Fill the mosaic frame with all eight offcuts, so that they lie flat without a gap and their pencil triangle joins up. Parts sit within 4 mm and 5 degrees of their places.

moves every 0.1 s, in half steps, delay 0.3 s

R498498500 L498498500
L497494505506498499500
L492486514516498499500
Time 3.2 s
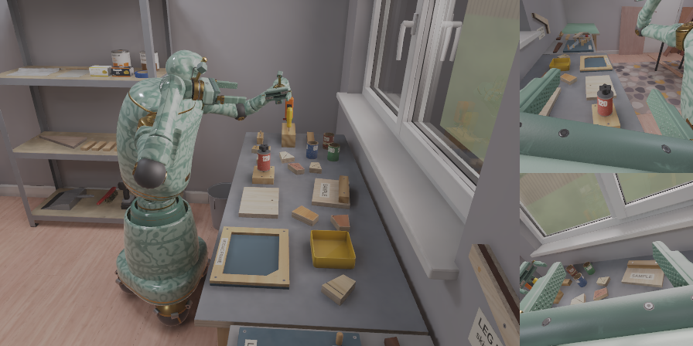C526 R488574558594514530528517406110e424616490 L518606657478507403405521523110e476642737

L486504523526496500500
L481540530532496498500
L481564532534496498500
L483570529534496498500
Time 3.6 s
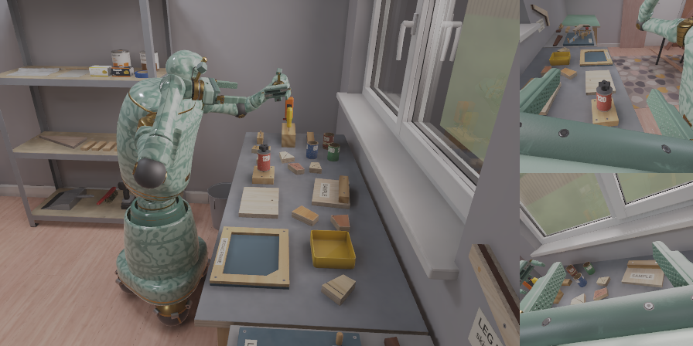C526 R488574558594514530528517406110e424616490 L517604659480515403405519523110e476639739

L484570527534496498500
L486574525534496498500
L488574524534496498500
L490572522534496498500
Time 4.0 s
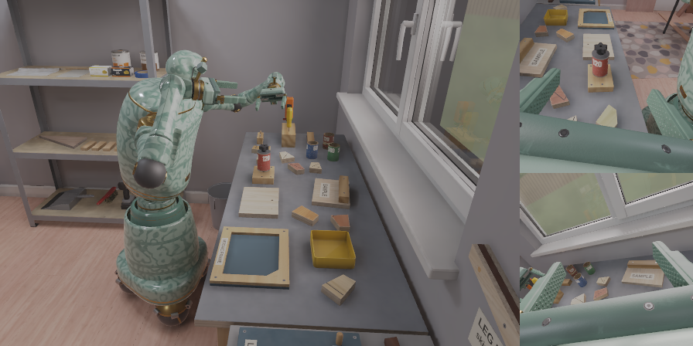C526 R488574558594514530528517406110e424616490 L514618665483539409404514524110e469633747

L490572522534496498500
L490574522534496498500
L490572522534494498500
L488570522534494498500
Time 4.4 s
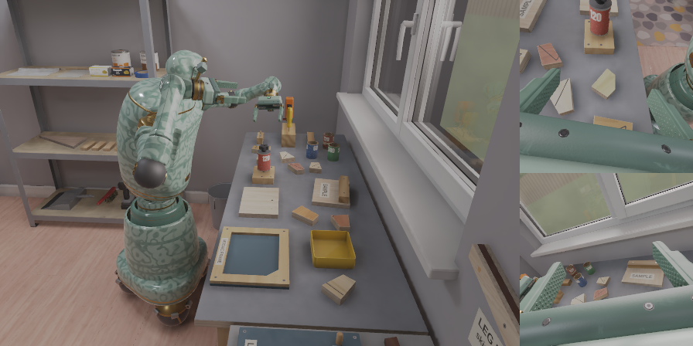C526 R488574558594514530528517406110e424616490 L511635670487561422403509523110e464629751

L486570525534496498500
L482568527535496500500
L480556528530496499500
L478540526522496498500
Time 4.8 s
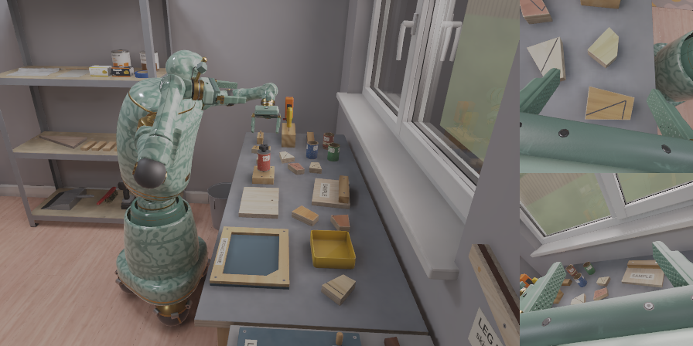C526 R488574558594514530528517406110e424616490 L509651675490579440402504521110e461627753

L483524517512498500500
L491508508
R500500500
hold
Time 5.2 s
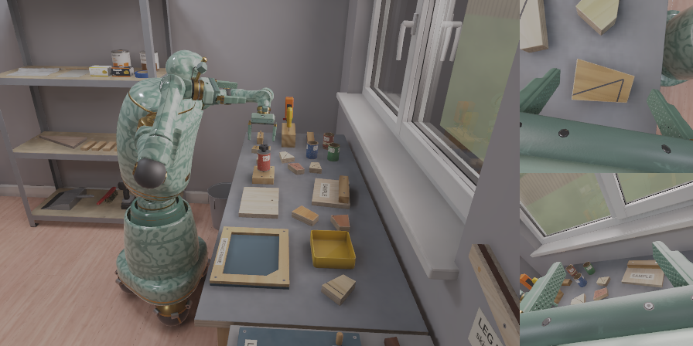C526 R488574558594514530528517406110e424616490 L505663681492590456402501519110e458626755

hold
hold
L506520499502502500500
L510540498
L507544495
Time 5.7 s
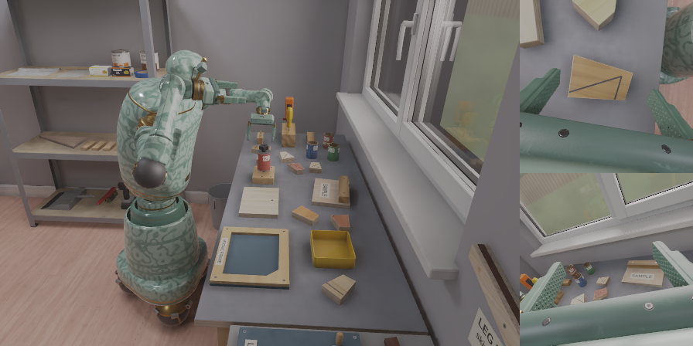C526 R488574558594514530528517406110e424616490 L504663681492590457402500519110e458625755

L501538494
L497522496
hold
hold
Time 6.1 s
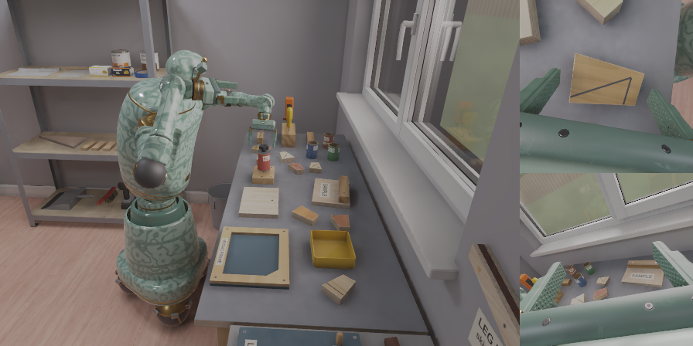C526 R488574558594514530528517406110e424616490 L506671681491590458402500520110e459628754

L500498500500500500491
hold
hold
hold
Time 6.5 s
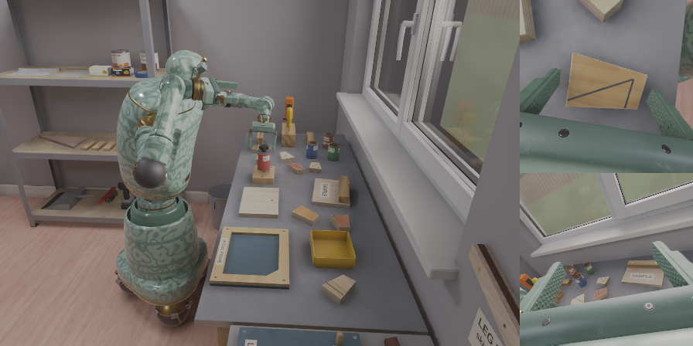C526 R488574558594514530528517406110e424616490 L506673680492590458402500520110e459629754

L500500498500500500476
hold
hold
hold
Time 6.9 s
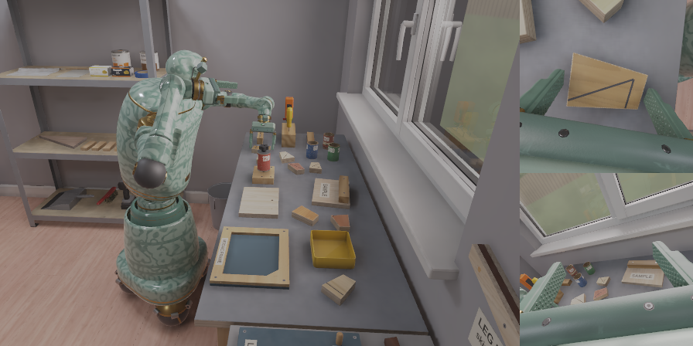C526 R488574558594514530528517406110e424616490 L506673680491590458402500520101e459629754

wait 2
L498486500
L500470500
L501448492500496500500
L501432482500490500500
L504420465500480500500
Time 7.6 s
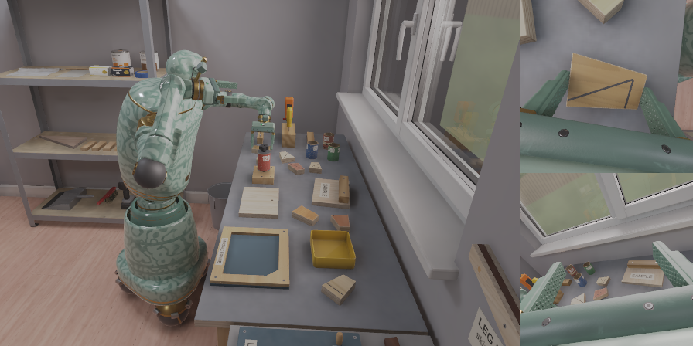C526 R488574558594514530528517406110e424616490 L506672680491590458402500520088e459629754

L508414450498472500500
L508418440498470500500
L509422436498468500500
L508424432500468498500
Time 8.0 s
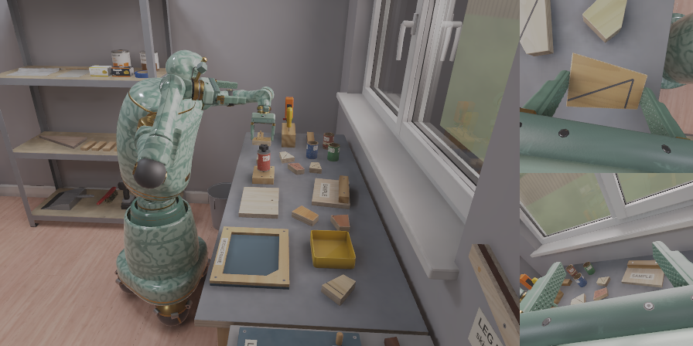C526 R488574558594514530528517405110e424616490 L506658676495590457401500511088e463628752

L510426427500468498500
L509430423498468500500
L509436423498470500500
L507454434498476500500
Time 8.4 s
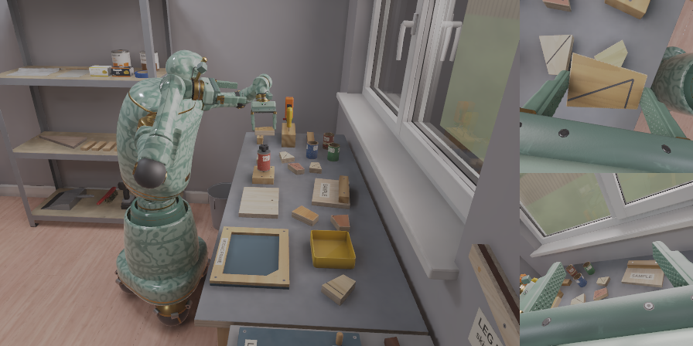C526 R488574558594514530528517405110e424616490 L509641662506590457401500487088e478627742

L505472446500482498500
L503486469
hold
L498500502498500500500
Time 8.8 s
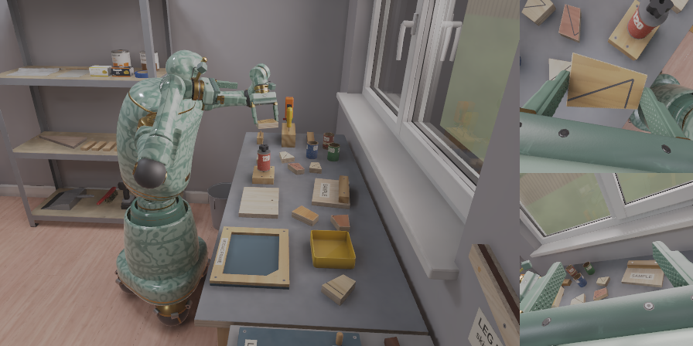C526 R488574558594514530528517405110e424616490 L511628646514590459406500466088e492620726

L498500502
hold
B501496498
B504488494
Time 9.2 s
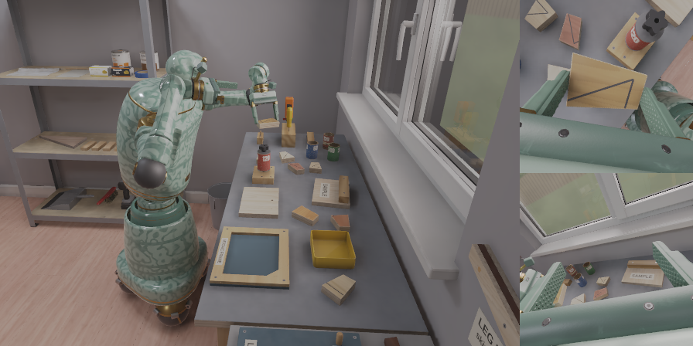C526 R488574558594514530528517406110e424616490 L511626642517590460408500462088e494619723

B506479490
B509470486
B511463482
B512456478
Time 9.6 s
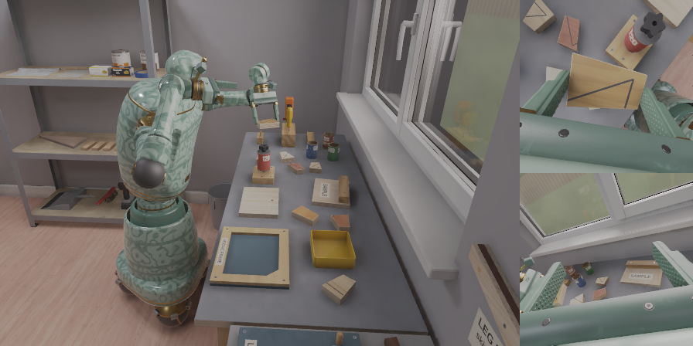C526 R488574555595514529527517405110e423616487 L511626639516590459407500462088e495619719

B514450475
B516445473
B516440471
B517437470
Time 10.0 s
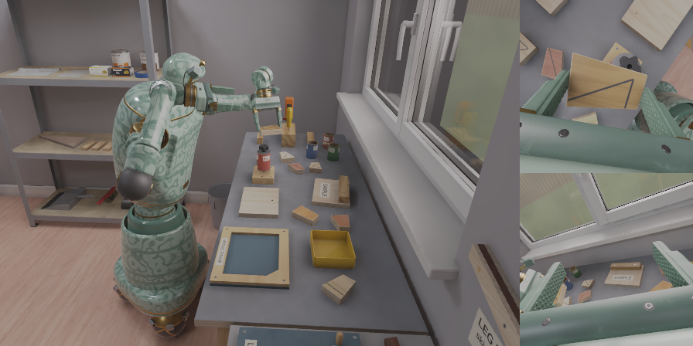C526 R485574533596514524522517404110e417616469 L514626616514590459405500468088e501619697

B518435469
B518434468
B518434468
B518435468
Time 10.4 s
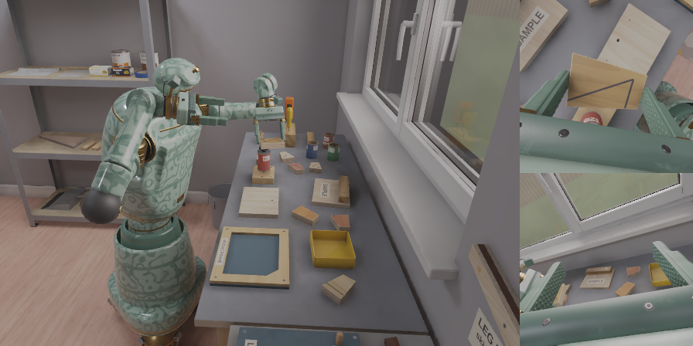C526 R478574497598514516513517402110e405616439 L514626577510590458403500476088e509619659

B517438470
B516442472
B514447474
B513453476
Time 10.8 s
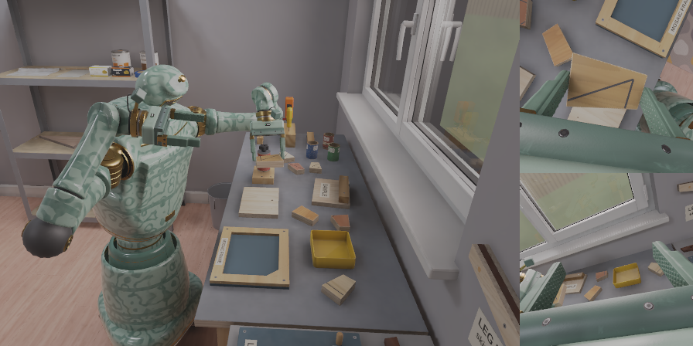C526 R467574458599514506504517402110e388616408 L510626534506590457401500486088e514619616

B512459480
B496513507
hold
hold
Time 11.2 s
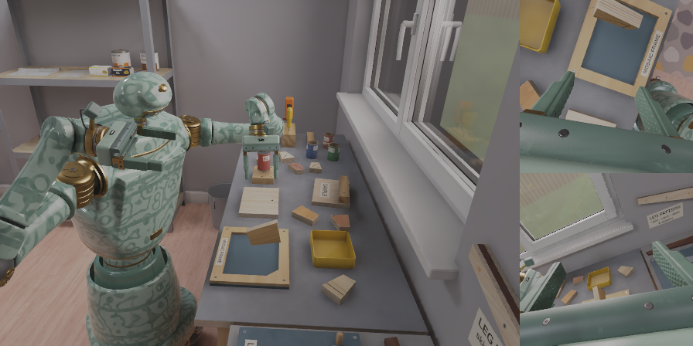C526 R454574427599514498496518402110e372616384 L504626499503590457400500494077e514619581

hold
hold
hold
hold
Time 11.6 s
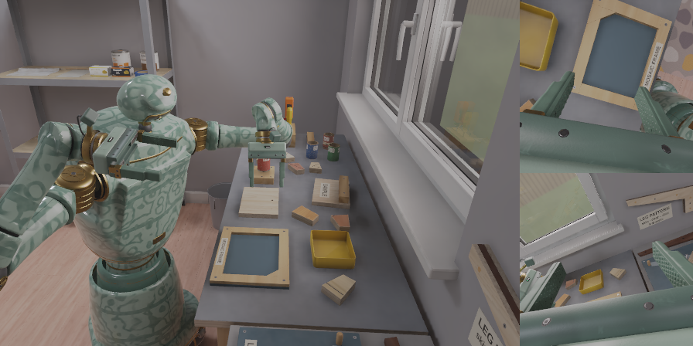C526 R460576425599516496493519402110e372616386 L510629497500591458400498496077e518619580

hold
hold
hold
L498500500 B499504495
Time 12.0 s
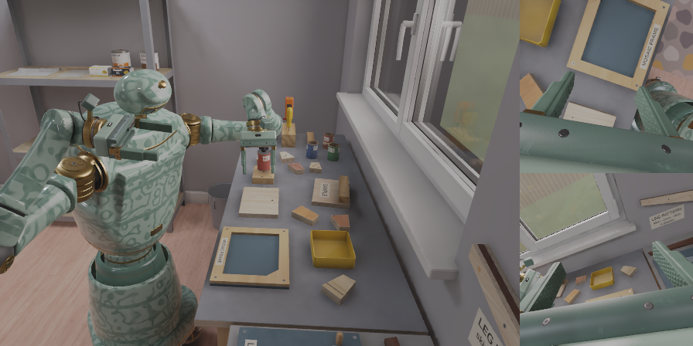C526 R454574433599514498496517402110e373615388 L503626505503590456400500493077e513619587

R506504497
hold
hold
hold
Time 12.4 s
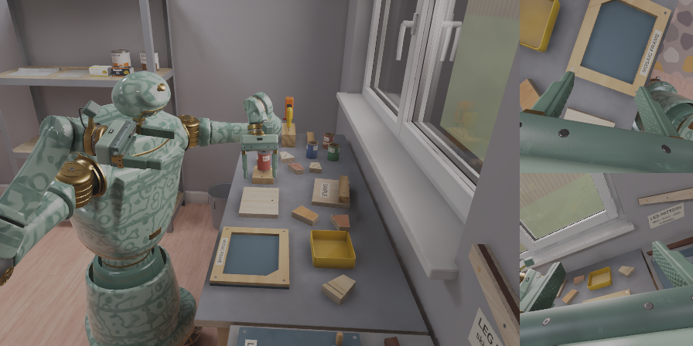C526 R456574431599514500497517402110e374616385 L504627503503590456400500492077e512619585

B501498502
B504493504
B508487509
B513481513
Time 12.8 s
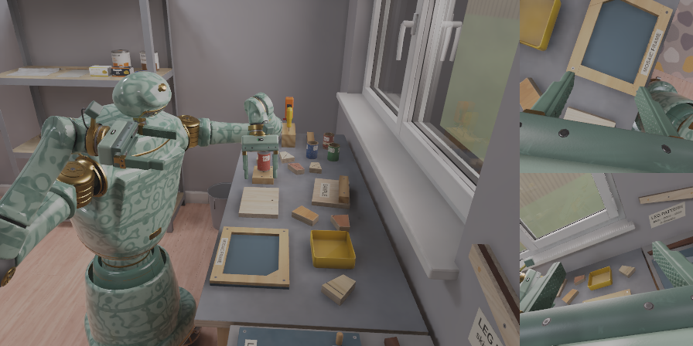C526 R456574431599514500498517402110e374616385 L504627504503590457400500492077e512619586

B517475516
B519472518
B519472518
B519473517
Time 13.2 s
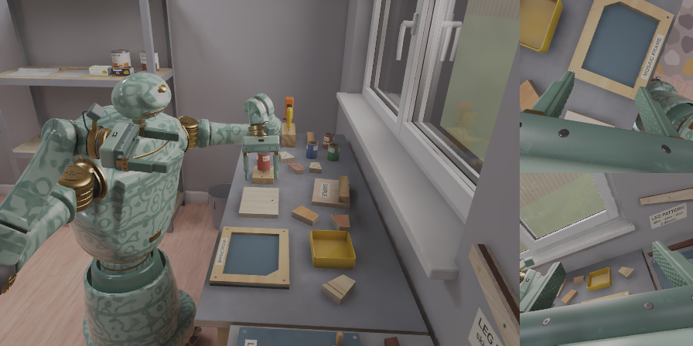C526 R459574427599514502500517402110e379616379 L505626501505590457401500489077e512619583

B517476516
B514480513
B509487509
B504494504
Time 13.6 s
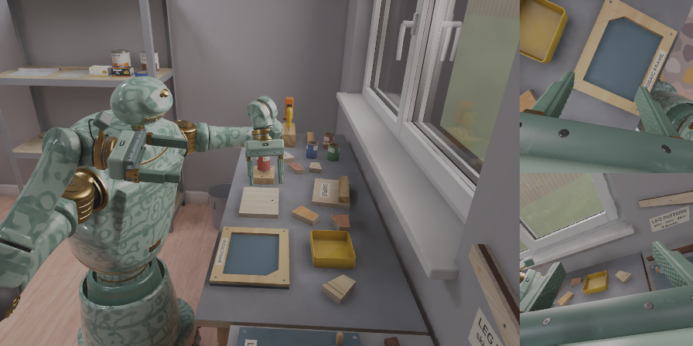C526 R467574416599514508505517402110e389616365 L509626493507590457401500484077e511619575

hold
hold
hold
hold
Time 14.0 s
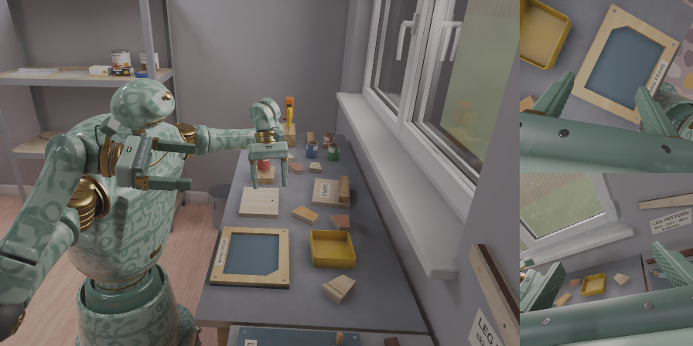C526 R472574411598514511508518402110e395616358 L511627489508590457402500481077e511619572

R512522478497500509492
R525548455493498519484
R534566437492498526500
R538572428491498530492
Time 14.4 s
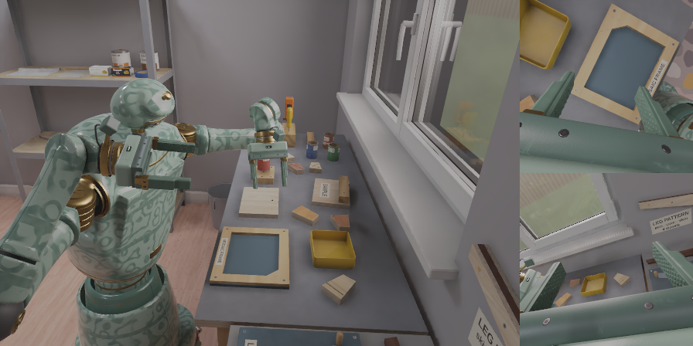C526 R471574411598514511508517402110e395616358 L511627489508590457402500481077e511619572

R540576424491498532500
R538578424491498532492
R538578424489498532500
R538576424489498532500
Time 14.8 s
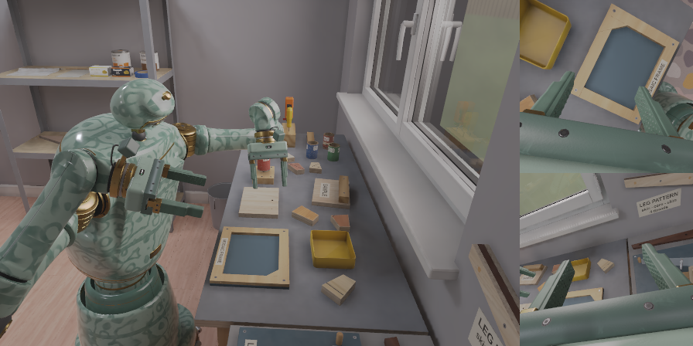C526 R477585401595529511507514401086e388620358 L511626489508590457402500481077e511619572

R538576424491498532500
R538576424489498532500
R538576424489498532500
R538576424489498530500
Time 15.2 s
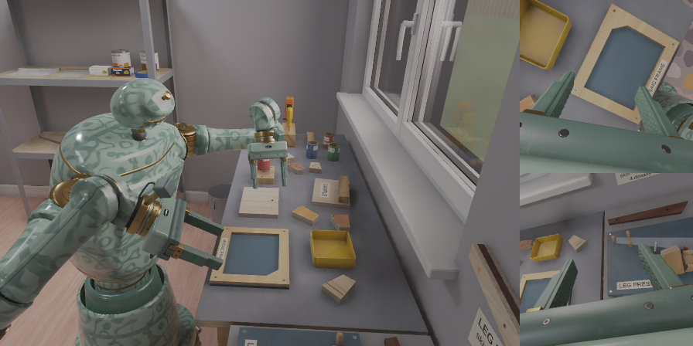C526 R487605382583555510507508401078e389620358 L511626489508590457402500481077e511619572

R538576426489498530500
R536576429489500532500
R536580437489500532500
R536582449489498528500
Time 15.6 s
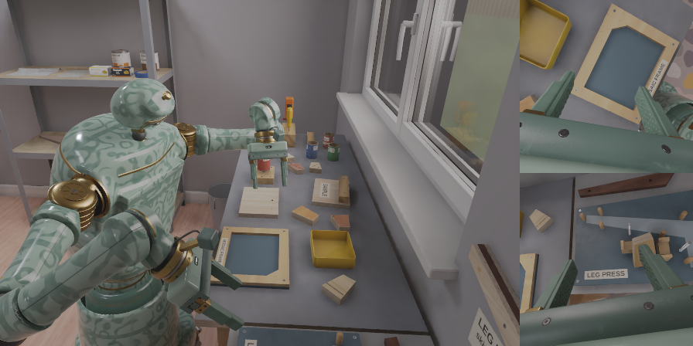C526 R496622365567574508509503400078e398621359 L511626489508590457402500481077e511619572

R529572469493498519500
R520556486495500509500
R510528496
R504508499498502500500
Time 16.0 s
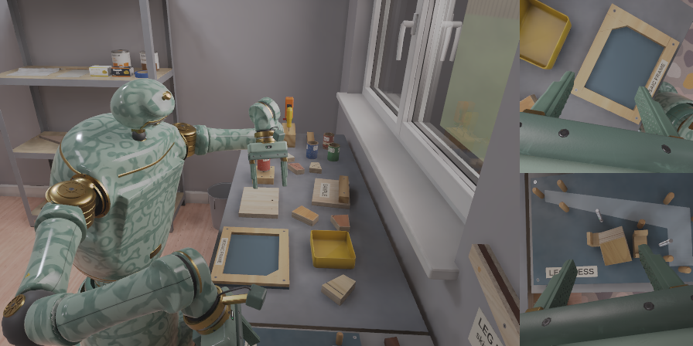C526 R504641351548588504511498401078e412621361 L511627489508590457402500481077e511619572

hold
hold
hold
hold
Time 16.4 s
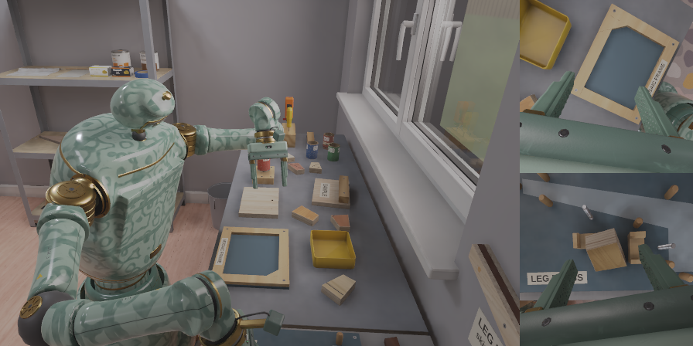C526 R507649349544590502511497401078e415623362 L511626489508590457402500481077e511619572

R498496500
R498494500
hold
R498498502
hold
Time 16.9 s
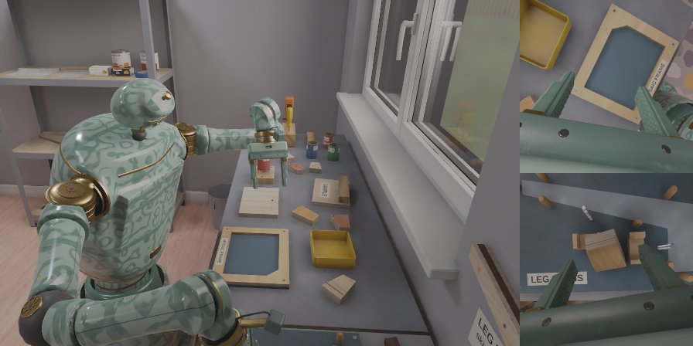C526 R507648349544590502510497401078e415623362 L511627489508590457402500481077e511619572

hold
R511516504500500502494
R522534508
R523542506
R519536503
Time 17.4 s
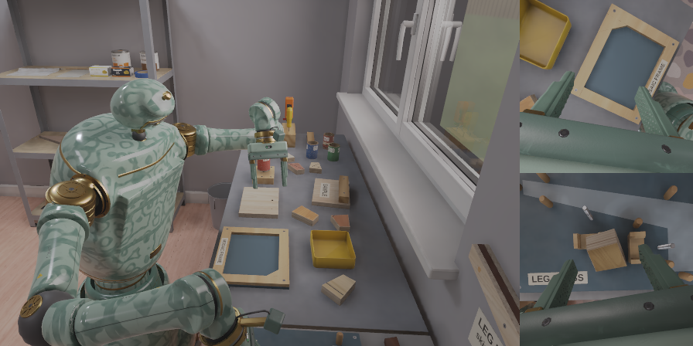C526 R507648349544590502510497401077e415623362 L511626489508590457402500481077e511619572

R511520502502500500500
hold
R498498500
R498498500500500500487
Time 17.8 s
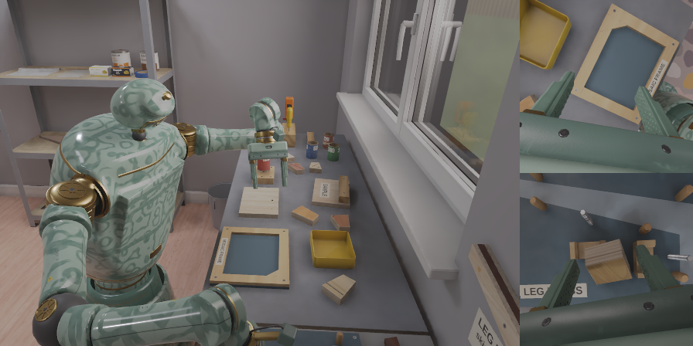C526 R511656350543590502510497401072e419626364 L511627489508590457402500481077e511619572

hold
hold
hold
R498498500498500500476
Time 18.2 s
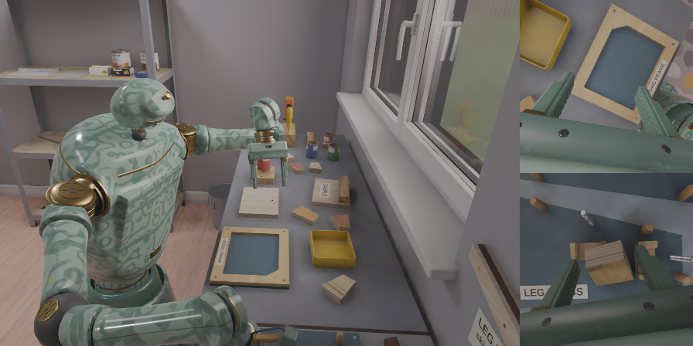C526 R512657351543590503510498401060e420626364 L511626489508590457402500481077e511619572

hold
hold
hold
hold
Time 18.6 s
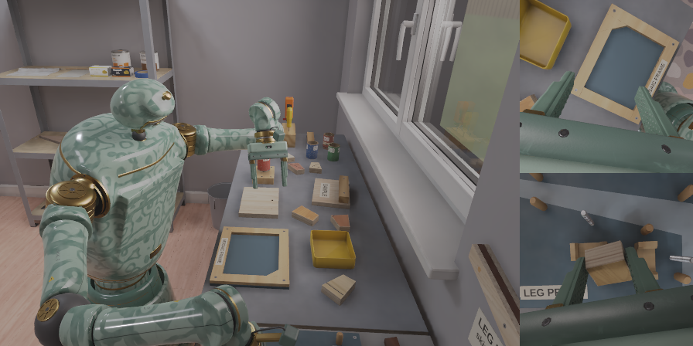C526 R512657351543590502511497401048e420626364 L511627489508590457402500481077e511619572

hold
R496486501 L500504500502488512500
R492468501 L502510498504474526500
R489444506 L504514497506464534500
R485426517502498498500 L506516497509460539500
R483428545501492496500 L505516495509458541500
R484442572503486491500e483498495 L503516493507456541500
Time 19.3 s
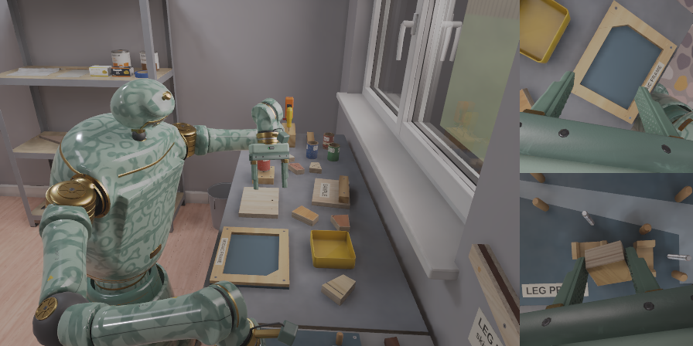C526 R511654351543590502510497401048e419625364 L511628489503591459404491472077e511620570

R487466591504480487500 L501516494507456539500
R489488603506474485500 L501516492509458539500
R490500607506472485500 L501514492509458541500
R490502609507472485500 L500514490507458541500e497536480
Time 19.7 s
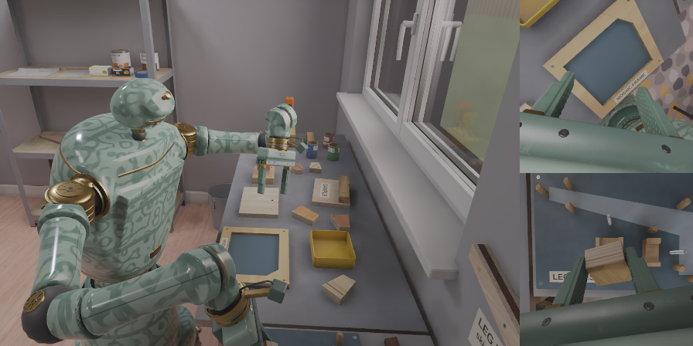C526 R508640360546589505516498401048e417621362 L513631488487592463425467442077e512623566

R491502611509472484500 L500514490507458539500e495542481
R491502611509470484500 L500514488507458539500
R490502609509470484500 L498514488509458539500
R490500609511472484500 L498514486509458541500
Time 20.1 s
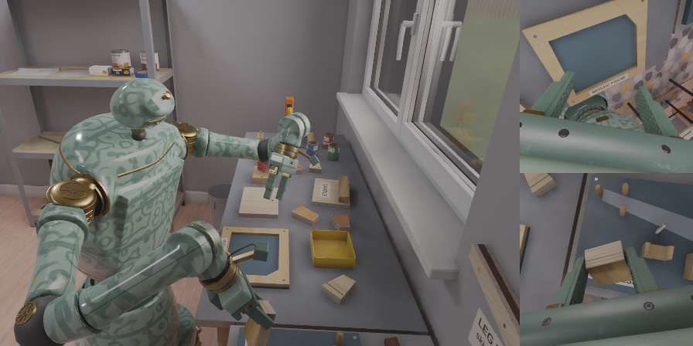C526 R506639383554582518534498406048e413626362 L513635486470588462461453421077e511629562

R489500612512472486500 L498514486507456541500
R489502612512472486500 L498512486507456541500
R491504611512472486500 L498512486507458539500
R494506609514472487500e534546531 L497512482509458539500
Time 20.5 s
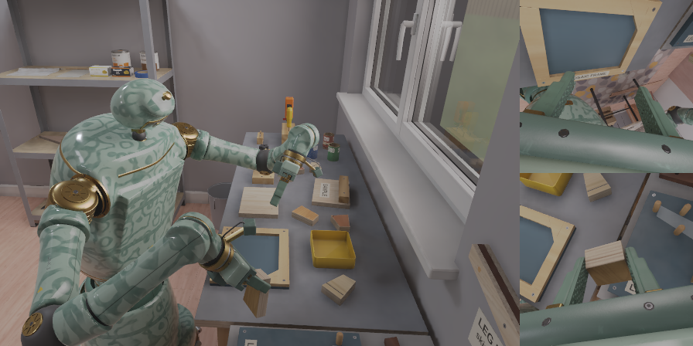C526 R504639406557574535553499415048e413633364 L513638483457579455504453412077e509638558

R500508608514472489500e539548538 L497512482509458541500
R504512607514472489500 L497512484507458541500
R508516606514472489500 L495512485507456539500
R511518602514474489500 L495512483507458539500
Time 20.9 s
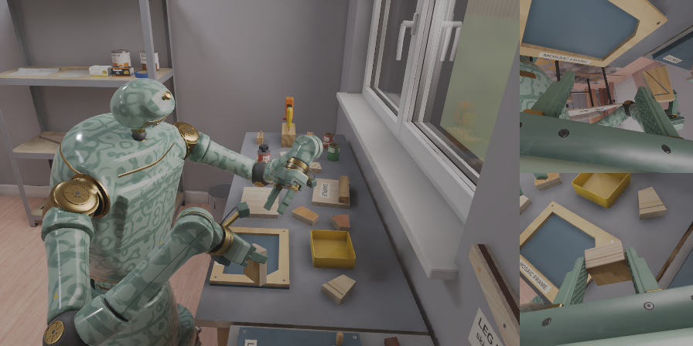C526 R502640431555564554570500429048e419642369 L513641479451567444546466418077e505649555

R512516583511484494500 L495510483506466534500
R498496476496506503500 L505498503500498500500
hold
hold
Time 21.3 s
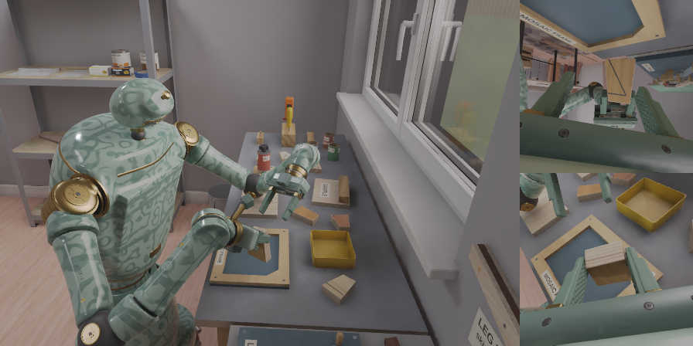C526 R503643454546553571583501445048e428651379 L512643476452557434573485433077e499658551

L502502502
hold
L502496502
L502490502
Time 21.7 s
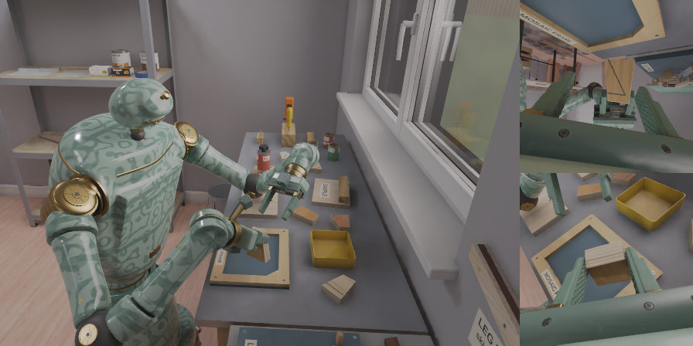C526 R502643451547555569582501443048e427650377 L512642476453557433574485434077e499658552

L502484502
L498482500
hold
hold
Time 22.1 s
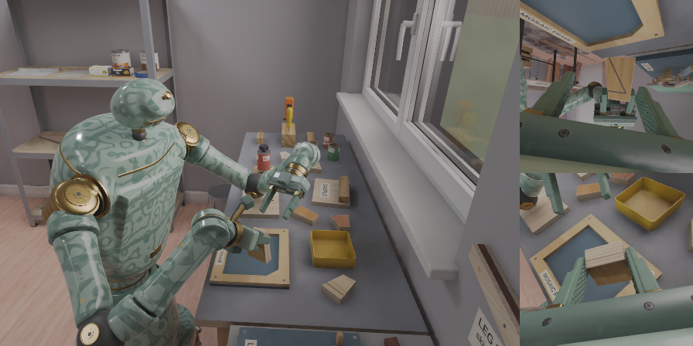C526 R503643451547555569582501443048e427650377 L513641477452557433574485434077e500658551

hold
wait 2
Le508486525
Le516470548
Le517462554
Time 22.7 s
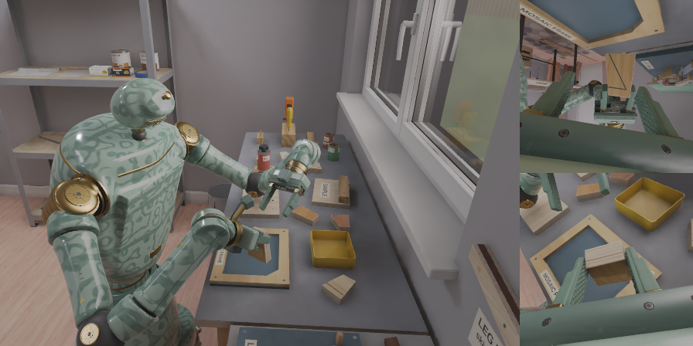C526 R503643451547555569582501443048e427650377 L513640476452557433574485434077e501656551

Le515458552
Le515454550
Le514448546
Le514444544
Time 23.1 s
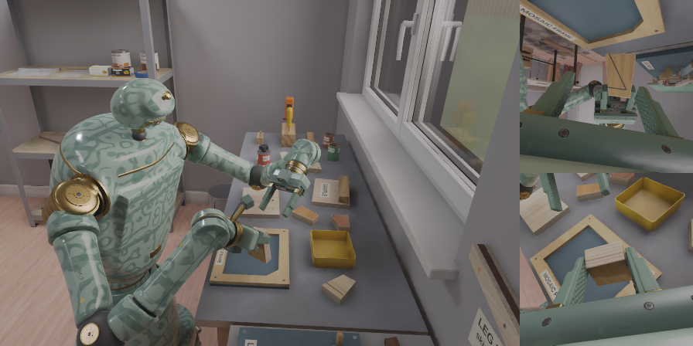C526 R503643451547555569582501443048e427650377 L513640476452558434574485434077e503651559

Le511442541
Le507452529
hold
hold
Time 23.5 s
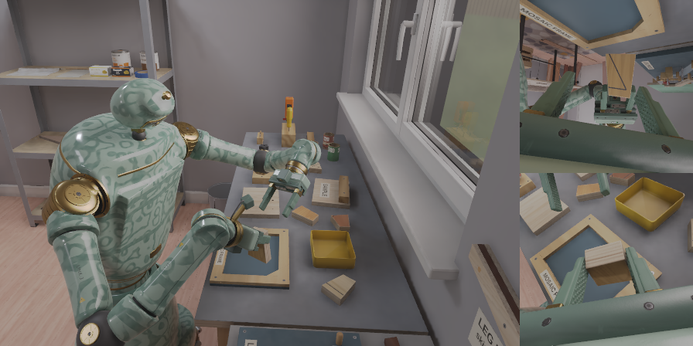C526 R503643451547555569582501443048e427650377 L513640476452558434574485434077e506640569

hold
L494504475499496508500
L485508450499492518500
L481512436500490524500
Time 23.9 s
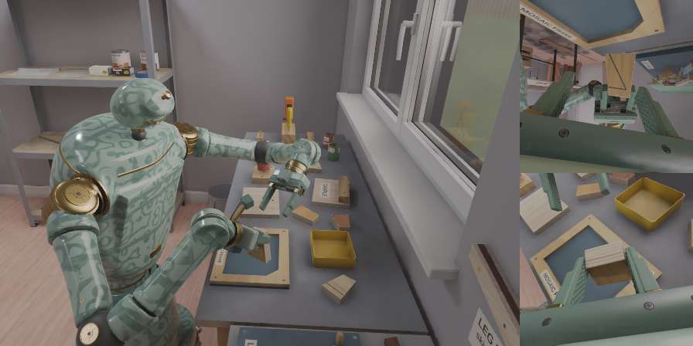C526 R503643451547555569582501443048e427650377 L513640476452557433574485434077e507634573

L480514432498490525500
L477520435499494516500
L473524440499496506500
L471524448
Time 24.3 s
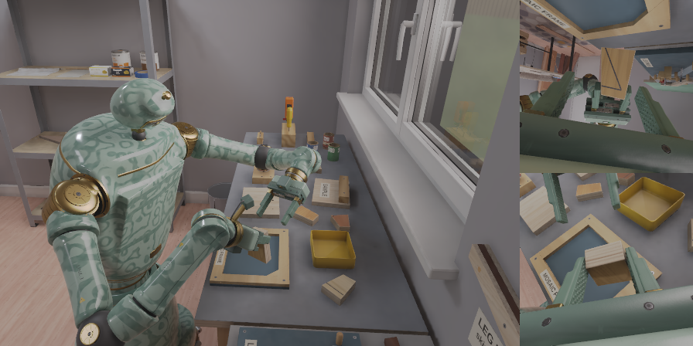C526 R503643451547555569582501443048e427650377 L511641467449551431578494438077e508638566

L473522460
L482512479500500500500
hold
hold
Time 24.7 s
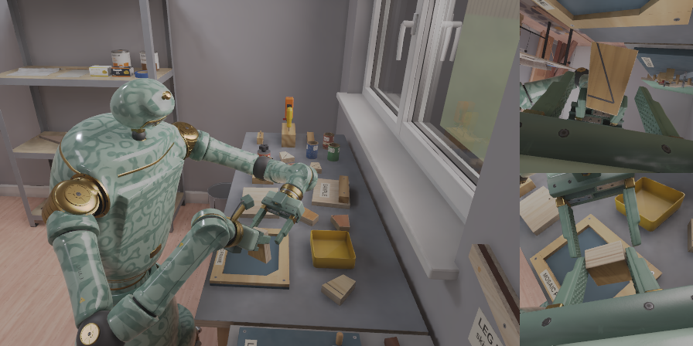C526 R503643451547555569582501443048e427650377 L505646454448547429580500440077e507643556

L500500502500500500490
hold
hold
L498498500
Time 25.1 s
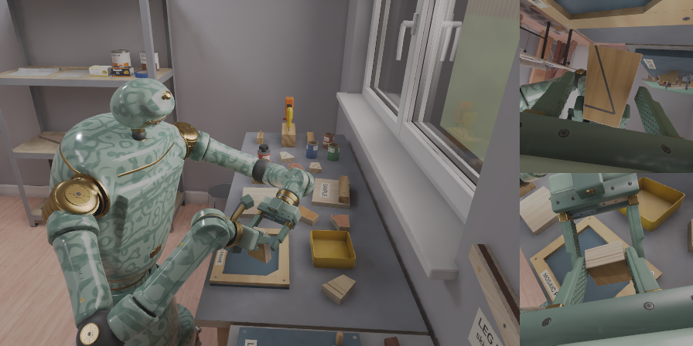C526 R503643451547555569582501443048e427650377 L503648451447547429580500440077e507644554

L498498500500500500476
hold
hold
hold
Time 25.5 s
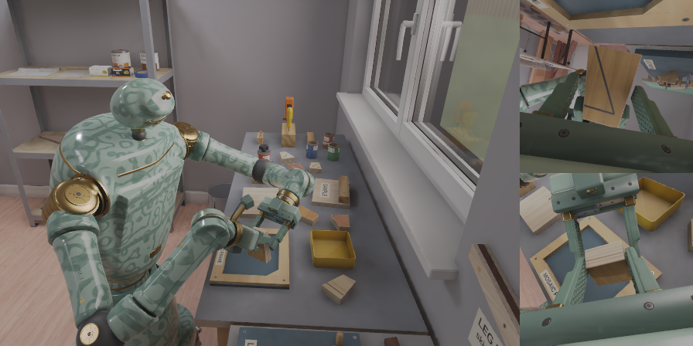C526 R503643451547555569582501443048e427650377 L503648451447547429580500440067e507644554

hold
hold
R500498500500500500521
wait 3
R490490488
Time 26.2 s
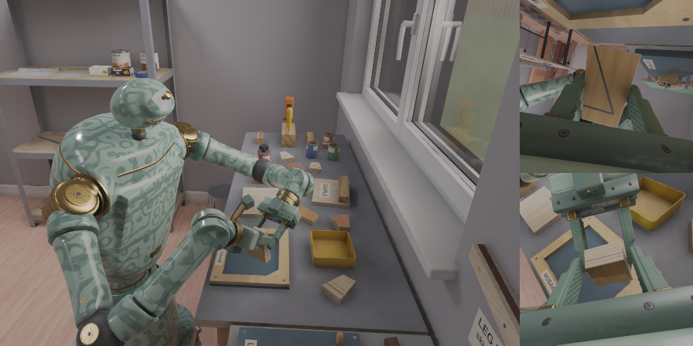C526 R503643451547555569582501443068e427650377 L503648451447547429580500440054e507644554

R473474464
R460462442500500500506 L496502501503502493500
R452462431 L492506503507506485500
R451466427500500500500 L489510508512512478500
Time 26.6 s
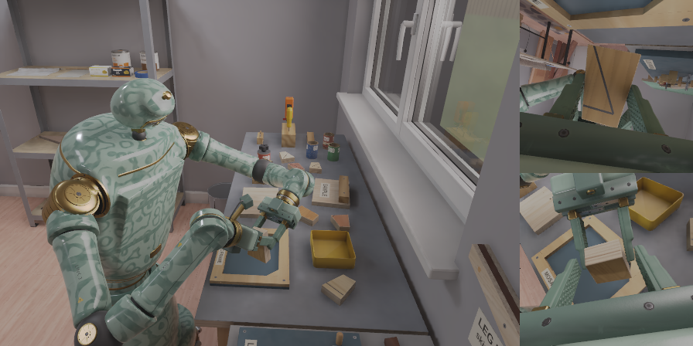C526 R502641448547555569582501443069e426649376 L503648451447547429580500440054e507644554

R450474423 L486514511517516469500
R450478421500500500505 L484516511518518464500
R450482419 L484516511520520464500
R450484419e426476482 L486516511520520462500
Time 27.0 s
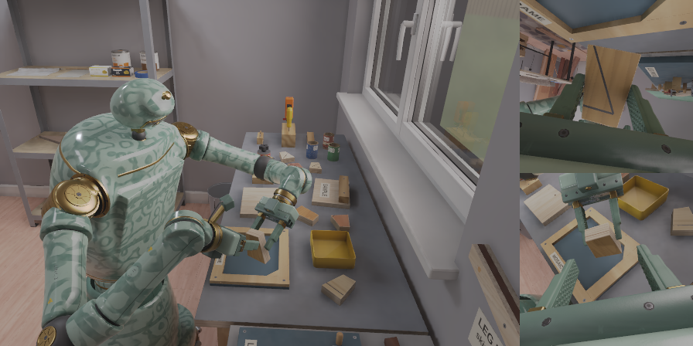C526 R492634433548555569582501442075e414644368 L502650452450558436576494435054e509641554

R450484421 L487514508520518462500
R455486429 L487514506520518464500
R463490441 L485512507520518464500
R475494462 L487512506518518462500
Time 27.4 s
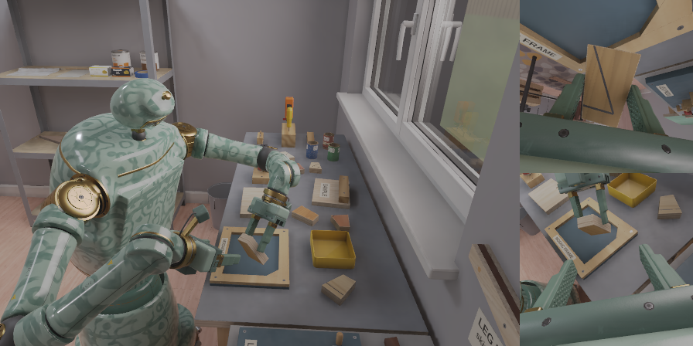C526 R481630415548555569582501442080e397638362 L498655454462579453562485423054e512631550

R489496484 L489512506518520462500
L489510504520520464500
L486508502520518464500
L486508502520518462500
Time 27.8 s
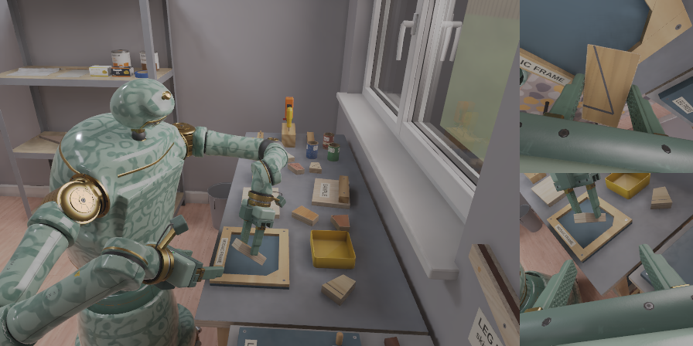C526 R474628404548555569582501442080e385632361 L496658455481593470546481413054e514620544

L488508502520518462500
L490506500518518464500
L490506500518518464500
L490508502520518462500
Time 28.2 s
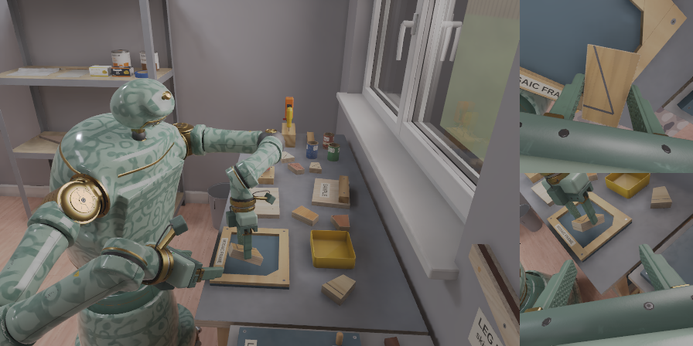C526 R475628404547555569582502442080e385632361 L493660456506599486528485405054e513609534

R498498500 L490508500520518462500
L492512499517516469500
L492520499511512480500
L494518499506506489500
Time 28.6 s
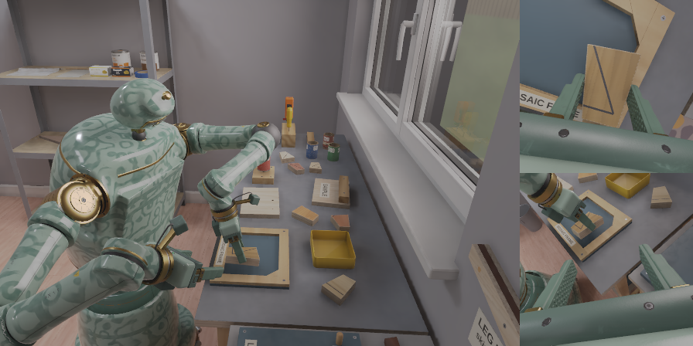C526 R475628404547555569582502442080e385632361 L491663456532595498511494401054e508599521

L496508501
hold
hold
hold
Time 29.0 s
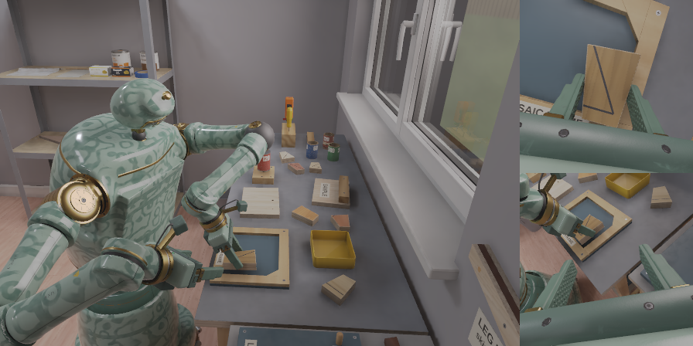C526 R475628404547555569582502442080e385632361 L490666456545589503503501400054e503595512

hold
hold
L498498500
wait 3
L498506502500500502500
L498512500501498506500
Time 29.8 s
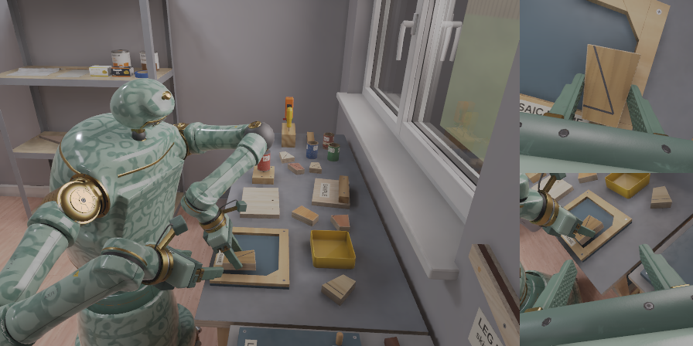C526 R474628404547555569582502442080e385632361 L490666456545589503504501400054e503595512

L500510500
L500506500
L498508500
L498512500
L498510500
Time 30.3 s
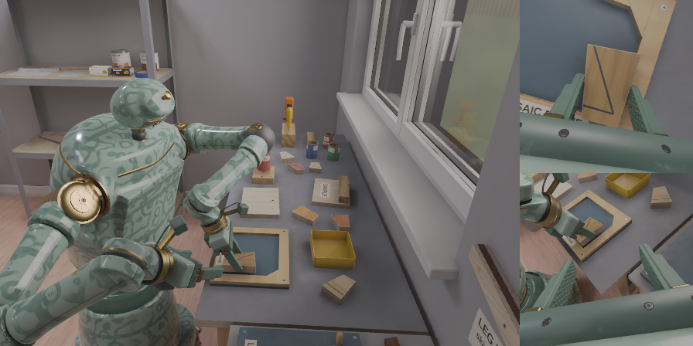C526 R475628404547555569582502442080e385632361 L490668456542590504504502400054e503597512

L496508499
L495504497
hold
L496498499
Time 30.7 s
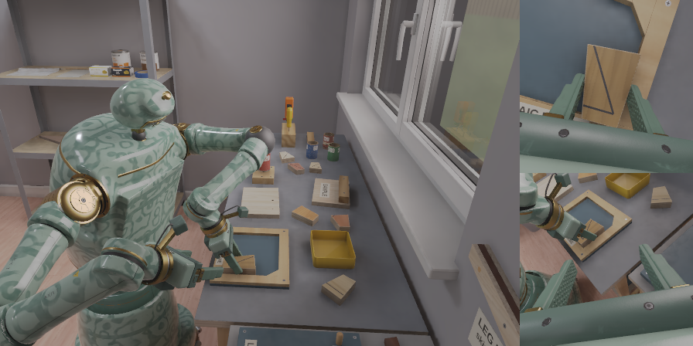C526 R474628404547555569582502442080e385632361 L490670456543590504505502400054e503599512

hold
hold
L496498501500500500510
L496498501500500500508
L498498500
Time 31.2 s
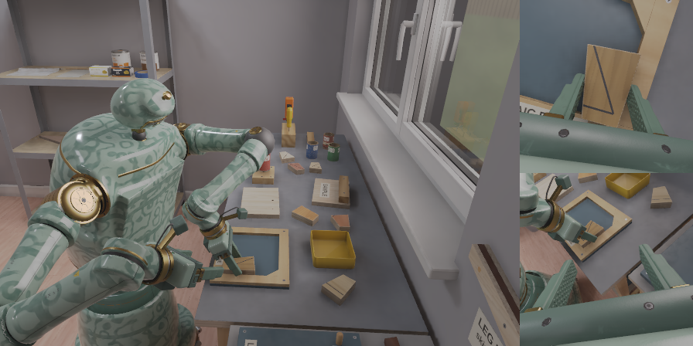C526 R475628404547555569582502442080e385632361 L489671455543590504505502400054e503599511

hold
L502496500498502500511
L515472495498512500500
L535448492500524500520
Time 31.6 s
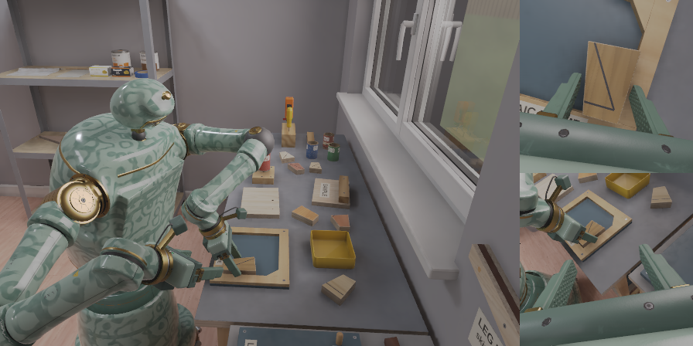C526 R474628404547555569582502442080e385632361 L489671455543590504504502400062e503599511

L563452487500530500500
L588466481500534500510
L600480479500536500500
L602490480500536498511
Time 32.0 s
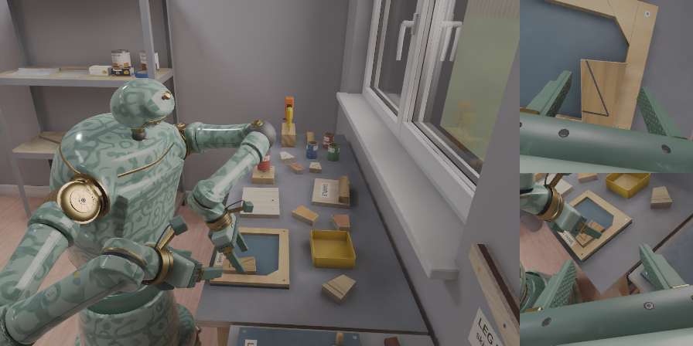C526 R474628404547555569582501442080e385632361 L495664453543590498492501400083e504595514

L602494480498536498500
L602496478498536498500
L600498479500536498500
L600500479500538498500
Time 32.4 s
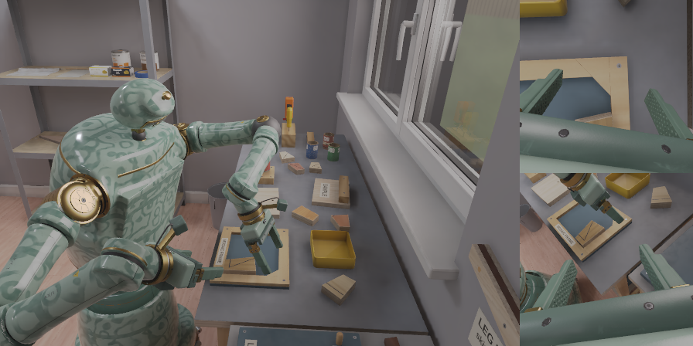C526 R474628404547555569582502442080e385632361 L514661449541591488469501405104e508595525

L599504477498538500500
L596508477498534500500
L579512478498528498500
L558514482498520498500
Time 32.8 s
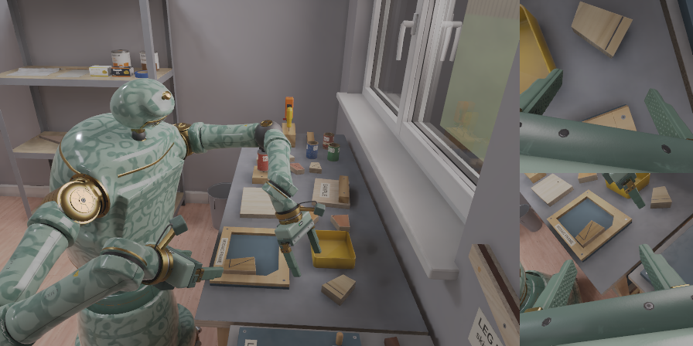C526 R474628404547555569582501442080e385632361 L539660444535590475440501420104e511600529

L531510491500510500500
hold
L498500498
hold
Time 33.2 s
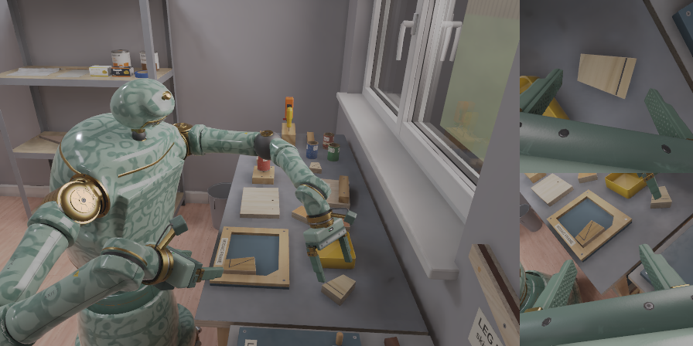C526 R475628404547555569582502442080e385632361 L555663440529590468426500432104e510607524

L498504498
L501520494
L505538491
L507544491500498498500
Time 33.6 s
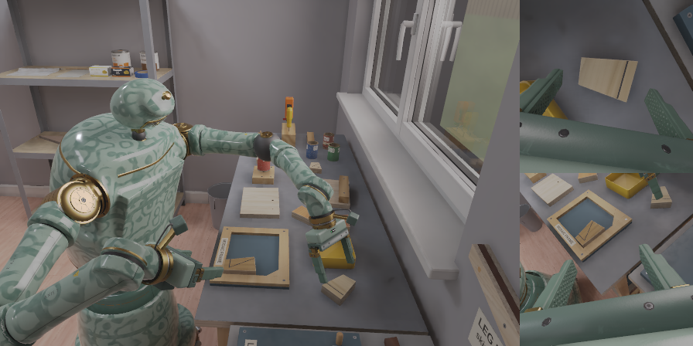C526 R475628404547555569582502442080e385632361 L555663440529590468426500433104e510608523

L507540491
L503524495
hold
hold
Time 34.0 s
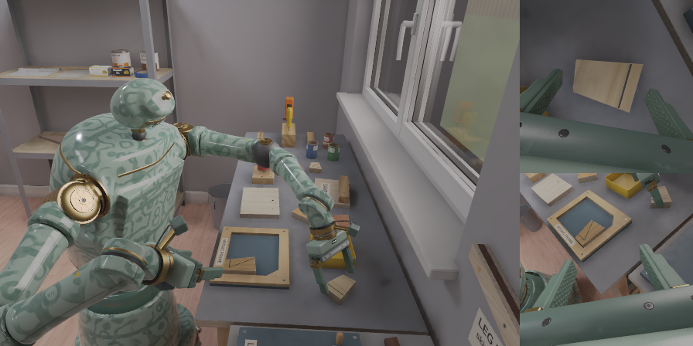C526 R475628404547555569582502442080e385632361 L557672438530590468427500432104e509612520

L500498500500500500489
hold
hold
hold
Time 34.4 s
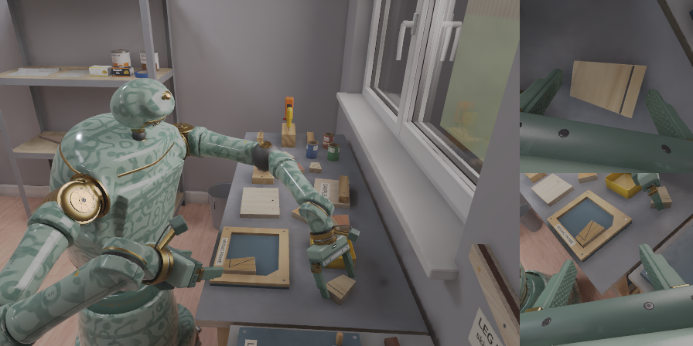C526 R474628404547555569582502442080e385632361 L557674437530590468427500432104e508614519

L498498500500500500476
hold
hold
hold
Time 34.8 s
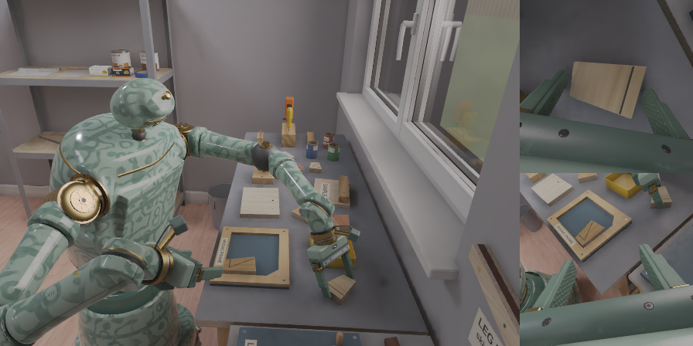C526 R474628404547555569582502442080e385632361 L557674437530590468427500432081e508614519

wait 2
L500486502
L498468502
L490446504498504500500
L479432510498508500500
L455432522500516500500
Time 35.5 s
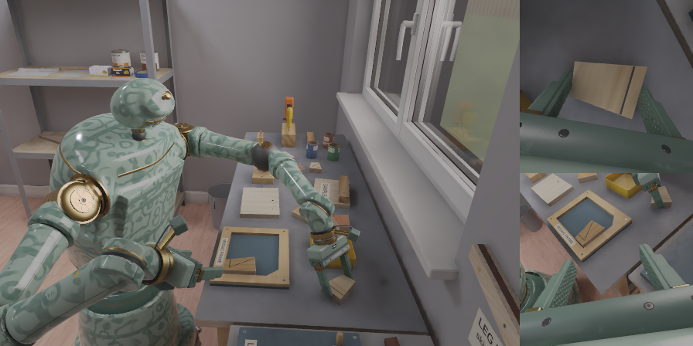C526 R475628404547555569582502442080e385632361 L557673437530590468427500432081e508614519

L430440532500524502500
L415452539500528502500
L408466542500530502500
L404478545500530502500
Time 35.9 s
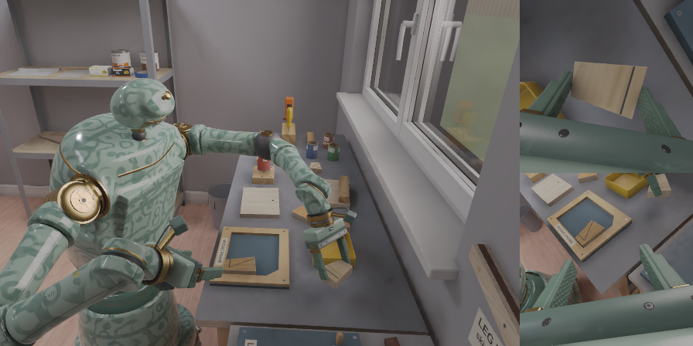C526 R475628404547555569582502442080e385632361 L552660439528590466422500437081e510605526

L402486545500528502500
L402498545501528504500
L403508547501528504500
L403520547500528502500
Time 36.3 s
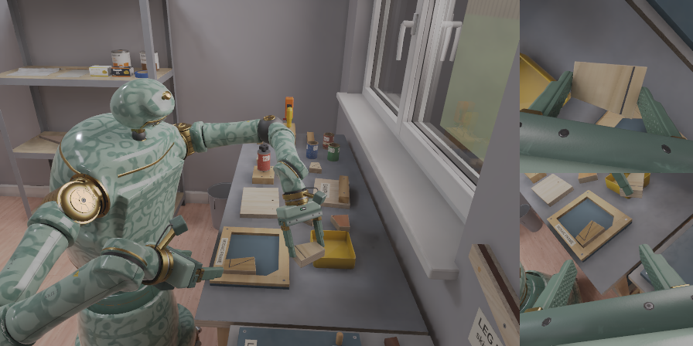C526 R474628404547555569582502442080e385632361 L533652448520590460411500455081e513599542

L404528545500530502500
L406532543500530502500
L410536542500528502500
L423534538502522502500e499512518
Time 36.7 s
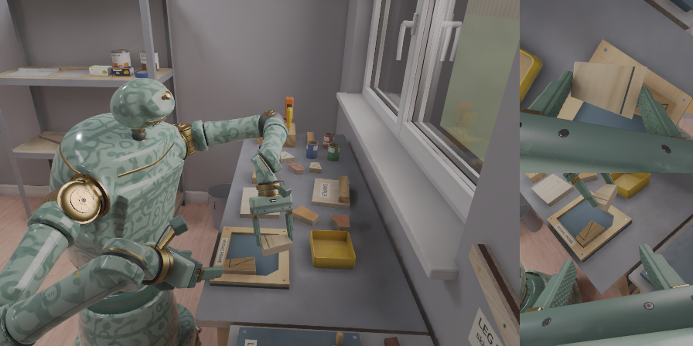C526 R475628404547555569582502442080e385632361 L512653458511590457403499475081e513599554

L442526528502516502500e500506510
L468514514e501504506
L489506504
hold
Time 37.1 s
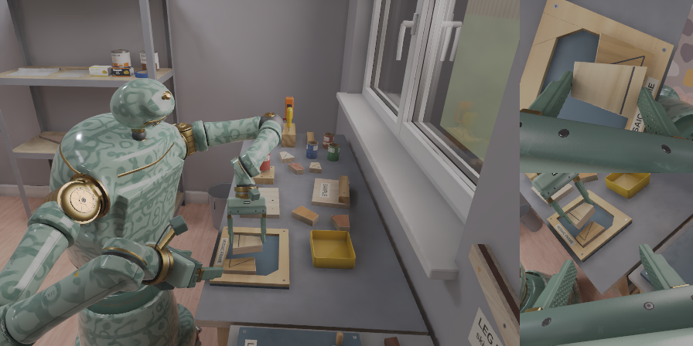C526 R475628404547555569582502442080e385632361 L493661467502590456400499494081e513603560

hold
L501506504498502500500
L501514506
L501518504
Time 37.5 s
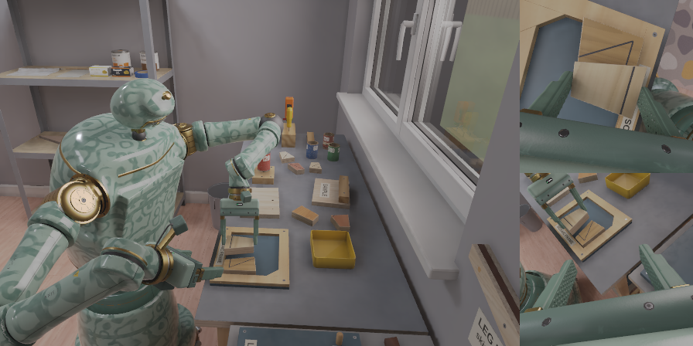C526 R474628404547555569582502442080e385632361 L489663469500590457400499498081e513603560

L500518500
L500522498
L499524496
L497520496
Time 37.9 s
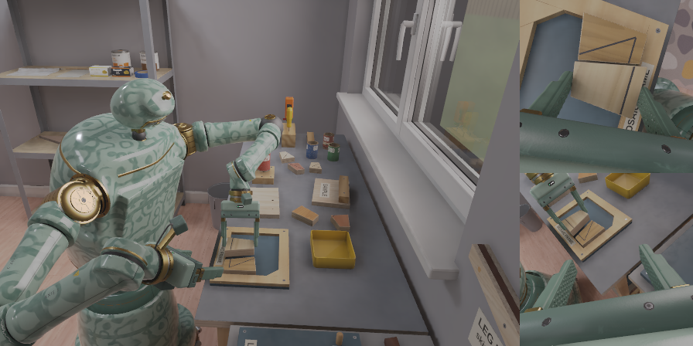C526 R475628404547555569582502442080e385632361 L489665470499590456400498499081e513605562

L495512497
L495504497
L495502497
L496500499
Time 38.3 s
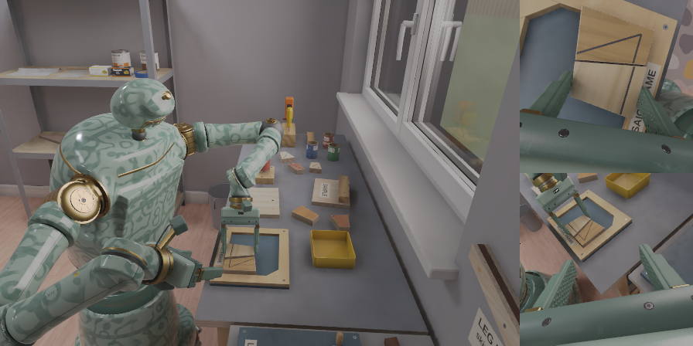C526 R475628404547555569582502442080e385632361 L489670469499590456400498499081e513609560

hold
hold
L496500501500502500510
L496500501500502500508
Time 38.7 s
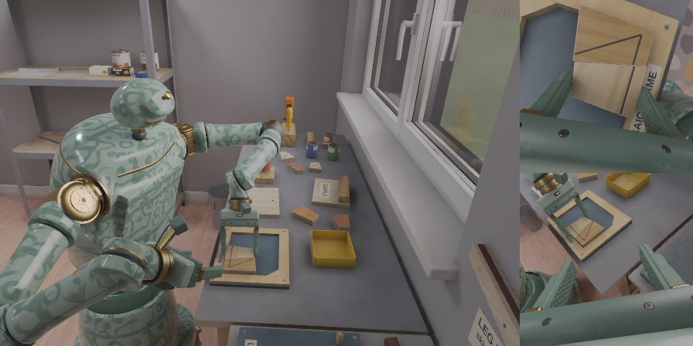C526 R475628404547555569582502442080e385632361 L489671468500590456400499498081e513609559

hold
hold
L500490500
L500472500
L507458505500492500500
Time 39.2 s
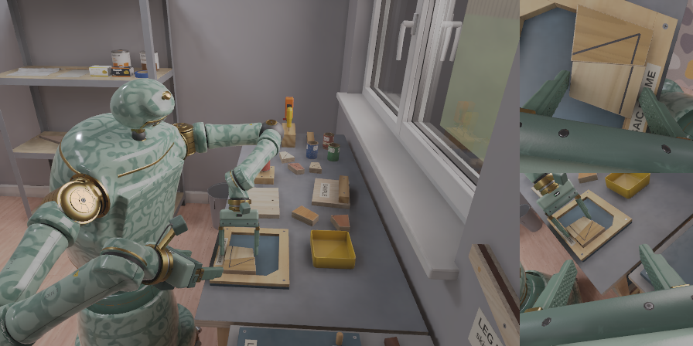C526 R474628404547555569582502442080e385632361 L489671468500590456400499499089e513609559

L518454511500482500503
L534458519500472500504
L551466528500466500500
L565476535500464500500e489482541
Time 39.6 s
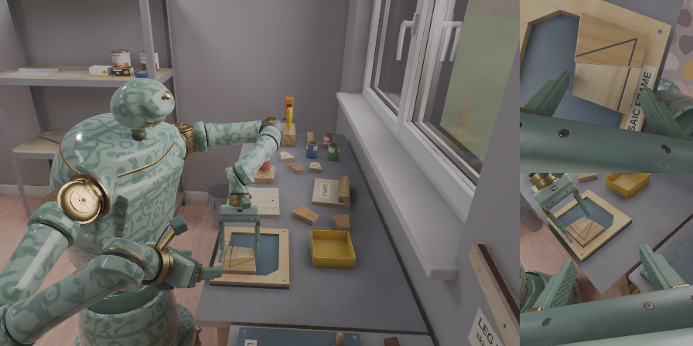C526 R474628404547555569582502442080e385632361 L489666468500590456400499497089e513606560

L570484539502464500500
L572488538502464500504
L572492538500462500500
L570494541500462498500
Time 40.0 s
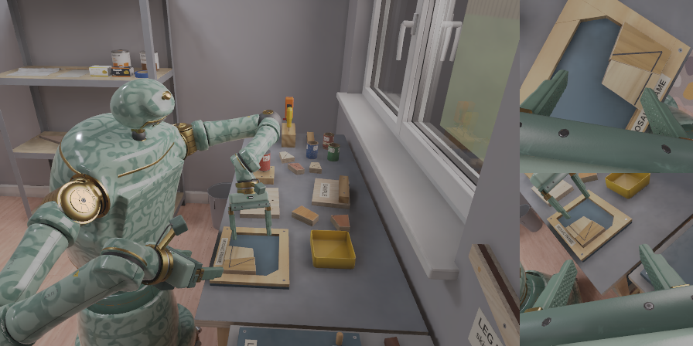C526 R474628404547555569582502442080e385632361 L500659474511590457404499473093e511602568

L570494541502464498500
L570494541500464500500
L570494541500464500500
L570492541502462498500
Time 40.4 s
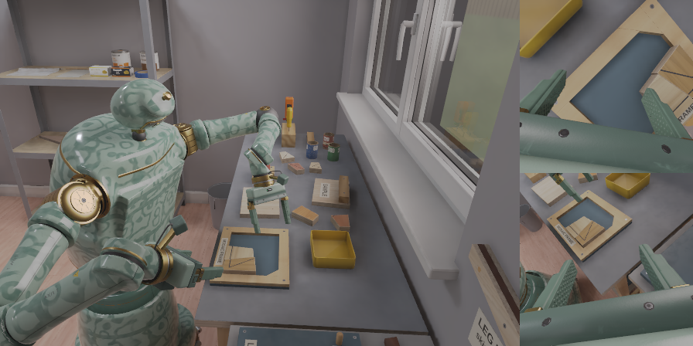C526 R474628404547555569582502442080e385632361 L516657483522590462415499447097e509601575

L568492541502462498500e494490511
L568494541500464498500e494492511
L568494541500464500500
L568494541502462500500
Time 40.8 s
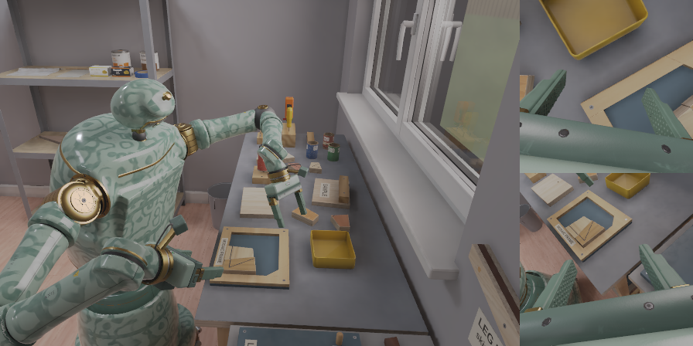C526 R475628404547555569582502442080e385632361 L532656492532590470433499426097e507602580

L568494541502462498500
L568496541500464498500
L568500543500464500500
L566508541502464500500
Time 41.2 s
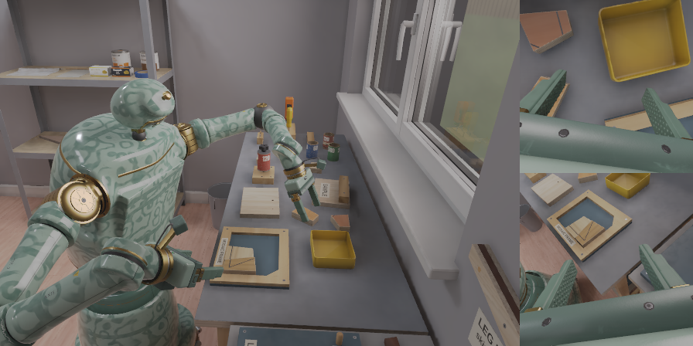C526 R475628404547555569582502442080e385632361 L547655501539590481457499410097e506600581

L563518538502464498500
L552528530500468498500
L536536518500476498500
L518532509502486498500
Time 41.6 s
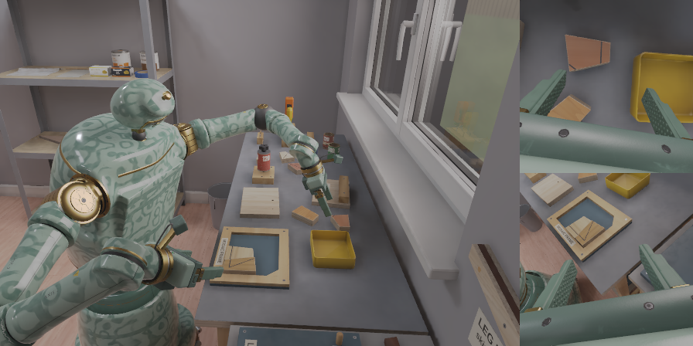C526 R475628404547555569582502442080e385632361 L562655510542590493484500401097e507601579

L505514503500494500500
hold
hold
hold
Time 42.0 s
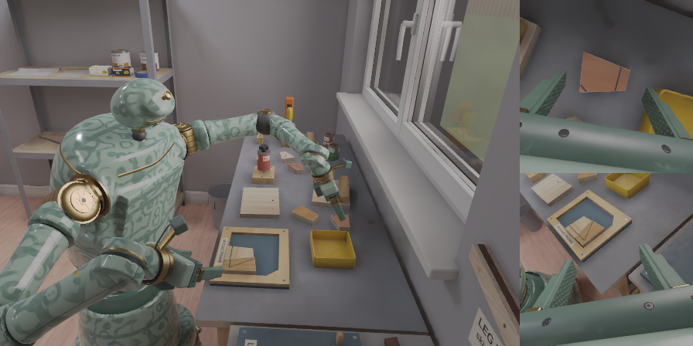C526 R475628404547555569582502442080e385632361 L571662515544590501503500400097e509605575

L504522499
L510544500
L513550502
L508542501
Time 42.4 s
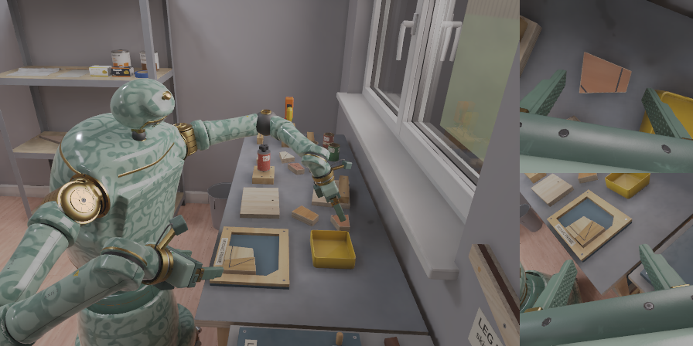C526 R475628404547555569582502442080e385632361 L571663515543590501503500400097e509605575

L504524499
hold
hold
L498498500502498500490
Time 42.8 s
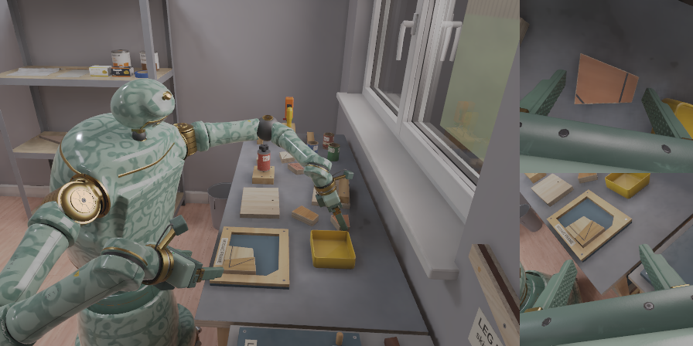C526 R475628404547555569582502442080e385632361 L573673515543590501503500400097e510610574

hold
L500500500500500498500
hold
hold
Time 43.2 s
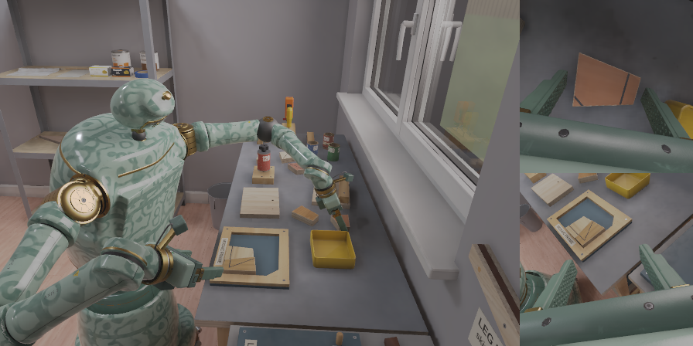C526 R474628404547555569582502442080e385632361 L573674515543590502504500400087e510611573

hold
L498498500500500500476
hold
hold
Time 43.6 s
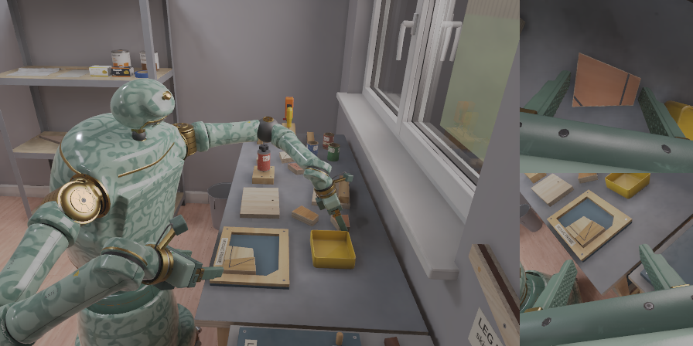C526 R475628404547555569582502442080e385632361 L574674515544590502504500400087e510611573

hold
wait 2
L500486502
L498470500
L491452497500506500500e497470505
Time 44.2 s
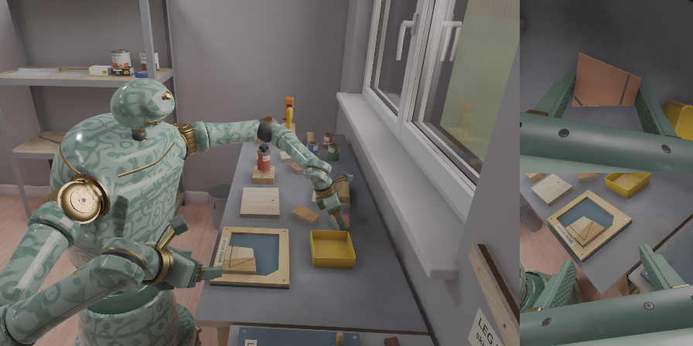C526 R475628404547555569582502442080e385632361 L573674515544590502504500400073e510611573

L483442493500512500500
L469444487500520502500
L458452481500530502500
L448460479500534500500
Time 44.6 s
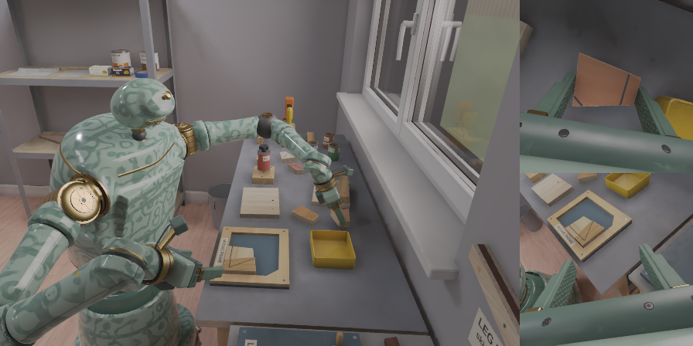C526 R475628404547555569582502442080e385632361 L572666514544590500501500400073e510607574

L439468476500536500500
L437476474500536502500
L437480474500534502500
L434484473500534500500
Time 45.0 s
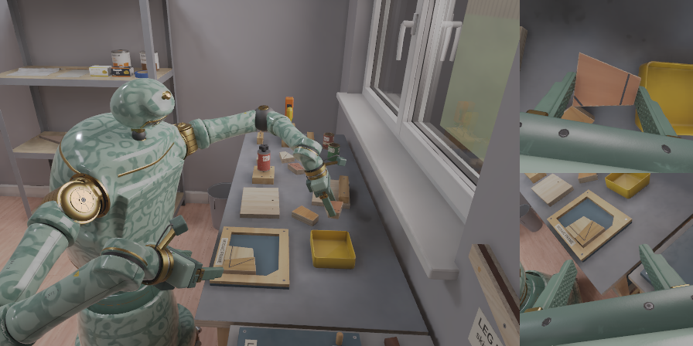C526 R475628404547555569582502442080e385632361 L562657510543590491478501402073e507602579

L434488473500536500500
L432490473500536502500
L432492473498536502500
L432496473498536500500
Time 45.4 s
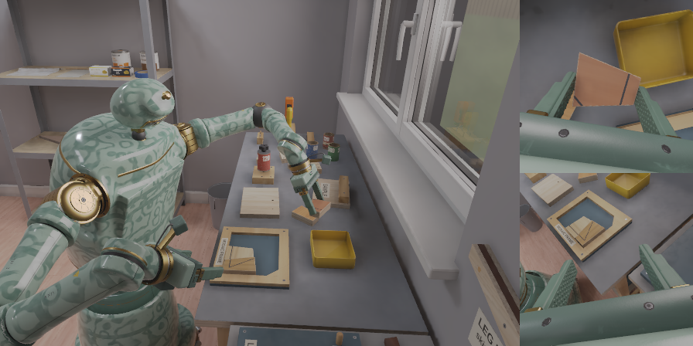C526 R474628404547555569582502442080e385632361 L548653504539590480453501412073e505600584

L433500475500534500500
L433502475500534502500
L430504473500536502500e501496496
L430508473500536500500e503496493
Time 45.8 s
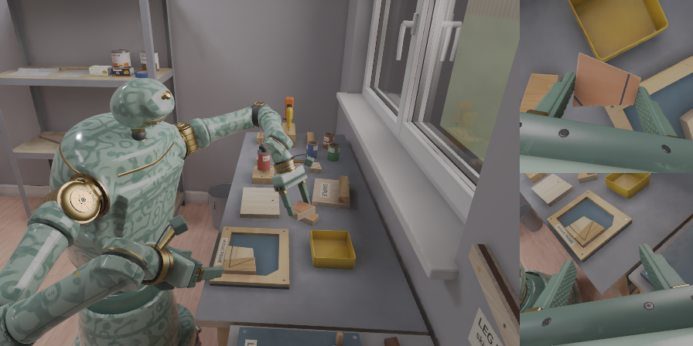C526 R474628404547555569582502442080e385632361 L534652498532590470431501428073e504600586

L433512475500536500500
L433516477500536502500
L433516477500534502500
L435518477500534500500
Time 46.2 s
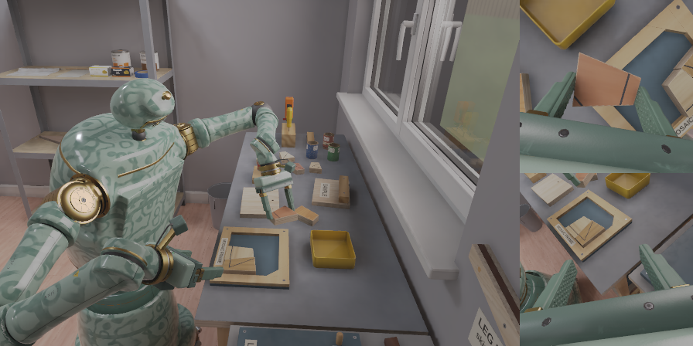C526 R474628404547555569582502442080e385632361 L519653492523590463414501449073e504600585

L435522477500536500500
L435522477498536500500
L435522479500534502500
L446520483500526502500
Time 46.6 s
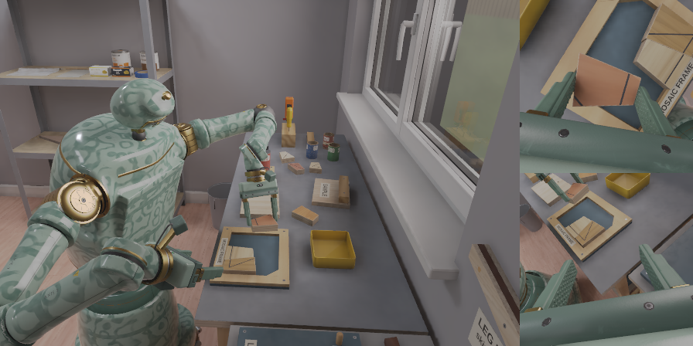C526 R474628404547555569582502442080e385632361 L504657487512590459403501474073e506602582

L457516487500518500500
L474508492498510500500
Le499496496
L500500500500500500500
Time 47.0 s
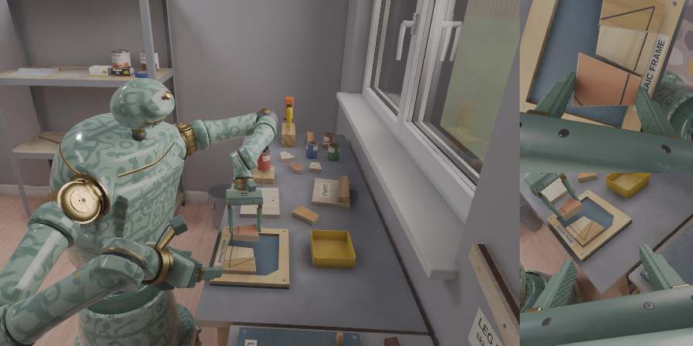C526 R474628404547555569582502442080e385632361 L492662483502590457400500496073e509604576

hold
L500502502
L498512502
L496524501
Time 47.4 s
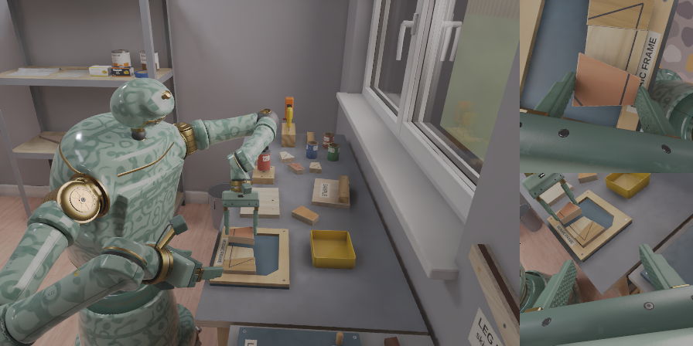C526 R474628404547555569582501442080e385632361 L490663482501590457400500499073e509604574

L498528498
L499528496
L497520496
L495510497
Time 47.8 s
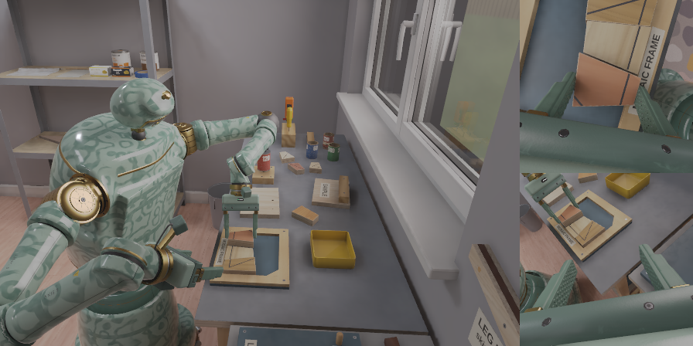C526 R474628404547555569582502442080e385632361 L489667482501590457400500499073e510606574

L496504499
L496502499
hold
hold
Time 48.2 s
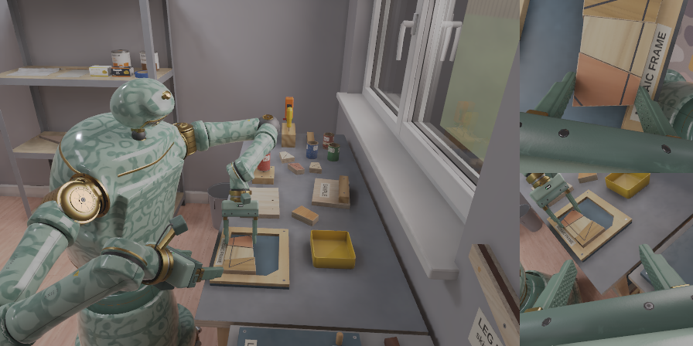C526 R474628404547555569582502442080e385632361 L489671481501590457400500499073e510609573

L498500500500500500510
L498500500500500500509
L498496500
L500482500
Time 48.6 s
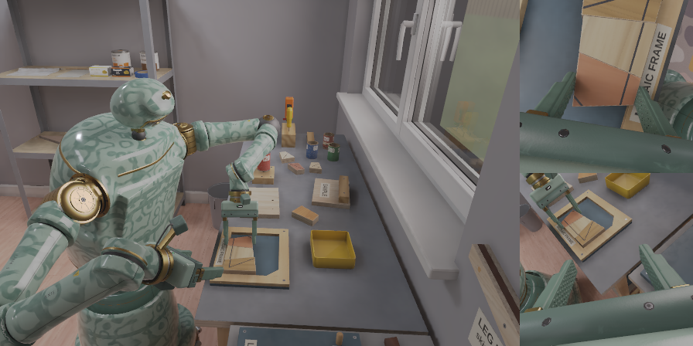C526 R475628404547555569582502442080e385632361 L489671481501590457400500499076e511609572

L501464504
L510452521502492500500
L521450541502484500504
L534462565502478500500
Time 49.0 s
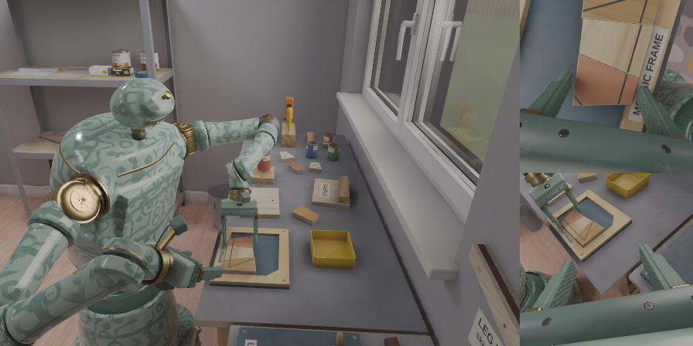C526 R475628404547555569582502442080e385632361 L489669481501590457400500499082e510608572

L543478586502474500503
L549490593502474502500e442500597
L549496595504476501500
L549500597504474501500
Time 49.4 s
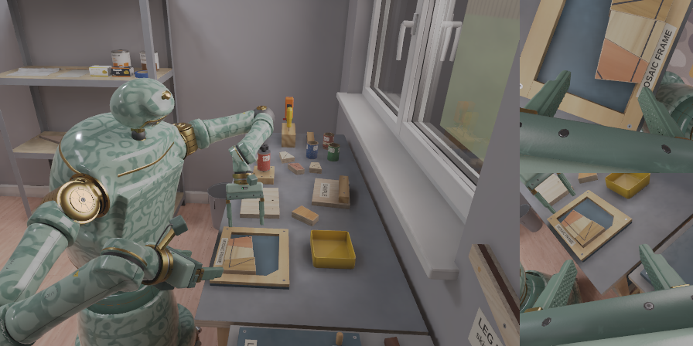C526 R474628404547555569582502442080e385632361 L495660492507591458401501486088e506603583

L549502597504474501500
L549502597504474499500
L549500597504474499503
L550500599504474501500
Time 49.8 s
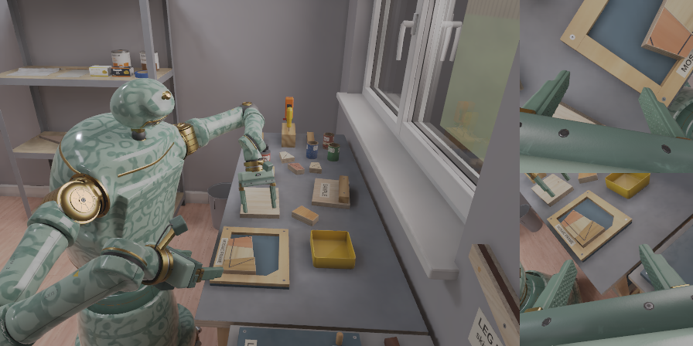C526 R474628404547555569582502442080e385632361 L505659513513591462406500467088e492605603

L550502599504474501500
L550502599504474501500
L550500599504474501500
L549500597504474501500
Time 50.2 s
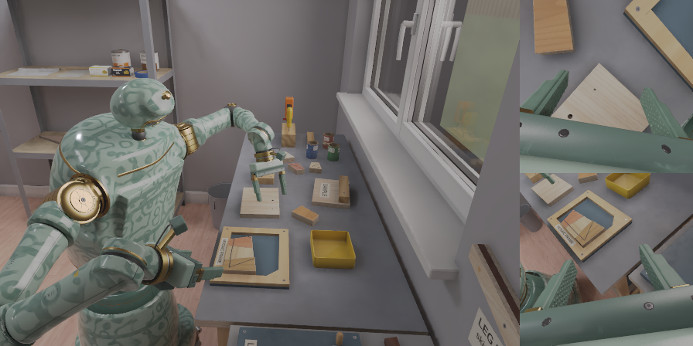C526 R474628404547555569582502442080e385632361 L516659534519592467414500449091e476610616

L549502597504474501500e467514510
L550502599504474501500e473514507
L550500599502474502500e481508505
L548500599502474502500e488502502
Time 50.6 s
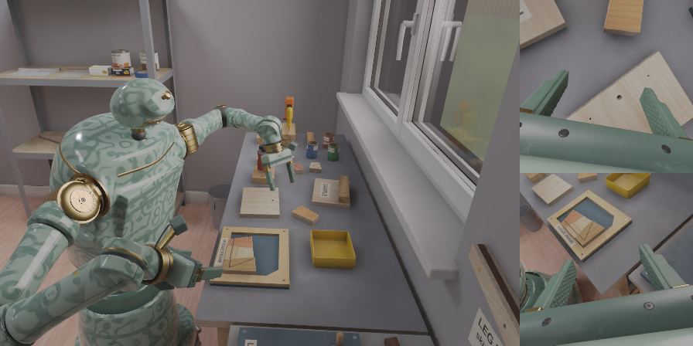C526 R474628404547555569582501442080e385632361 L527659555524593473425500434091e464613622

L548502599504474501500e494500499
L549502597504474501500e502498498
L549500597504474501500e510498496
L548500599502474502500
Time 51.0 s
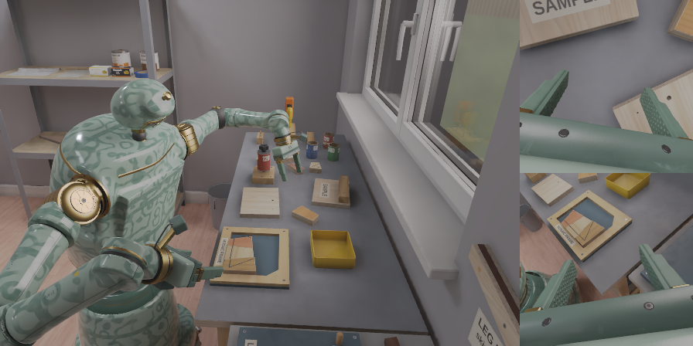C526 R474628404547555569582501442080e385632361 L537659577527594478439499420091e460615623

L548500599502474502500
L547500597504472501500
L547502597504474501500
L549508597502474502500
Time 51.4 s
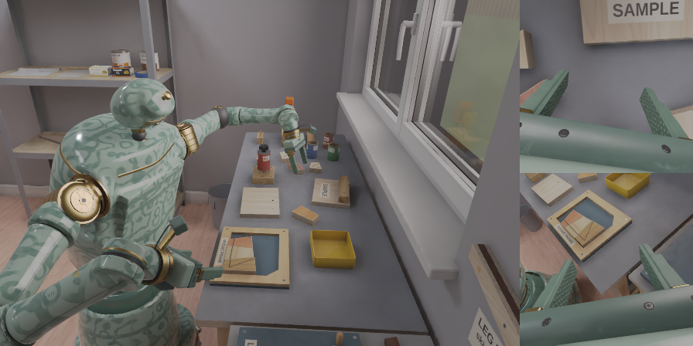C526 R475628404547555569582502442080e385632361 L548659598529595485456499410091e461615623

L549512593502474502500
L544514576504480501500
L534516555504488501500
L520510531
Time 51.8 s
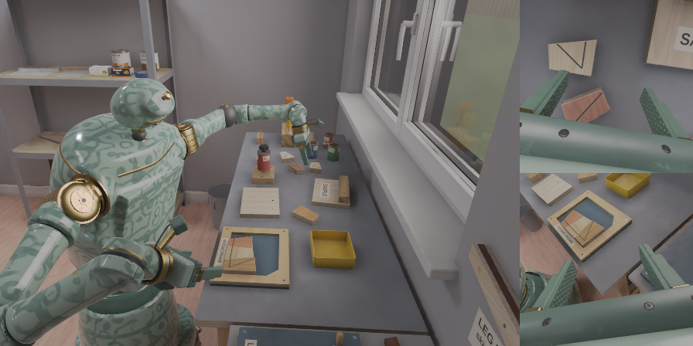C526 R474628404547555569582501442080e385632361 L558660619529595491475499403091e468613620

L506504511502498500500
hold
hold
hold
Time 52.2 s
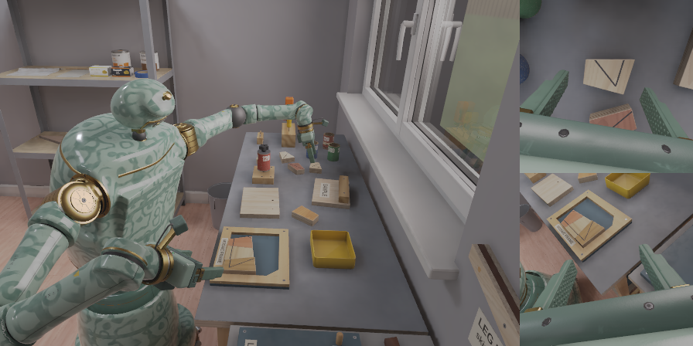C526 R475628404547555569582502442080e385632361 L564663629529596494482500402091e477611615

hold
L500500500
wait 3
L504520497
L508542497
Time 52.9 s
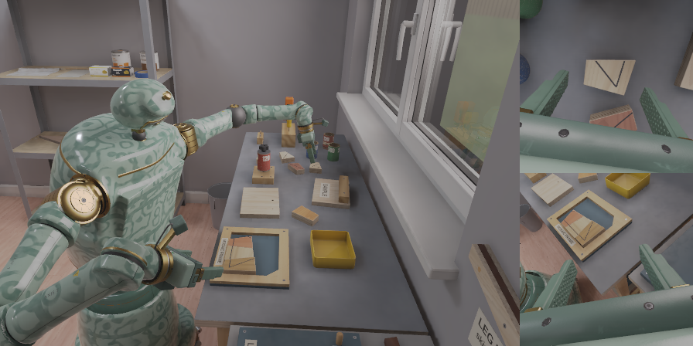C526 R474628404547555569582502442080e385632361 L564663629529596495482500402091e478611615

L510550496
L508542497e511500492
L504522499
hold
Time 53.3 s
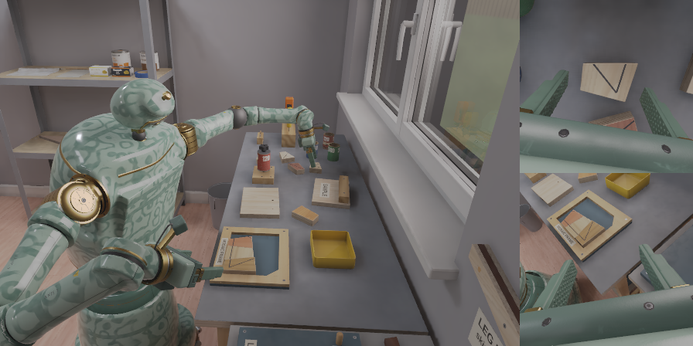C526 R475628404547555569582502442080e385632361 L565670628529596495482500402091e479612614

L498500500
L498500498500500500489
hold
L500498500
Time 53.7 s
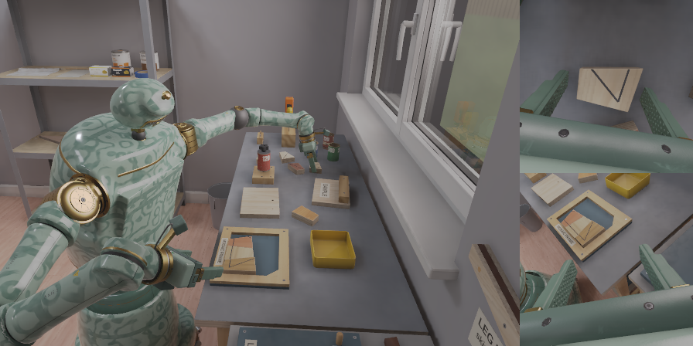C526 R474628404547555569582502442080e385632361 L566674628529596495482500402091e481612613

L500498502500500500476
hold
hold
hold
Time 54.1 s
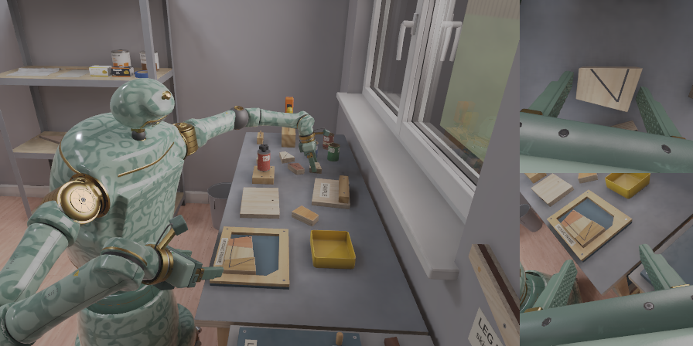C526 R474628404547555569582502442080e385632361 L566674628529596495482500402068e480612613

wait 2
L498486500
L497470496
L491452483500504500500
L480444467500510500500
L465452441500518500500
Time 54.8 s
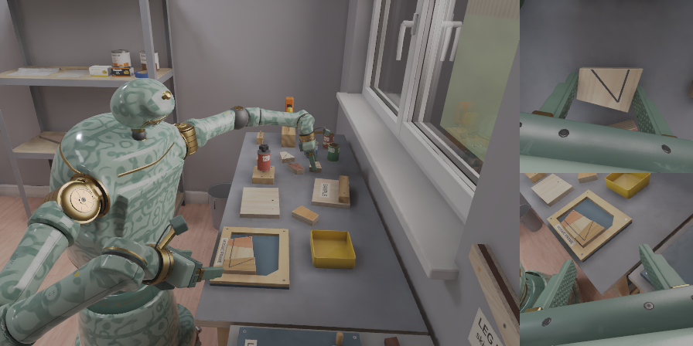C526 R475628404547555569582502442080e385632361 L566672628529596495482500402067e480612613

L453468419498524500500
L448484408498528500500
L445494404498528500500
L445498404498528502500
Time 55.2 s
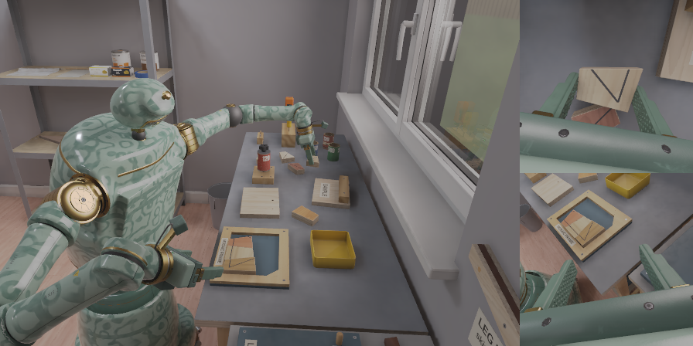C526 R474628404547555569582502442080e385632361 L561662618529595493473501404067e474611617

L445500404498530502500
L445500402498530502500
L445500402498530502500e488508502
L445500404498528500500e494508499
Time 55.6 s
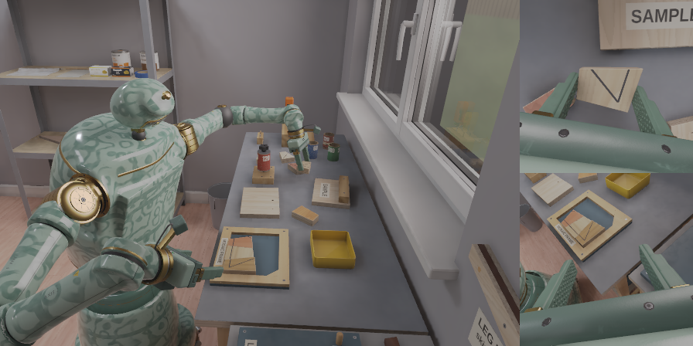C526 R474628404547555569582502442080e385632361 L549660597527596487453501412067e465613622

L445500404498528500500e500502498
L443500404498530502500e509496494
L443500402498530502500e517496493
L445500402498530502500
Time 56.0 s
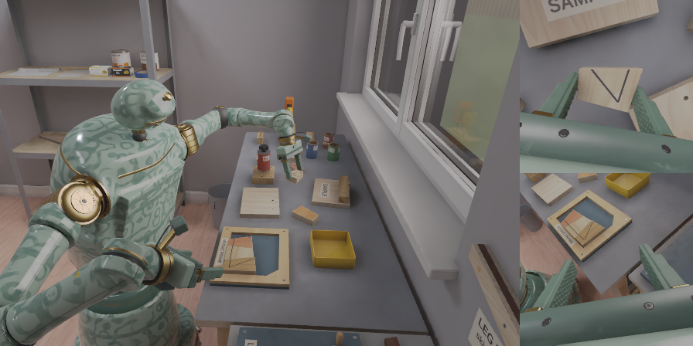C526 R475628404547555569582502442080e385632360 L537660576523596482435501424067e462615623

L445500404498530502500
L443500404498528502500
L441500405498528500500
L443500404498530500500
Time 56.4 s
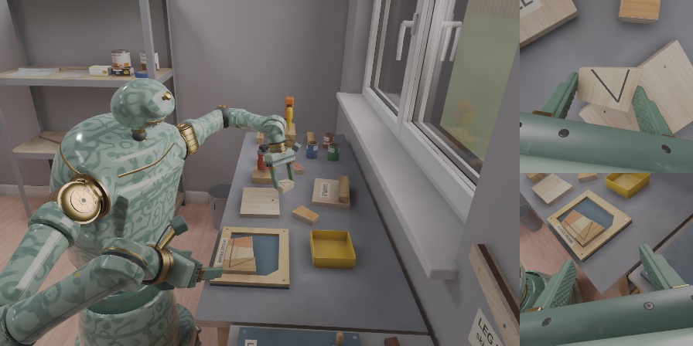C526 R475628404547555569582502442080e385632361 L526660555518596477420501440067e466614621

L443500402498530502500e564478460
L443500402498528502500e569472452
L443500404498528500500e571474441
L441502405498530502500e574478432
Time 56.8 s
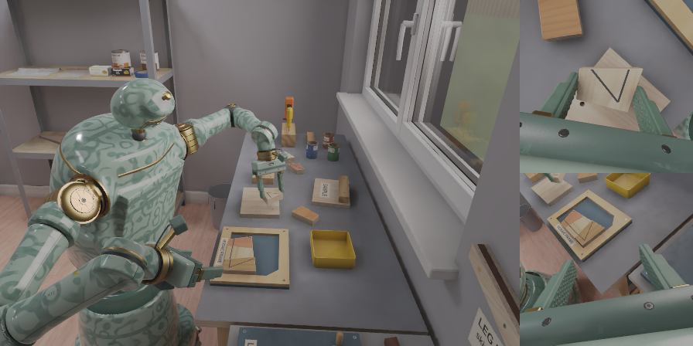C526 R474628404547555569582502442080e385632361 L513660535513596474409501458067e475611616

L443502404498530502500e574478420
L443504404498530502500e571480409
L444508408498528502500
L452512423498522500500
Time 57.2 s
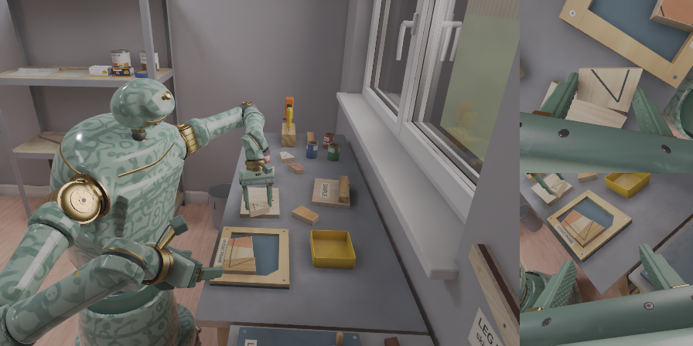C526 R475628404547555569582502442080e385632361 L501661514506596472402500479067e491605604

L463512441498514500500
L478508467
hold
L498500498
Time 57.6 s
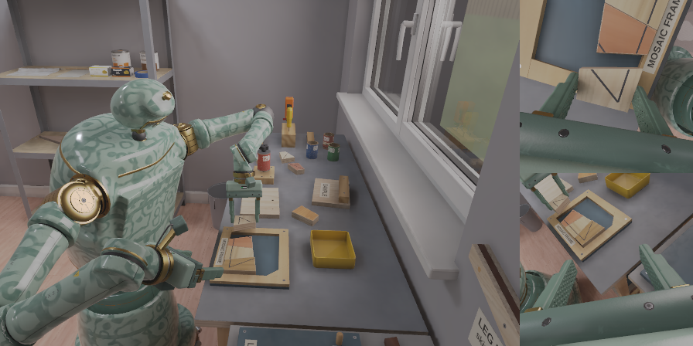C526 R475628404547555569582502442080e385632361 L491663496501596471400500497067e505602584

hold
L498500500
L498504500
L496510503
L496514503
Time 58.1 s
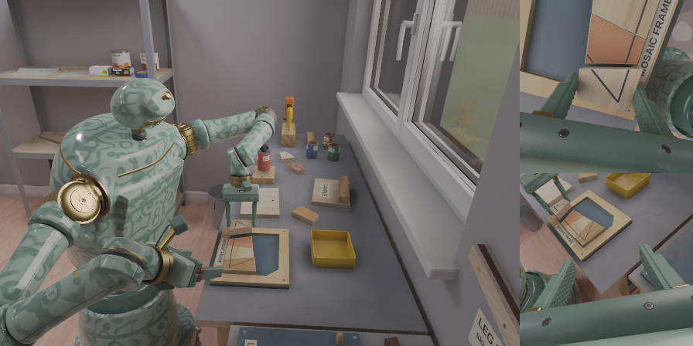C526 R474628404547555569582502442080e385632361 L489663493500596471400500498067e508603579

L498516500
L501514496
L503512491
L501508494500502500500
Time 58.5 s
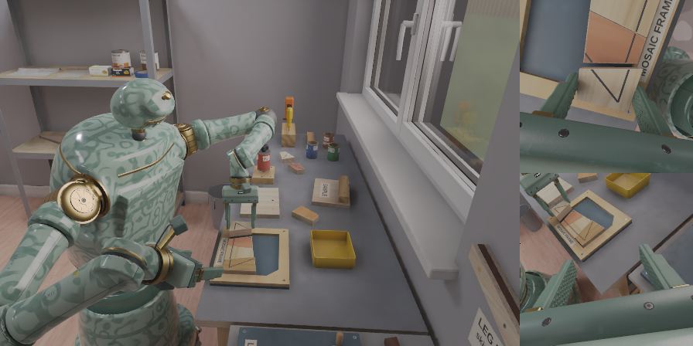C526 R474628404547555569582502442080e385632361 L489665494500596471400500498067e508604579

L500504498
L498506500
L498510500
L498512500
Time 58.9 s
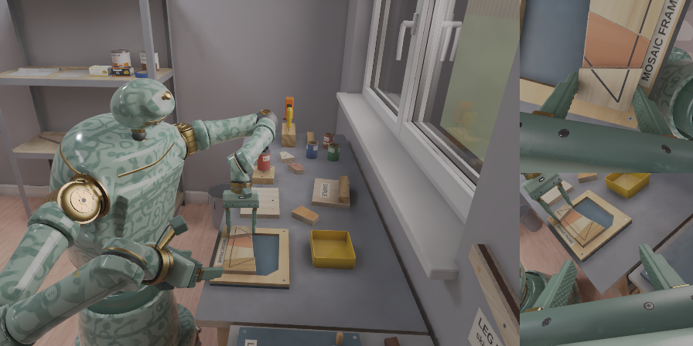C526 R474628404547555569582502442080e385632361 L489668492500596471400500498067e509605577

L498510502
L496506503
hold
hold
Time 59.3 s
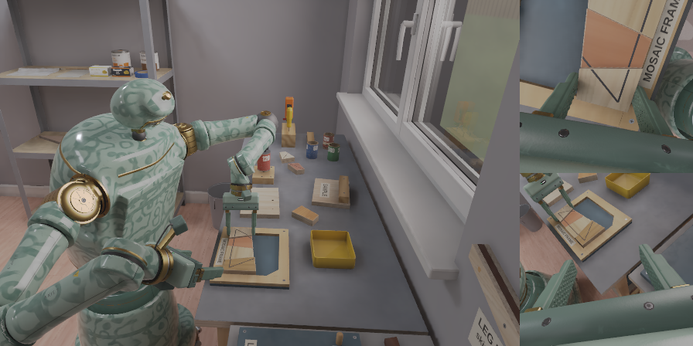C526 R475628404547555569582502442080e385632361 L489671492500596471400499499067e509607577

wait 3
L496498501
hold
hold
L498498500
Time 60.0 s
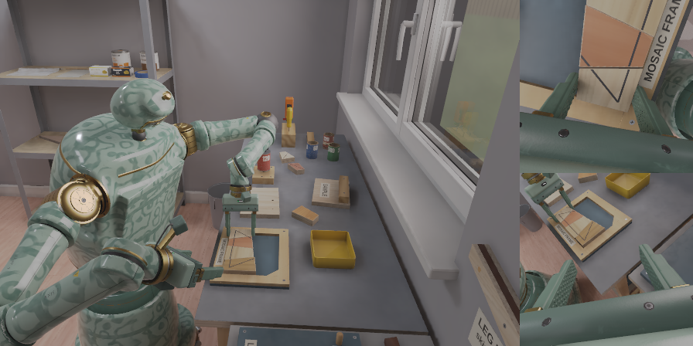C526 R475628404547555569582502442080e385632361 L489672493500596471400500499067e509607577

hold
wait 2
L498500500500500500510
L498500500500500500508
hold
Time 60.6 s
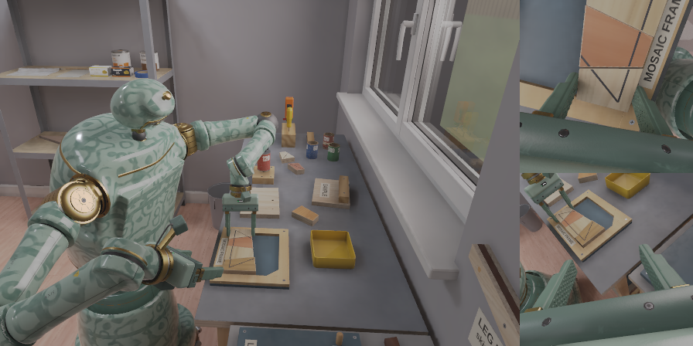C526 R475628404547555569582502442080e385632361 L489672493500596471400500499067e509607577

hold
L500492500
L498476500
L499456504500494500500
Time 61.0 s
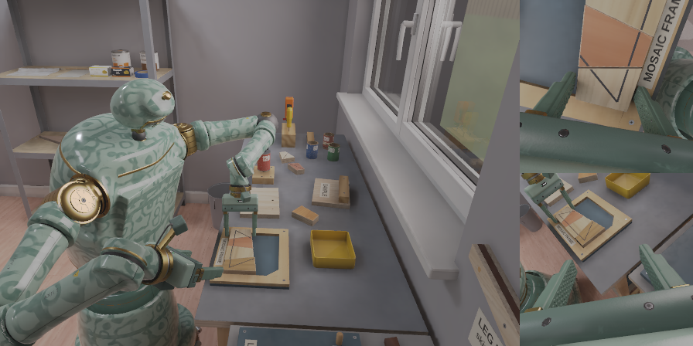C526 R474628404547555569582502442080e385632361 L489672492500596471400500499075e509607577

L504436510498484500500
L512424522498474500500
L524422547498466500500
L534428567498462500500
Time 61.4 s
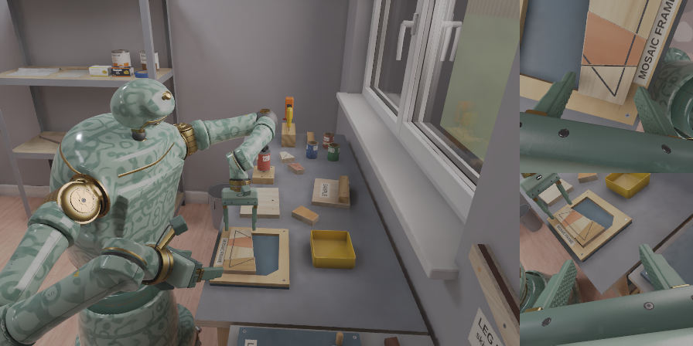C526 R474628404547555569582502442080e385632361 L489665493501596471400500495075e508605578

L538442581498462498500
L544454588498462498500
L547460593500462498500
L545464596500462500500
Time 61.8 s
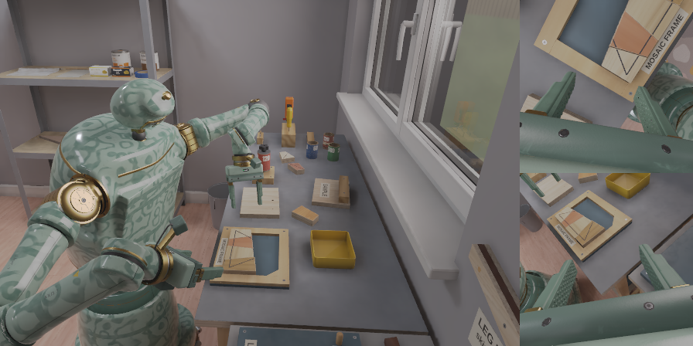C526 R474628404547555569582502442080e385632361 L495649504509595470405499470075e501599590

L543468598500462498500
L542470600500462498500
L538470603500462498500
L534474606500462498500
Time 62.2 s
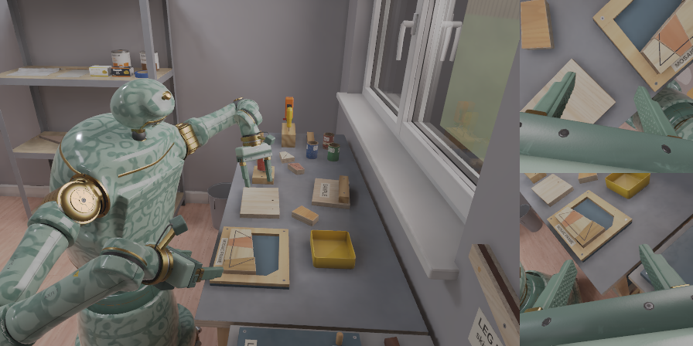C526 R474628404547555569582502442080e385632361 L504640525518594472417499444075e486602608

L529478607500462498500
L525480609502460498500
Re500500500 L521482612502460498500e447536519
L515486613502462498500e448536517
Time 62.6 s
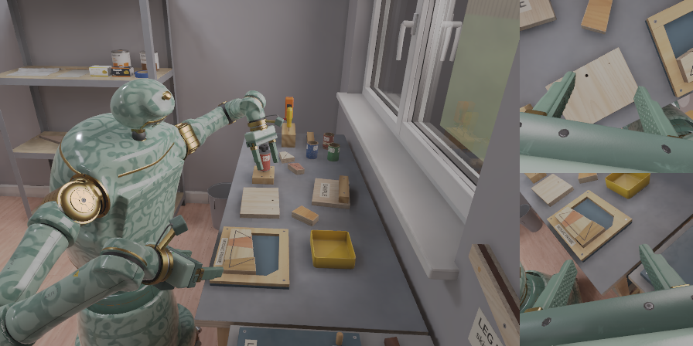C526 R474628404547555569582502442080e385632361 L512634547526594477436499423075e470609619

L513488611502462498500e450528515
L510488614502460498500e453520510
L506490615502460498500e451518510
L500494616502462498500e451516509
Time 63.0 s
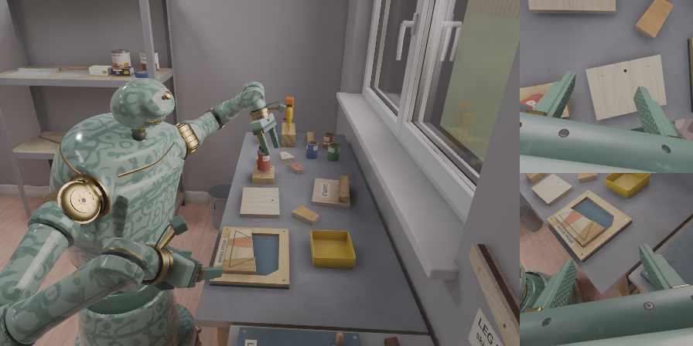C526 R474628404547555569582502442080e385632361 L516630571534593485461499408075e457617624

Re500500500 L493498615502462498500e446506507
L489500615504460497500e442500506
L485504614504460497500e444496504
L481506615504462497500e445490501
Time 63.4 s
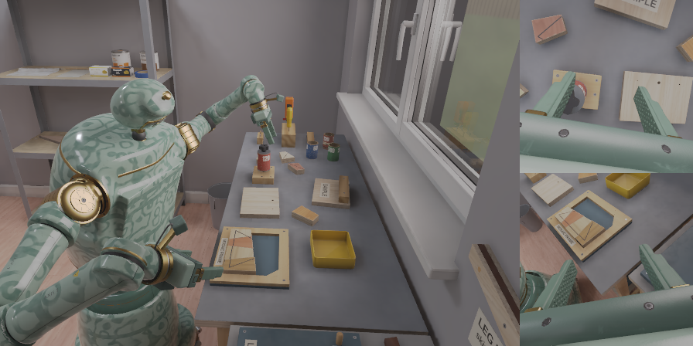C526 R474628404547555569582502442080e385632361 L516628596538592494489498401075e446621626

L477508614504462497500
L475514612504460497500
L474526610504460497500e455496496
L477544601504462497500e461502495
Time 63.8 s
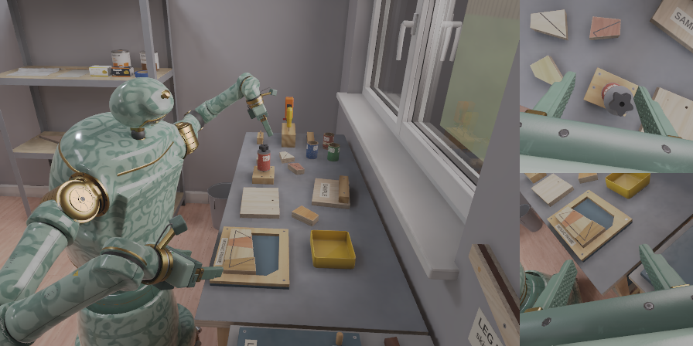C526 R474628404547555569582502442080e385632361 L513629620540591506518499402075e434620627

L482564586504462499500e466514494
L487582567504462497500e472522493
L494598546504462497500e477514494
L497598527504466499500e481508495
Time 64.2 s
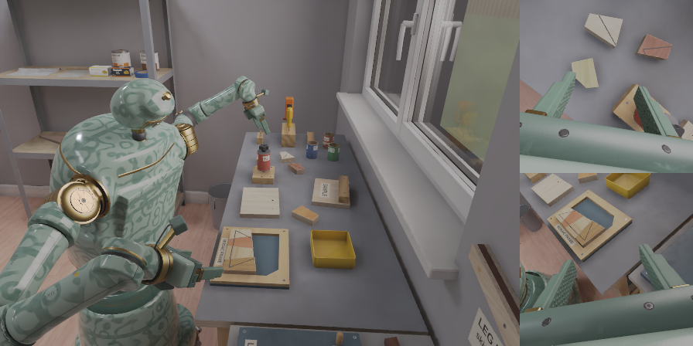C526 R474628404547555569582501442080e385632361 L508637642538591519546499411075e424621626

L498584513504474499500e489500498
L501560504502486500500e494498499
L500528502e494498499
L498508502500498500500
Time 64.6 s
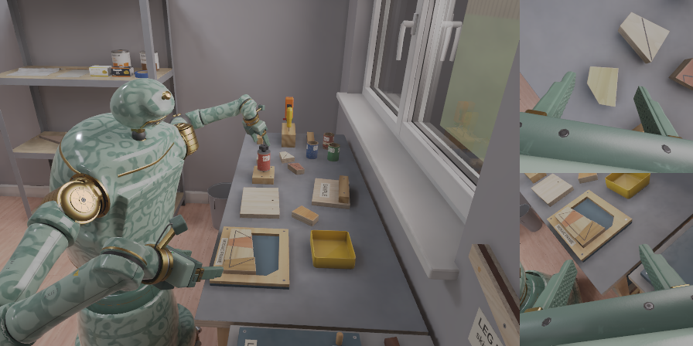C526 R474628404547555569582501442080e385632361 L506657651532590530568500426075e419624624

hold
hold
L503522504
L507544507
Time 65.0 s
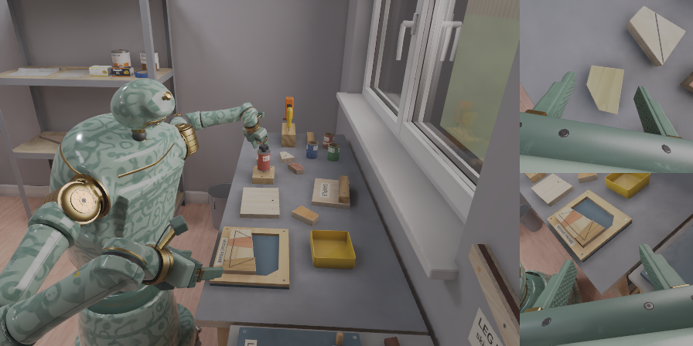C526 R475628404547555569582502442080e385632361 L507663651531590531571500430075e419624624

L510548508
L507542507
L503524504
hold
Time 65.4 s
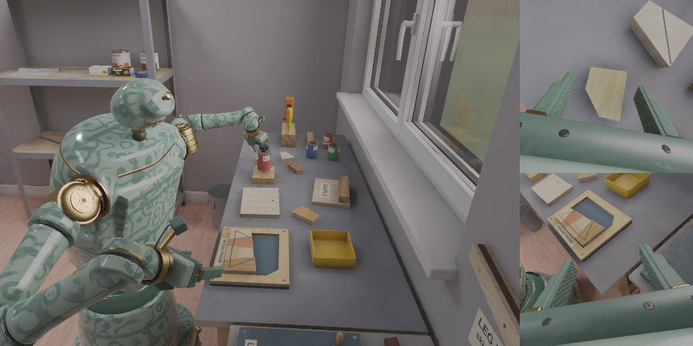C526 R474628404547555569582502442080e385632361 L508669652531590531571500430075e419625624

hold
L500500500500500500491
L500500500
hold
hold
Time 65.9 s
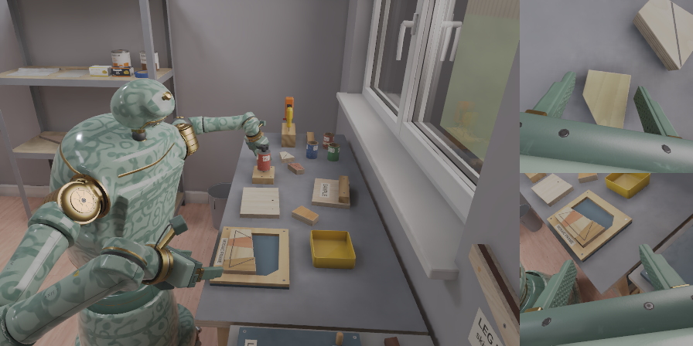C526 R474628404547555569582502442080e385632361 L508673653531590532571500430075e420627624

L500500500500500498476
hold
L498500500500500500500
hold
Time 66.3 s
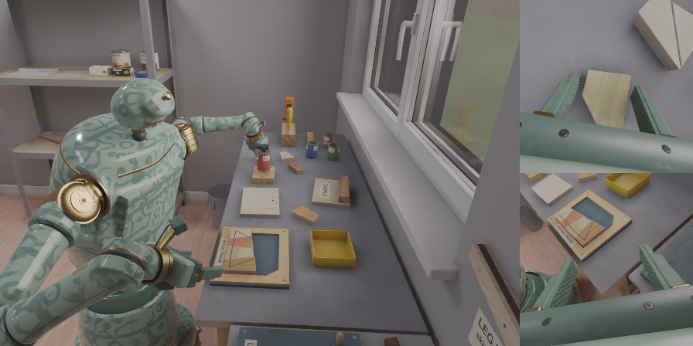C526 R474628404547555569582502442080e385632361 L509673653531590532571500430066e420627624

hold
L500500500
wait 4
L500502500
hold
hold
L500488500e502504500
L500472500
L500446498
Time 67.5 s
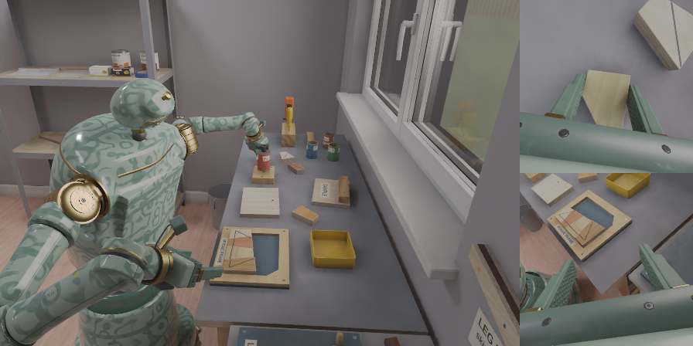C526 R474628404547555569582501442080e385632361 L509673653531590532571500430052e420627624

L501424494500502500500
L503410481500516500500e499468504
L502404465500534500500e496470503
L503410447500548500500e494476501
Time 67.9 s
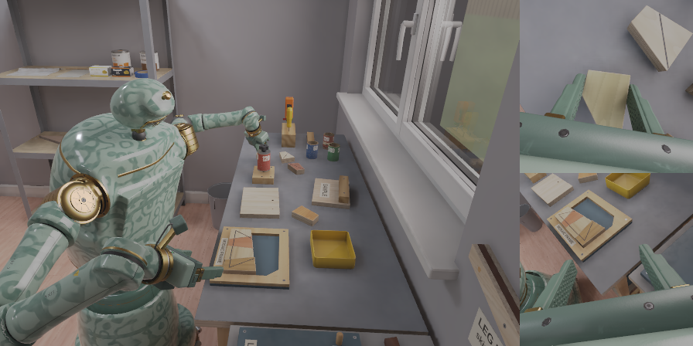C526 R474628404547555569582502442080e385632361 L509665652531590531571500429052e420625624

L502420431500554500500
L503434414500556500500
L504444404500558500500
L503452398498558500500e511492502
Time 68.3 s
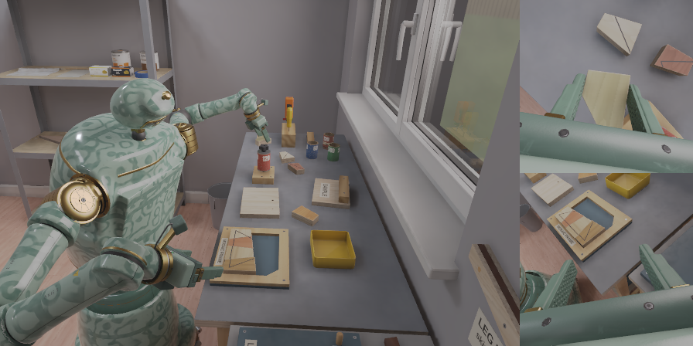C526 R474628404547555569582501442080e385632361 L509645643539589522549500413052e419618625

L500458394498558500500e517494503
L502460394498558500500e527496505
L500460392498558500500
L500462392498558500500
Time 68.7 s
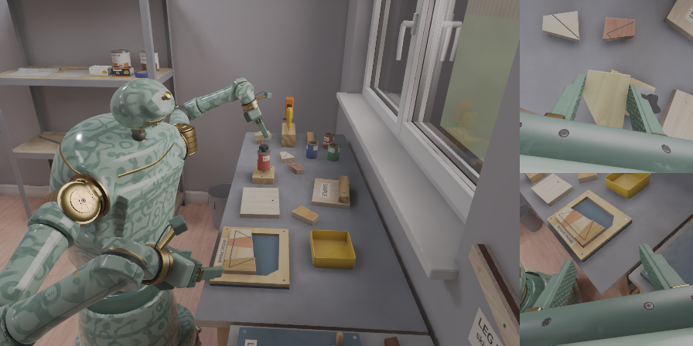C526 R474628404547555569582501442080e385632361 L510634625544589506513501401052e420614625

L499466391498558500500
L499474389498558500500e560496504
L499480389498556500500e569502502
L499488387498558500500
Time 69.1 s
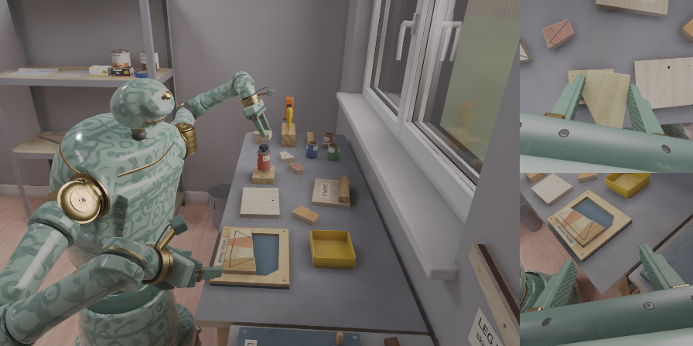C526 R474628404547555569582502442080e385632361 L510624598542590485464500407052e427612627

L497494387498558500500
L495500387498558500500
L495504387498558500500
L495506387498558500500
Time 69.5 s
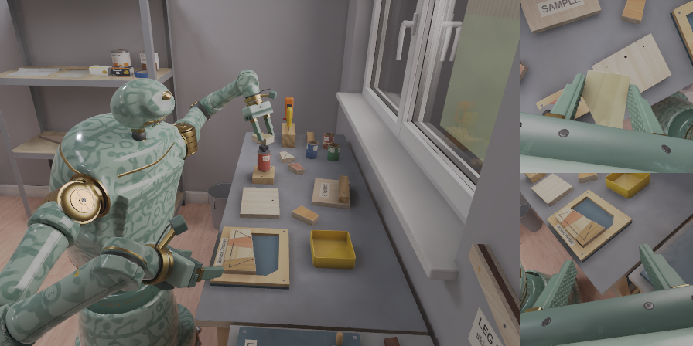C526 R474628404547555569582501442080e385632361 L510621574531590468428500430052e441611627

L495508389498556500500
L495510391498556500500
L495514391498558498500
L493520392498558500500e597494439
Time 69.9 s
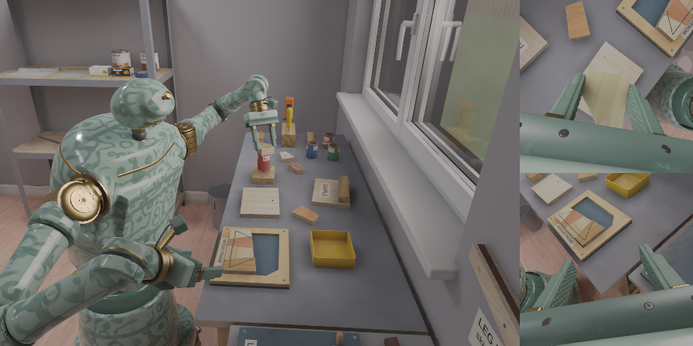C526 R474628404547555569582501442080e385632361 L509622550514590458405500467052e460609623

L494524394498556500500e592498431
L494530397498556498500
L495538399500558500500
L495542403500556500500
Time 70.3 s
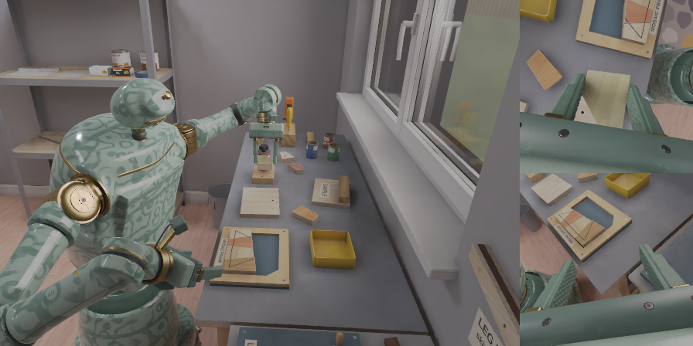C526 R475628404547555569582501442080e385632361 L508626526494590456401499511052e482608612

L494548406498556500500
L495554410498556500500
L497556411500556498500
L497556411500556498500
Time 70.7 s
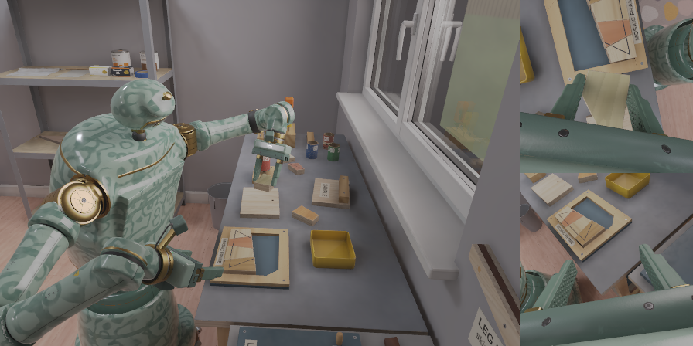C526 R475628404547555569582502442080e385632361 L507634505476589462414499551052e500610594

L495554412500556498500
L497554411500556498500
L499554413500558498500
L499554413500556498500
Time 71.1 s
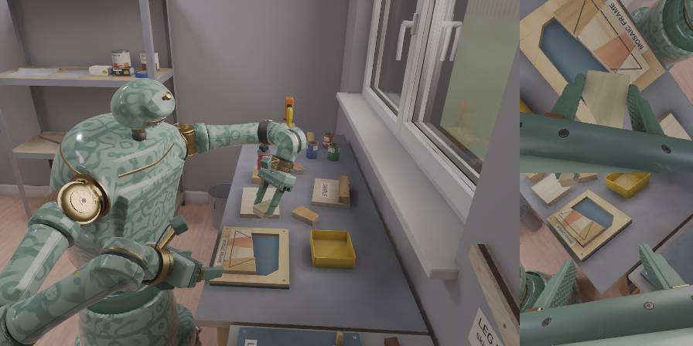C526 R475628404547555569582502442080e385632361 L506646485461589475444499583052e511612571

L501552415500552498500
L502544427500540498500
L501532445499524496500
L501518469499510496500
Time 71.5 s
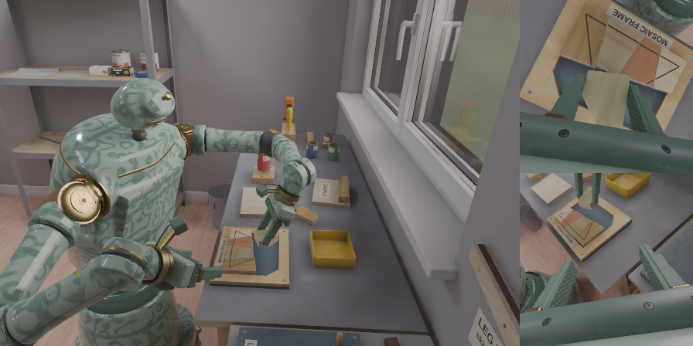C526 R475628404547555569582502442080e385632361 L505657466454589493484499599052e514613544

hold
hold
hold
L500510500500502500500
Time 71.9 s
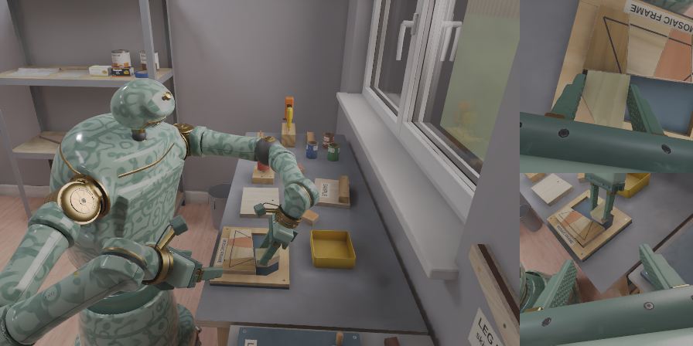C526 R474628404547555569582502442080e385632361 L505663456454589501500499600052e511613526

L500520498498502498500
L496520499
L492514501
L492512501
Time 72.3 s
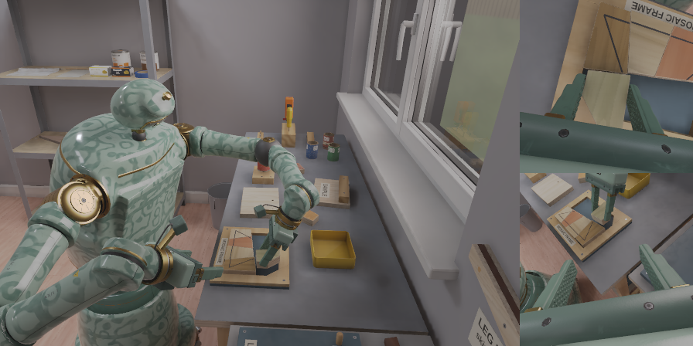C526 R474628404547555569582502442080e385632361 L505664456455589501500499600052e511613525

L496514499
L499514494
L500510488
L498506490
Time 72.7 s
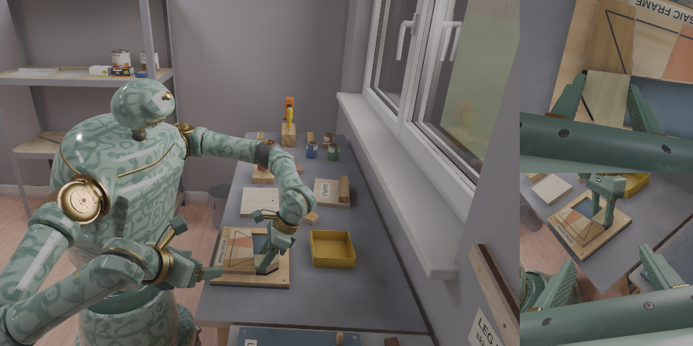C526 R474628404547555569582502442080e385632361 L504669456455590500500500600052e511616526

L499502494
hold
hold
hold
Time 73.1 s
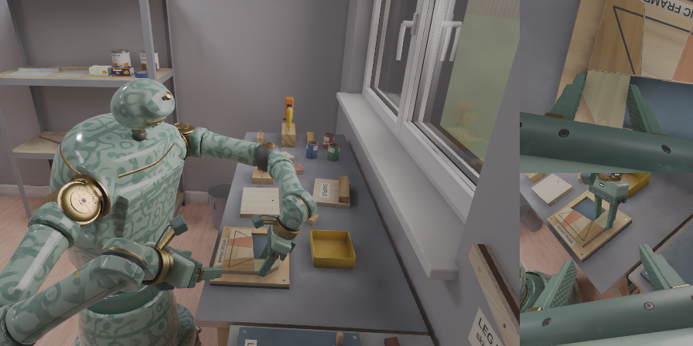C526 R474628404547555569582502442080e385632361 L504671454455589500500500600052e510617524

L498500500500500500510
L498500500500500500508
hold
L500498500
L500488500
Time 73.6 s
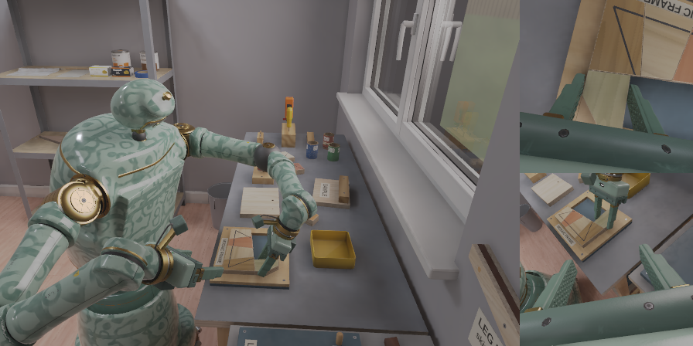C526 R474628404547555569582502442080e385632361 L504671454455589500500500600062e510617523

L500472500
L499456508500490500509
L503444520500474500500
L509442543498460500513
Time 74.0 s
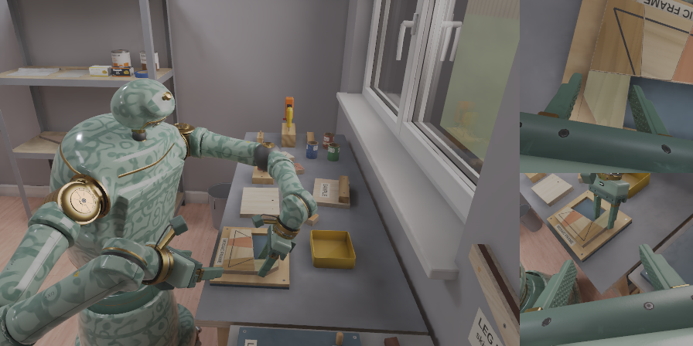C526 R475628404547555569582502442080e385632361 L504669453455589500500500600060e510617523

L514450569498450502500
L517460584500446502509
L520470590500444502500
L520476592500444502509
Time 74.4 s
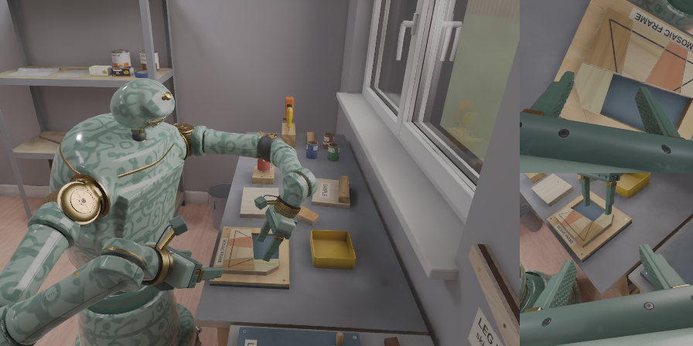C526 R474628404547555569582502442080e385632361 L506658460457589489478501598078e513613533

L520480594500446502500
L521482596500446502500
L523482596500446502500
L523484598500446502500
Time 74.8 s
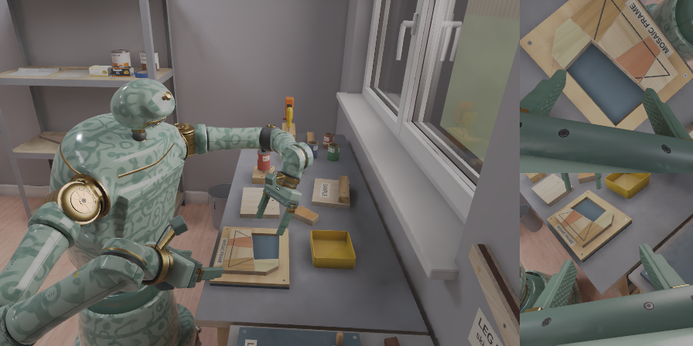C526 R475628404547555569582502442080e385632361 L510652480464589472439501580096e513614561

L523486598500446500500
L523486598500446500500
L523488598500446502500
L525492599500446500500
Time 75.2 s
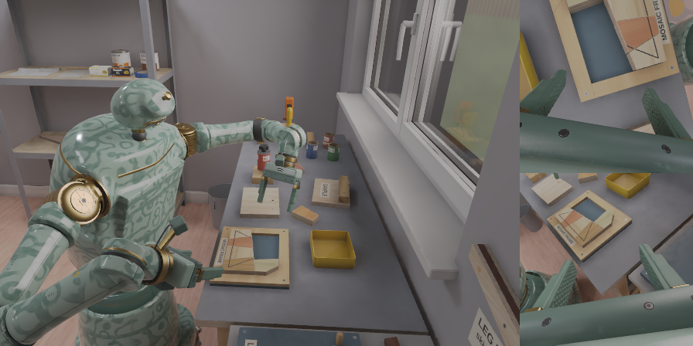C526 R475628404547555569582502442080e385632361 L515648501478589460412500548096e505615587

L525494599500446500500
L523494599500446500500
L524494601500446500500
L524496601500446500500
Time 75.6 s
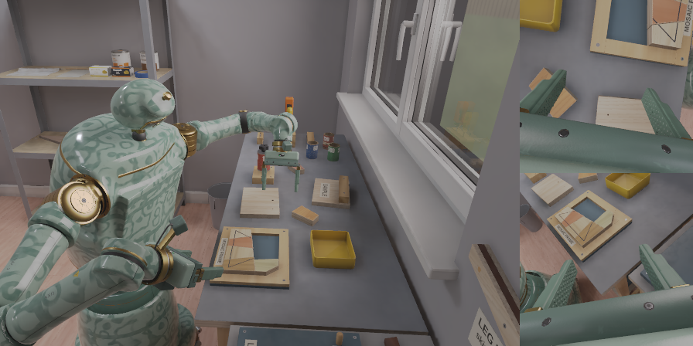C526 R475628404547555569582502442080e385632361 L521646523497589454400500507096e489614607

L526498603500446500500
L526498603500446500500
L524500603500446500500
L522502604500446500500
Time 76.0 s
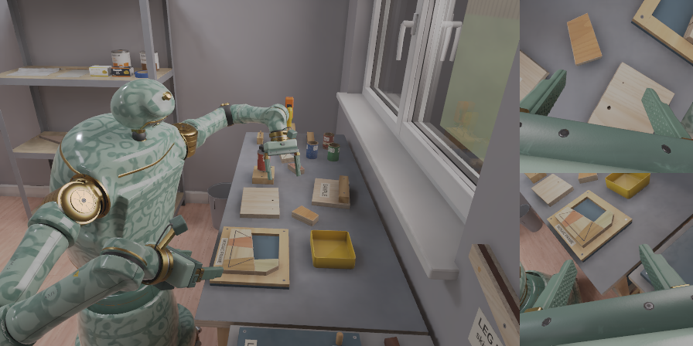C526 R474628404547555569582502442080e385632361 L526645545516588456406500466096e470611619

L522504604502446498500e444492514
L522506606502446498500e451498510
L522508606500446500500
L522508606500444500500
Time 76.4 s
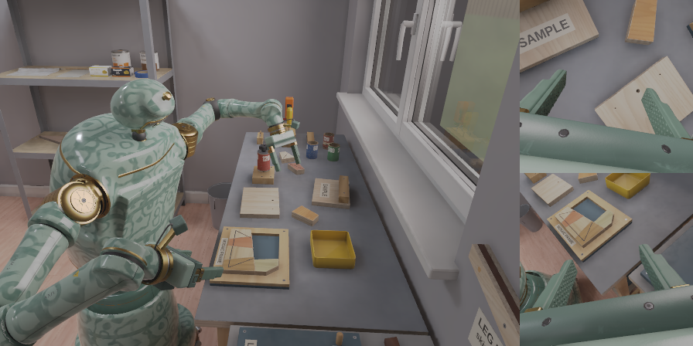C526 R474628404547555569582502442080e385632361 L532645568532588466428499431096e454607625

L520510606502444500500
L520512604502446498500
L520516604502446498500e492504501
L520522602500446500500
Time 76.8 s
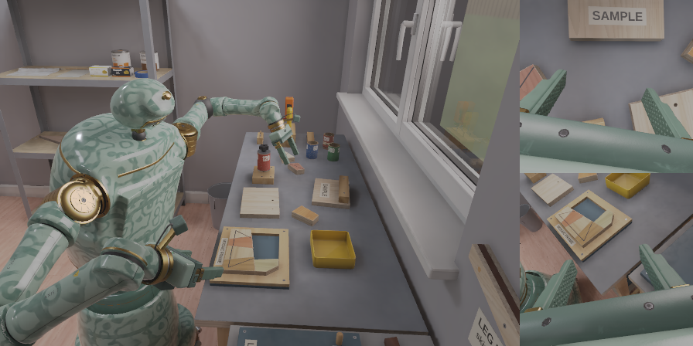C526 R475628404547555569582502442080e385632361 L537647592544588482463499407096e445606626

L521532598500446500500
L521542577502454500500
L516548548502468500500
L510540523502482500500
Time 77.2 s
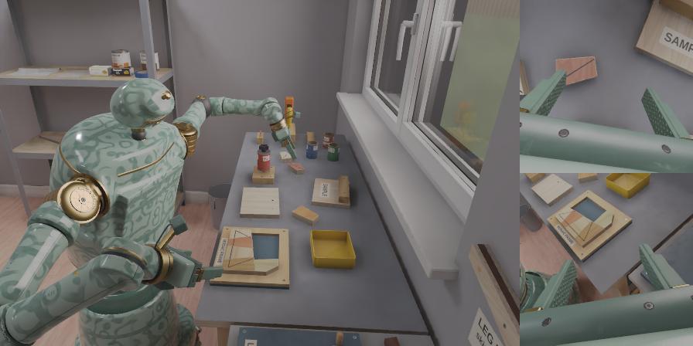C526 R474628404547555569582501442080e385632361 L541652615548588501504499400096e443606627

L505518505
hold
hold
L500500500
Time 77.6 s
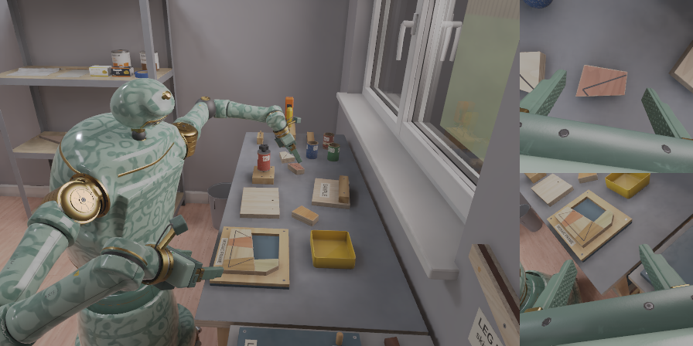C526 R475628404547555569582502442080e385632361 L544661624546588512525500403096e447606626

L502512502499500504500
L506534501496500511500
L511548502496500513500
L511548502499500508500
L507534503
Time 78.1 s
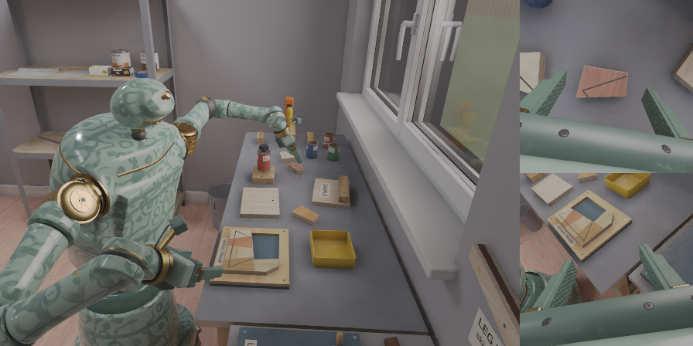C526 R474628404547555569582501442080e385632361 L544662625545588512525500403096e448606626

L502514502
hold
hold
L500498500500500500490
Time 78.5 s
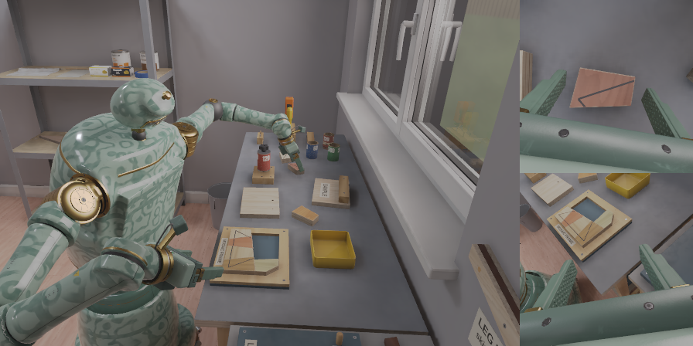C526 R475628404547555569582502442080e385632361 L547671625539591510525500403096e454608625

hold
hold
hold
L500500500500500500476
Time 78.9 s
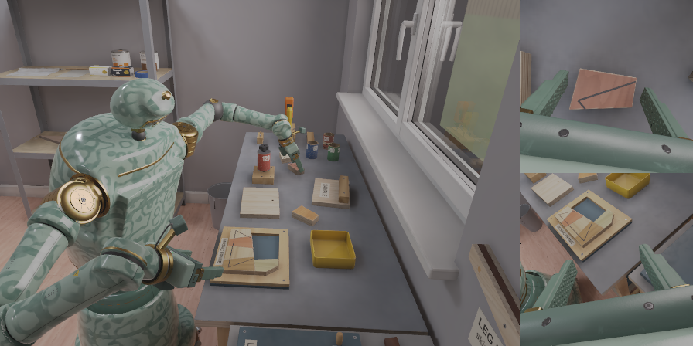C526 R474628404547555569582502442080e385632361 L547672625539591510525500403086e454608625

hold
hold
hold
L498500500
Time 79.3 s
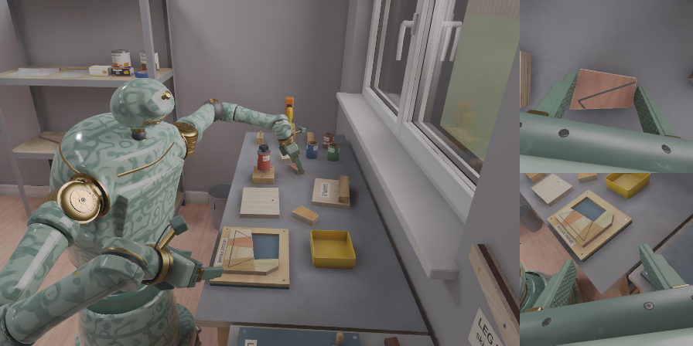C526 R474628404547555569582502442080e385632361 L547672625539591510525500403073e454608625

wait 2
L500486500
L500470498
L495454485500504500500
L492444465500512500500e486498502
L487452435500522500500e488500502
L482468410500530500500e490498502
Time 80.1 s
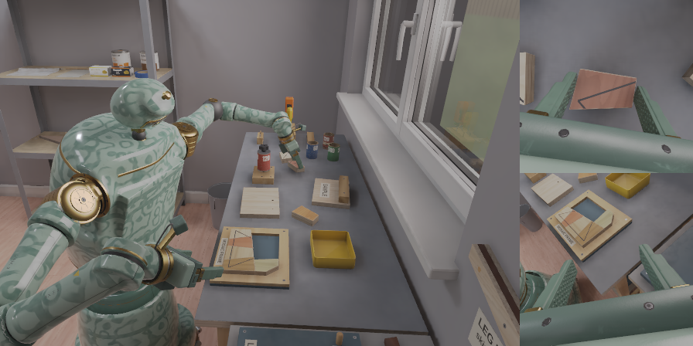C526 R475628404547555569582502442080e385632361 L547668624539591510525500403073e454608625

L478482398498534500500e496496501
L476494395498534500500e502500500
L476498395498536500500e506504499
L478500394498536500500e514506498
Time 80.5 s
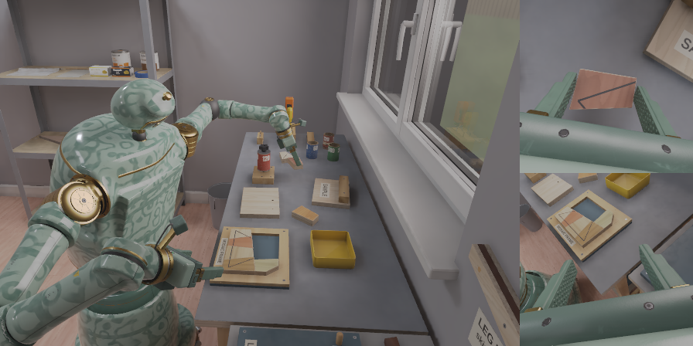C526 R474628404547555569582502442080e385632361 L543659609541591504507501400073e451607625

L478500394498534500500
L476500395498534500500
L475500393498536500500
L475500393500536500500
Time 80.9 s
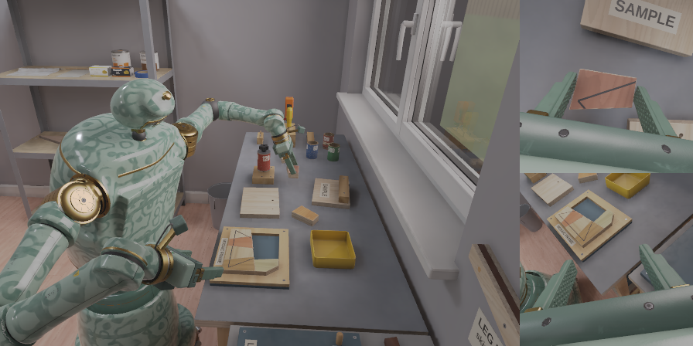C526 R475628404547555569582502442080e385632361 L538658586540591492480500402073e452607625

L476500395500536500500
L474500397498534500500
L474498397498534500500
L474498397498534500500
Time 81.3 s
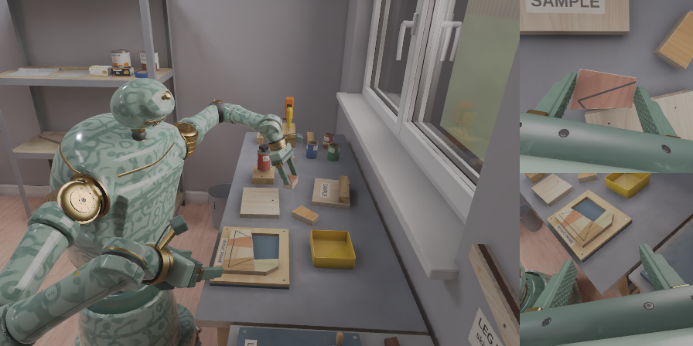C526 R474628404547555569582502442080e385632361 L533658562537591482455501411073e460609623

L474500397498534500500
L474498397500534500500
L474498397500536500500e571514451
L474498397498536500500
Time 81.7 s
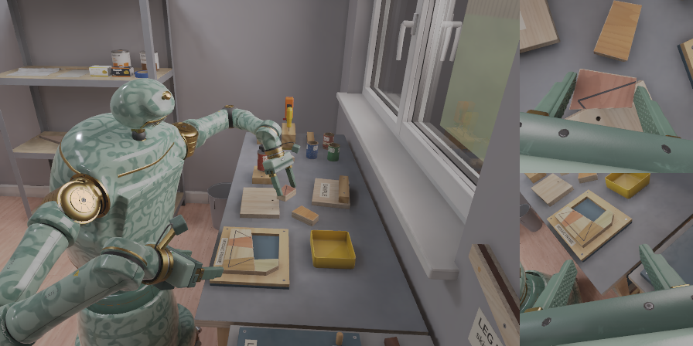C526 R474628404547555569582502442080e385632361 L528658539531591473434500425073e473612618

L474498397498534498500
L474498397498534498500
L474498399500534500500
L472500399500534500500
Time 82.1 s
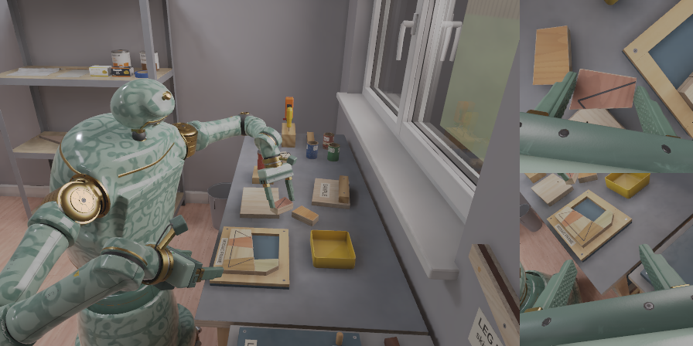C526 R475628404547555569582502442080e385632361 L522658517522591465416500446073e489616607

L472500399498534500500
L472500399498534500500
L473502401498534500500
L475506405498532500500
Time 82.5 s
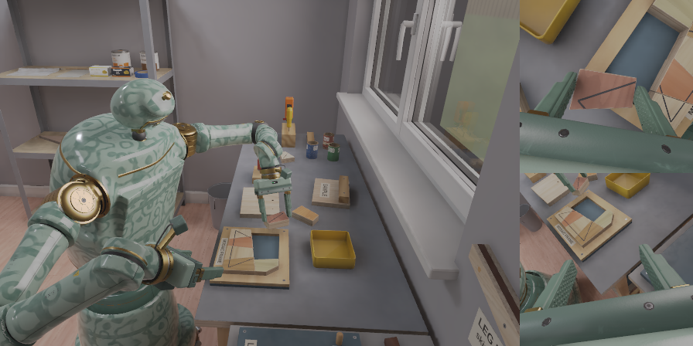C526 R475628404547555569582502442080e385632361 L517659494512591461405500470073e503619589

L480510420498524498500
L484512440498516498500
L491508469
hold
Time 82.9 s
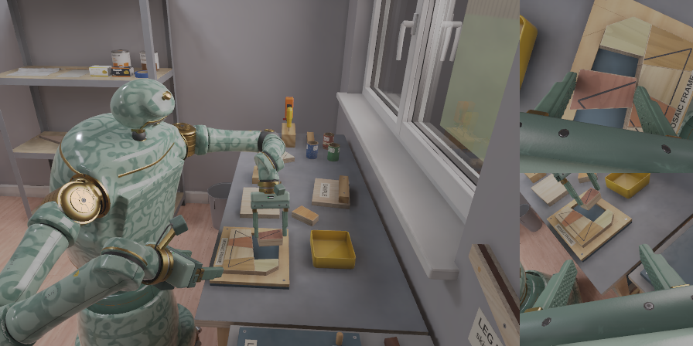C526 R475628404547555569582502442080e385632361 L511660472502591459400499494073e511621569

L500498502500500500500
hold
hold
L498504502
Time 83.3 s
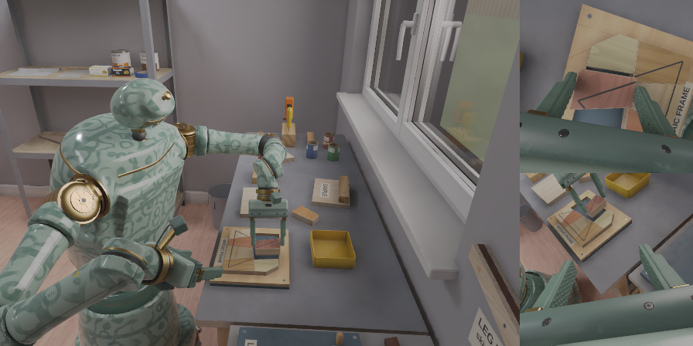C526 R475628404547555569582502442080e385632361 L510661466500591458400500499073e513622561

L497510505
L499514504
L498514502
L494514501
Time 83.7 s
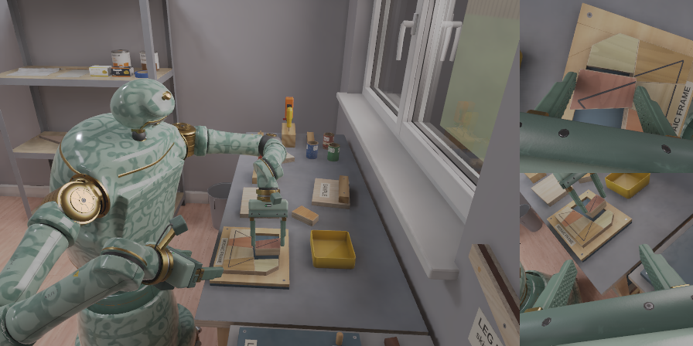C526 R474628404547555569582502442080e385632361 L510662467500591458400500499073e513622561

L490514500
L492514499
L498512498
L499508492
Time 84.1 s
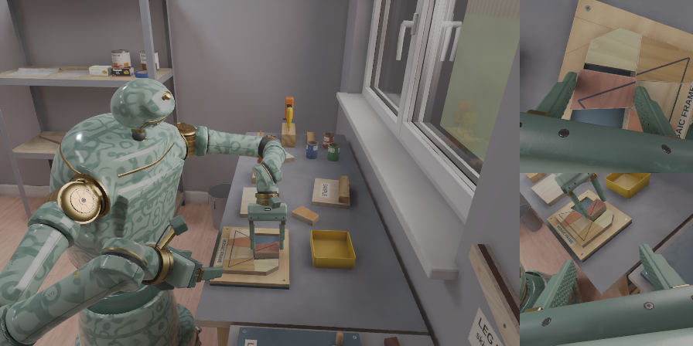C526 R475628404547555569582502442080e385632361 L509665467500591458400500499073e512624562

L498502488
L498500490
L497502494
hold
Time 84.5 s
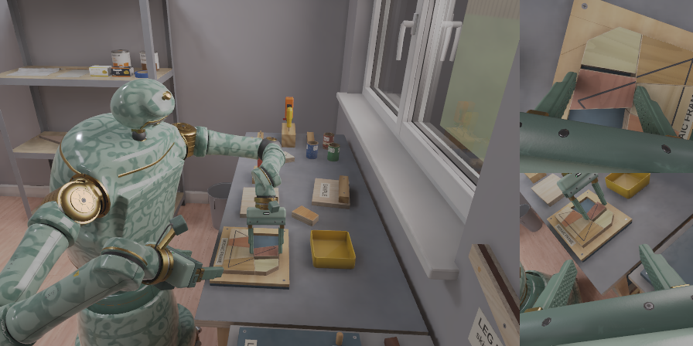C526 R475628404547555569582502442080e385632361 L508668466500591458400500499073e512626561

L498502498
hold
hold
L498498500
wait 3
L498500500500500500510
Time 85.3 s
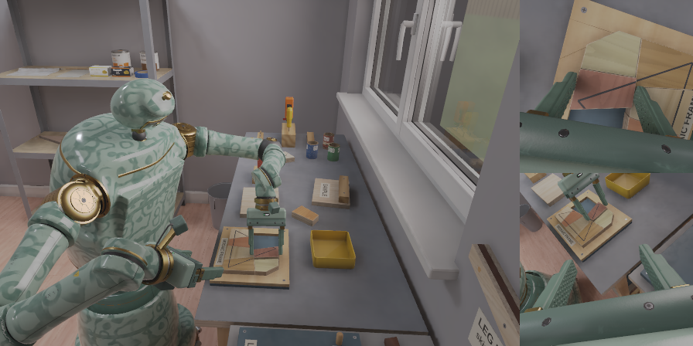C526 R475628404547555569582502442080e385632361 L508668465500591458400500499073e512626559

L498500500500500500508
L500500500
hold
L500494500
L498478500
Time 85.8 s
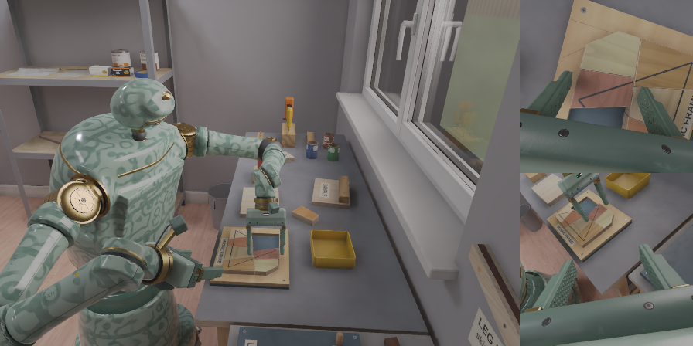C526 R474628404547555569582502442080e385632361 L508668465500591458400500499081e512626559

L499462506500496500506
L503452528500488500500
L507452554500480500511
L511458577500474500500
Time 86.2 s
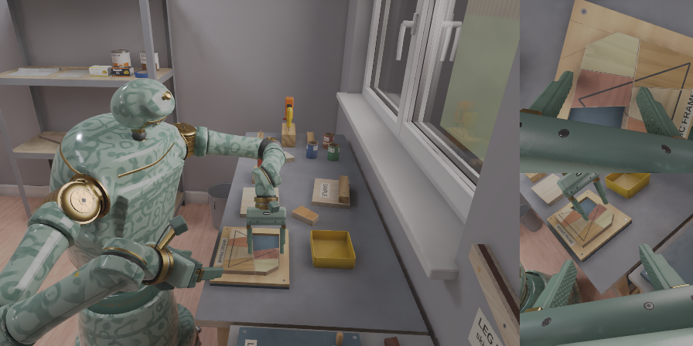C526 R475628404547555569582502442080e385632361 L508667465500591458400500499081e513625559

L514468593498472500505
L513476601498472500500
L514480603500472500506
L514482603500472500500
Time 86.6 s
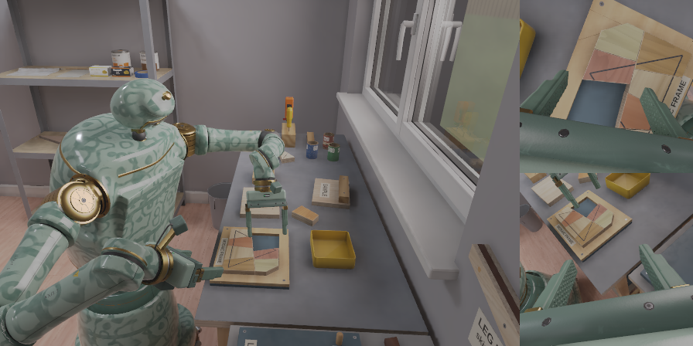C526 R475628404547555569582502442080e385632361 L510656475506591459401500485092e511620569

L514482605500472500500
L514482605500472500500
L514484605500470500500
L514486605500470500500
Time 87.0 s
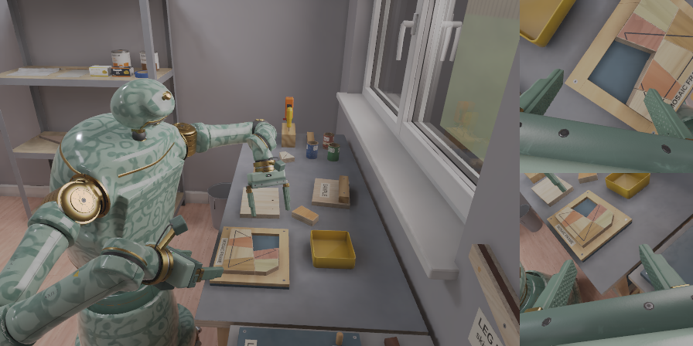C526 R474628404547555569582502442080e385632361 L513652498515590459407500464103e502617591

L512488607500472500500
L512490607500472500500
L514492605502472500500
L514492605502472500500
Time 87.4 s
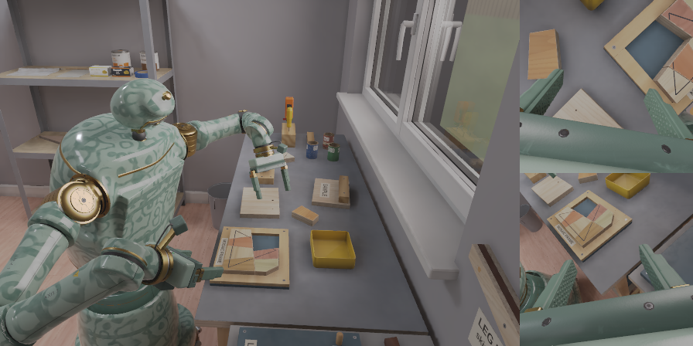C526 R474628404547555569582502442080e385632361 L516648520524590463417500445103e486614609

L514494607500472500500
L512496607500472500500e411488527
L512496605500470500500e420494520
L512496605500470498500e425492513
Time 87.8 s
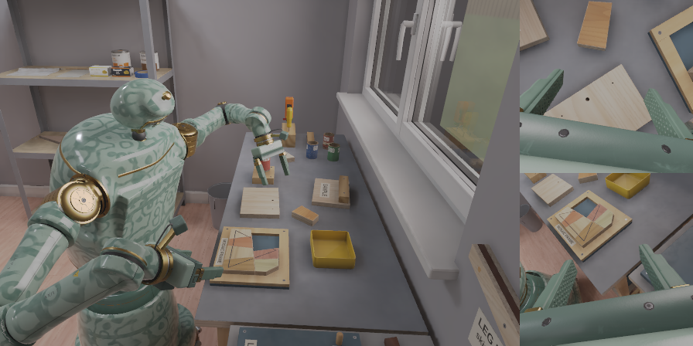C526 R474628404547555569582502442080e385632361 L519646544532590469430500428103e464609622

L512496607502472498500e436492507
L512498607502472500500e448492503
L514500605500472500500e454494502
L512500605500472498500e461494499
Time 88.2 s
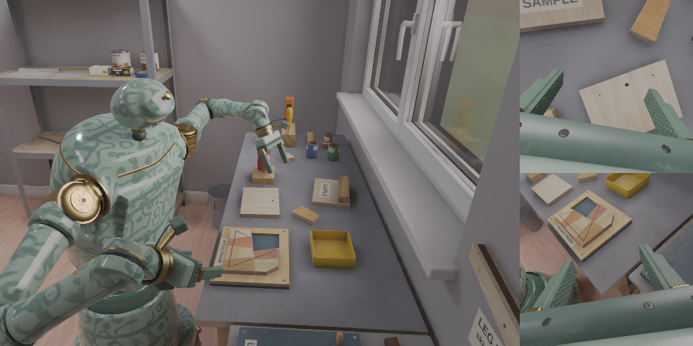C526 R474628404547555569582502442080e385632361 L522645567538589476448499415103e446607626

L510502606502470498500e467498500
L512504605502470500500e478500500
L512506607502472500500e486496498
L512508605502472498500e490500500
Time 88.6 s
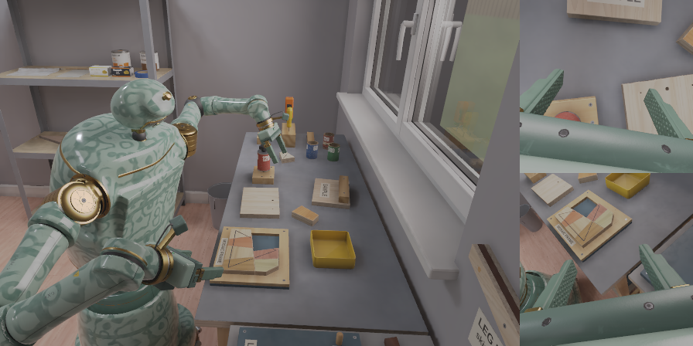C526 R475628404547555569582502442080e385632361 L525645591543589484467499406103e435605627

L512510605502470498500e496502501
L512510605502470498500e506504501
L512512605502472500500
L512512604502472500500
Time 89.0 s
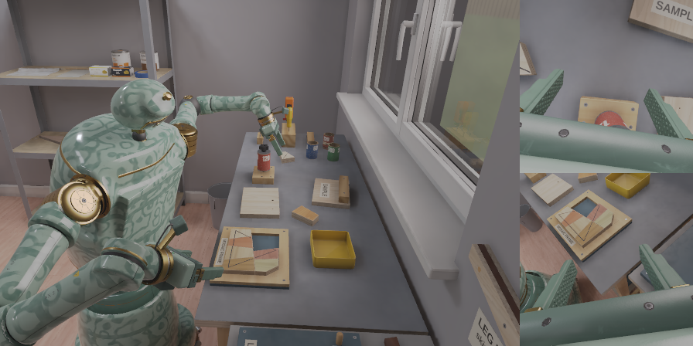C526 R475628404547555569582502442080e385632361 L527647614546589494489499401103e431605627

L512520604502472498500
L515530599502472498500
L516540582502474500500e533516500
L515546554502482500500
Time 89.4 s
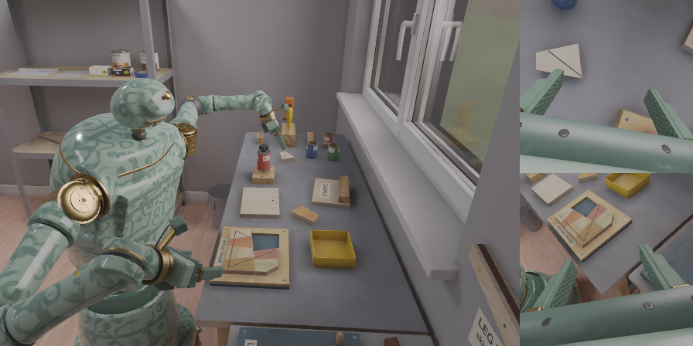C526 R474628404547555569582502442080e385632361 L530649638547588505511500401103e432606627

L513542528502490498500
L506522509
L500504502500498500500
hold
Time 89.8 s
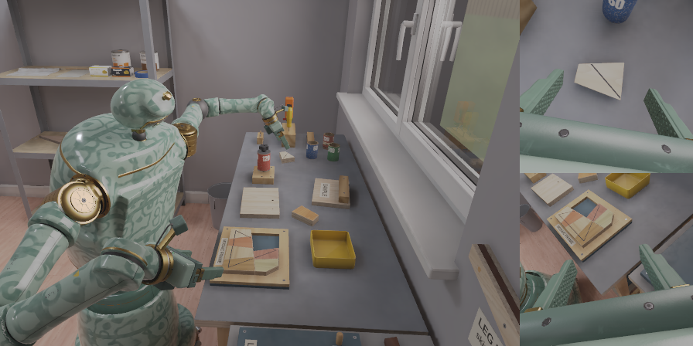C526 R475628404547555569582502442080e385632361 L533658656545588513528500404103e438608627

hold
L506522501
L513544502
L514548502
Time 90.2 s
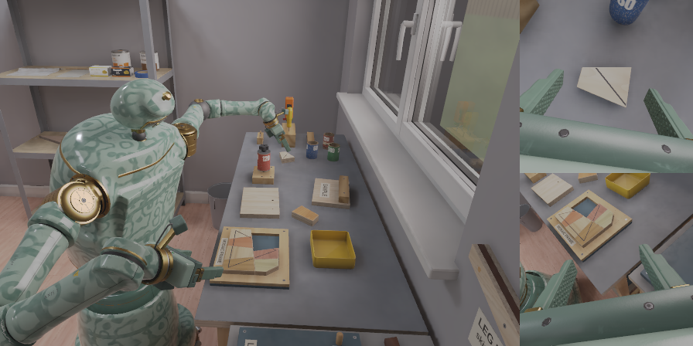C526 R474628404547555569582501442080e385632361 L533661657545588514531500405103e440609627

L511542502
L506524501
hold
hold
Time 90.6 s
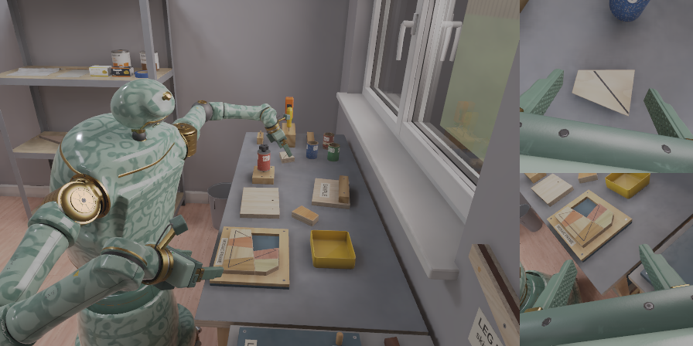C526 R475628404547555569582502442080e385632361 L536668658545588514530500405103e443610627

L498498500502500500490
hold
L500500500
hold
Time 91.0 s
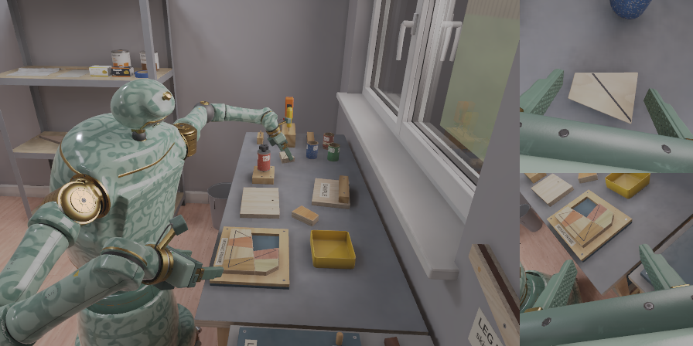C526 R474628404547555569582502442080e385632361 L537671658545588514531500405103e444611627

hold
L498500500498500500476
hold
hold
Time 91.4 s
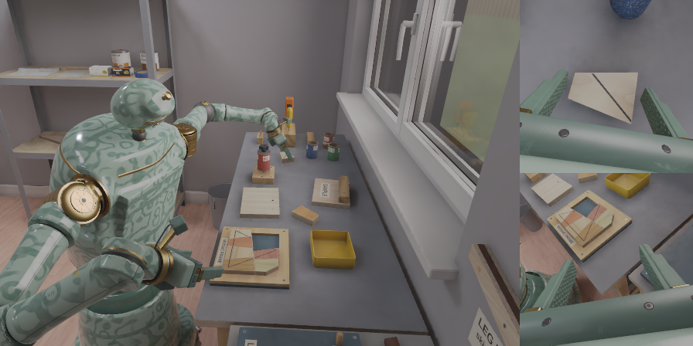C526 R474628404547555569582502442080e385632361 L537672658546588515531501405093e444611627

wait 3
L500486502
L500470498
L502452486500504500500e494494501
L504438467500510500500e492496501
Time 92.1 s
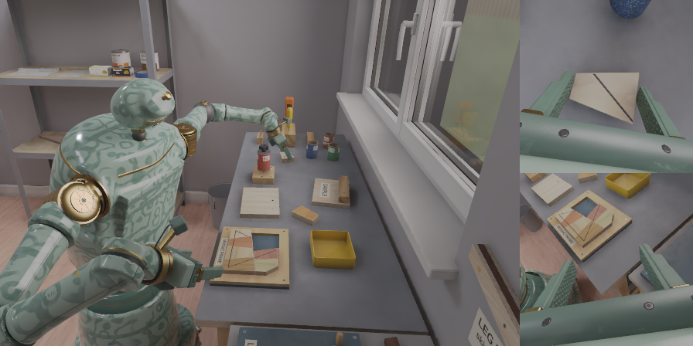C526 R474628404547555569582502442080e385632361 L537672658545588514530500405079e444611627

L511440437500518500500
L516452414500526500500
L518464402500532500500
L516474396500532500500
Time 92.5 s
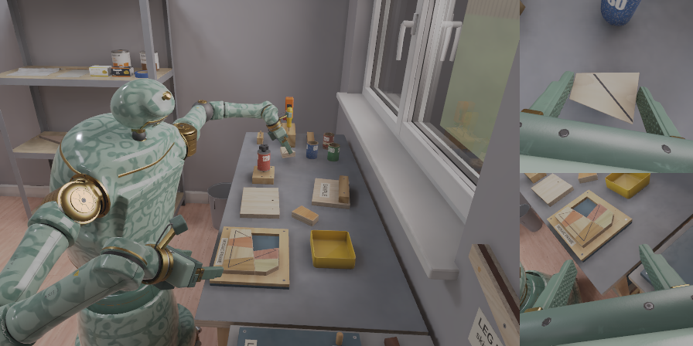C526 R474628404547555569582501442080e385632361 L537662654546588513527500404079e443610627

L516478394498532500500e514504500
L516480394498532500500
L516482392498532498500
L512482392498532500500
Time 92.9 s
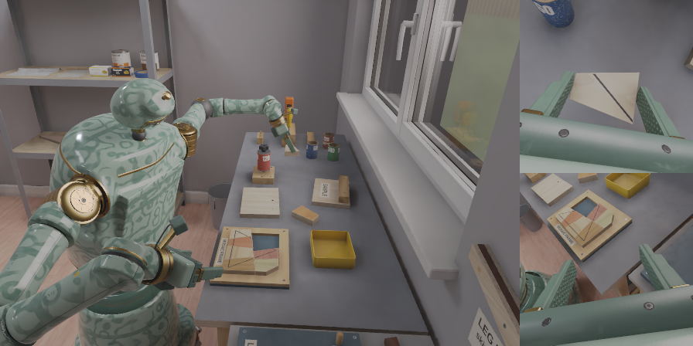C526 R474628404547555569582502442080e385632361 L541654634547588504506501400079e442607627

L508484393500532500500
L504486392500532500500
L500488392498530500500e532510495
L496492393498530500500
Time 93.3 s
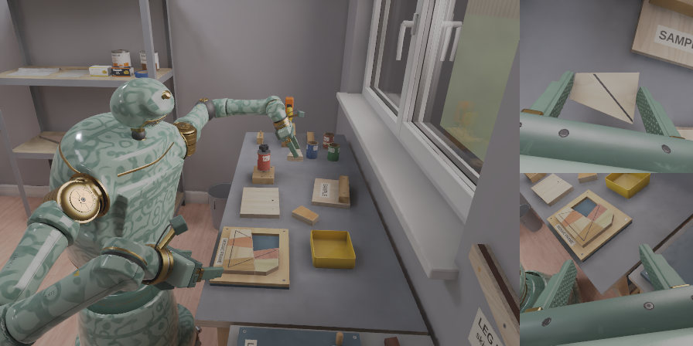C526 R475628404547555569582502442080e385632361 L544649610547588491481500402079e447608626

L491494392498532500500
L488496393500532500500
L484498393500532500500
L482500394498530500500
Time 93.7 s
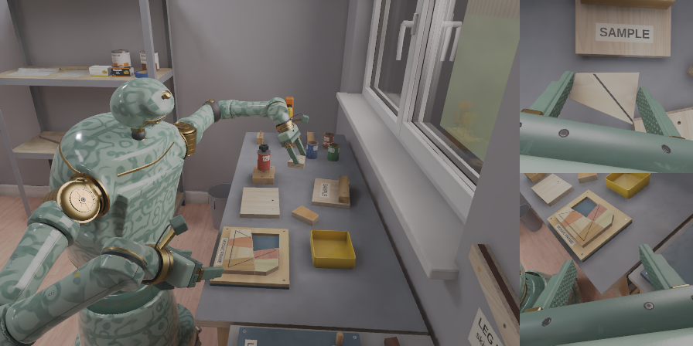C526 R475628404547555569582502442080e385632361 L544647586543588481459500409079e454609625

L480500396498530500500
L478500396498532500500
L476502395500532500500
L470506396500530500500
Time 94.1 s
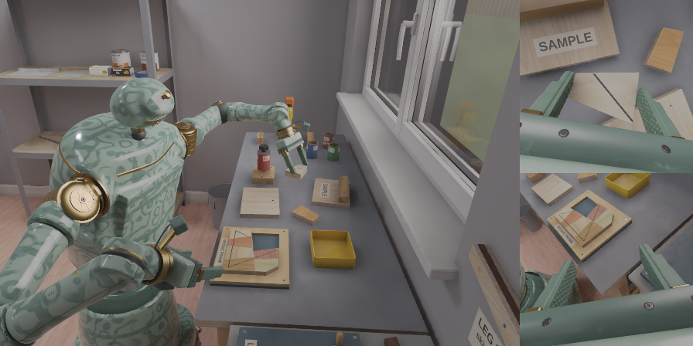C526 R474628404547555569582502442080e385632361 L541647562537588471438500421079e464610622

L466510398498530500500
L463510401498532500500
L459512404500532500500
L455516404500532500500e555508454
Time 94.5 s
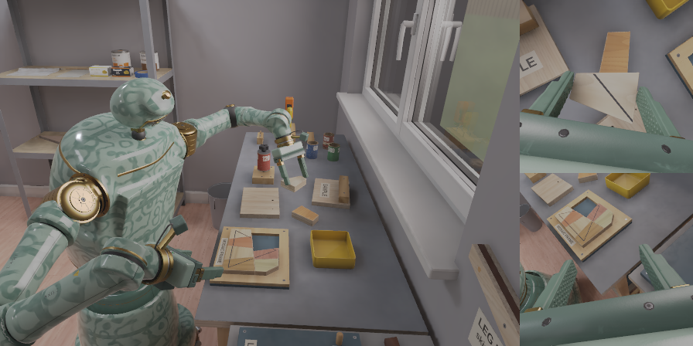C526 R474628404547555569582502442080e385632361 L537648542530588464423501436079e476612616

L451518405498532500500e551506455
L451516407498530500500
L451518407498530500500
L453520407500532500500
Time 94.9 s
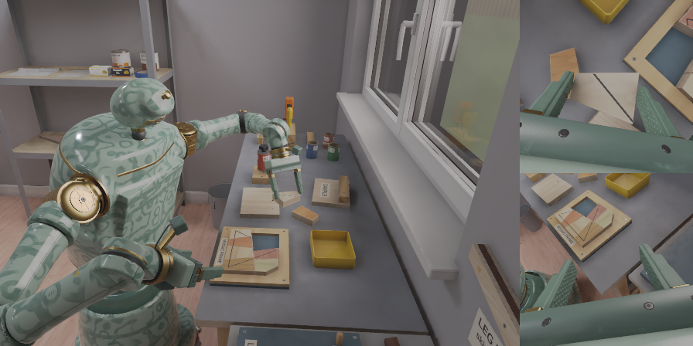C526 R474628404547555569582502442080e385632361 L527652517519588457409500459079e489614607

L455522406500532500500
L458522410498528500500
L469520424498520500500
L480518443500514500500
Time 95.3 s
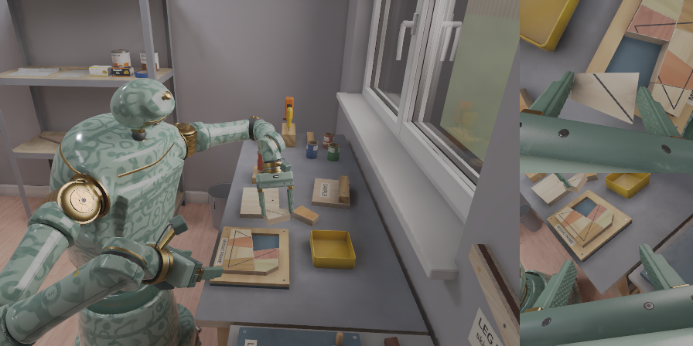C526 R474628404547555569582501442080e385632361 L517656496509588454402500482079e501617592

L491510469
L497502492498502498500
hold
hold
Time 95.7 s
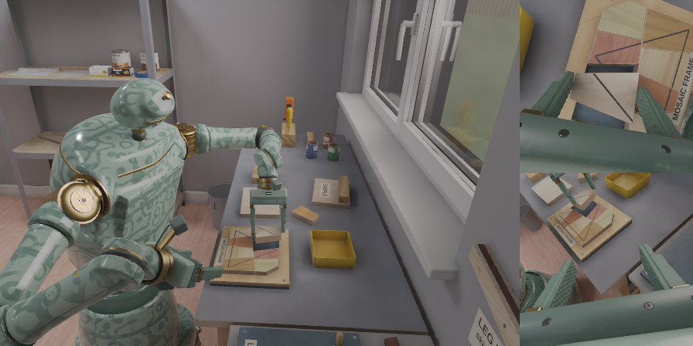C526 R475628404547555569582502442080e385632361 L510661479500588453400500499079e509621577

hold
hold
hold
L500496502
hold
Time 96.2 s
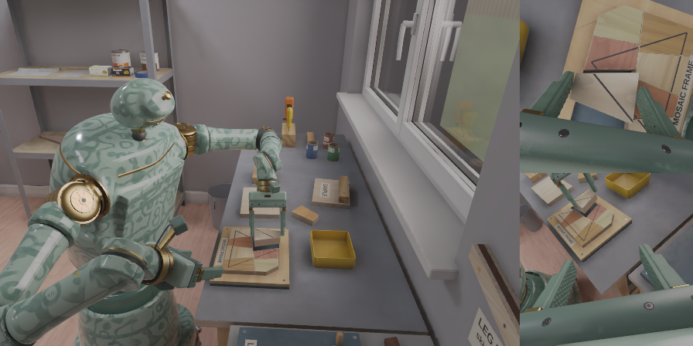C526 R474628404547555569582502442080e385632361 L510661478500588452400500500079e509622576

L498498500
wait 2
L498504500
L496510501
L496514501
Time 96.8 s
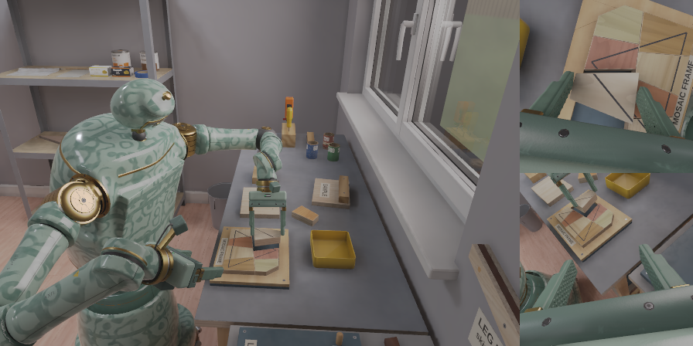C526 R474628404547555569582502442080e385632361 L510661478500588452400500499079e509621576

L498514502
L494514501
L490514500
L492514499
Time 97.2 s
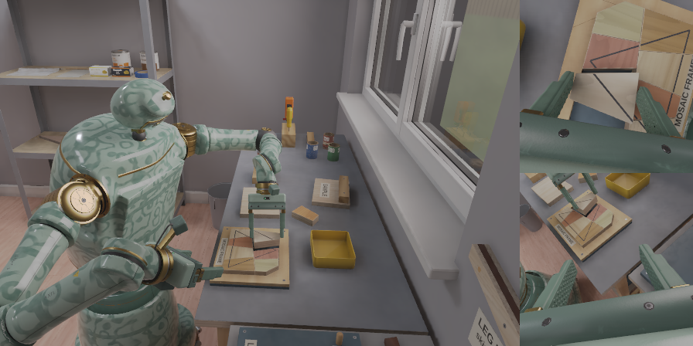C526 R474628404547555569582502442080e385632361 L509664478500588452400500500079e509623576

L498512498
L499508492
L498502486
L498500488
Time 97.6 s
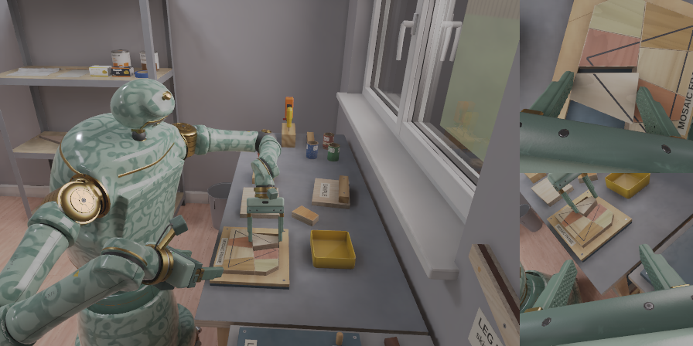C526 R475628404547555569582502442080e385632361 L508667478501588452400501499079e508624577

L497502494500500500500
hold
hold
L500498500
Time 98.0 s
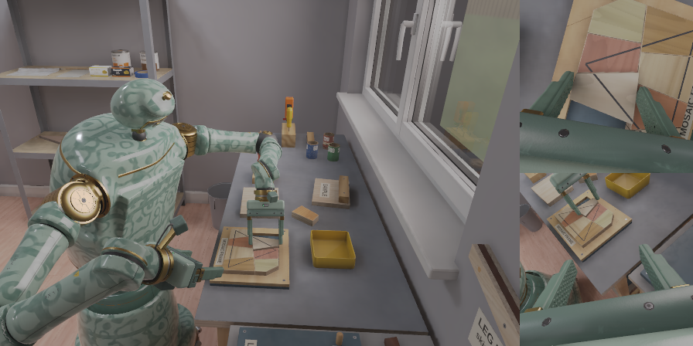C526 R475628404547555569582502442080e385632361 L508668476501588453400501499079e509625574

hold
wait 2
L498500500500500500510
L498500500500500500508
hold
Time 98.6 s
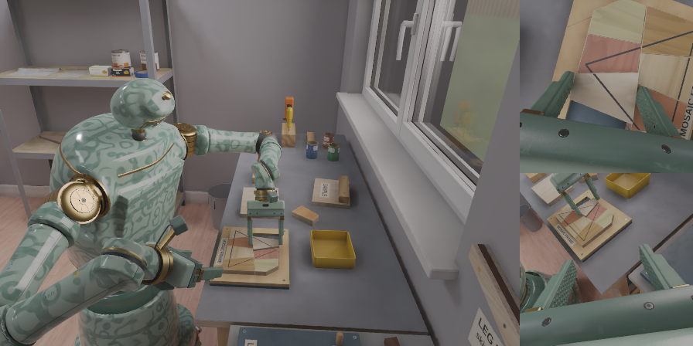C526 R474628404547555569582502442080e385632361 L508668476501588453400500499079e509625574

hold
L500498500
L498486500
L498470500500498500506
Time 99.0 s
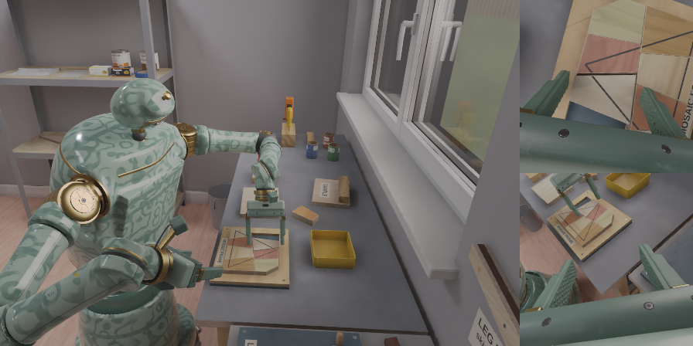C526 R474628404547555569582502442080e385632361 L508668476501588453400500499089e509625574

L503464504500484500500
L512466512500464500506
L522472523500450500500
L532478533500442500505
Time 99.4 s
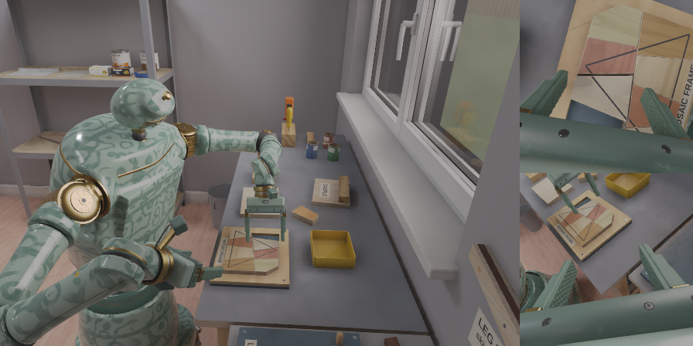C526 R474628404547555569582502442080e385632361 L508664476502588453400500497093e509624574

L535486541500438498500
L536490543500438498506
L536494545500438500500
L536496545500438500500
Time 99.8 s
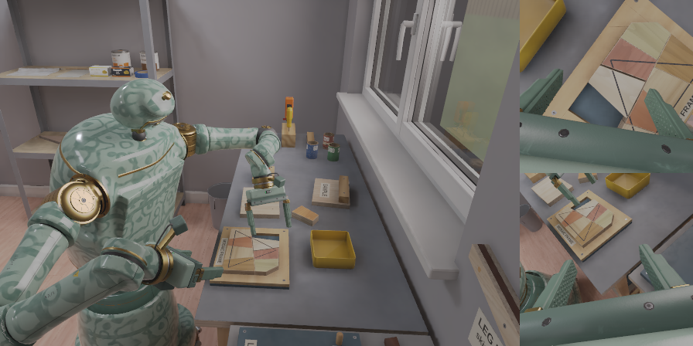C526 R474628404547555569582502442080e385632361 L514658482520588457409500459104e509620576

L534496545500438500500
L534498547500438500500
L532498547500438498500
L532500547500438498500e503478495
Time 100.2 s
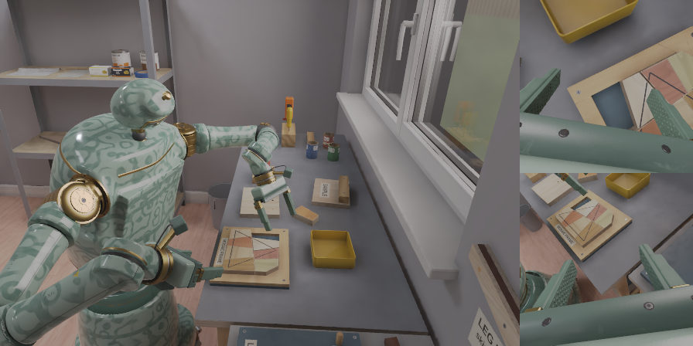C526 R474628404547555569582502442080e385632361 L522657491537588471438500422110e508619579

L531500547500438500500e503460493
L531500547502438500500e503450493
L531500547502438500500e503450491
L528502546500438500500e502452487
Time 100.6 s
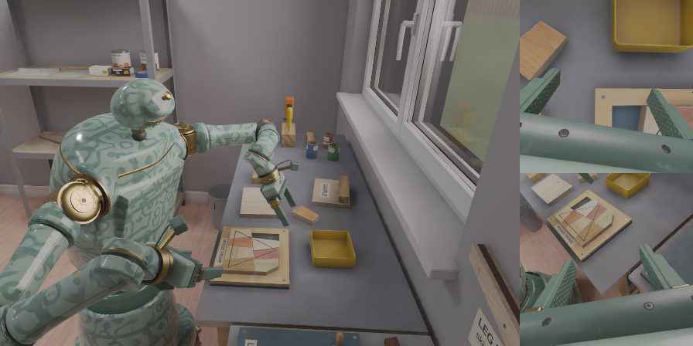C526 R475628404547555569582502442080e385632361 L529657502547588491481500402110e508615579

L528502546500440500500e502462486
L527502548500438500500e502474486
L524504547500438500500e502478486
L524506545500440498500e502486487
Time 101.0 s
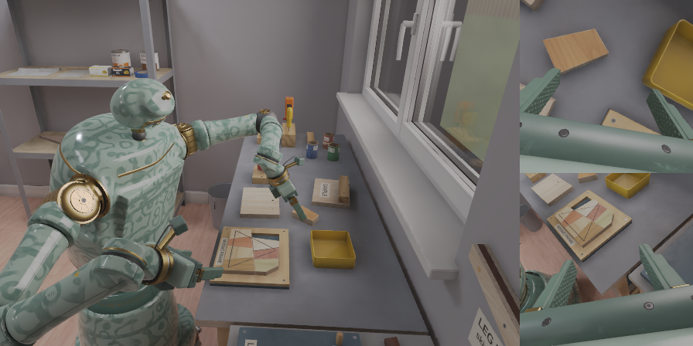C526 R475628404547555569582502442080e385632361 L536658512546588514529500404110e509605577

L521508541502448498500
L518510533502460500500
L511508518500478500500
L503502506
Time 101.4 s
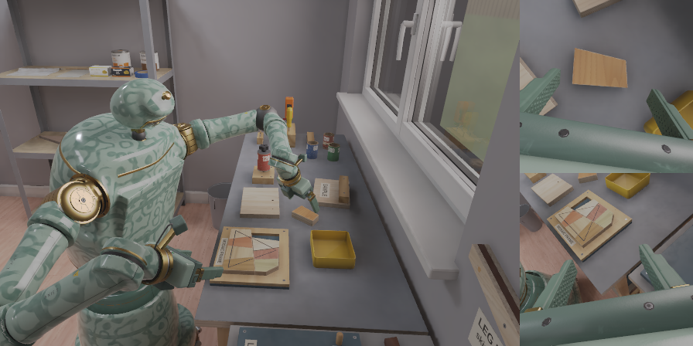C526 R474628404547555569582501442080e385632361 L541659521537588531565500424110e509600575

L498498502500500500500
hold
L500500500
L503516504
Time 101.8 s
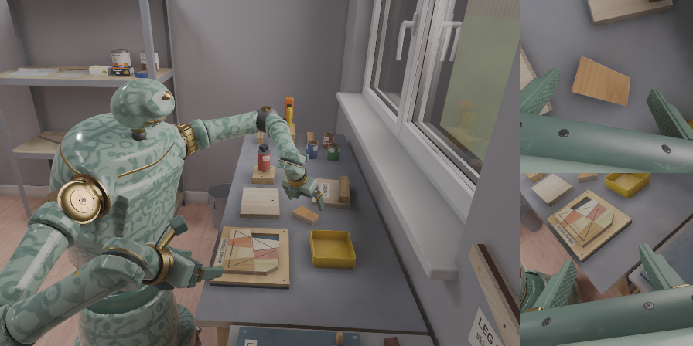C526 R474628404547555569582502442080e385632361 L544661526530587538579500438110e509601574

L504538510
L504548511
L506544509
L503528508e500510502
L501510504
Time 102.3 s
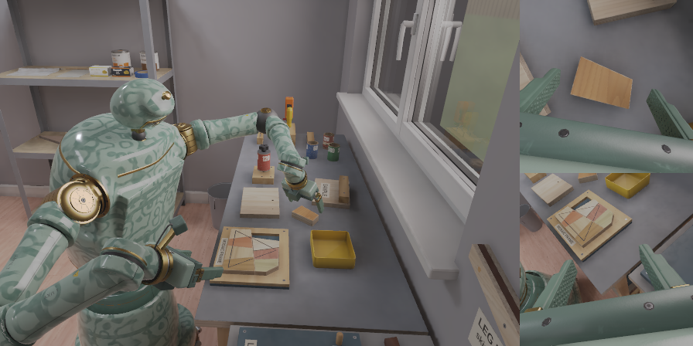C526 R474628404547555569582502442080e385632361 L544665527530587538578500438110e509604575

hold
L500498500500500500490
hold
hold
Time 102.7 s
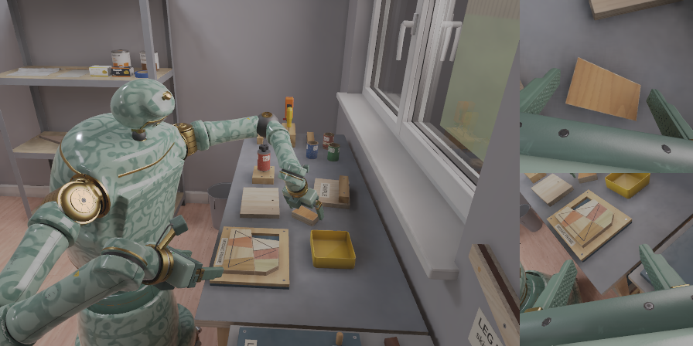C526 R475628404547555569582502442080e385632361 L545672528530587538578500438110e510607575

L498498500500500500476
hold
hold
L500500500
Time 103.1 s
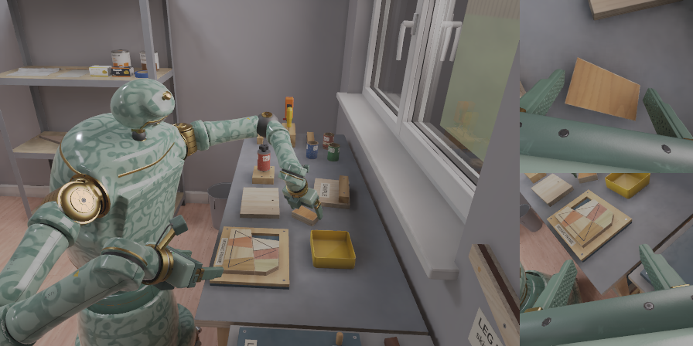C526 R475628404547555569582502442080e385632361 L545672528530587538578500438100e510607575

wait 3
L498486502
L498470500
L495458495500508500500
L490454488500520500500
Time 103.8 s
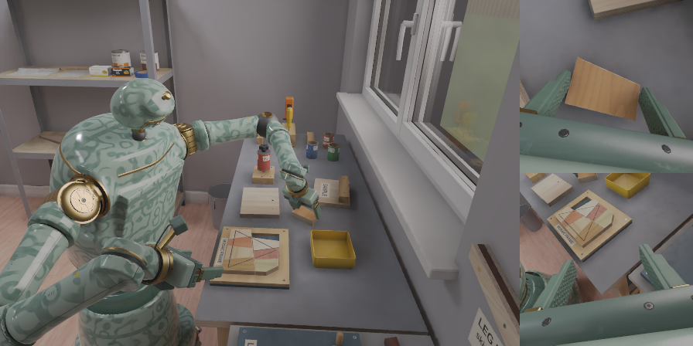C526 R474628404547555569582502442080e385632361 L545671528530587538578500438086e510607575

L484462480500536500500
L481472475500552500500
L479480471500558500500
L476486470500558500500
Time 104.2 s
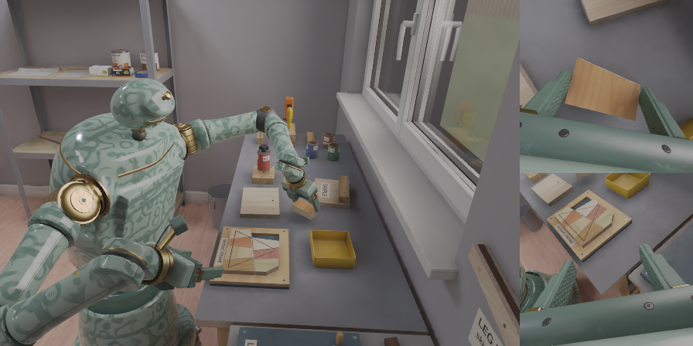C526 R475628404547555569582502442080e385632361 L544663526534587534571500430086e509602576

L476490466500558500500
L474492466498558500500
L472494466498560500500
L470496469500558500500
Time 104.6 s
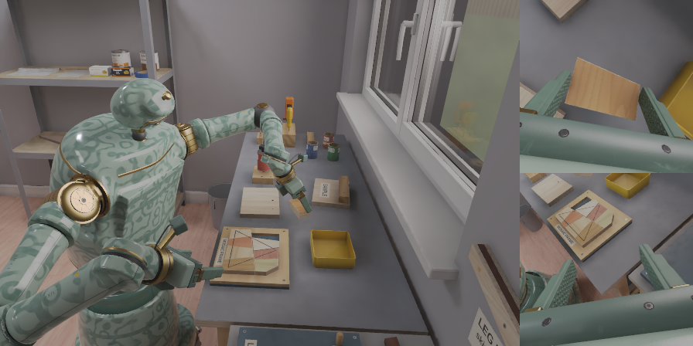C526 R474628404547555569582502442080e385632361 L539659520546587517534500406086e506600581

L470498467500558500500
L470500467500558500500
L470500467498558500500e488504522
L468500467498558500500
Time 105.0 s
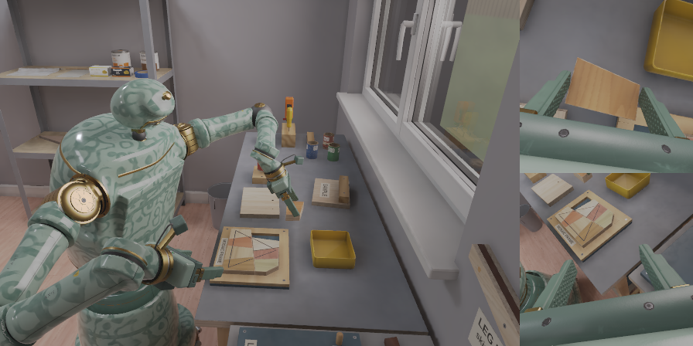C526 R474628404547555569582502442080e385632361 L533658512549587495490500401086e504602586

L468498469500558500500
L466500469500560502500
L466502469500560502500
L466502469498558500500
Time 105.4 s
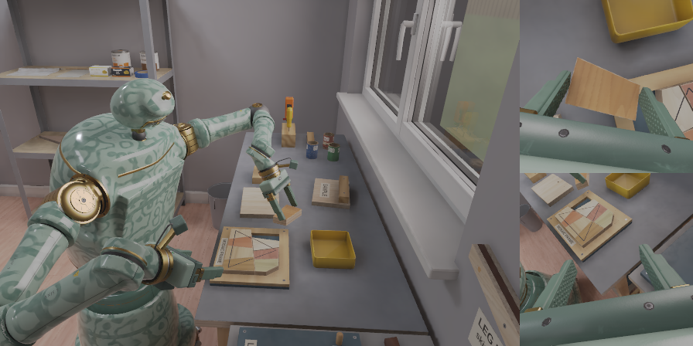C526 R474628404547555569582502442080e385632361 L527658505542587474447500415086e502603590

L466502469498558500500
L465502472500558500500
L465504472500558500500e507496491
L465506474500556500500
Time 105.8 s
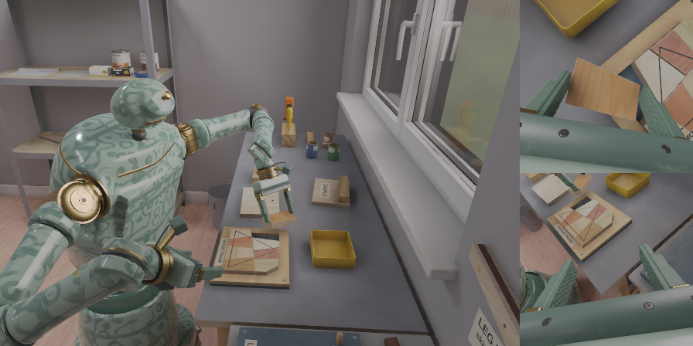C526 R474628404547555569582502442080e385632361 L519659498525587458415499447086e501605592

L470508477500548500500
L477508482500536500500
L486504490500518500500
hold
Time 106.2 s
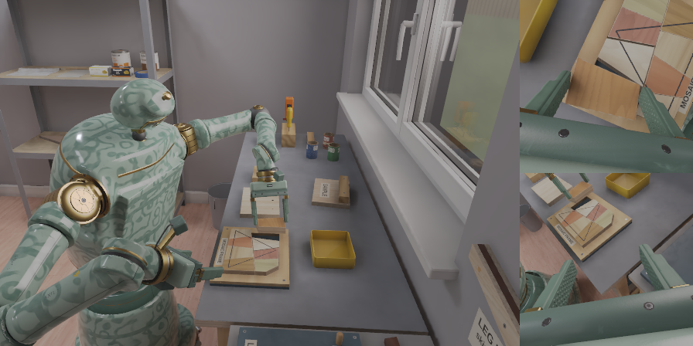C526 R474628404547555569582502442080e385632361 L512660491506587452401499487086e502605590

hold
hold
L498504502
L498508502500502500500
L498512502
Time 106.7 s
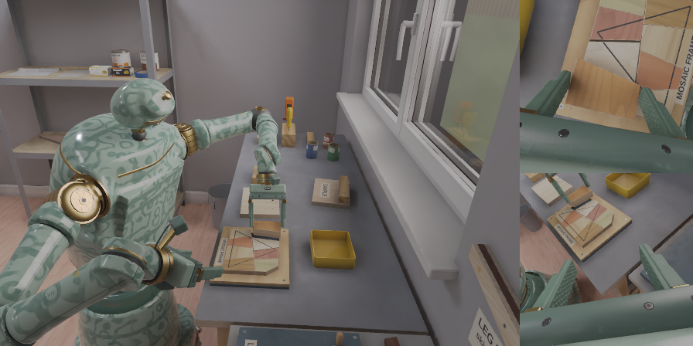C526 R474628404547555569582501442080e385632361 L509661489500587451400499499086e503606588

L498514500
L493514497
L491512493
L493508495
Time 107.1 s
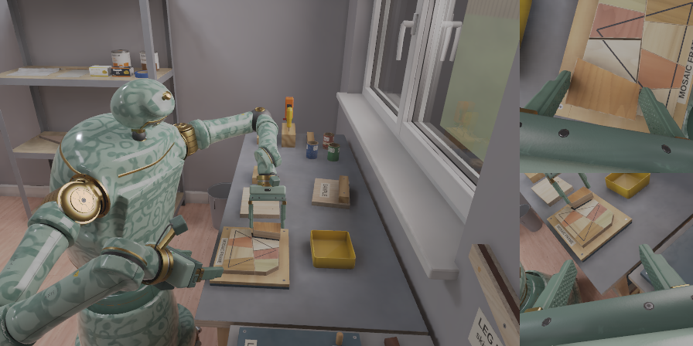C526 R474628404547555569582502442080e385632361 L509663490499587451400499500086e503606588

L496504499
L498506502
L498510502
L498508500
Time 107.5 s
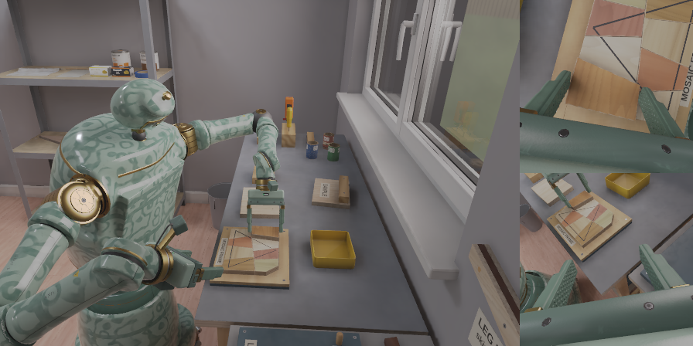C526 R475628404547555569582502442080e385632361 L508666489499587451400499500086e504608587

hold
L500502500
hold
hold
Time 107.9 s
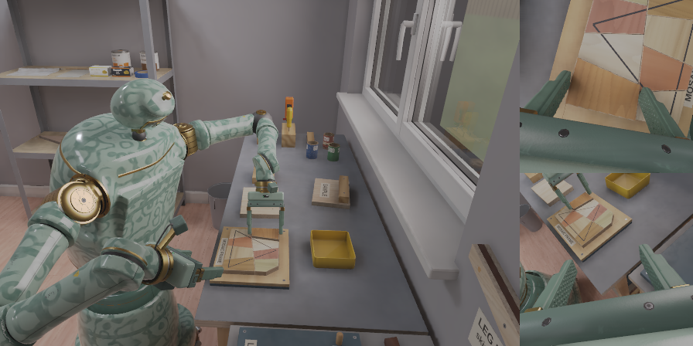C526 R475628404547555569582502442080e385632361 L508668489499587451400499500086e504609587

L500500500500500500510
L500500500500500500508
hold
hold
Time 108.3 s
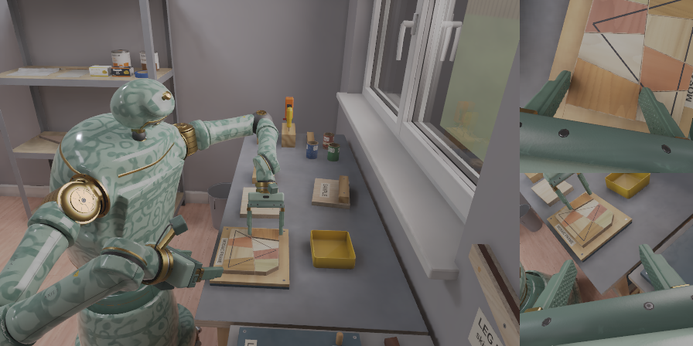C526 R474628404547555569582502442080e385632361 L508668489499587451400499500086e504609587

hold
hold
L498486502
L500468502500500500505
L502448498
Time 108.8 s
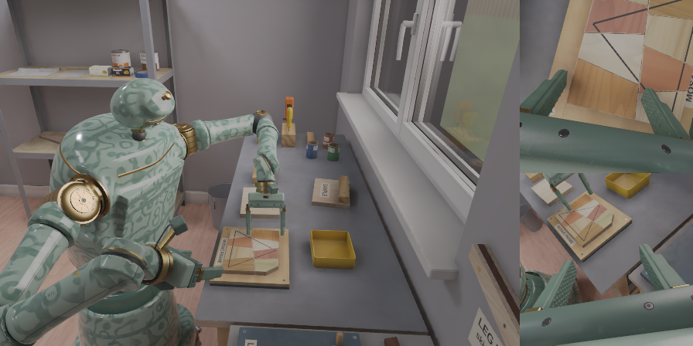C526 R474628404547555569582502442080e385632361 L508668489499587451400498500094e504609587

L505432495500498500506
L511418492500500498500e498458490
L518410487500500498505
L523408482
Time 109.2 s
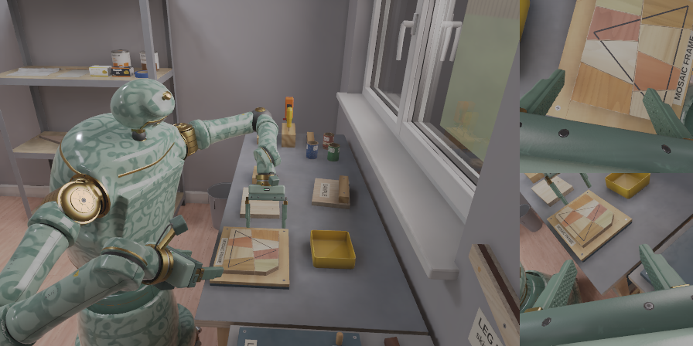C526 R474628404547555569582502442080e385632361 L509660489499587451400498500105e504606587

L527412479
L524426484500500498500
L518444487
L511470492
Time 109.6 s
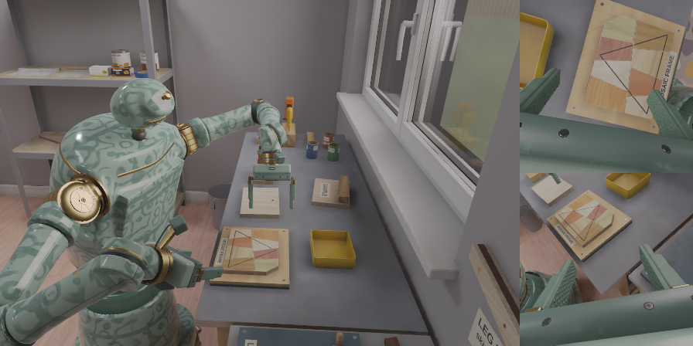C526 R474628404547555569582502442080e385632361 L513640485500587451400499500110e504597585

hold
hold
hold
L498498500
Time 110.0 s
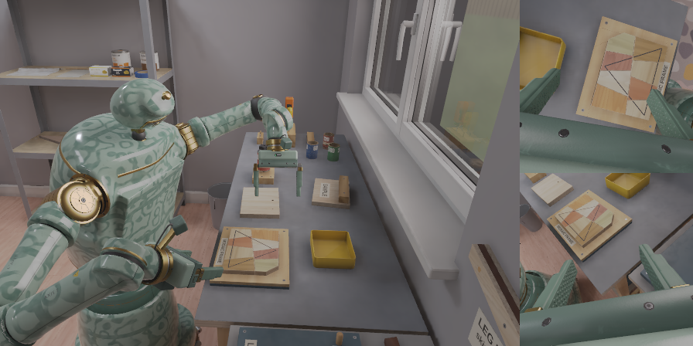C526 R474628404547555569582502442080e385632361 L516630483500587451400500500110e505592581

hold
hold
hold
hold
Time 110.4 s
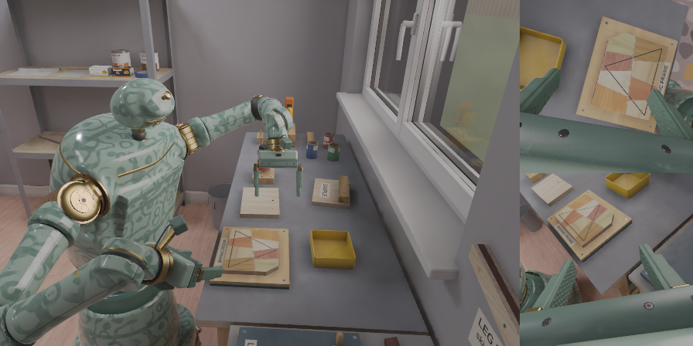C526 R474628404547555569582502442080e385632361 L516630483500587451400500500110e505592581

hold
hold
hold
hold
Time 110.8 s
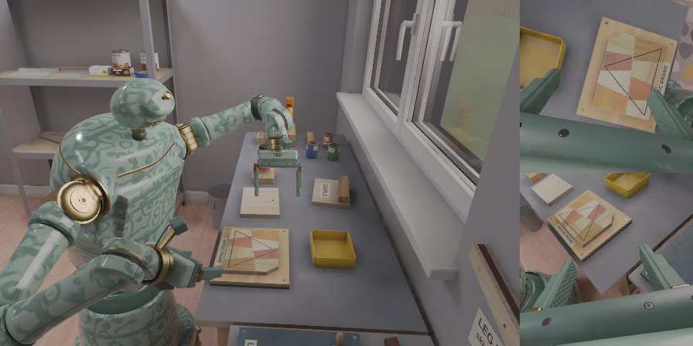C526 R474628404547555569582502442080e385632361 L516630483500587451400500500110e505592581

done
